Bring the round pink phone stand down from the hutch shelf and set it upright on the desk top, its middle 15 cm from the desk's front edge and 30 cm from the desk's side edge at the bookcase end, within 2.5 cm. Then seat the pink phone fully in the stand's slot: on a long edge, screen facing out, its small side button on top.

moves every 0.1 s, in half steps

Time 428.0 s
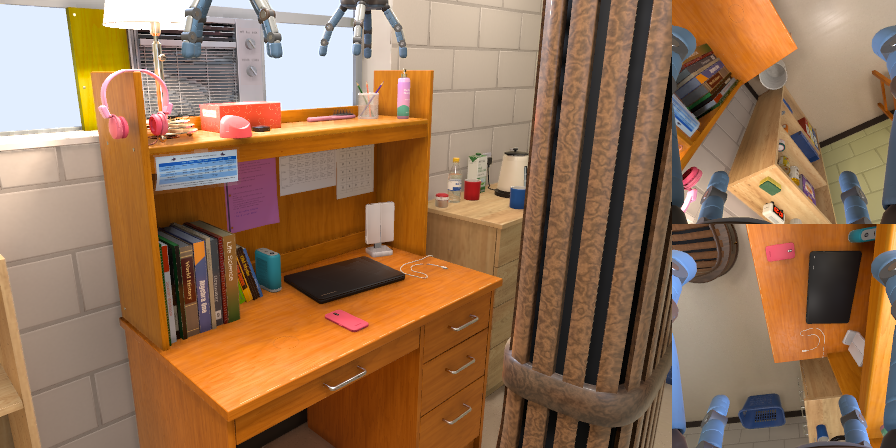C516 R518487626497600499519501598196t500390679i609500679m500609679r391500679e624418641 L449490520499600503581502441196t500610679i610500679m500390679r390500679e424422416

R504498497 L504498497
Ri503500499r497500499
Ri513500494r487500494
Ri523500489r477500489 L501500498
Ri526500486r474500486
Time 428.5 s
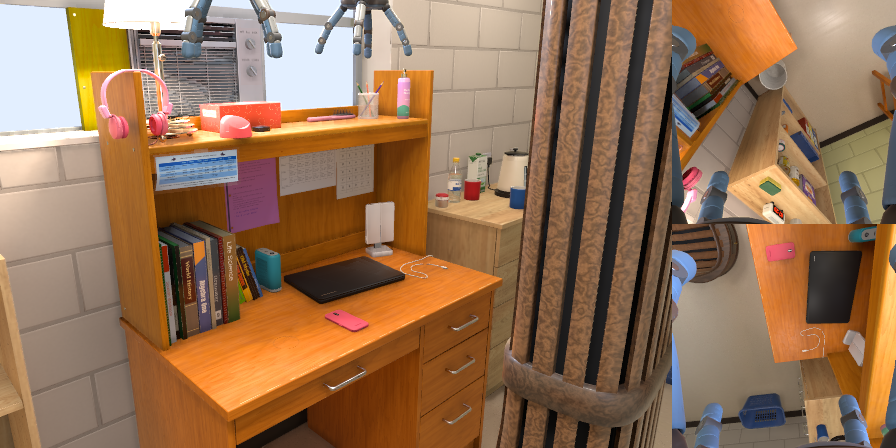C516 R518487626497600499519501598196t500390679i627500671m500609679r373500671e624418641 L449490520500600503581502441196t500610679i610500679m500390679r390500679e424422416

Ri521500486r479500486
Ri514500489r486500489
Ri505500495r495500495
Ri505500496r495500496 L504498497
Rt500501500i506500495r494500495 Lt500499500i499500500m500501500r501500500
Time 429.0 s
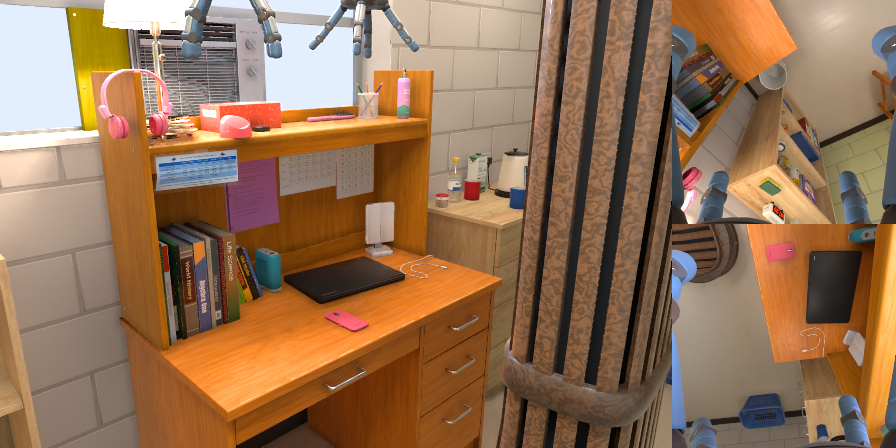C516 R518487626497600499519501598196t500390679i640500663m500609679r360500663e624418641 L449490520500600503581502441196t500610679i610500679m500390679r390500679e424422416

R504504500t500506500m500494500 L501500503502500501500t500494500i494500500m500506500r506500500
R507512504502502501500t500511500i504500496m500489500 L499502511504498502500t500488500i488500500m500512500r512500500
R513524509503506504500t500511500m500489500 L497506528505496503500t500489500i488500500m500512500r512500500
R522538515504510504500t500509500m500489500 L494508544507494504500t500491500i489500500m500511500r511500500
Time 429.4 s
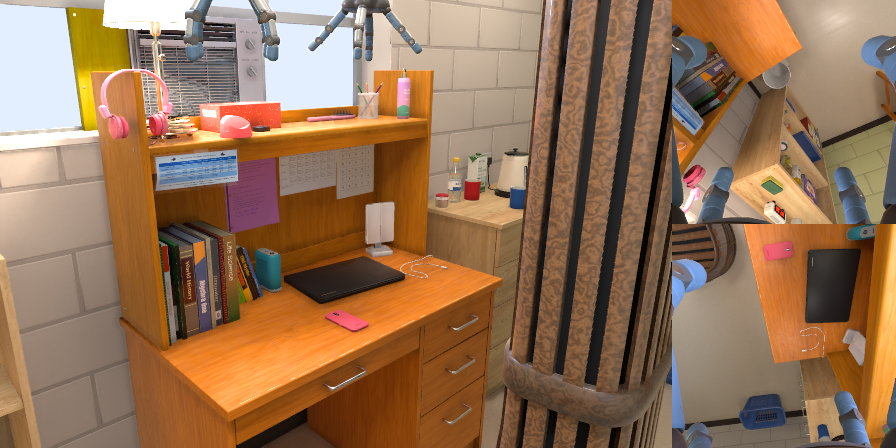C516 R519490628496600500521500598178t500401679i643500660m500599679r354500658e626420641 L448490524498600506582505443178t500599679i598500679m500402679r402500679e424422419

R529554523508514506500t500506500m500489500 L492512561511492505500t500495500i490500500m500510500r510500500
R536566531510516507500t500505500m500489500 L490516575516490508500t500495500i496500500m500504500r504500500
R540574533509518509500t500505500m500489500 L487520585518488509500t500494500i496500500m500504500r504500500
R542578532509520509500t500507500m500489500 L487520590518488509500t500501501i494500501m500506501r506500501
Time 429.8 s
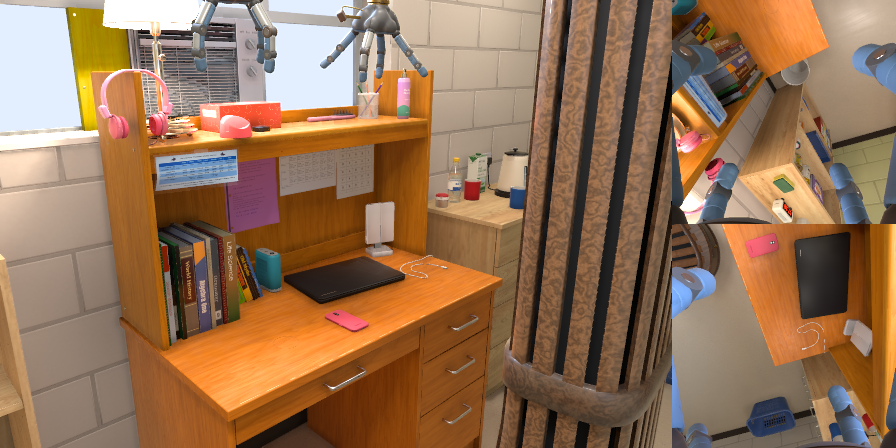C516 R526504635491599507533496594157t500409679i642500661m500586679r354500658e636427640 L445494540493599515585514450162t500591679i590500679m500410679r409500679e422425429

R542580532509520509500t500508500m500489500 L487520590519488507500t500493502i480500501m500520501r520500501
R540580533511520510500t500508500m500489500 L485520589521488508500t500498500i500500499m500500499r500500499
R539580530512518508500t500508500m500489500 L484520590520488510500t500493499i495500500m500505500r505500500
R540578531512518508500t500508500m500489500 L485520589520488510500t500502498i510500499m500490499r490500499
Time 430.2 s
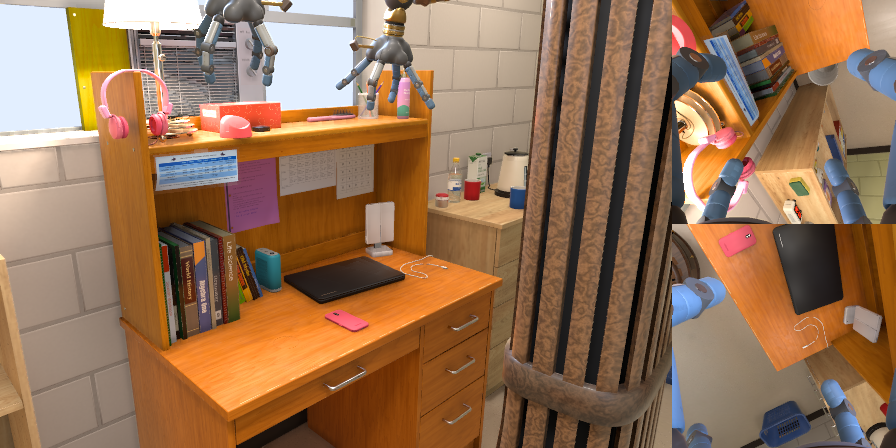C516 R534523643487598516547492588134t500419679i642500661m500572679r354500658e647437638 L441499561486595527589524461150t500587680i582500679m500418679r418500679e420430443

R540580533512520508500t500508500m500488500e537566485 L485520589520488510500t500502499e503538562
R540580533509520509500t500508500m500489500 L485520589520488510500
R540580533509520509500t500508500m500495500 L484522590521488508500
R540580533512520508500t500511500m500496500 L484522590520488510500
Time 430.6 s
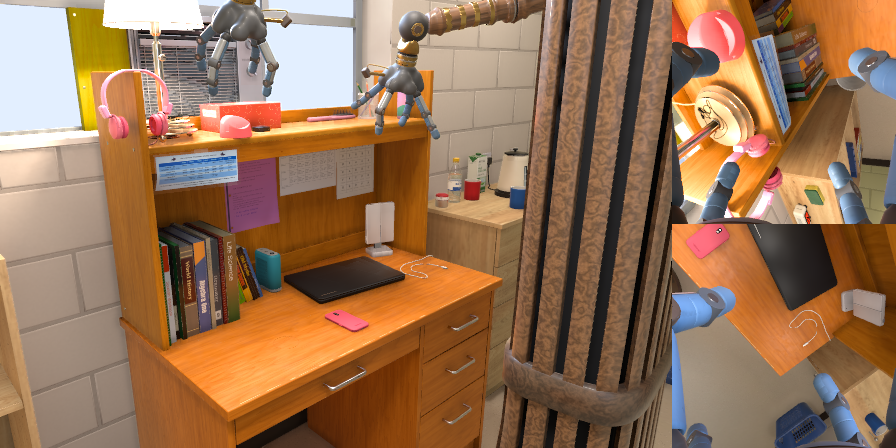C516 R542541651484595525561490579111t500429679i642500661m500560679r354500658e656450633 L437504583477590537590534473157t500588679i588500679m500412679r412500679e421437456

R539578530512518508500t500512500 L485522589520488510500
R537576529512518508500t500502499m500494499 L483520588522488511500
R532568525510516507500t500508498i501500499m500484496r503500502 L483520588522488509500
R526554520509514504500t500502499i504500496m500498499r500500499 L483520588521488508500
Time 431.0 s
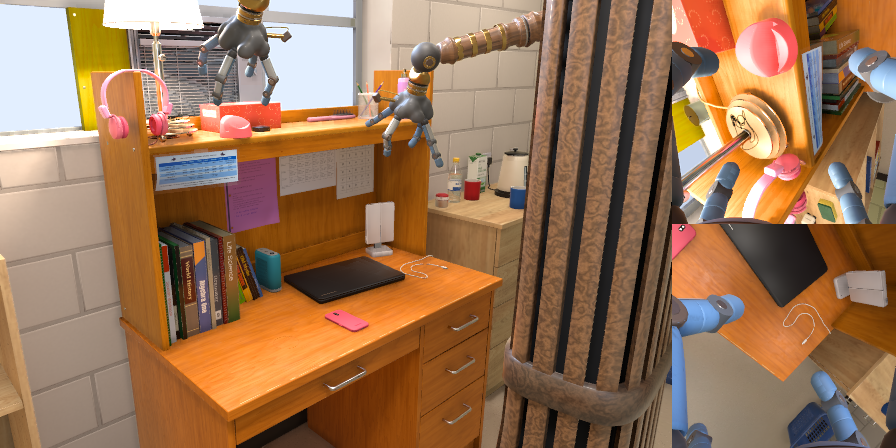C516 R550558659482592534572488569095t500438678i641500662m500553678r355500659e663463628 L433509604468582547589543487158t500588679i588500679m500412679r412500679e424444471

R518538513505510503500t500510499i502500498m500493499r501500501 L483520588520488510500e526546569
R513526509504506502500t500500501i503500497m500509502r497500498 L484520586520488510500
R507512504504504502500 L486518573516490508500
R504502497i503500497 L489514559514492507500
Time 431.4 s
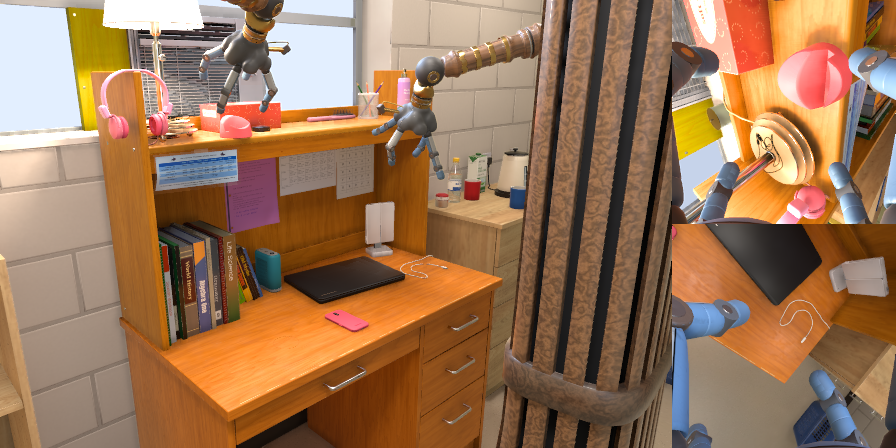C516 R553565662483591538576487564093t500443679i639500663m500555679r354500658e665468625 L430513623459574553587549500158t500588679i588500679m500412679r412500679e430451485

R501498494500500500500i503500497 L492510543513494506500
Ri503500497 L495504524509496504500
L497500510
Ri505500496
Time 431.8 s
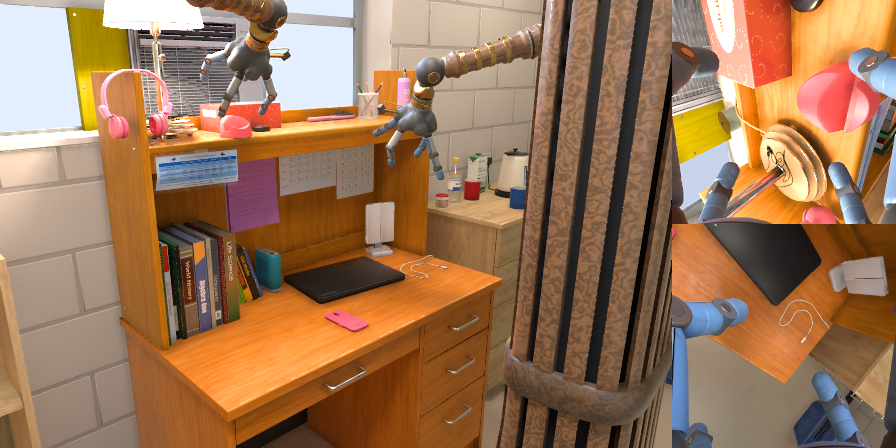C516 R553565662483591538576488564096t500442679i637500665m500558679r355500658e665468625 L428515631455570556586551506158t500588679i588500679m500412679r412500679e433454490

Ri506500495
hold
Ri505500496 L499498497
Ri505500496
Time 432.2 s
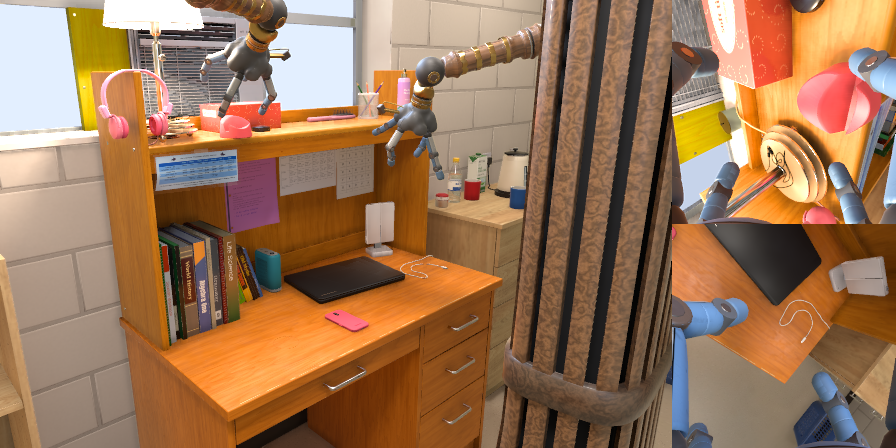C516 R553565662483591538576487564097t500442679i640500663m500558679r355500658e665468625 L428515631455570556586551506158t500588679i588500679m500412679r412500679e433454490

Ri505500496
R501496494i504500496
hold
Ri503500497
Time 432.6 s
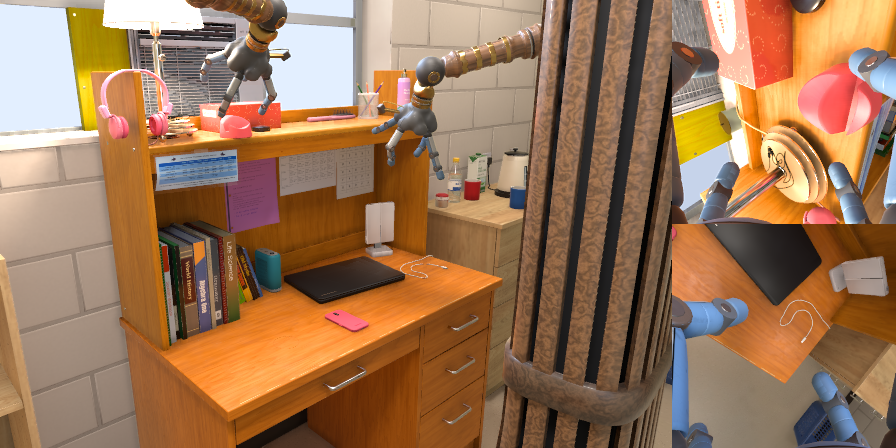C516 R553565662483591538576488564097t500442679i642500661m500558679r355500658e665468625 L428515631455570556586551506158t500588679i588500679m500412679r412500679e433454490

Ri503500497
hold
L500500496
Ri503500497 L500508496
L499516497
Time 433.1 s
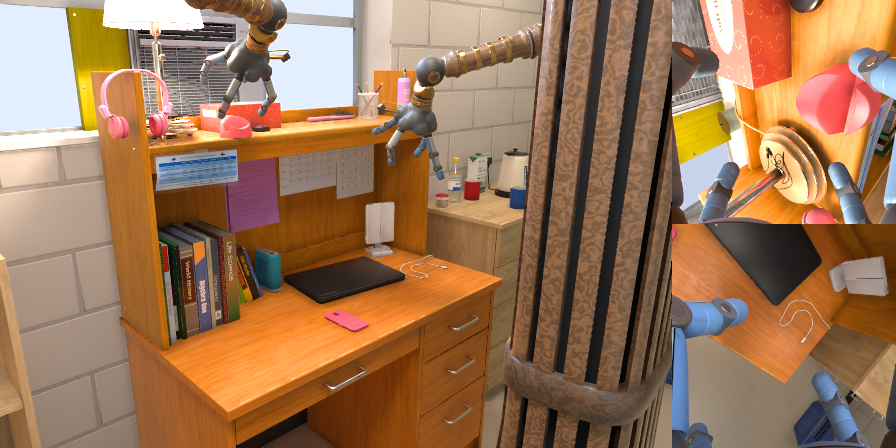C516 R553565662483591538576488564097t500442679i641500662m500558679r355500658e665468625 L428516631455570556586551506158t500588679i588500679m500412679r412500679e433455490

Ri503500497 L494526504
Ri503500497 L487534509
Ri503500497 L483536516
Ri506500494 L483532521
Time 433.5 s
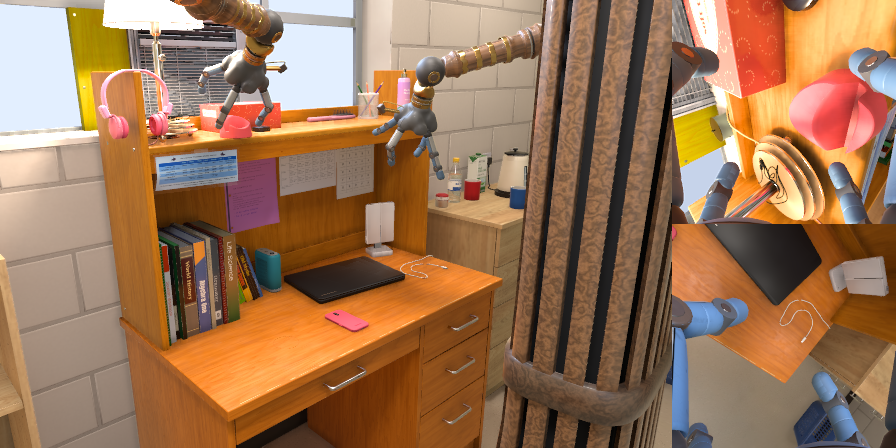C516 R553564662483591538576487564097t500442679i639500664m500558679r355500658e665468625 L425524635455570556586551506158t500588679i588500679m500412679r412500679e435458493

Ri507500494 L485524517
L488518510
Ri504500497 L493510505
Ri503500497 L496504500
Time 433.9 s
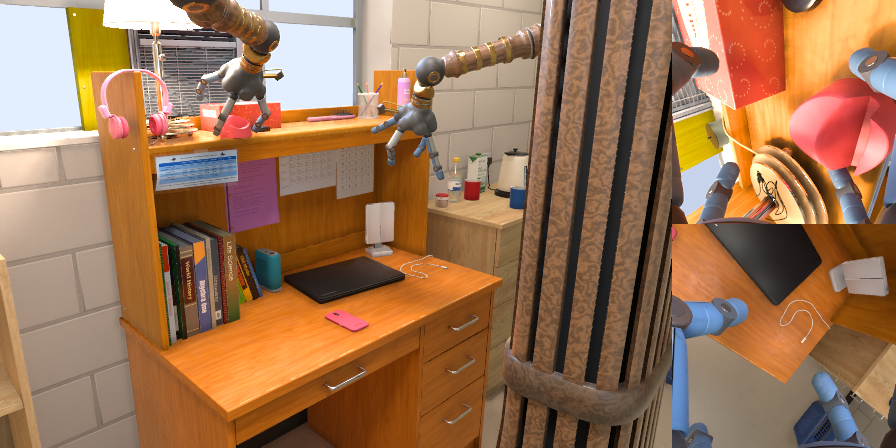C516 R553565662483591538576488564097t500442679i644500659m500558679r355500658e665468625 L422528638455570556586551506158t500588679i588500679m500412679r412500679e437460496

hold
L500498496
hold
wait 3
L501496494
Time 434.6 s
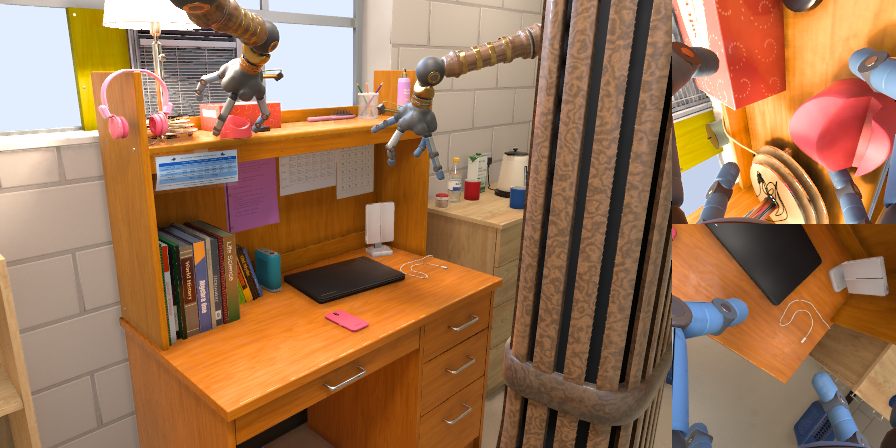C516 R553565662483591538576488564097t500442679i646500657m500558679r355500658e665468625 L422528638455570556586551506158t500588679i588500679m500412679r412500679e438461496

L502496492
hold
hold
L500496496
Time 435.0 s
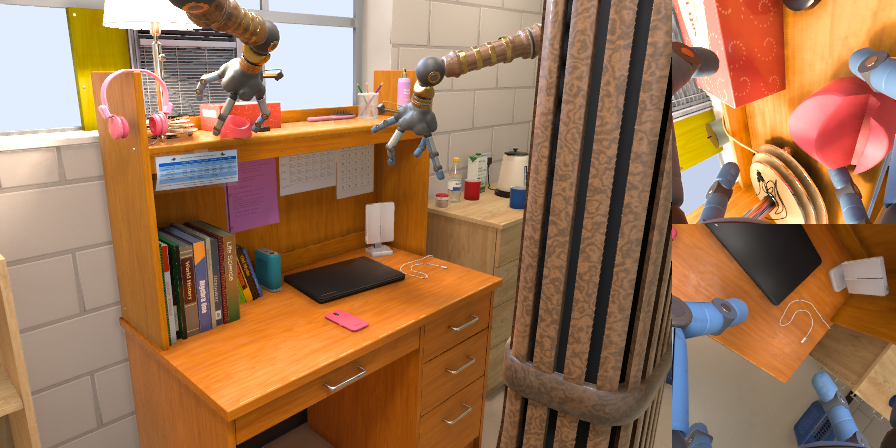C516 R553564662483591538576487564097t500442679i646500657m500558679r355500658e665468625 L422528638455570556586551506158t500588679i588500679m500412679r412500679e437461496

hold
Lt500491500i495500500m500505500r505500500
Lt500485500i490500500m500510500r510500500
Li488500500m500512500r512500500
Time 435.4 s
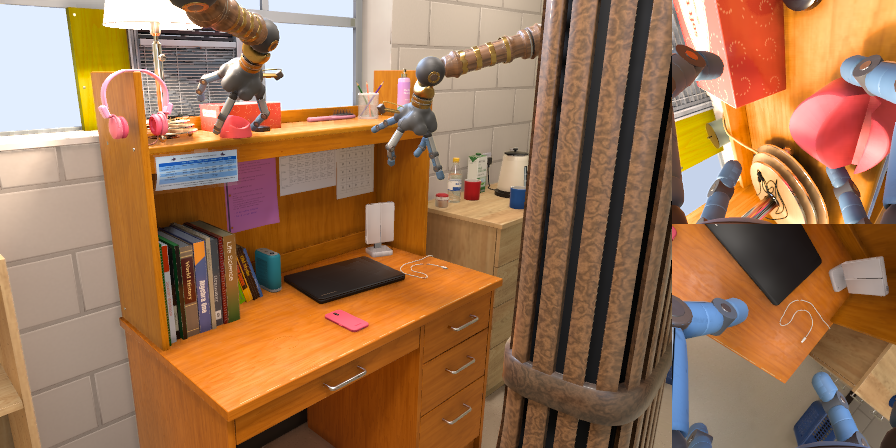C516 R553565662483591538576488564097t500442679i646500657m500558679r355500658e665468625 L422528638455570556586551506140t500577679i582500679m500418679r418500679e437460496

Lt500494500i488500500m500512500r512500500
Li488500500m500512500r512500500
Lt500498500i488500500m500512500r512500500
Lt500495500i489500500m500511500r499500500
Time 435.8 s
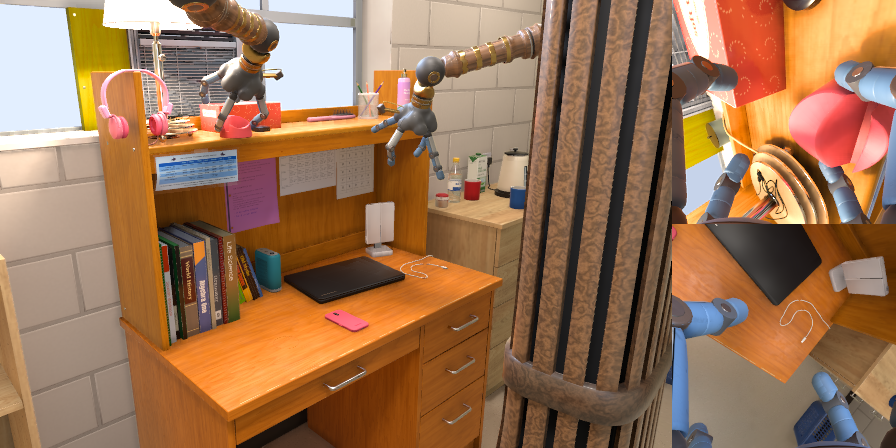C516 R553564662483591538576487564097t500442679i646500657m500558679r355500658e665468625 L422528638455570556586551506122t500574679i567500679m500433679r430499679e437460496

Lt500501500i495500500m500505500r497500500
Lt500501500i499500500m500501500r502501500
Lt500498499i496500499m500504499r510501499
Lt500493500i492500499m500508499r513501499
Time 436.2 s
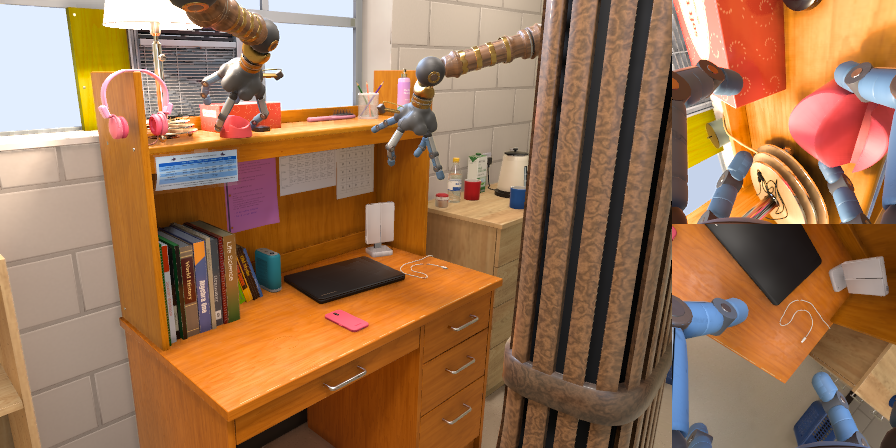C516 R553565662483591538576488564097t500442679i646500657m500558679r355500658e665468625 L422528638455570556586551506117t500573679i562500678m500438678r431499679e437460496

hold
Lt500491500i493500499m500507499r511501499
Li495500499m500505499r511503499
Lt500492499
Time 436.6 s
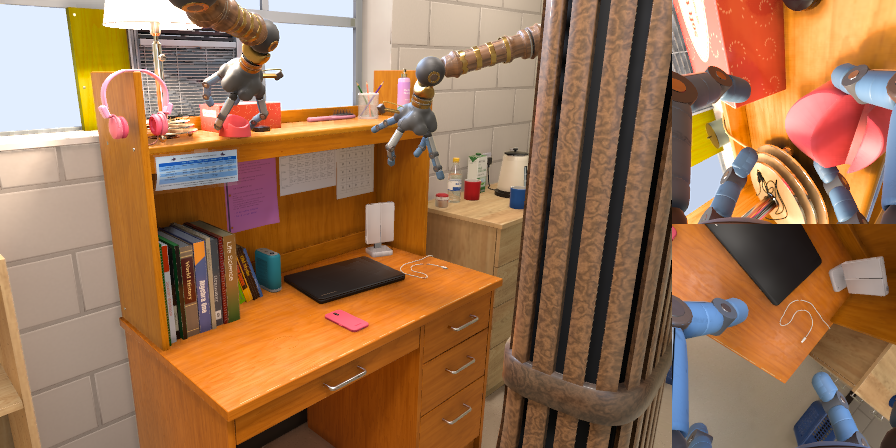C516 R553565662483591538576487564097t500442679i646500657m500558679r355500658e665468625 L422528638455569556586551506106t500571679i554500677m500446677r434496679e437460496

hold
hold
L503492495
L504488493
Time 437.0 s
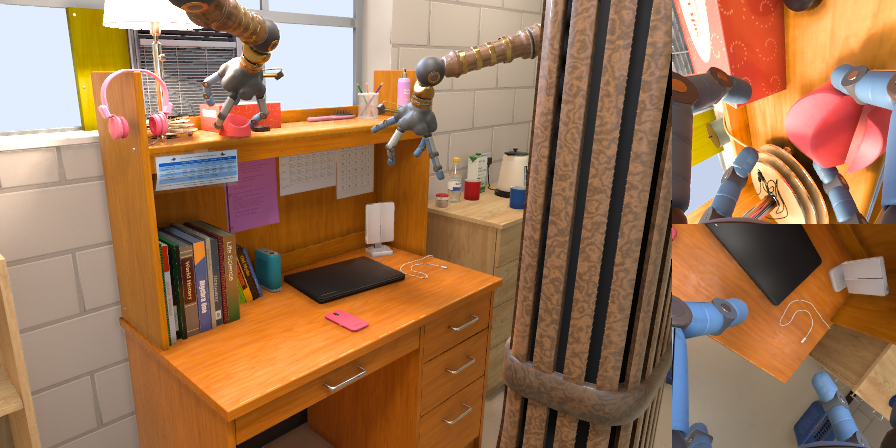C516 R553565662483591538576488564097t500442679i646500657m500558679r355500658e665468625 L423527638455569556586551506104t500570679i553500677m500447677r434495679e437460496

L505480489
L508474484
L520472472499500497500
L532476462497500496500
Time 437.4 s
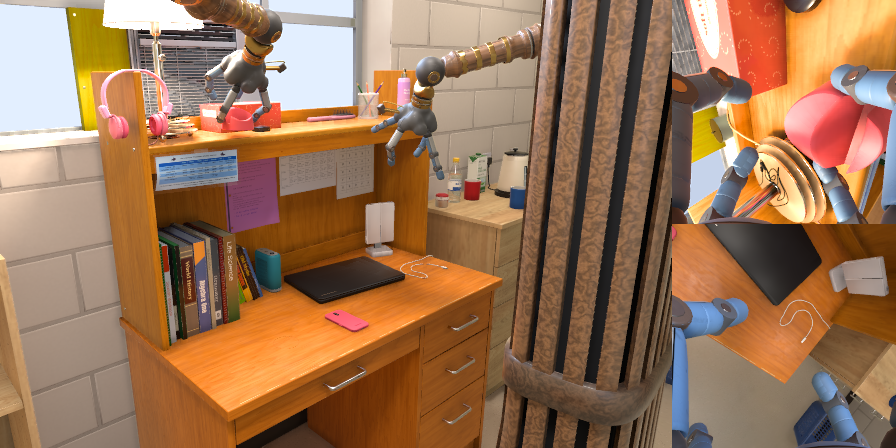C516 R553565662483591538576488564097t500442679i646500657m500558679r355500658e665468625 L426522634456570556586550506104t500570679i553500677m500447677r434495679e435458493

L541484449495500497500
L550490440494498495500
L555496434492498494500e489504477
L557500430492498494500
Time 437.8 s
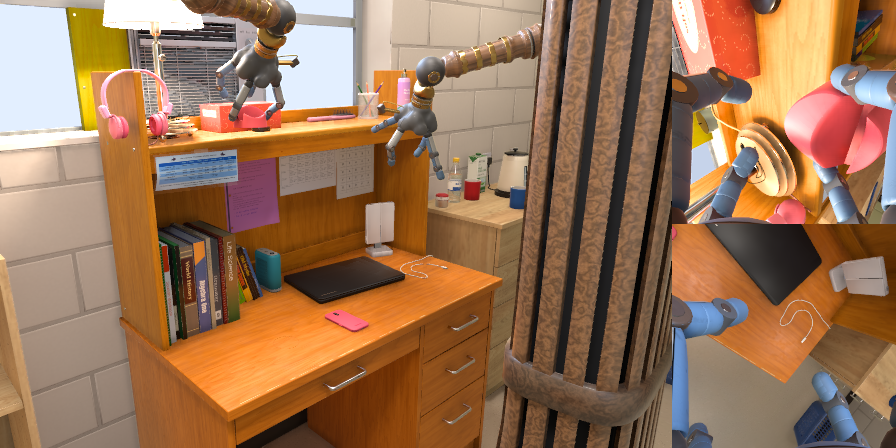C516 R553565662483591538576488564097t500442679i646500657m500558679r355500658e665468625 L437521621458574552588547504104t500570679i553500677m500447677r434495679e432457487

L557508430490496493500
L555518434489496490500
L553532437489496490500
L550540440488498492500
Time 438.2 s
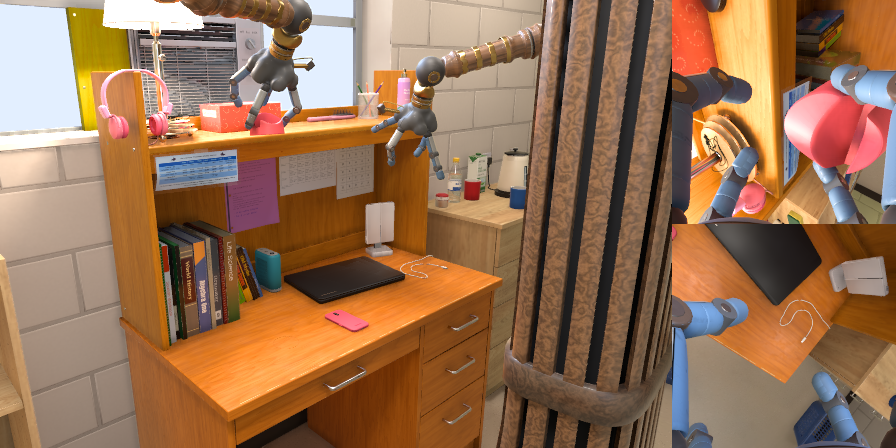C516 R553564662483591538576488564097t500442679i646500657m500558679r355500658e665468625 L449526607461580546591542503104t500570679i553500677m500447677r434495679e430459482

L543544445488498492500
L535542457491496491500
L524530469492496494500e506524501
L515518478
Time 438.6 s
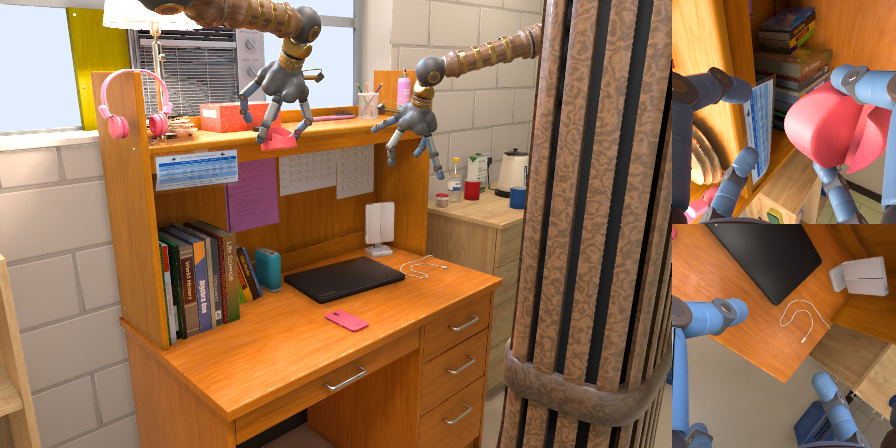C516 R553564662483591538576487564097t500442679i646500657m500558679r355500658e665468625 L456534599464584540592538503104t500570679i553500677m500447677r434495679e430463480

L508508488496500498500
hold
L500496496
hold
hold
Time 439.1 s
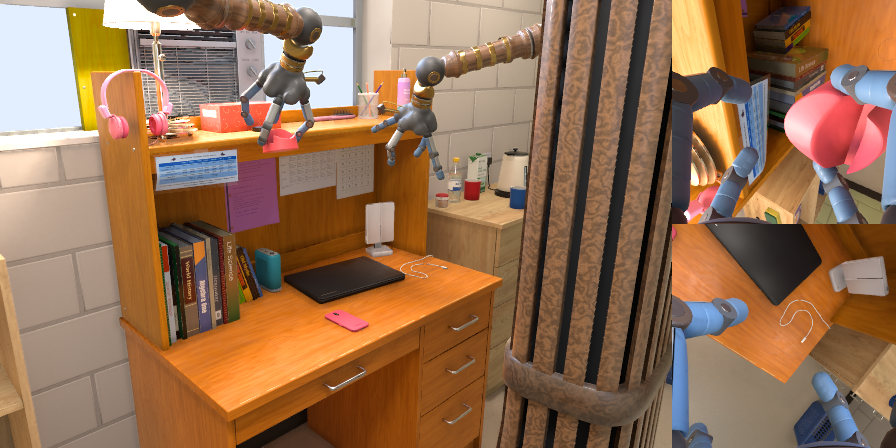C516 R553565662483591538576488564097t500442679i646500657m500558679r355500658e665468625 L456535598464585539593538502104t500570679i553500677m500447677r434495679e431464480

R500500496 L500502496
R500508496e496518500 L502510496e501512503
R500518496e496530500 L502518496e501524503
R501528498e495534502 L500526496e501532503
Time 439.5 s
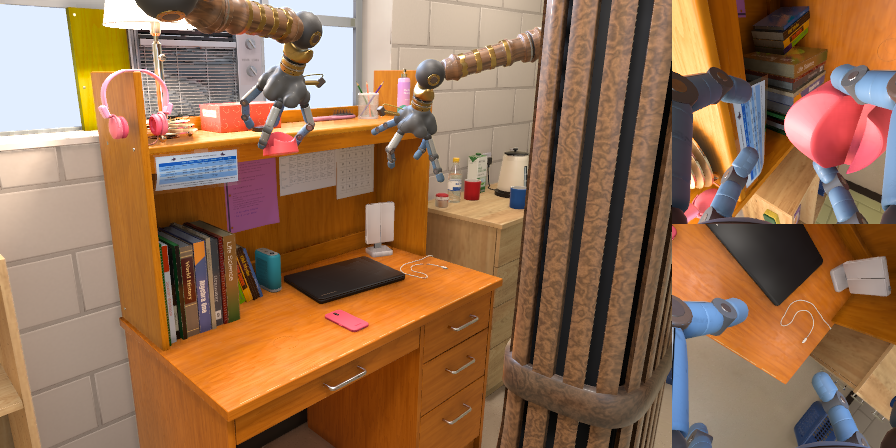C516 R553567662483591538576488564097t500442679i646500657m500558679r355500658e665472625 L456538598465585539593538502104t500570679i553500677m500447677r434495679e431467480

R501534498e494536504 L500532496e501536503
R500540496e494542504 L500540496e501540503
R500546496e492548503 L502548496e503546504
R500548496e492548503 L500548496e503546504
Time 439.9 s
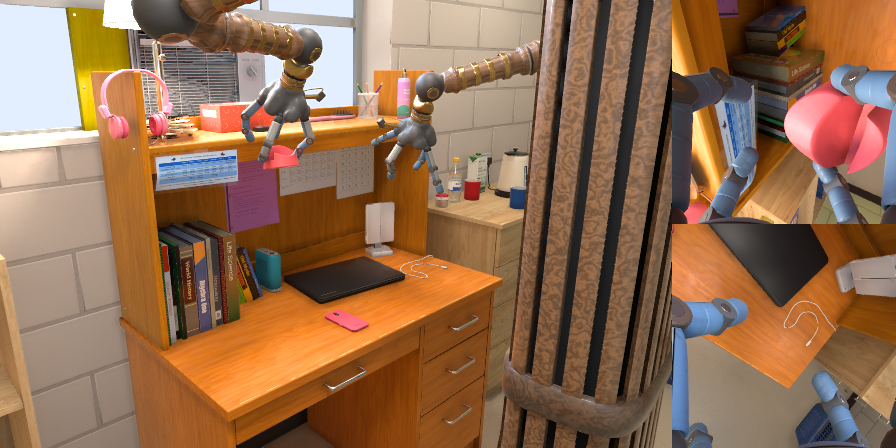C516 R553577662483591538576488564097t500442679i646500657m500558679r355500658e665481625 L456548598464585539593538502104t500570679i553500677m500447677r434495679e431476480

R500544496e492546503 L500544496e501544503
R502538496e494542504 L500538496e501542503
R501536498e495542502 L502536496e501542503
R501534498e494540504 L502534496e501538503
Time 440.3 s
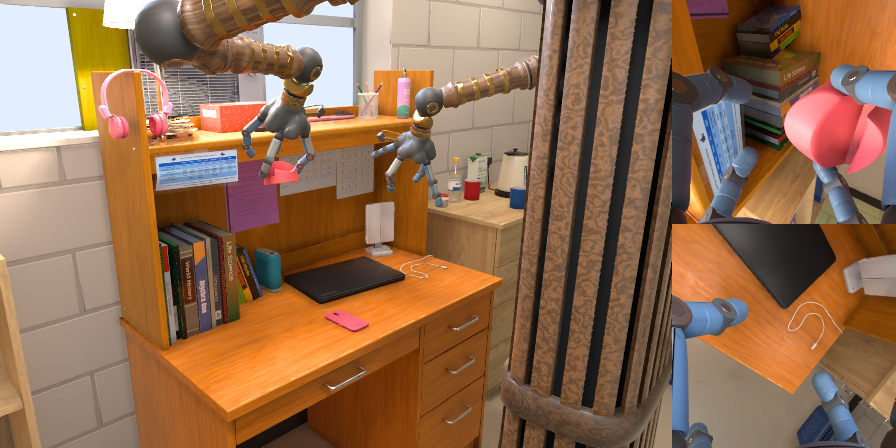C516 R553586662483591538576488564097t500442679i646500657m500558679r355500658e665490624 L456557598464585539593538502104t500570679i553500677m500447677r434495679e431485479

R500538496e494540504 L500536496e501540503
R500540496e494542504 L500540496e501542503
R499538497e494542504 L500538496e501542503
R501538498e495542502 L502538496e501542503
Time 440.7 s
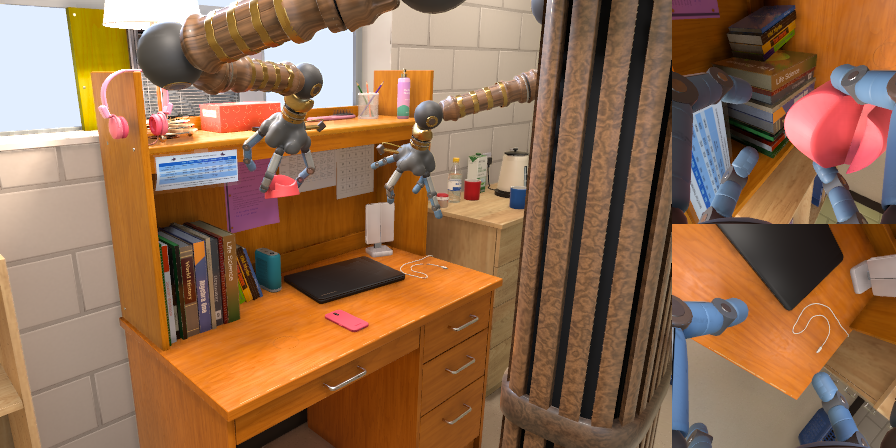C516 R553596662482591538576488564097t500442679i646500657m500558679r355500658e665499625 L456566598464585539593538502104t500570679i553500677m500447677r434495679e431494479

R502538496e495542502 L502536496e501540503
R500536496e494540504 L502536496e501538503
R500534496e494538504 L500534496e501538503
R499534497e494538504 L499534497e501538503
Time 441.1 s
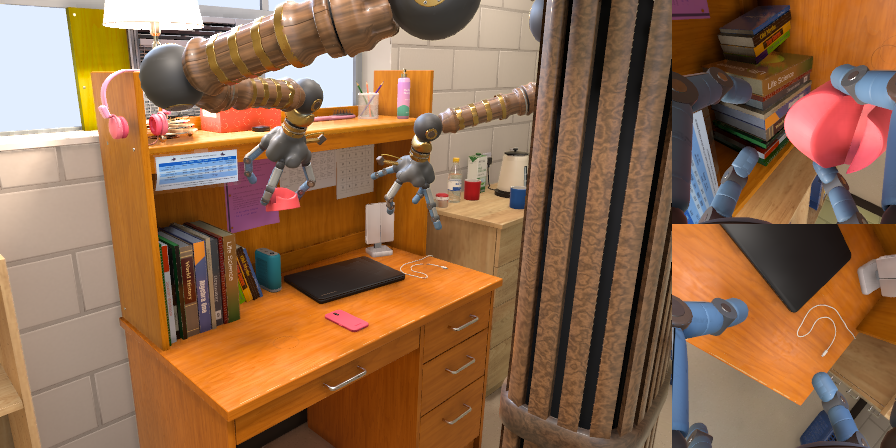C516 R553604662483591538576488564097t500442679i646500657m500558679r355500658e665508625 L456575598464585539593538502104t500570679i553500677m500447677r434495679e431503479

R501536498e495540502 L499538497e501540503
R499536497e495540502 L502536496e501538503
R500534496e495538502 L502534496e501536503
R502532496e494536504 L500532496e501534503
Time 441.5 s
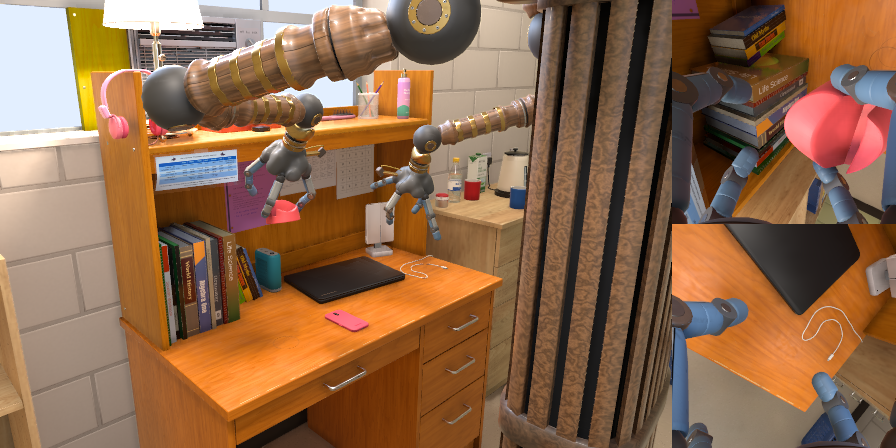C516 R553613662482591538576488564097t500442679i646500657m500558679r355500658e665517624 L456583598464585539593538502104t500570679i553500677m500447677r434495679e431511480

R502534496e494538504 L500534496e501538503
R499536497e494540504 L500536496e501540503
R499536497e494540504 L502536496e501538503
R501536498e495540502 L502536496e501538503
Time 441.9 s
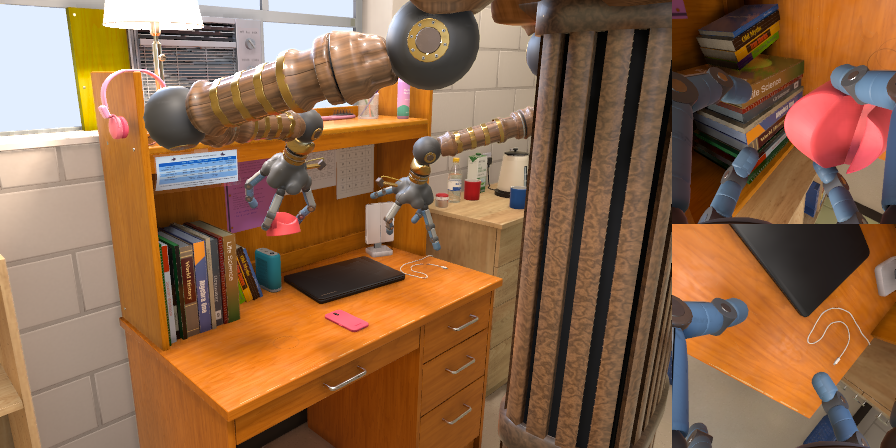C516 R553621662483591538576488564097t500442679i646500657m500558679r355500658e665525625 L456592598464585539593538502104t500570679i553500677m500447677r434495679e431520480

R502532496e496538503 L501532498e501538503
R500536496e495540502 L499534497e501540503
R500536496e494540504 L500534496e501538503
R499534497e494538504 L500534496e499538502
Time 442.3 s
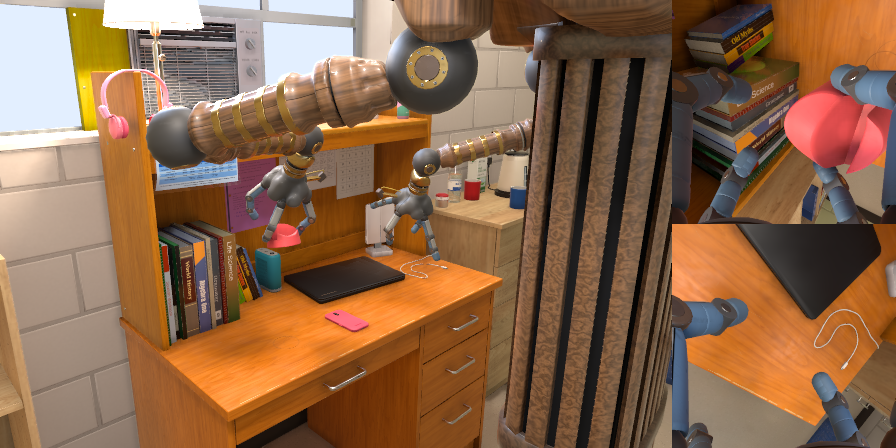C516 R553630662483591538576488564097t500442679i646500657m500558679r355500658e665533625 L456600598464585539593538502104t500570679i553500677m500447677r434495679e431528480

R501528498e496536504 L500530496e499536502
R502522496e496532503 L502522496e499530502
R500514496e496522503 L502514496e501520503
R500506496 L501506498
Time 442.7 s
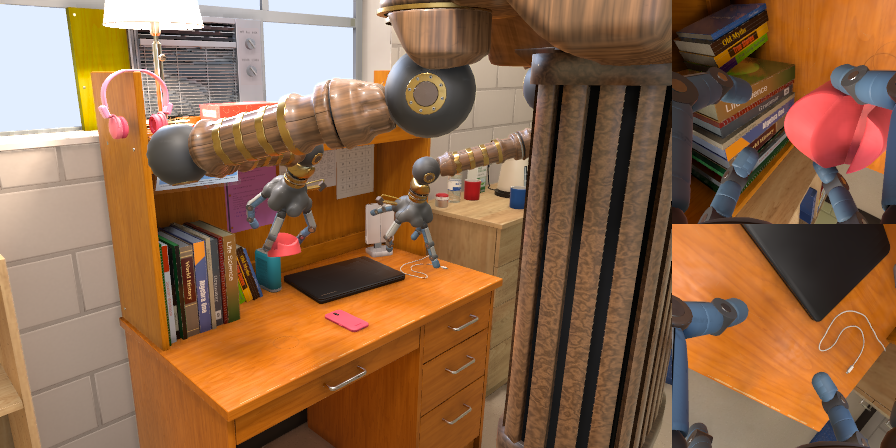C516 R553635662483591538576487564097t500442679i646500657m500558679r355500658e665540625 L456606598464585539593538502104t500570679i553500677m500447677r434495679e431535480

hold
hold
hold
L500510496503500499500
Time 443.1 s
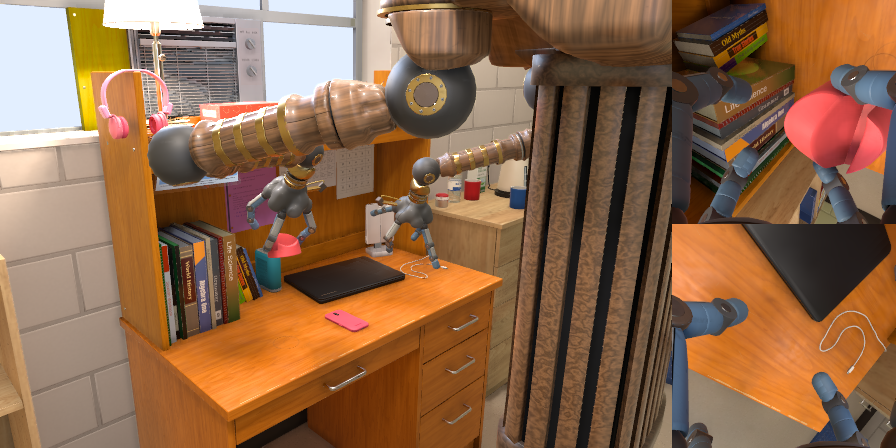C516 R553635662483591538576487564097t500442679i646500657m500558679r355500658e665540625 L456606598464585540593538502104t500570679i553500677m500447677r434495679e431535480

L501524494504500500500
L503540490505500503500
L509554487508500506500
L512574484509500509500
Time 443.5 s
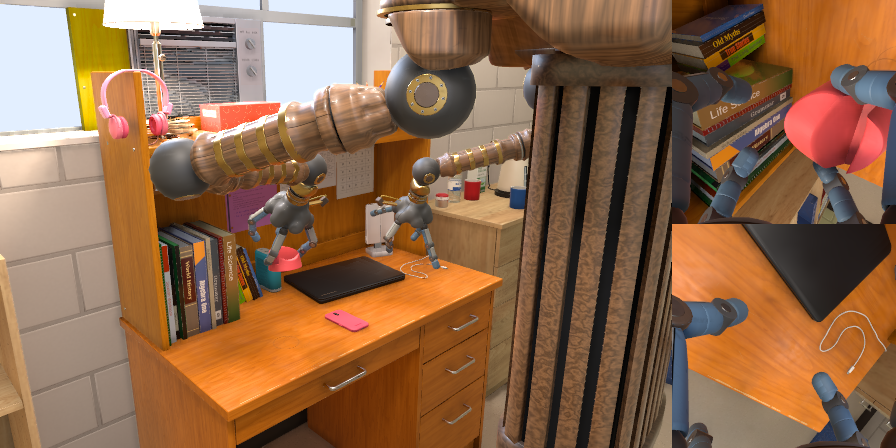C516 R553635662483591538576488564097t500442679i646500657m500558679r355500658e665540625 L457617597462581544591541504104t500570679i553500677m500447677r434495679e432540478

L513586482511500510500
L512592479513500511500e521570484
L513590478513500511500e522564486
L513576482509500509500e509506518
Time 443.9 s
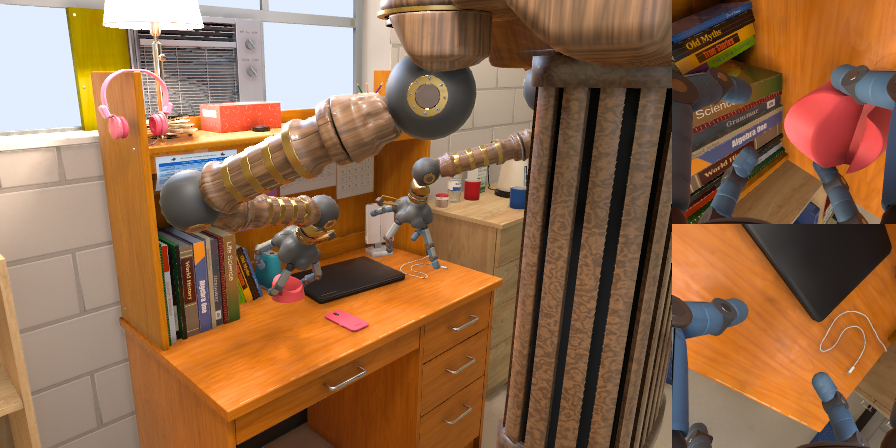C516 R553635662483591538576487564097t500442679i646500657m500558679r355500658e665540625 L460637593456574550588547508104t500570679i553500677m500447677r434495679e436554474

L511562487506502505500e497428570
L507556490504500504500e503384611
L504558491503500504500e527384631
L504562491504500502500e549404631
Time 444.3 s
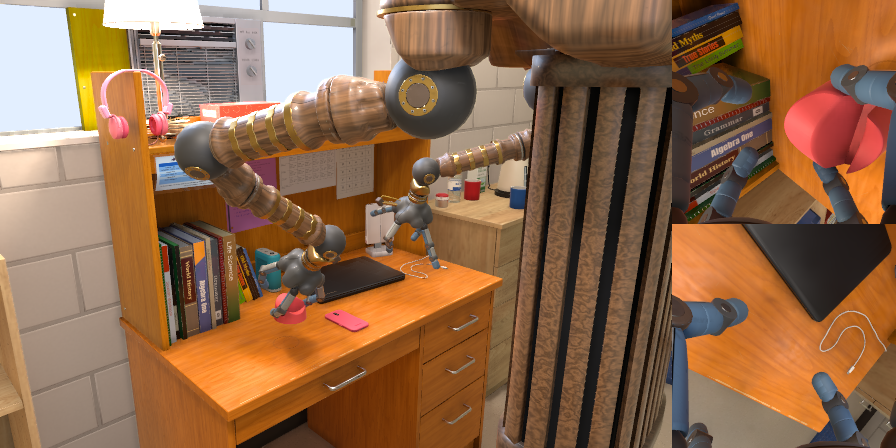C516 R553636662483591538576487564097t500442679i646500657m500558679r355500658e665540625 L461651592453570554586550510104t500570679i553500677m500447677r434495679e438535495

L501554494e555442605
L500542496e547474572
L499530493e533490545
L498518495e521498526
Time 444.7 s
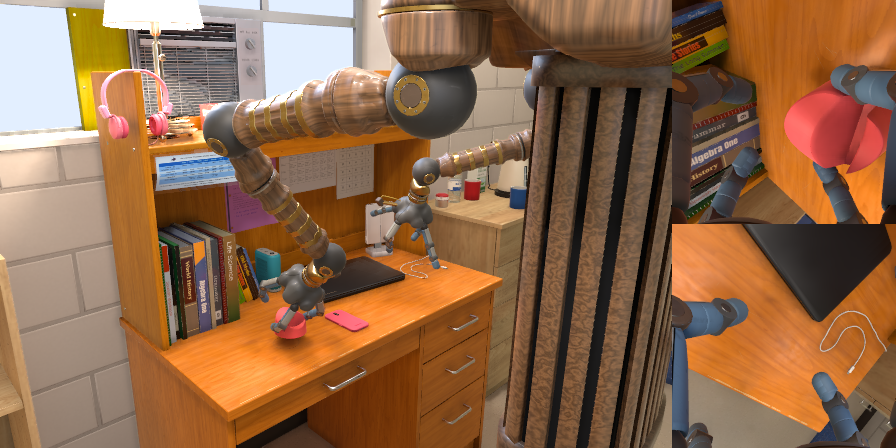C516 R553635662483591538576487564097t500442679i646500657m500558679r355500658e665540625 L461660592453569555586550510104t500570679i553500677m500447677r434495679e447527512

Le512502512
hold
L502498496
hold
hold
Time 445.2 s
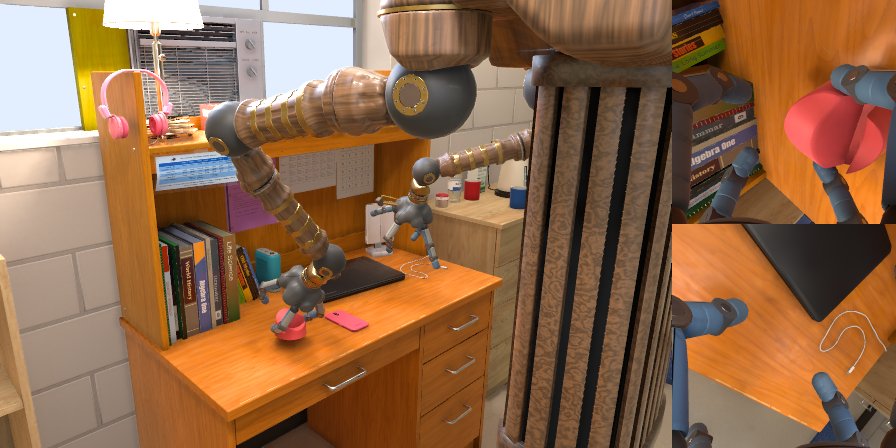C516 R554635662483591538576488564097t500442679i646500657m500558679r355500658e665540625 L461660592453570554586550510104t500570679i553500677m500447677r434495679e448527513

L500500496500496500500
R499498497 L500506496500490500500e501526494
L502512492502482496500e496548480
L499516488504474496500e502552483
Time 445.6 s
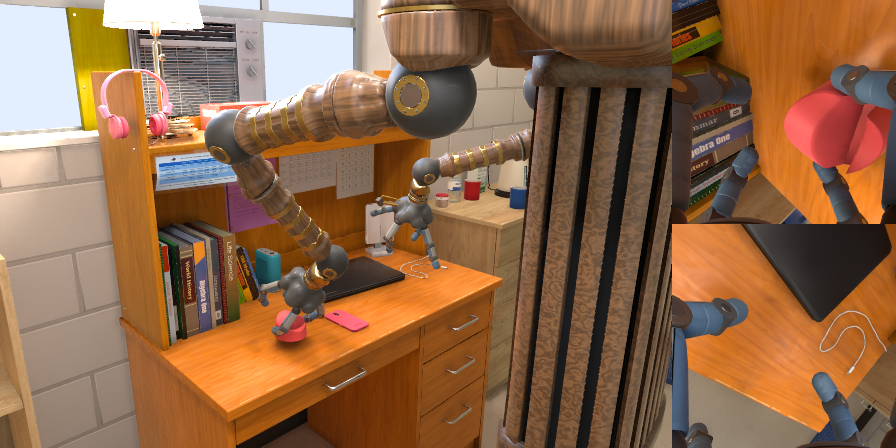C516 R553635662483591538576488564097t500442679i646500657m500558679r355500658e665540625 L461662591450570550585549517104t500570679i553500677m500447677r434495679e448532511

L497518487504472496500e513546497
L499520488502474496500e515542501
L502518492502480496500e514532503
L501516494502488496500
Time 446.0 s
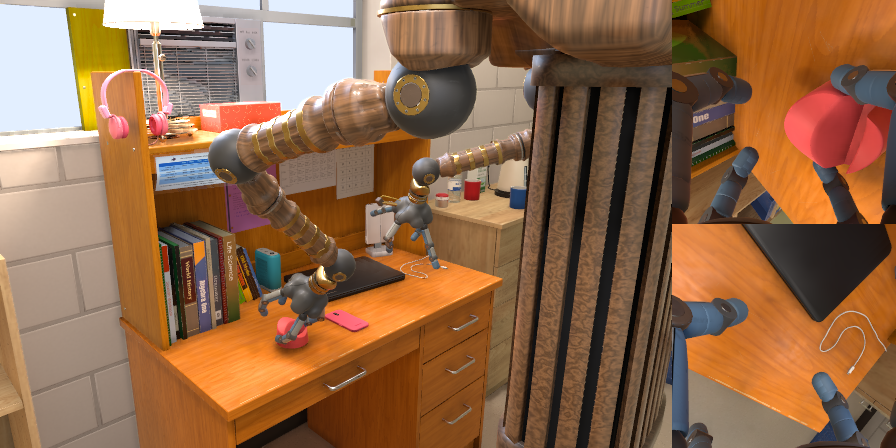C516 R553635662483591538576488564097t500442679i646500657m500558679r355500658e665540625 L461667589443571542582546534104t500570679i553500677m500447677r434495679e450540510

L500510496501494498500
L499506497
hold
hold
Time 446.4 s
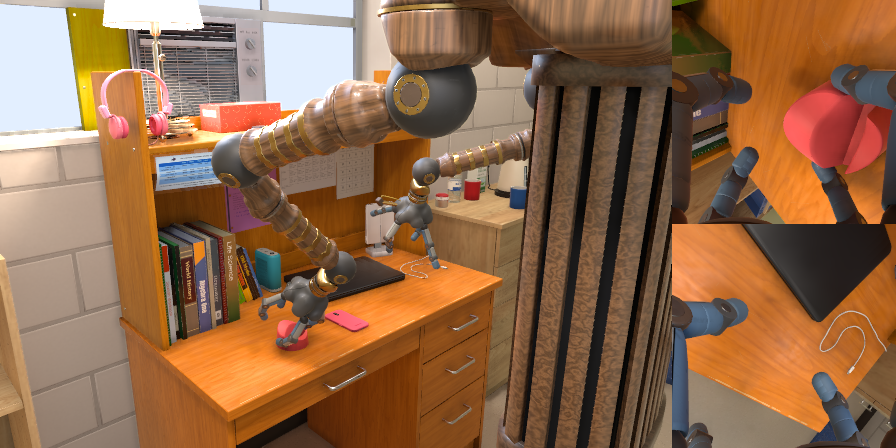C516 R553635662483591538576487564097t500442679i646500657m500558679r355500658e665540625 L461669589442571540581545536104t500570679i553500677m500447677r436494679e451542510

Lr508504499
Lt500498500i506500501m500494501r502504500
Lt500508501i521500503m500479503r489504501
Lt500516500i532500502m500468502r478504501
Lt500518500i528500500m500472500r476504500
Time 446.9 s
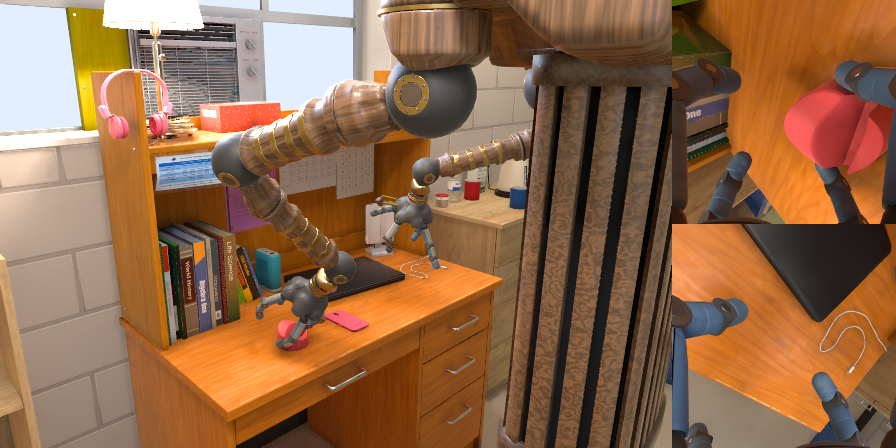C516 R553635662483591538576487564097t500442679i646500657m500558679r355500658e665540625 L460669589442571540581545536131t500578680i572500680m500428680r426496680e451542510

Li517500499m500483499r484504499
Lt500504500r494503499
hold
Lr498502500
hold
Lr497502500
hold
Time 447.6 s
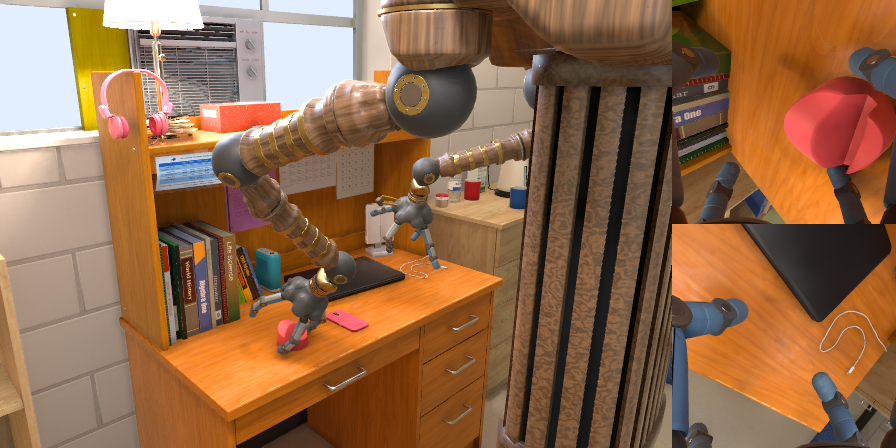C516 R553635662483591538576487564097t500442679i646500657m500558679r355500658e665540625 L460669589442571540581546536158t500589679i588500679m500412679r413499679e451542510

Lr497503500
L502498496
R498498495 L502492496r496503499
R490502488498500499500 L504482496r496503499
R481506480495500497500 L506470492r498501500
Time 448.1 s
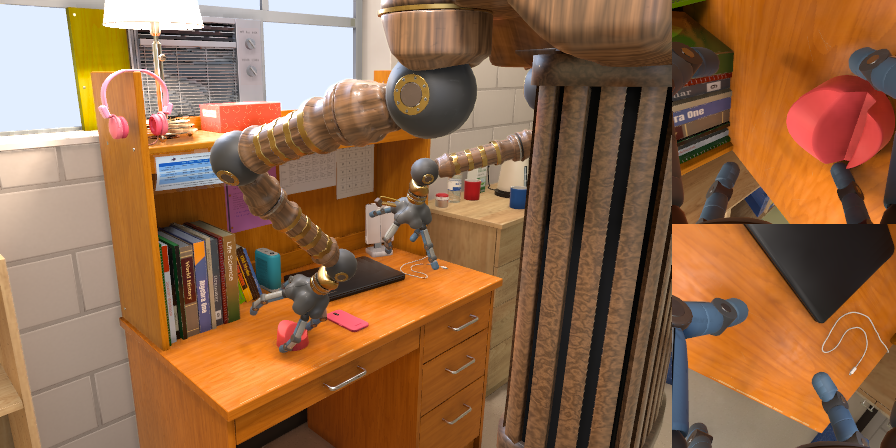C516 R552636660483591537576488564097t500442679i646500657m500558679r355500658e664540625 L461666588443571540581545536158t500589679i588500679m500412679r409502679e450541510

R467512468489500495500 L509456491r501499500
R454518457486500493500 L512446490501498498500
R442522447484500492500 L510442489503494490500r502498500
R434526439482500491500 L508442493504492482500
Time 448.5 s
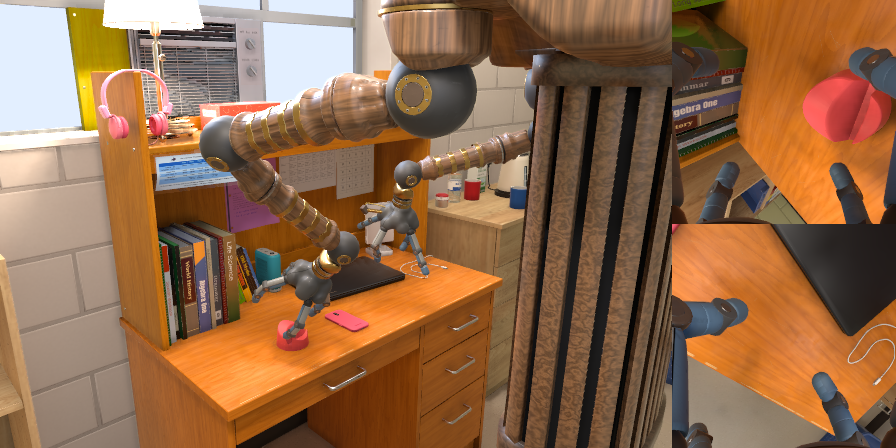C516 R541641650488596526575491565097t500442679i646500657m500558679r355500658e652543630 L464655587445574540583541539158t500589679i588500679m500412679r410500679e446533508

R432528435480500490500 L505442494506488474500
R432528435478500491500e411532514 L504442496508482466500
R432528435479500492500e410536507 L501442498509480460500
R433528438479500492500e410534502 L503442499510480458500
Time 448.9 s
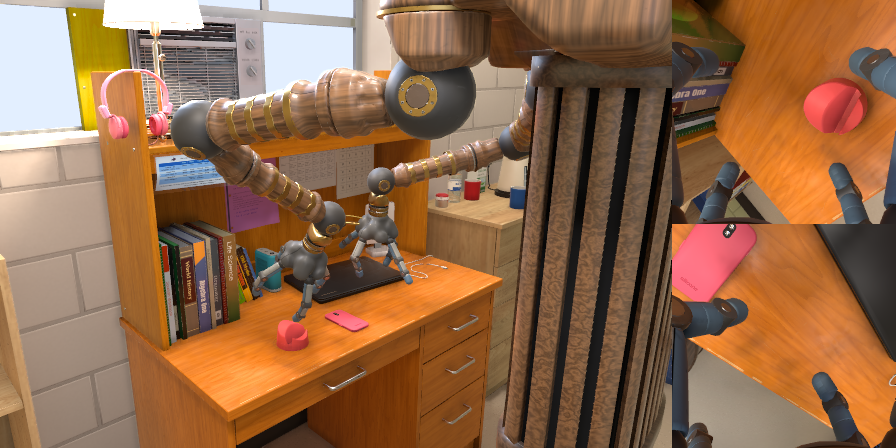C516 R526648636495599511575497566097t500442679i646500657m500558679r355500658e633549633 L465643586461584538584516552158t500589679i588500679m500412679r411500679e436525497

R436530439481500493500e412532497 L501442498511480456500
R441534444487500494500e419532493 L501444498511480456500
R448538447491500496500 L501444498511480456500
R454540453494500499500 L499444497511480456500
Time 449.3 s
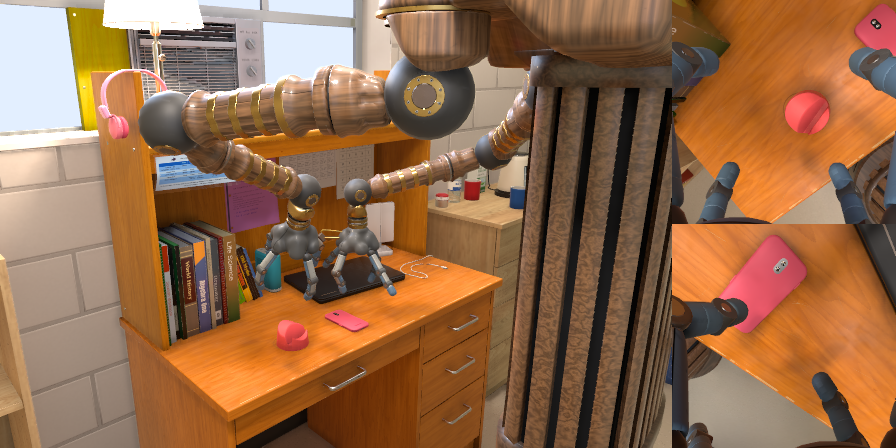C516 R514657624500600500575500566097t500442679i646500657m500558679r355500658e615556632 L466630586484590540575485565158t500589679i588500679m500412679r411500679e428521481

R463536462497500501500 L499442497511480456500
R472530471 L502444496509480455500
R479522479 L502446496509480455500e484496438
R487514487 L501446498511480456500
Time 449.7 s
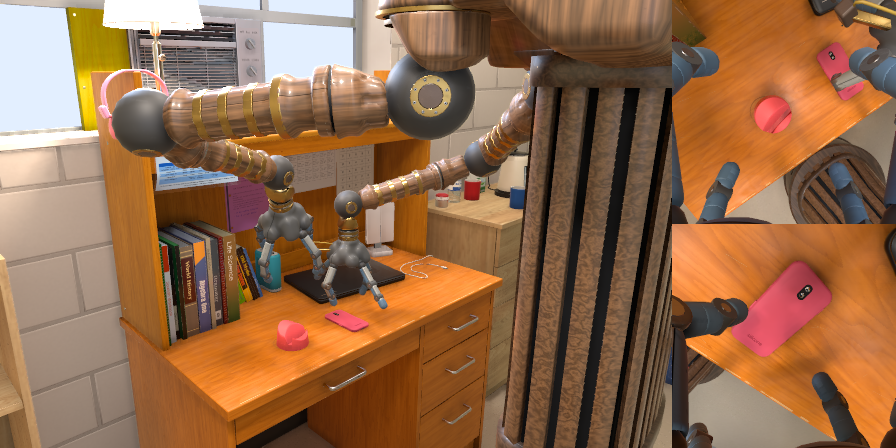C516 R507663618500600500575500566097t500442679i646500657m500558679r355500658e607561629 L467618586507589546554458573158t500589679i588500679m500412679r411500679e424519466

R495506493 L501450498511482461500
L501458498508484466500
L501468498506488474500
L503480499504492482500
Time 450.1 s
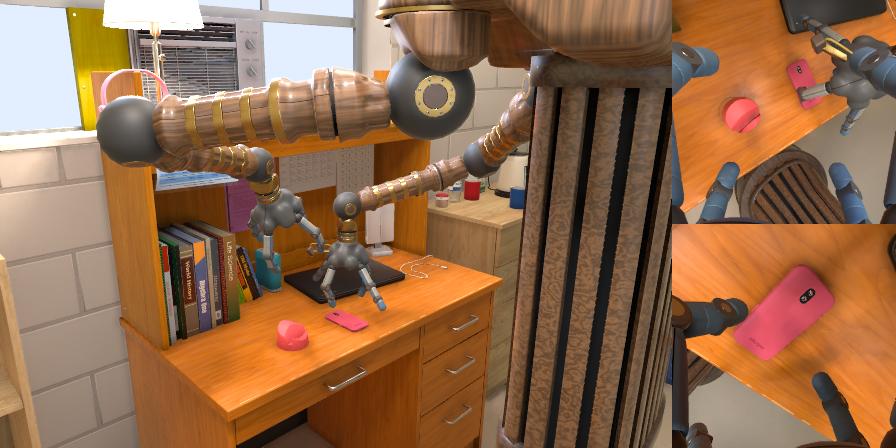C516 R507664618500600500575500566097t500442679i646500657m500558679r355500658e606561629 L468610586521583552534444575158t500589679i588500679m500412679r411500679e422522455

L503490499
L501496498
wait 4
L504500497
hold
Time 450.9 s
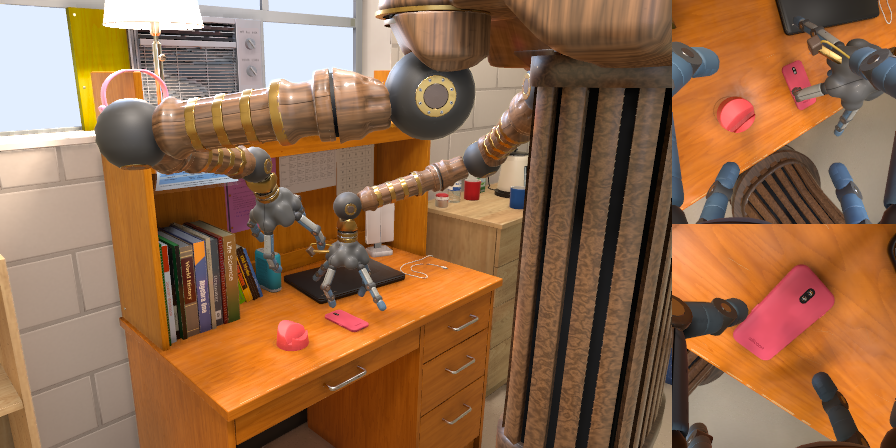C516 R507664618500600500575500566097t500442679i646500657m500558679r355500658e606561629 L468609586522582553532443575158t500589679i588500679m500412679r411500679e422522453

L503500499
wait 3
Lt500502500i507500500m500497500r494500500
Lt500509501i525500496m500491501r476500497
Lt500515501i541500489m500484501r459500489
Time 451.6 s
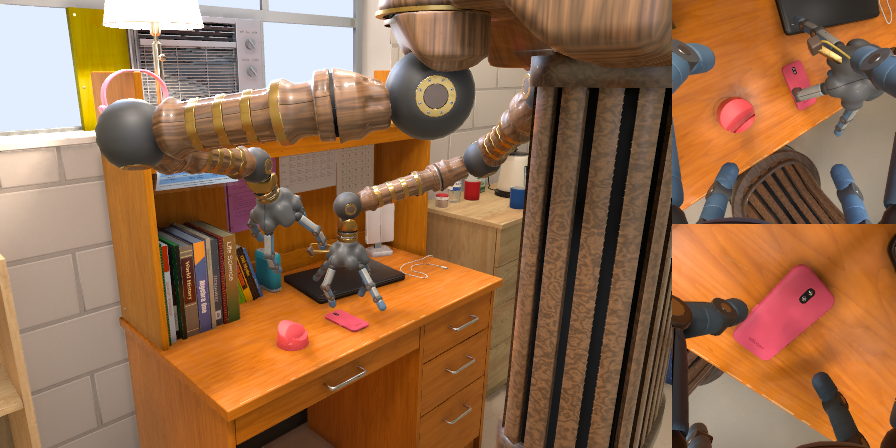C516 R507664618500600500575500566097t500442679i646500657m500558679r355500658e606561629 L468609587522582553532443575165t500592680i597500679m500408679r402500679e422523453

Lt500514500i540500486m500483499r460500485
Lt500509500i528500486m500488499r472500486
Lt500507499i514500491r486500491
Li511500491m500498500r491500493
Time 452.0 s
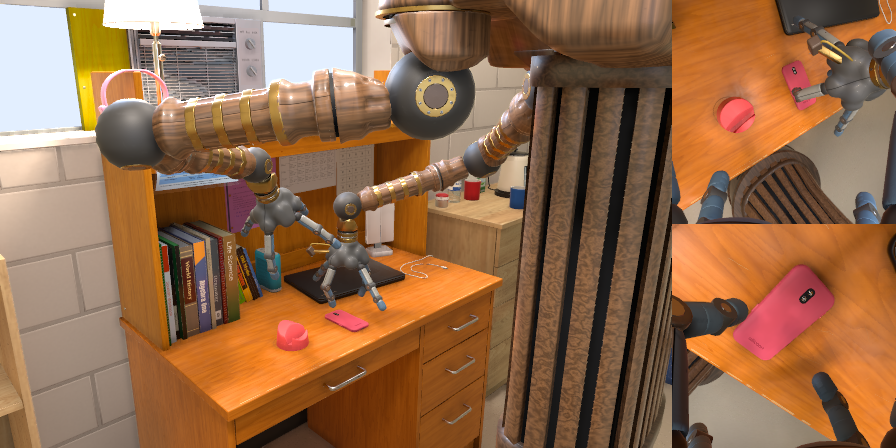C516 R507664618500600500575500566097t500442679i646500657m500558679r355500658e606561629 L468609587522582553532443575196t500608680i639500663m500390679r361500663e422523453

Lt500502499i507500494r493500494
Lt500498500m500502500r495500496
R499506497 Lt500493500m500508500
R499514497 Lt500488500m500512500
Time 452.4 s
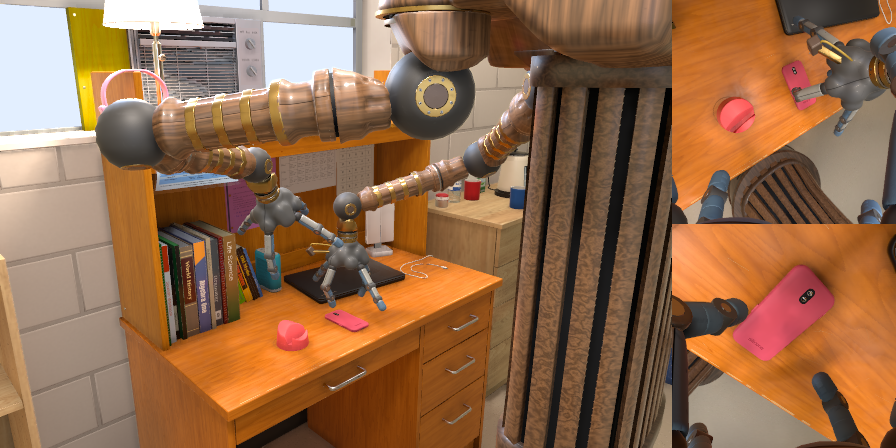C516 R507664618500600500575500566097t500442679i646500657m500558679r355500658e606562629 L468609587522582553532443575194t500607679i645500658m500393679r354500657e422523453

R498528495 Lt500489500m500511500
R496540494 Lt500492499m500511499
R498544495 Lt500495500m500511500
R500542496e487526482 Lt500495500m500511500
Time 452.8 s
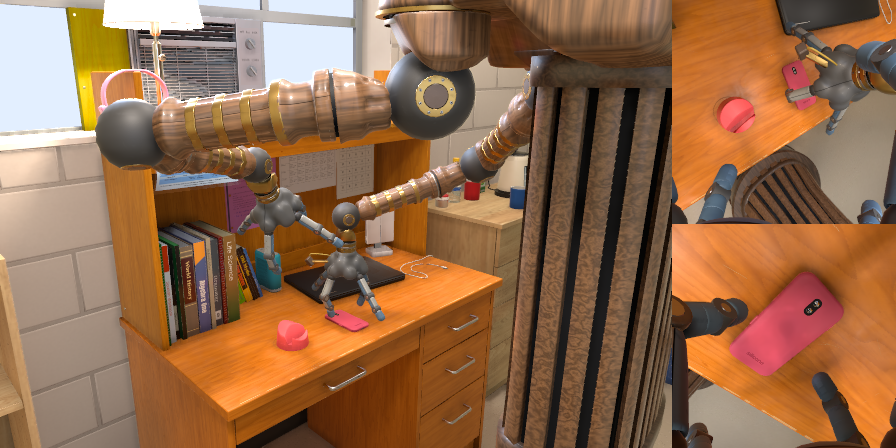C516 R506673617500600500575500566097t500442679i646500657m500558679r355500658e604565626 L468609587522582553532443575166t500594679i646500658m500409679r354500657e422523453

R500536496 Lt500494500m500512500
R501526498 Lt500492500m500511500
R501518498 Lt500492500m500511500
R501514498 Lt500492500m500512500
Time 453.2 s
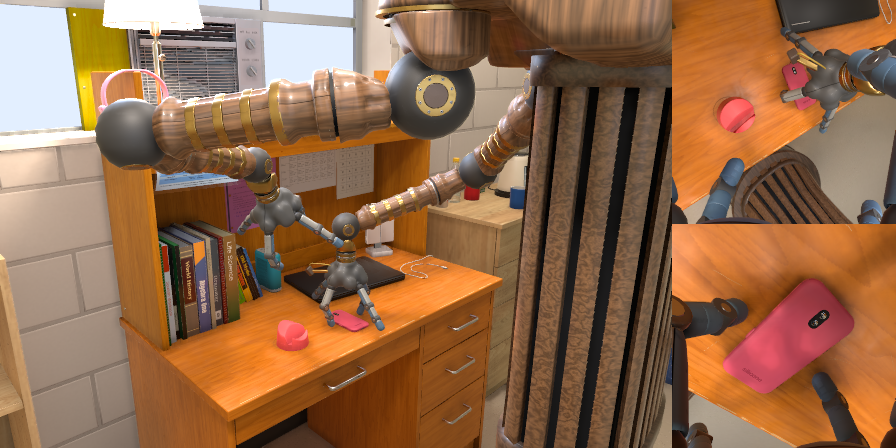C516 R506679617500600500575500566097t500442679i646500657m500558679r355500658e603569624 L468609587522582553532443575144t500585679i646500658m500422679r354500657e422522453

R501510498 Lt500492500m500512500
R501506498 Lt500492500m500512500
Lt500492500m500512500
Lt500492500m500512500
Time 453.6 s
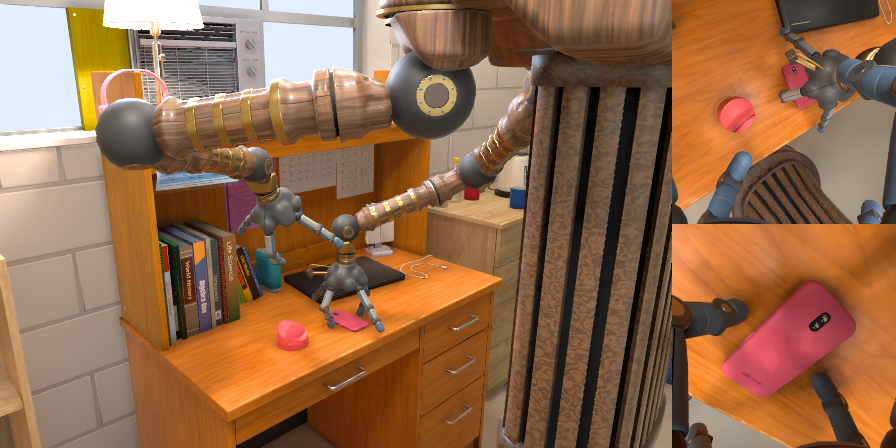C516 R506680617500600500575500566096t500442679i646500657m500558678r355500658e602569624 L468609586522582553532443575119t500575679i646500658m500437679r354500657e422522453

Lt500491500m500512500
Rm501501501 Lt500489500m500512500
Lt500488500m500513500
Lt500488500m500513500
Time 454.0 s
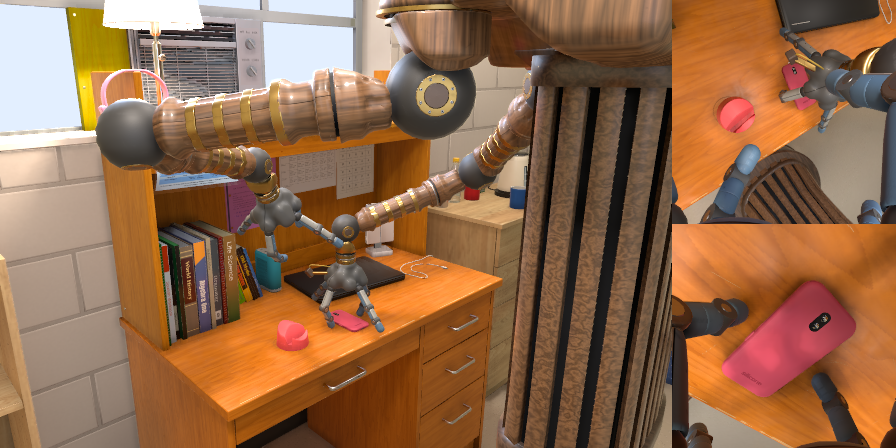C516 R506680617500600500575500566096t500442679i646500657m499558678r355500658e602569624 L468609586522582553532443575091t500562679i646500658m500451679r354500657e422523453

Lt500487500m500513500
Lt500487500m500513500
Rt500498500 L502498501t500487500m500513500
Rt500498501 Lt500487500m500506500
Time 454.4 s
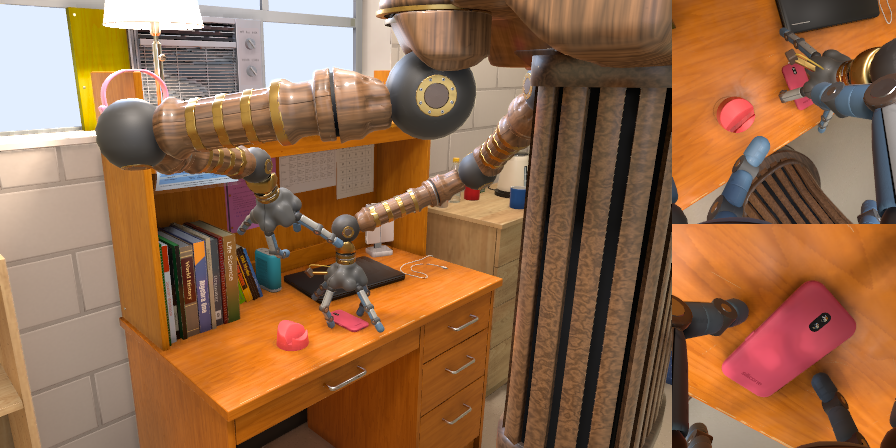C516 R506680617500600500575500566096t500442679i646500657m499558678r355500658e602569624 L468609587522582553532443575059t500546679i646500658m500467680r354500657e422523454

Lt500487499m500505499
Rm502502502 L501498498t500487499
Lt500499499m500506498r501500501
Lt500497498i496500504m500511496r505500504
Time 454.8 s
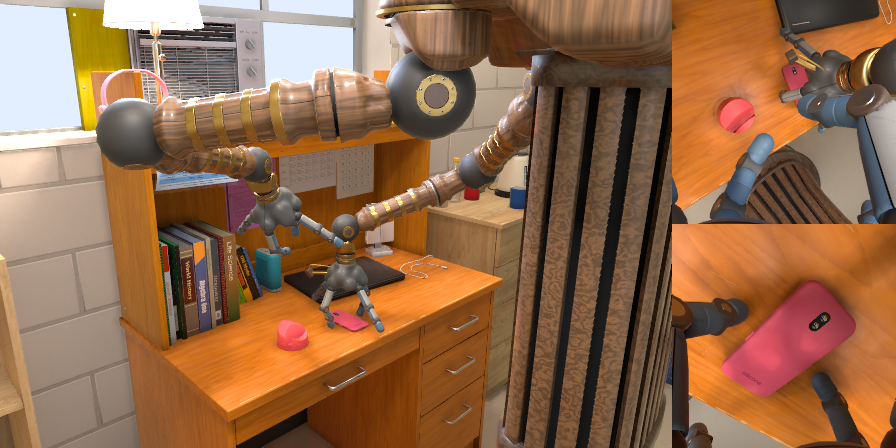C516 R506680617500600500575500566096t500442679i646500657m500558679r355500658e602569624 L468609587522582553532443575040t500532678i646500658m500472679r354500657e422522454

Lt500497500i501500500m500500501r500501500
Lt500497501m500497501r499500499
Rt500500501m502500500 Lt500498501m500495502
Rt500507500m501493500 Lm500501499
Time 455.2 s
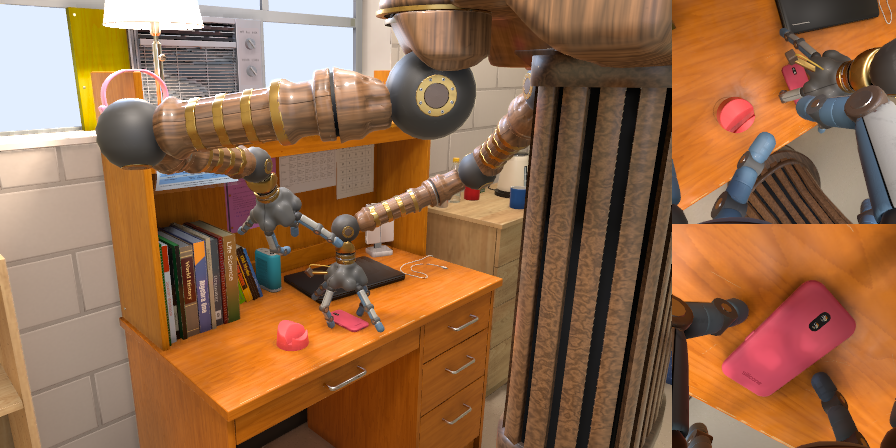C516 R506680617500600500575500566096t500442679i646500657m500558679r355500658e602569624 L468609587522582553532443575037t500530679i645500659m500473679r355500658e422522454

R503504499t500512500m501487500 Lt500495497i498500502m500509495r504500504
Rt500513500 Lt500501500i501500499m500499500r499500500
Rt500513500m500487500 Lt500498499i500500499m500502499r501500501
R502504496t500513500m500487500 Lt500495498i497500502m500506497r503500503
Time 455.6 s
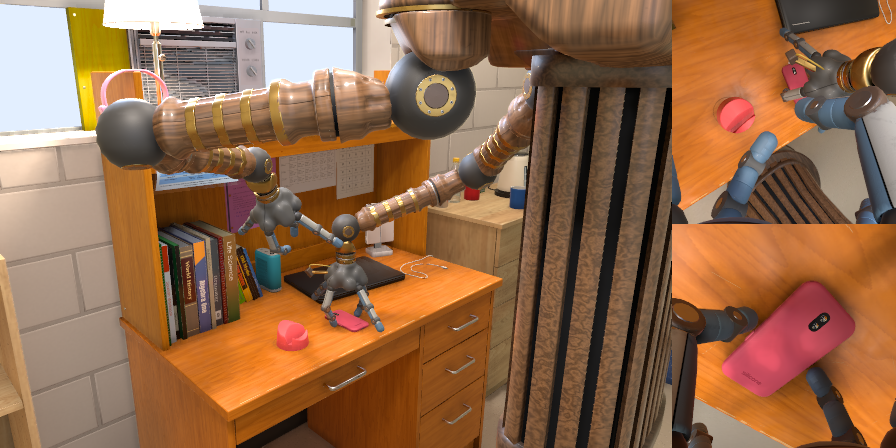C516 R506680617500600500575500566072t500455680i646500657m500547679r355500658e602569624 L468609587522582553532443575033t500528678i644500660m500476677r356500659e422522454

Rt500507499m500488500 Lt500489495i494500505m500515493r507500506
Rt500502499m500497499 Li494500505m500512494r509500507
Rt500508496i496500503m500490495r501500501 Lt500506504i499500500m500489505r505500504
Rt500514494i493500506m500483492r505500504 Li510500492r493500494
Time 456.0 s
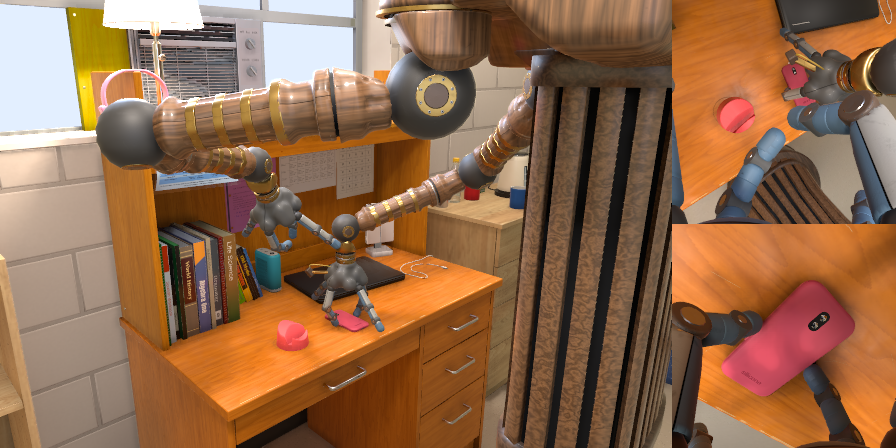C516 R506680617500600500575500566065t500459679i645500658m500544679r355500659e602569624 L468609587522582553532443575014t500520674i634500667m500486672r364500666e422522454

Rt500516493i492500506m500478491r509500507 Lr491500493
Rt500515494i492500506r508500507 Li512500490r492500493
Ri492500506r508500506 Li505500496m500498501
Ri492500505r508500506 Li503500497r497500497
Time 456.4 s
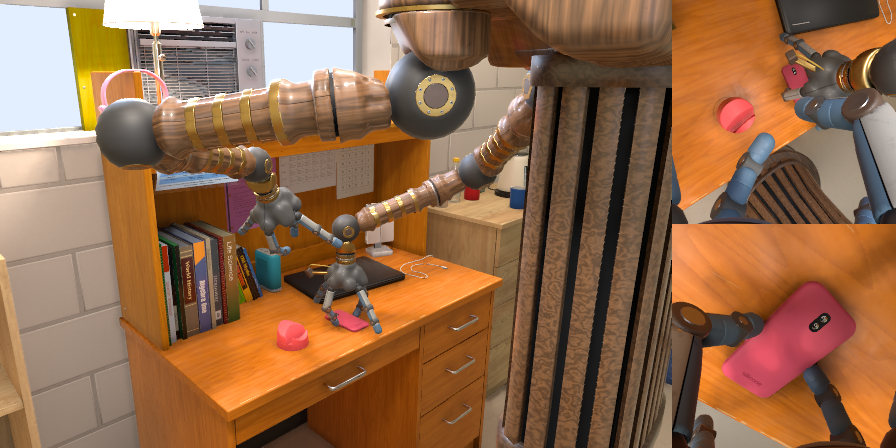C516 R506680617500600500575500566063t500460678i636500665m500543678r364500666e602569624 L468609587522582553532443575036t500528679i645500659m500473678r357500660e422522454

Ri492500505r508500505
Ri492500505r507500505 Lr496500496
R503500499i492500505r506500503 L504500500i501500499
R503494499i492500504r504500502 L505500503
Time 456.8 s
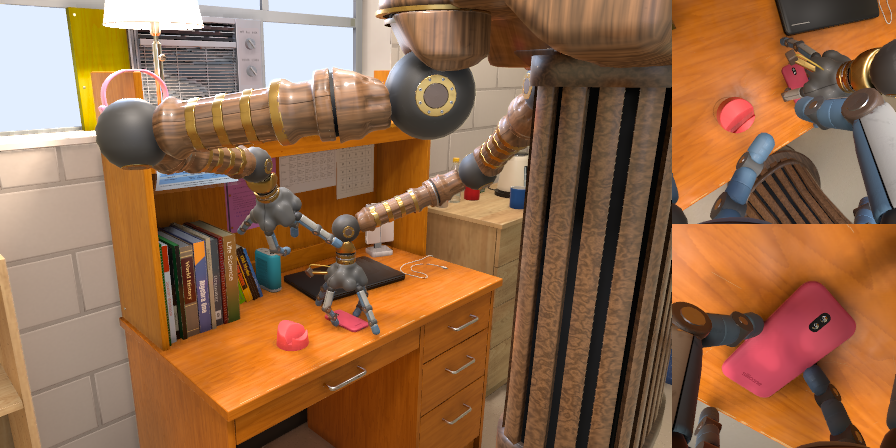C516 R506680617500600500575500566063t500460678i626500672m500543678r373500672e602569624 L468609587522582553532443575037t500528679i645500658m500472679r357500660e422522454

R503482499500498500500i492500504m499479492r501500500 L510502507
R503470499499498502500i493500504r504500502 L517502511
R501454498496498503500 L524504514
R500438500493496505500i497500502r505500503 L527506518
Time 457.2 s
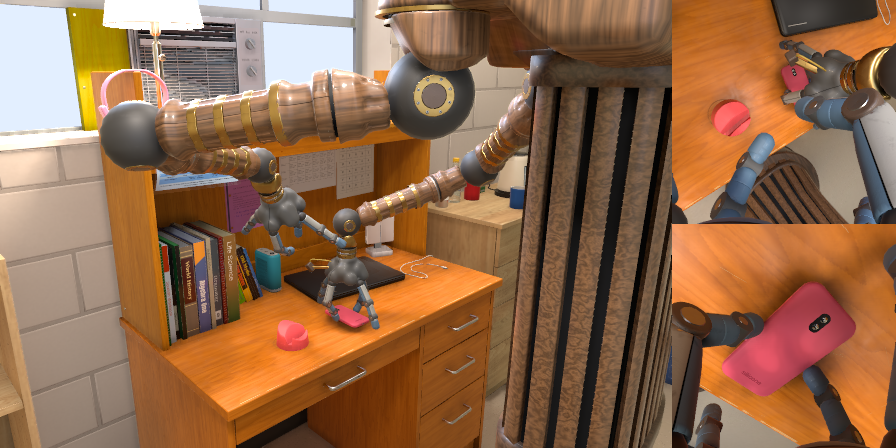C516 R506674616499600499574502567063t500460678i617500676m500543678r378500674e604566626 L471610590523582553532443575037t500528679i646500658m500472679r357500660e423524457

R500428504487494509500e529480514 L526508520
R501428503481492511500e537484511 L527508522
R502432505477490515500e541490507 L527508522
R499438506472486520500 L528508520
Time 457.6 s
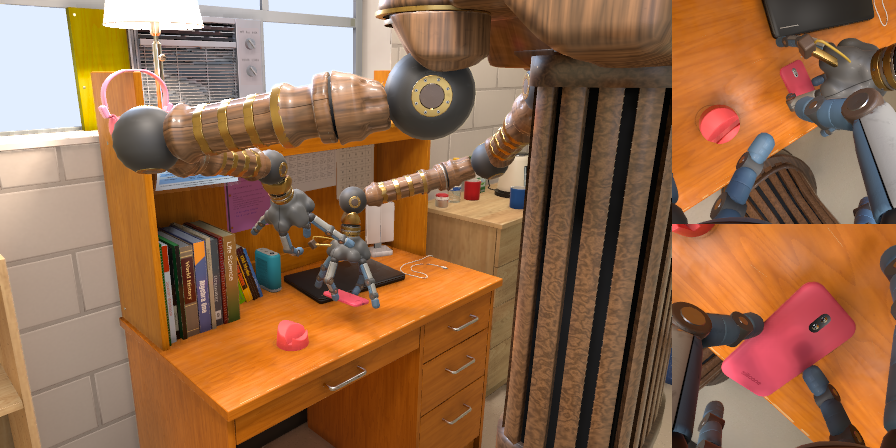C516 R506659617490598486569517571063t500460678i616500677m499543678r380500676e614562629 L477612595522582553532443575037t500528679i646500658m500472679r357500660e424526464

R499448506466484523500 L529508519
R499454506463482524500 L528506520
R499456506463482526500 L526506520
R498456508462482528500 L526508520
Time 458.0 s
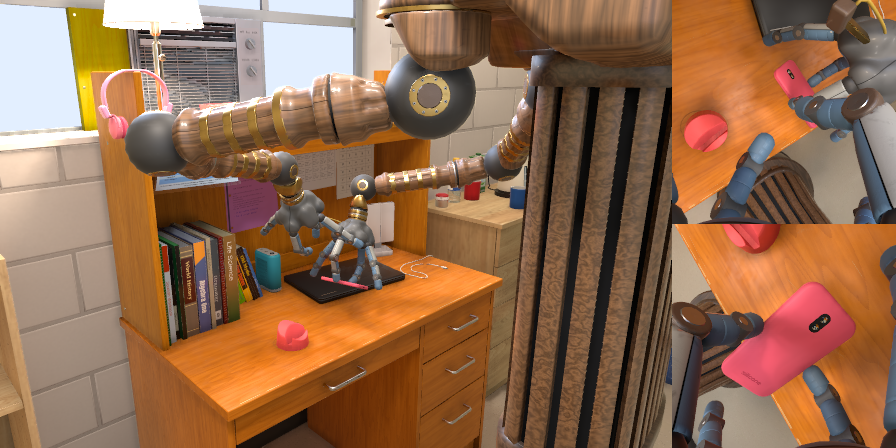C516 R505648618477588459553547570063t500460678i616500677m499543678r381500676e622564627 L483614600522582553532443575037t500528679i646500658m500472679r357500660e426528470

R497458505463482529500m501478492r500500499 L526508520
R497460505464482527500 L526506520
R498464504467484522500r501500500 L522506518
R496468503473486518500t500514495r503500501 L520504514
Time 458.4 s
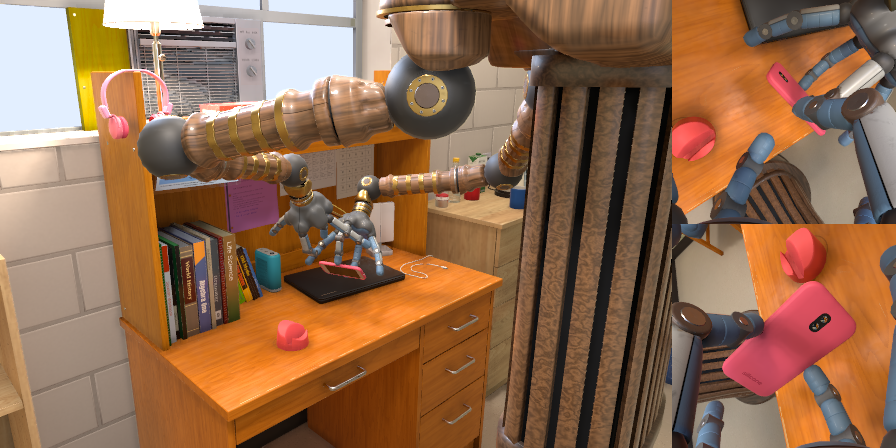C516 R504639619468567433532574559063t500461678i616500677m500543679r381500676e620570624 L488616605522582553532443575037t500528679i646500658m500472679r357500660e429531476

R497476501479490514500 L516502508
R499484497487494509500 L510502503
R500492496494498504500 L504500500
hold
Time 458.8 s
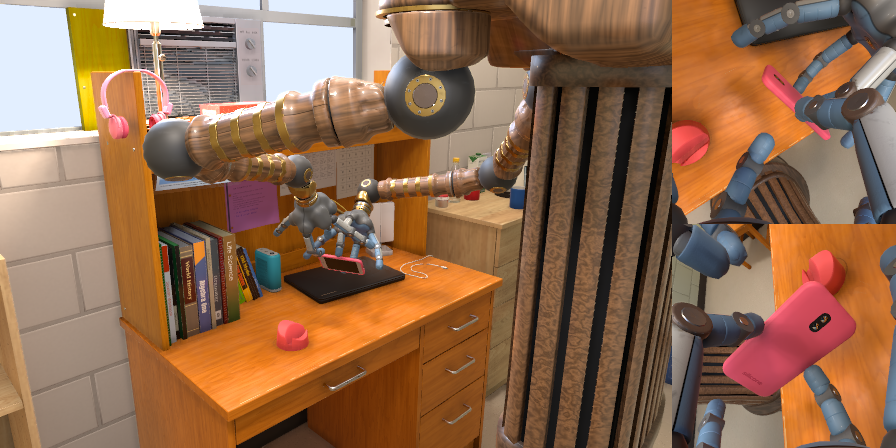C516 R503635619467557425523582552063t500461678i616500677m500544679r384500677e617571623 L490617607522582553532443575037t500528679i646500658m500472679r357500660e430532479

R500496496500500500500
hold
R501498498
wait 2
L500498496
hold
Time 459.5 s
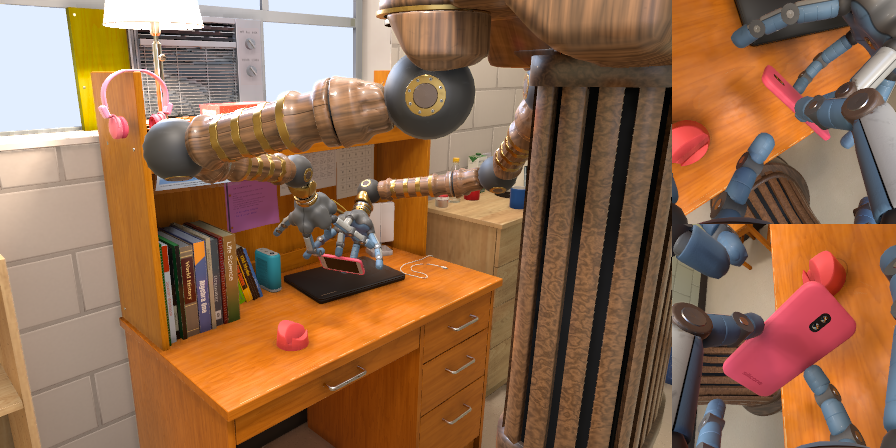C516 R503635619467557425523582552063t500461678i616500677m500544679r384500677e617571623 L490617607522582553532443575037t500528679i646500658m500472679r357500660e430532479

hold
L502506501
L504516506
L507528512499500502500
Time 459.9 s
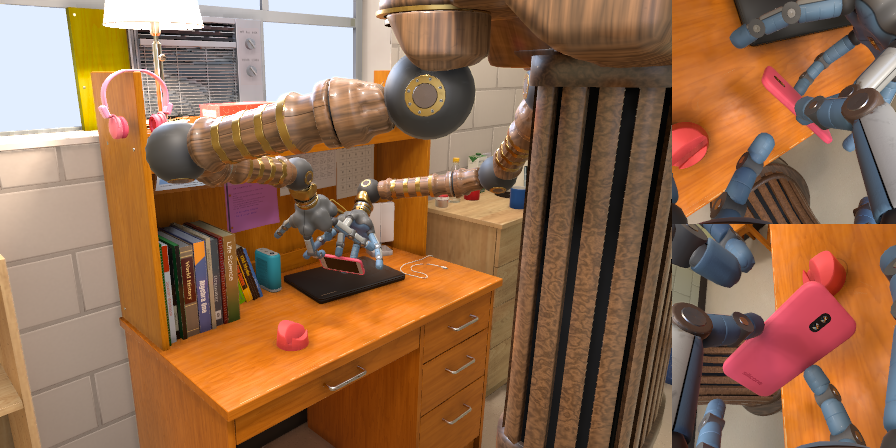C516 R503635619467557425523582552063t500461678i616500677m500544679r384500677e617571623 L491619608522582553533443575037t500528679i646500658m500472679r357500660e430533480

L508534520
L510536521499500502500
L509534518
L508530515
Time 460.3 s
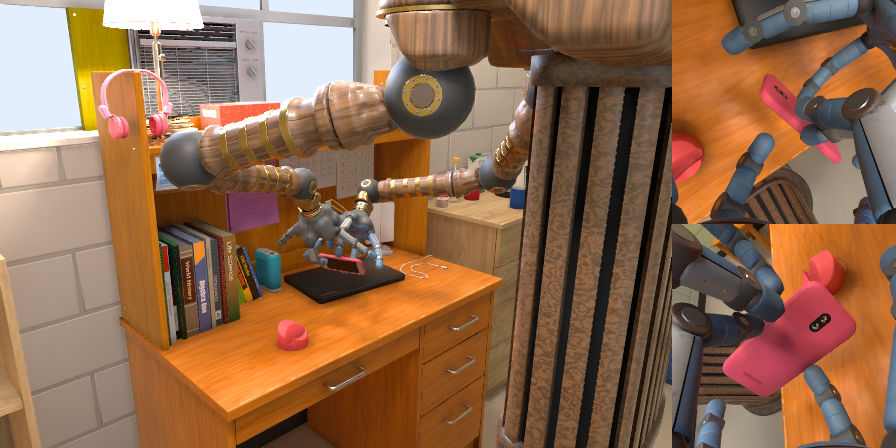C516 R503635619467557425523582552063t500461678i616500677m500544679r384500677e617571623 L493628613522583552533444576037t500528679i646500658m500472679r357500660e434538486

L507526512500500500500
L506518510e512506521
L504510504
L502504501
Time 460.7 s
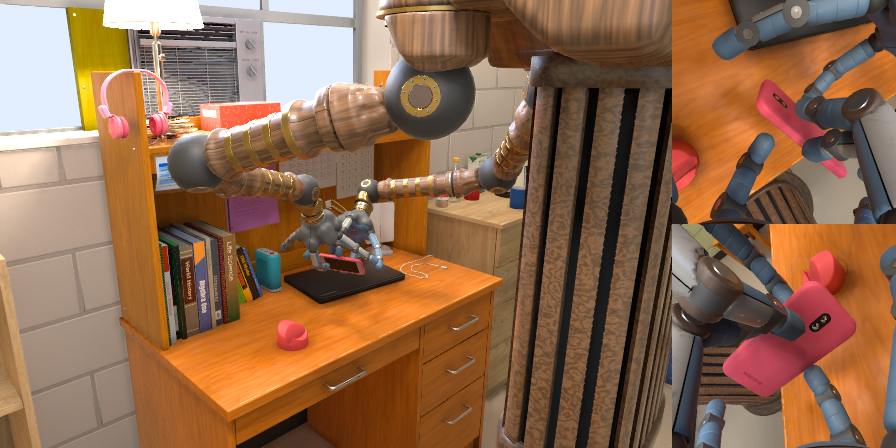C516 R503635619467557425523582552063t500461678i616500677m500544679r384500677e617571623 L494632616522583551533444576037t500528679i646500658m500472679r357500660e436540489

hold
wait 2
Lt500495500m500505500r497500497
hold
Lt500495500m500505500
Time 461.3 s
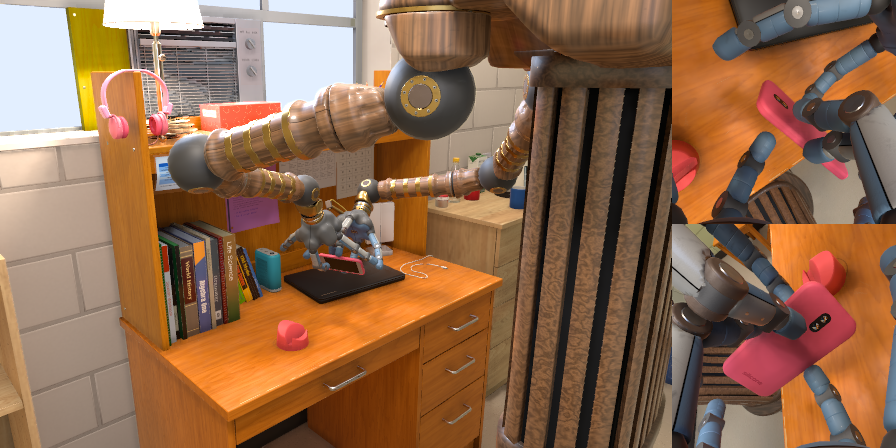C516 R503635619467557425523582552063t500461678i616500677m500544679r384500677e617571623 L494632616522583552533444576030t500524679i646500658m500475679r357500661e436540489

Lt500495500m500505500
Lt500495500m500505500
Lt500495500m500505500
Rt500513495m499477491 Lt500495500m500506500
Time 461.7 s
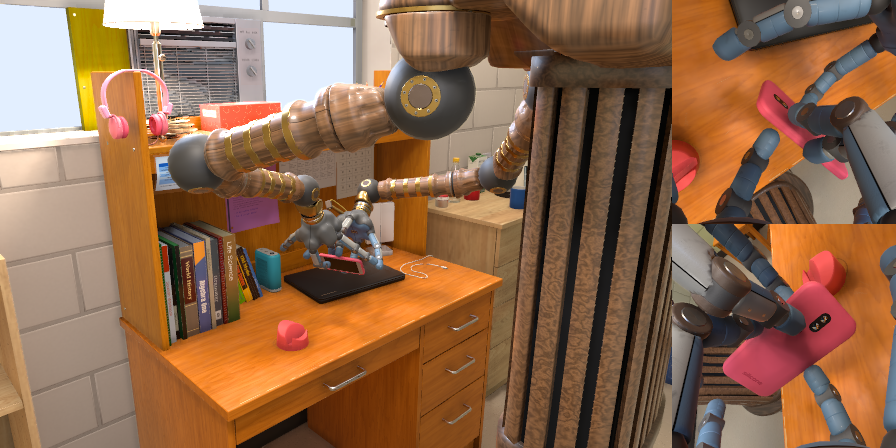C516 R503635619467557425523582552063t500461678i616500677m500544679r384500677e617571623 L494632616522583552533444576019t500518679i646500658m500481679r358500661e436540489

Lt500495500m500506500
Lt500494500m500506500
Lt500498499m500506499
Lt500500499m500506499
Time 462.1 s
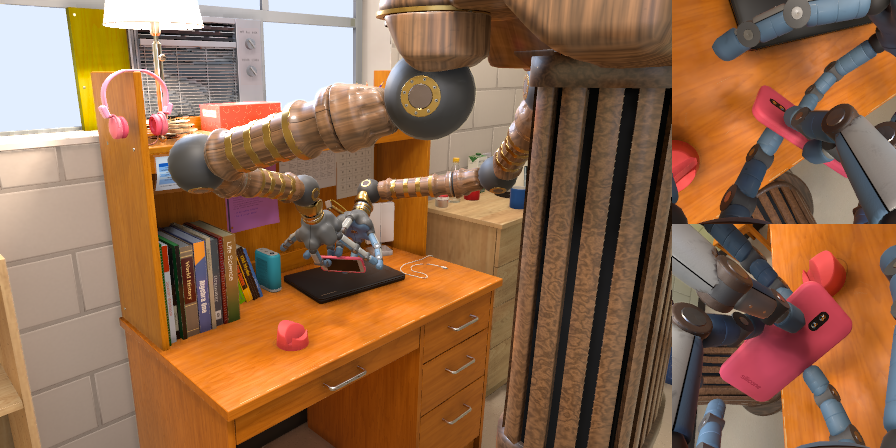C516 R503635619467557425523582552063t500461678i616500677m499543679r384500677e617571623 L494632616522583552533444576007t500514680i646500658m500487680r358500661e436540489

Lt500495498m500506497r497500497
Lt500485493i495500504m500516490r500500499
Lt500477486i492500506m500526481r503500503
Lt500477484i492500506m500530477r506500505
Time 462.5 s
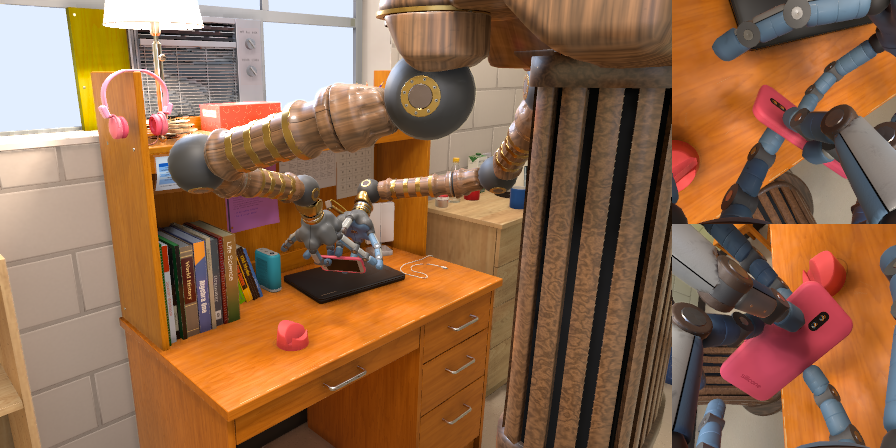C516 R503635619467557425523582552063t500461679i616500677m499543679r384500677e617571623 L494632616522583552533444576003t500512679i641500661m500489679r361500664e436540489

Lt500477485i492500506m500530478r506500505
Li492500506r507500505
Lt500478486i492500505r506500504
Li492500505r504500503
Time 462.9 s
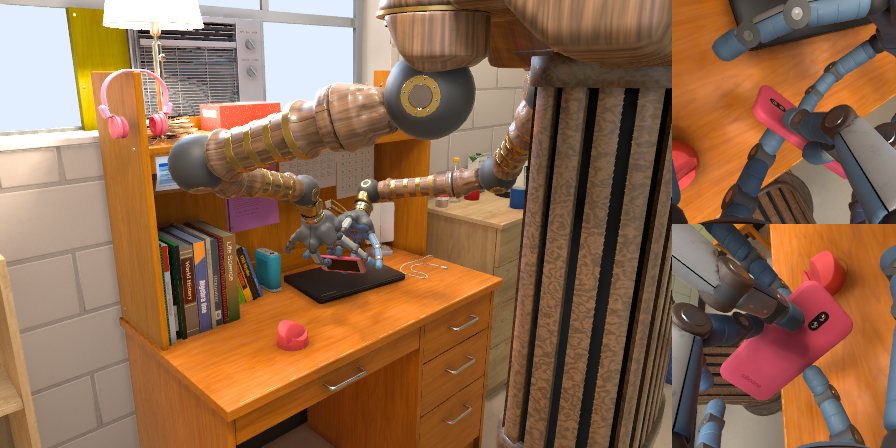C516 R503635619467557425523582552063t500461679i616500677m500543679r384500677e617571623 L494632616522583552533444576003t500511679i632500668m500489678r369500669e436540489

Rt500507497m500488496 Li492500505r505500503
Rt500499500m500499500 Li492500505
Rm500501500 Li492500504r502500501
Rt500499500m500502500 Li491500504r503500501
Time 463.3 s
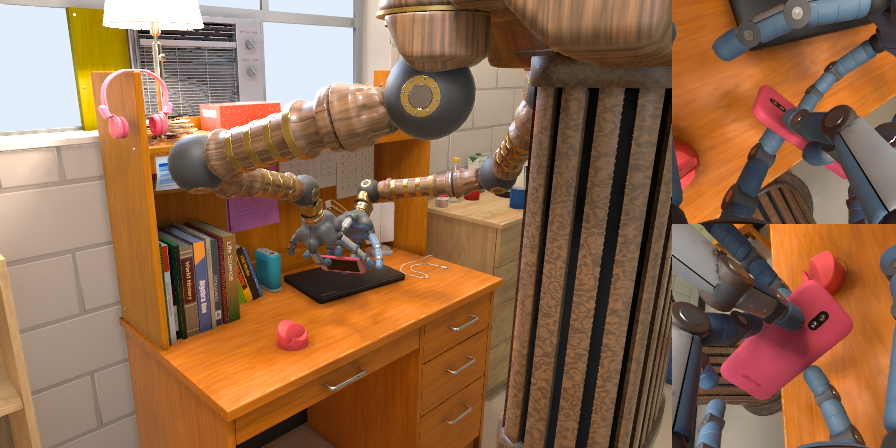C516 R503635619467557425523582552066t500459679i616500677m500545679r384500677e617571623 L494632616522583552533444576003t500511679i622500674m500489678r373500672e436540489

Rt500498500
Rt500493500i509500496m500505500r491500496 L502496496t500478485i496500502r504500502
Rt500488500i517500491m500510500r483500491 Lm497530478r506500503
Rt500486500i521500487m500513500r483500490
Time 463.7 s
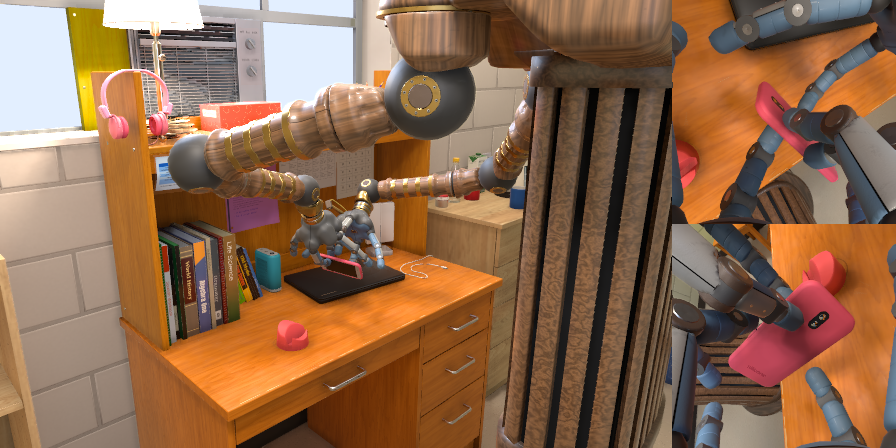C516 R503635619467557425523582552078t500452679i624500673m500549679r376500673e617571623 L494632616522583552533444576003t500511679i616500677m502490678r378500674e436540489

Rt500490500i518500487m500509500r484500489
Rr486500489 Lr504500501
Ri508500493r489500492
Ri505500496r493500495
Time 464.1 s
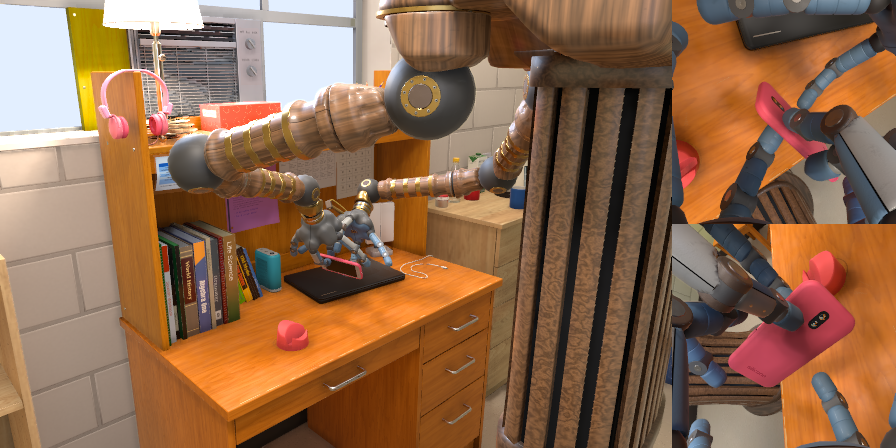C516 R503635619467557425523582552096t500442679i642500661m500558679r357500660e617571623 L494632616522583552533444576003t500511679i616500677m502490678r384500677e436540489

Ri504500497
hold
R502496501
R506490510r499500498
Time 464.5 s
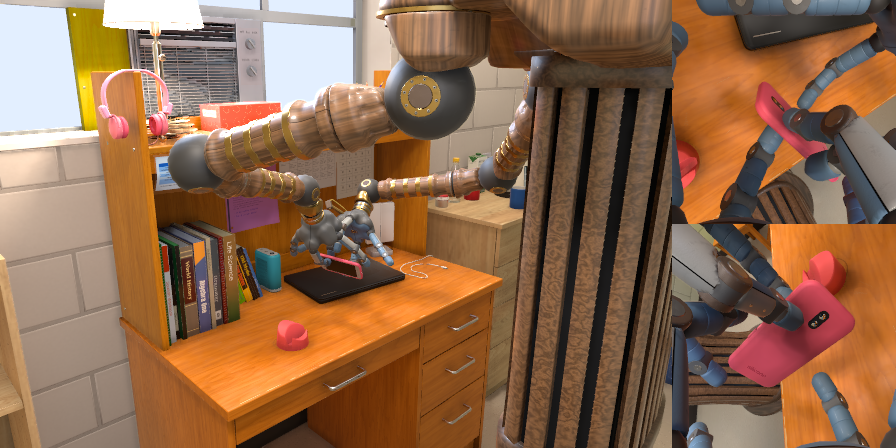C516 R504635620467557425523582552097t500442679i646500657m500558679r356500659e617571623 L494632616522583552533444576003t500511679i616500677m502490678r384500677e436540489

R513480520
R523470531r497500497 Lt501478485m496530479
R534464539 L498498495498498499500
R545460540r495500496 L495500491495492497500
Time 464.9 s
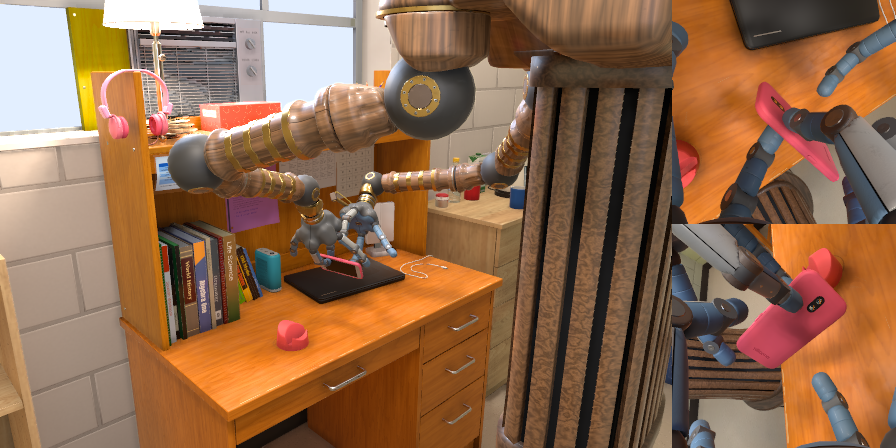C516 R508629627467557425523582552097t500442679i646500658m500558679r357500661e619568625 L493632615521583551533445576003t500511679i616500677m501489678r384500677e436540489

R551462536r495500496 L492500485490484497500
R553464533r497500497 L487504480485478495500
R545470527r500500499 L483506476481472493500
R531480518r499500499 L478508471478466491500
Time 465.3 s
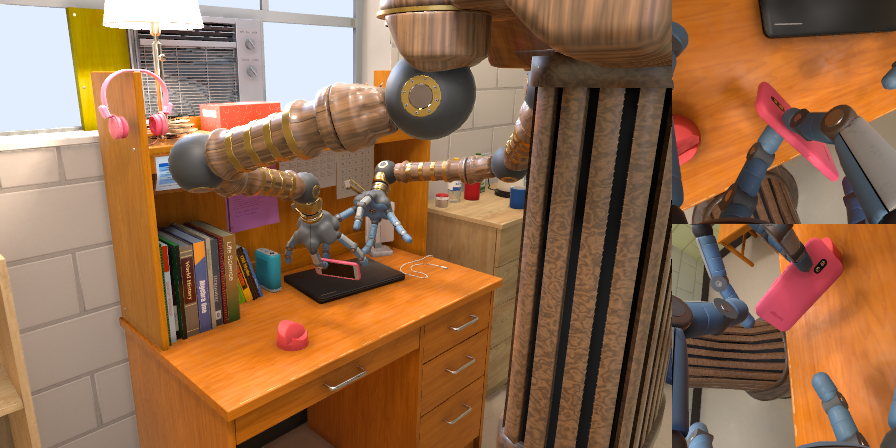C516 R519622635466557425523582552097t500442679i646500658m500558679r356500659e627564627 L490633612517588545517452586003t500511679i616500677m501489678r384500677e436540489

R517490506r497500497 L476508468474462489500
L473508469474462489500
L475510470473462491500
L476510468473462491500t501477485m495529479
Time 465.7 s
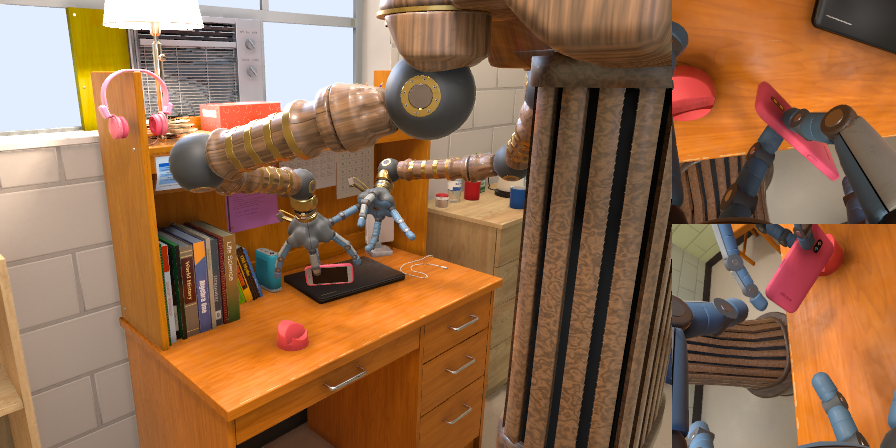C516 R521621636467557425523582552097t500442679i646500658m500558679r357500660e628563627 L484636605513594531487470595003t500511679i616500677m501489678r384500677e437540490

R502496496 L477508469473462491500t501477485
L477508469473462491500t501478485
L475510470474462489500t501478485
L473510469474462489500t502478485
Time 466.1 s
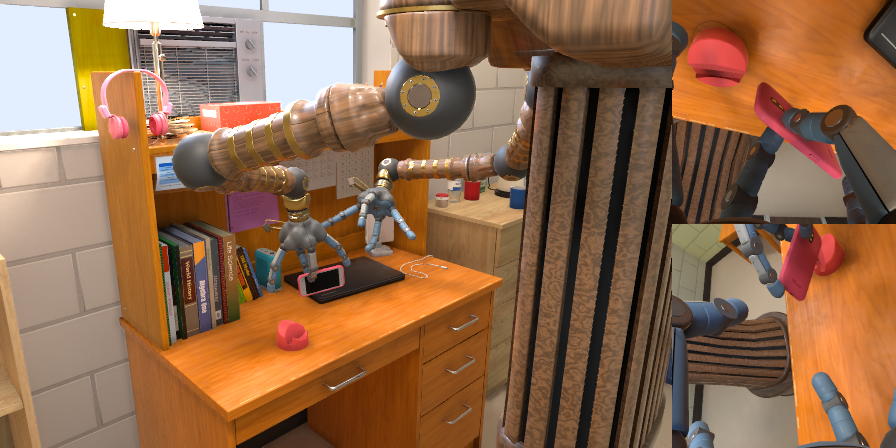C516 R522621636467557425523582552097t500442679i646500658m500558679r357500660e628563627 L479639598513598516458491590003t500511679i616500677m501489678r384500677e438540492

L473510469473462491500t501478485
L473510469473462491500t501478485
L473514469474464489500t501478485
L472518466478468491500t501478485
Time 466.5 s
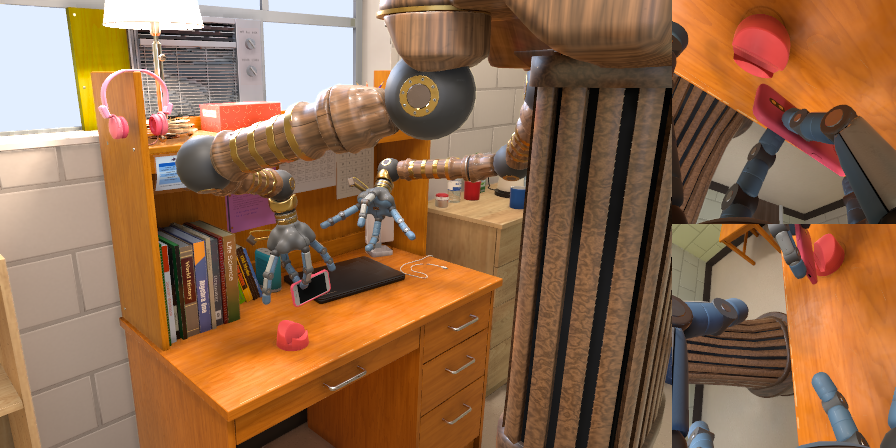C516 R521621636467557425523582552097t500442679i646500658m500558679r357500660e628563627 L473642591518598500433513573003t500511679i616500677m499489678r384500677e439541493

L473524464481472493500t501478485
L471528463485478495500t501478485m498530478
L470530465488482496500t501478485
L473530469490486497500t501478485
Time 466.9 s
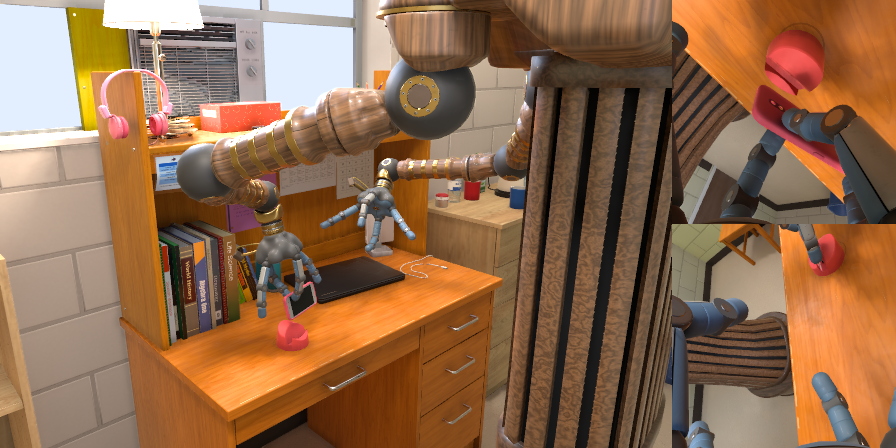C516 R521621636467557425523582552097t500442679i646500658m500558679r357500660e628563627 L467648584524597492422524558003t500511679i616500677m499489678r384500677e439545491

L483524476493492496500
L488514483496496498500
L494506490
L498500495500498500500
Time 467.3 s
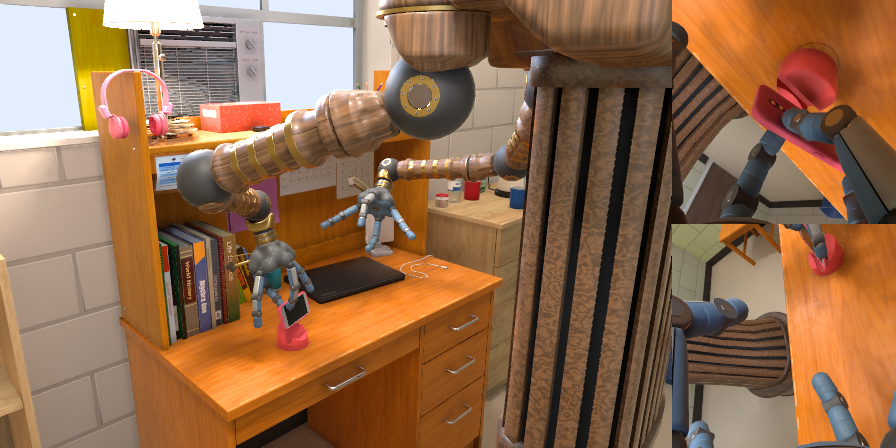C516 R521621636467557425523582552097t500442679i646500658m500558679r357500660e628563627 L464653580526596489420527553003t500511679i616500677m499489678r384500677e439547490

hold
hold
hold
L497502496502506501500
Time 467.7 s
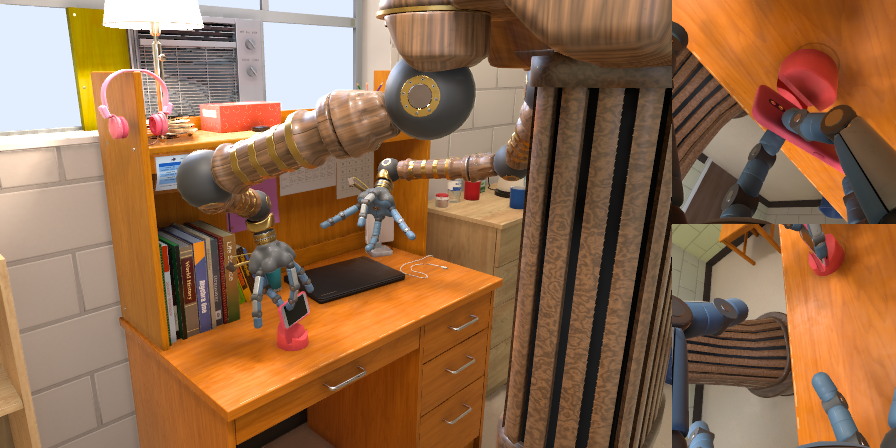C516 R521621636467557425523582552097t500442679i646500658m500558679r357500660e628563627 L464653580526596489420527553003t500511679i616500677m499489678r384500677e439547490

L495508493503510499500
L494516490504514500500
L493522488504516500500
L499524488503512499500t501478485m500530478
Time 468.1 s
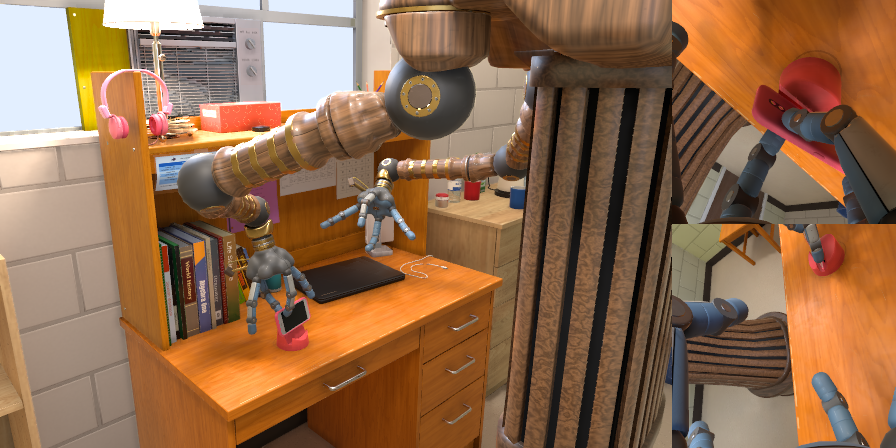C516 R521621636467557425523582552097t500442679i646500658m500558679r357500660e628563627 L462657578525596489426526562003t500511679i616500677m499489678r384500677e440549489

L504524491503504499500
L506522492
L505520494
L505516494
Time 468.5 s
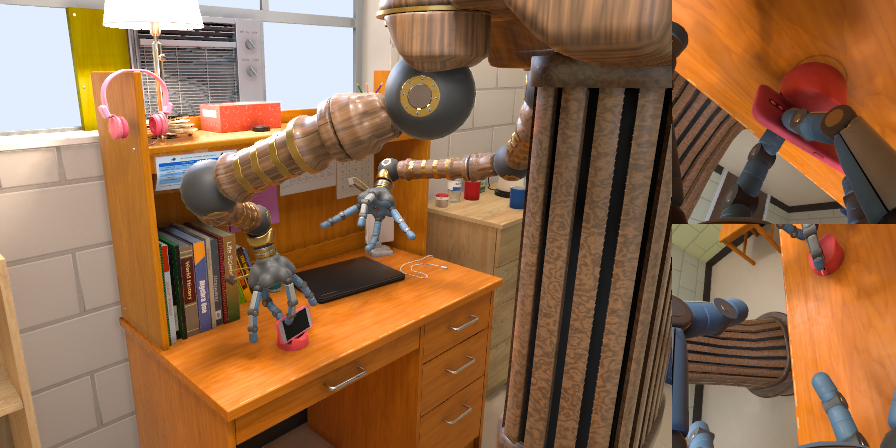C516 R521621636467557425523582552097t500442679i646500658m500558679r357500660e628563627 L464663577525596489426526562003t500511679i616500677m499489678r384500677e441552489

L504512496
L503506495
L503504495
hold
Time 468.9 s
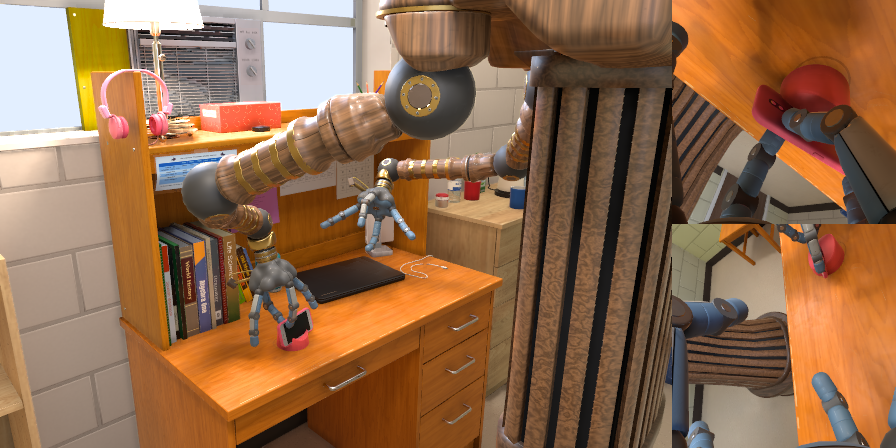C516 R522621636467557425523582552097t500442679i646500658m500558679r357500660e628563627 L464664577525596489426526562003t500511678i616500677m499489678r384500677e441553489

hold
Lt501483490m500523485
Lt500494497m500508496
Lt500501500m500499500
Lt500501500
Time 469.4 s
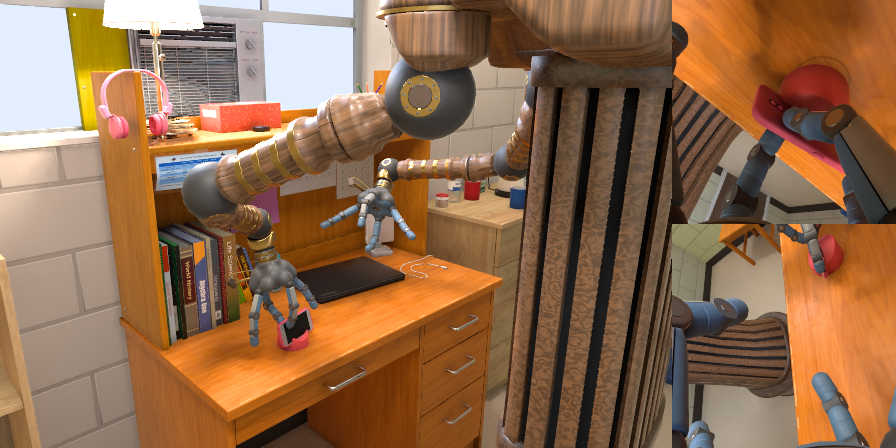C516 R521621636467557425523582552097t500442679i646500658m500558679r357500660e628563627 L464664577525596489426526562006t500513679i616500677m499488679r384500677e441553489

Lt500502499m500499499
Lt500502499m500498499
Lt500506500i507500497m500494500r493500497
Lt500512500i516500491m501487500r482500490
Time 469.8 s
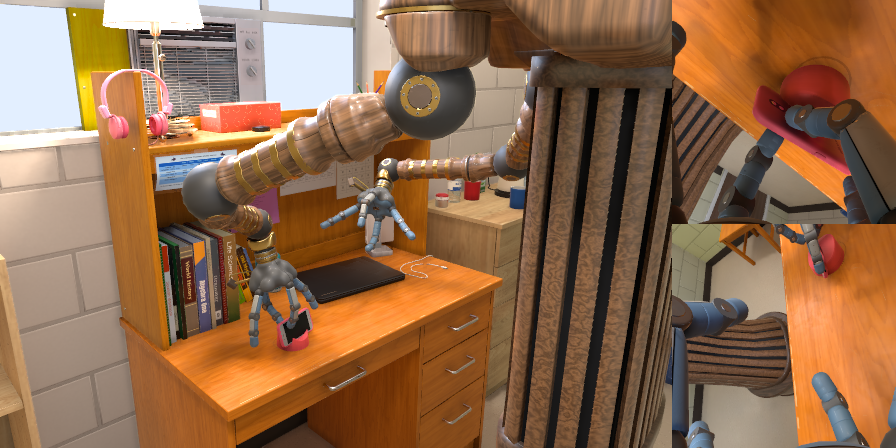C516 R521621636467557425523582552097t500442679i646500658m500558679r357500660e628563627 L464665577525596489426526562014t500517679i619500675m499484678r381500675e442553489

Lt500515500i517500491m501484500r480500488
Lt500511500i516500490r481500487
Li513500491m500493501r486500490
Lt500501500i512500491r491500493
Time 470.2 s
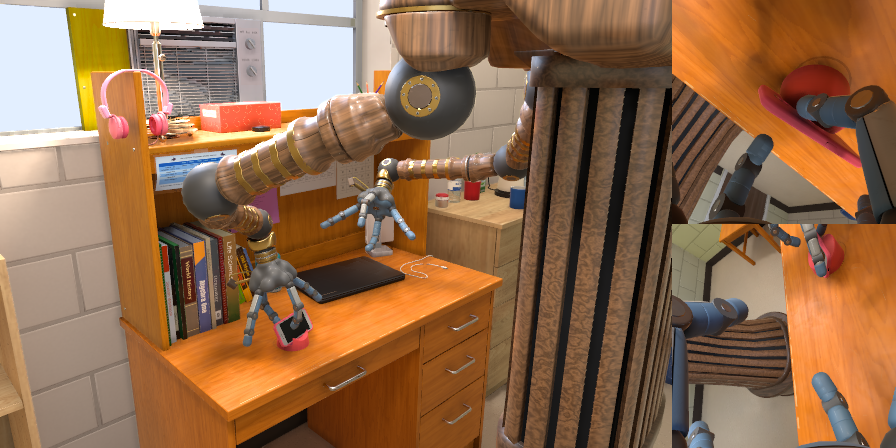C516 R521621636467557425523582552097t500442679i646500658m500558679r357500660e628563627 L464665577525596489426526562041t500531679i639500663m500470678r358500660e442553489

Lr495500496
Li505500496
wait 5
L499496497
L498494499
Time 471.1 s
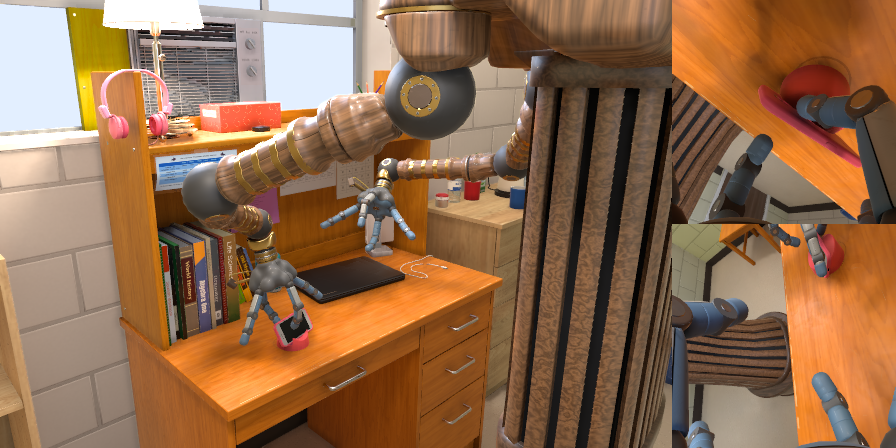C516 R521621636467557425523582552097t500442679i646500658m500558679r357500660e628563627 L464664577525596489426526562042t500530679i646500658m500470679r355500658e441553489

L497486501
L495476502
L491466500
L489460495504500502500
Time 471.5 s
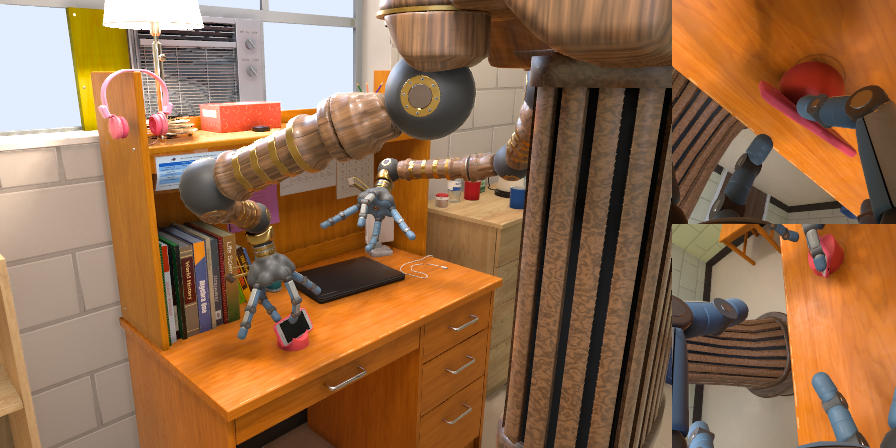C516 R521621636467557425523582552097t500442679i646500658m500558679r357500660e628563627 L463660578525596489426526563042t500530679i646500658m500470679r355500658e440550489

L489456481508500502500
L487452467513500502500
L487450454518500504500
L486448446520498505500
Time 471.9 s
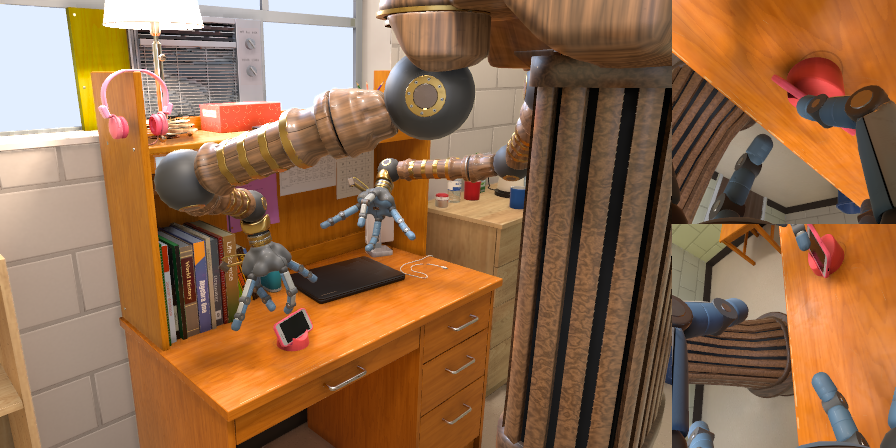C516 R521621636467557425523582552097t500442679i646500658m500558679r357500660e628563627 L460650572522598499426517565042t500530679i646500658m500470679r355500658e432545475

L489450445521498503500
L489454450518498504500e477488411
L493466461514498503500
L496478476508500502500
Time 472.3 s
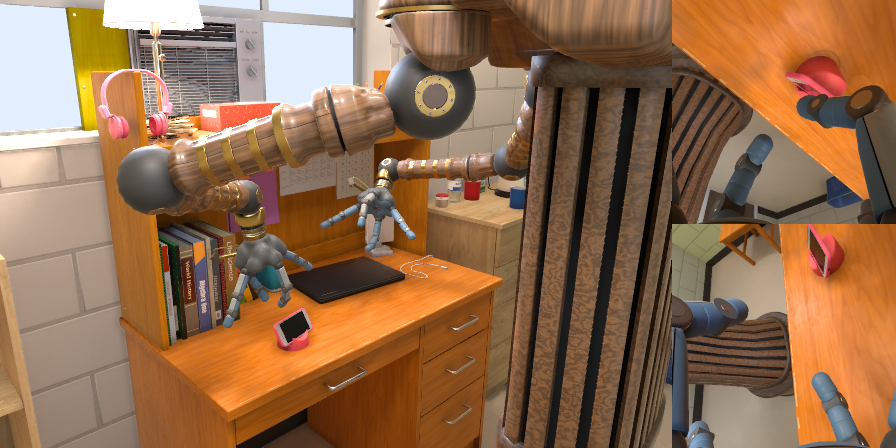C516 R522621636467557425523582552097t500442679i646500658m500558679r357500660e628563627 L457640562518598513424505565042t500530679i646500658m500470679r355500658e426541455

L499490488503500499500
hold
hold
hold
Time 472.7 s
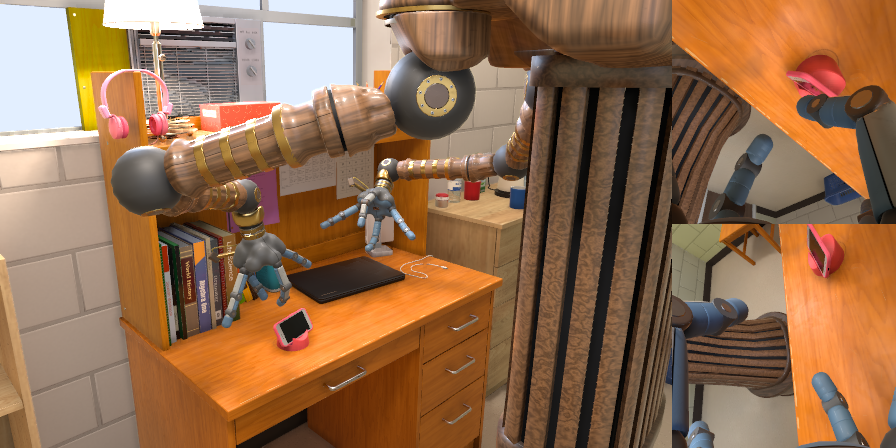C516 R521621636467557425523582552097t500442679i646500658m500558679r357500660e628563627 L457639561518597514424505565042t500530679i646500658m500470679r355500658e426541452

hold
hold
hold
hold
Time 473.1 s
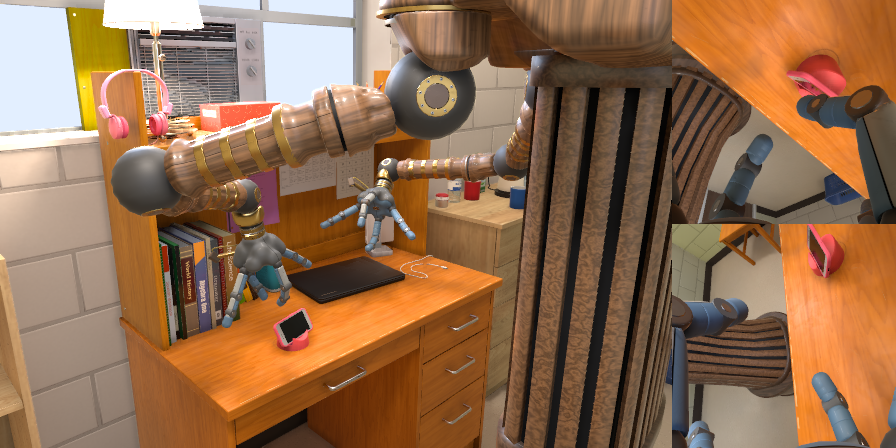C516 R521621636467557425523582552097t500442679i646500658m500558679r357500660e628563627 L457639561518597514424505565042t500530679i646500658m500470679r355500658e426541452

hold
hold
hold
hold
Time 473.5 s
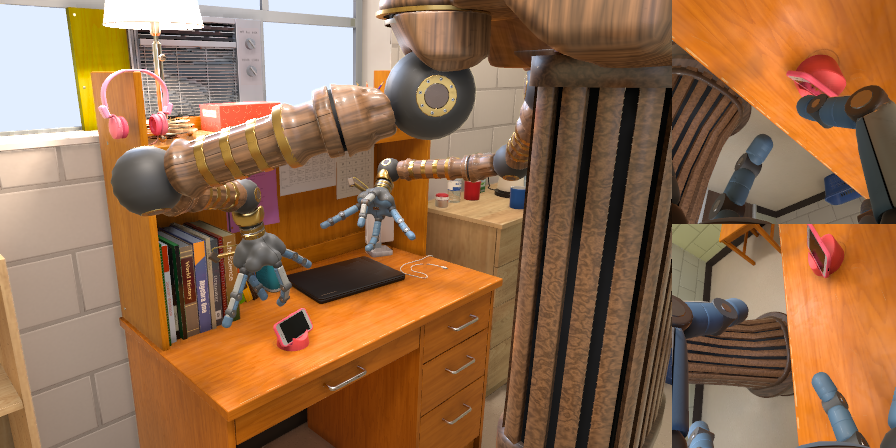C516 R521621636467557425523582552097t500442679i646500658m500558679r357500660e628563627 L457639561518597514424505565042t500530679i646500658m500470679r355500658e426541452

done
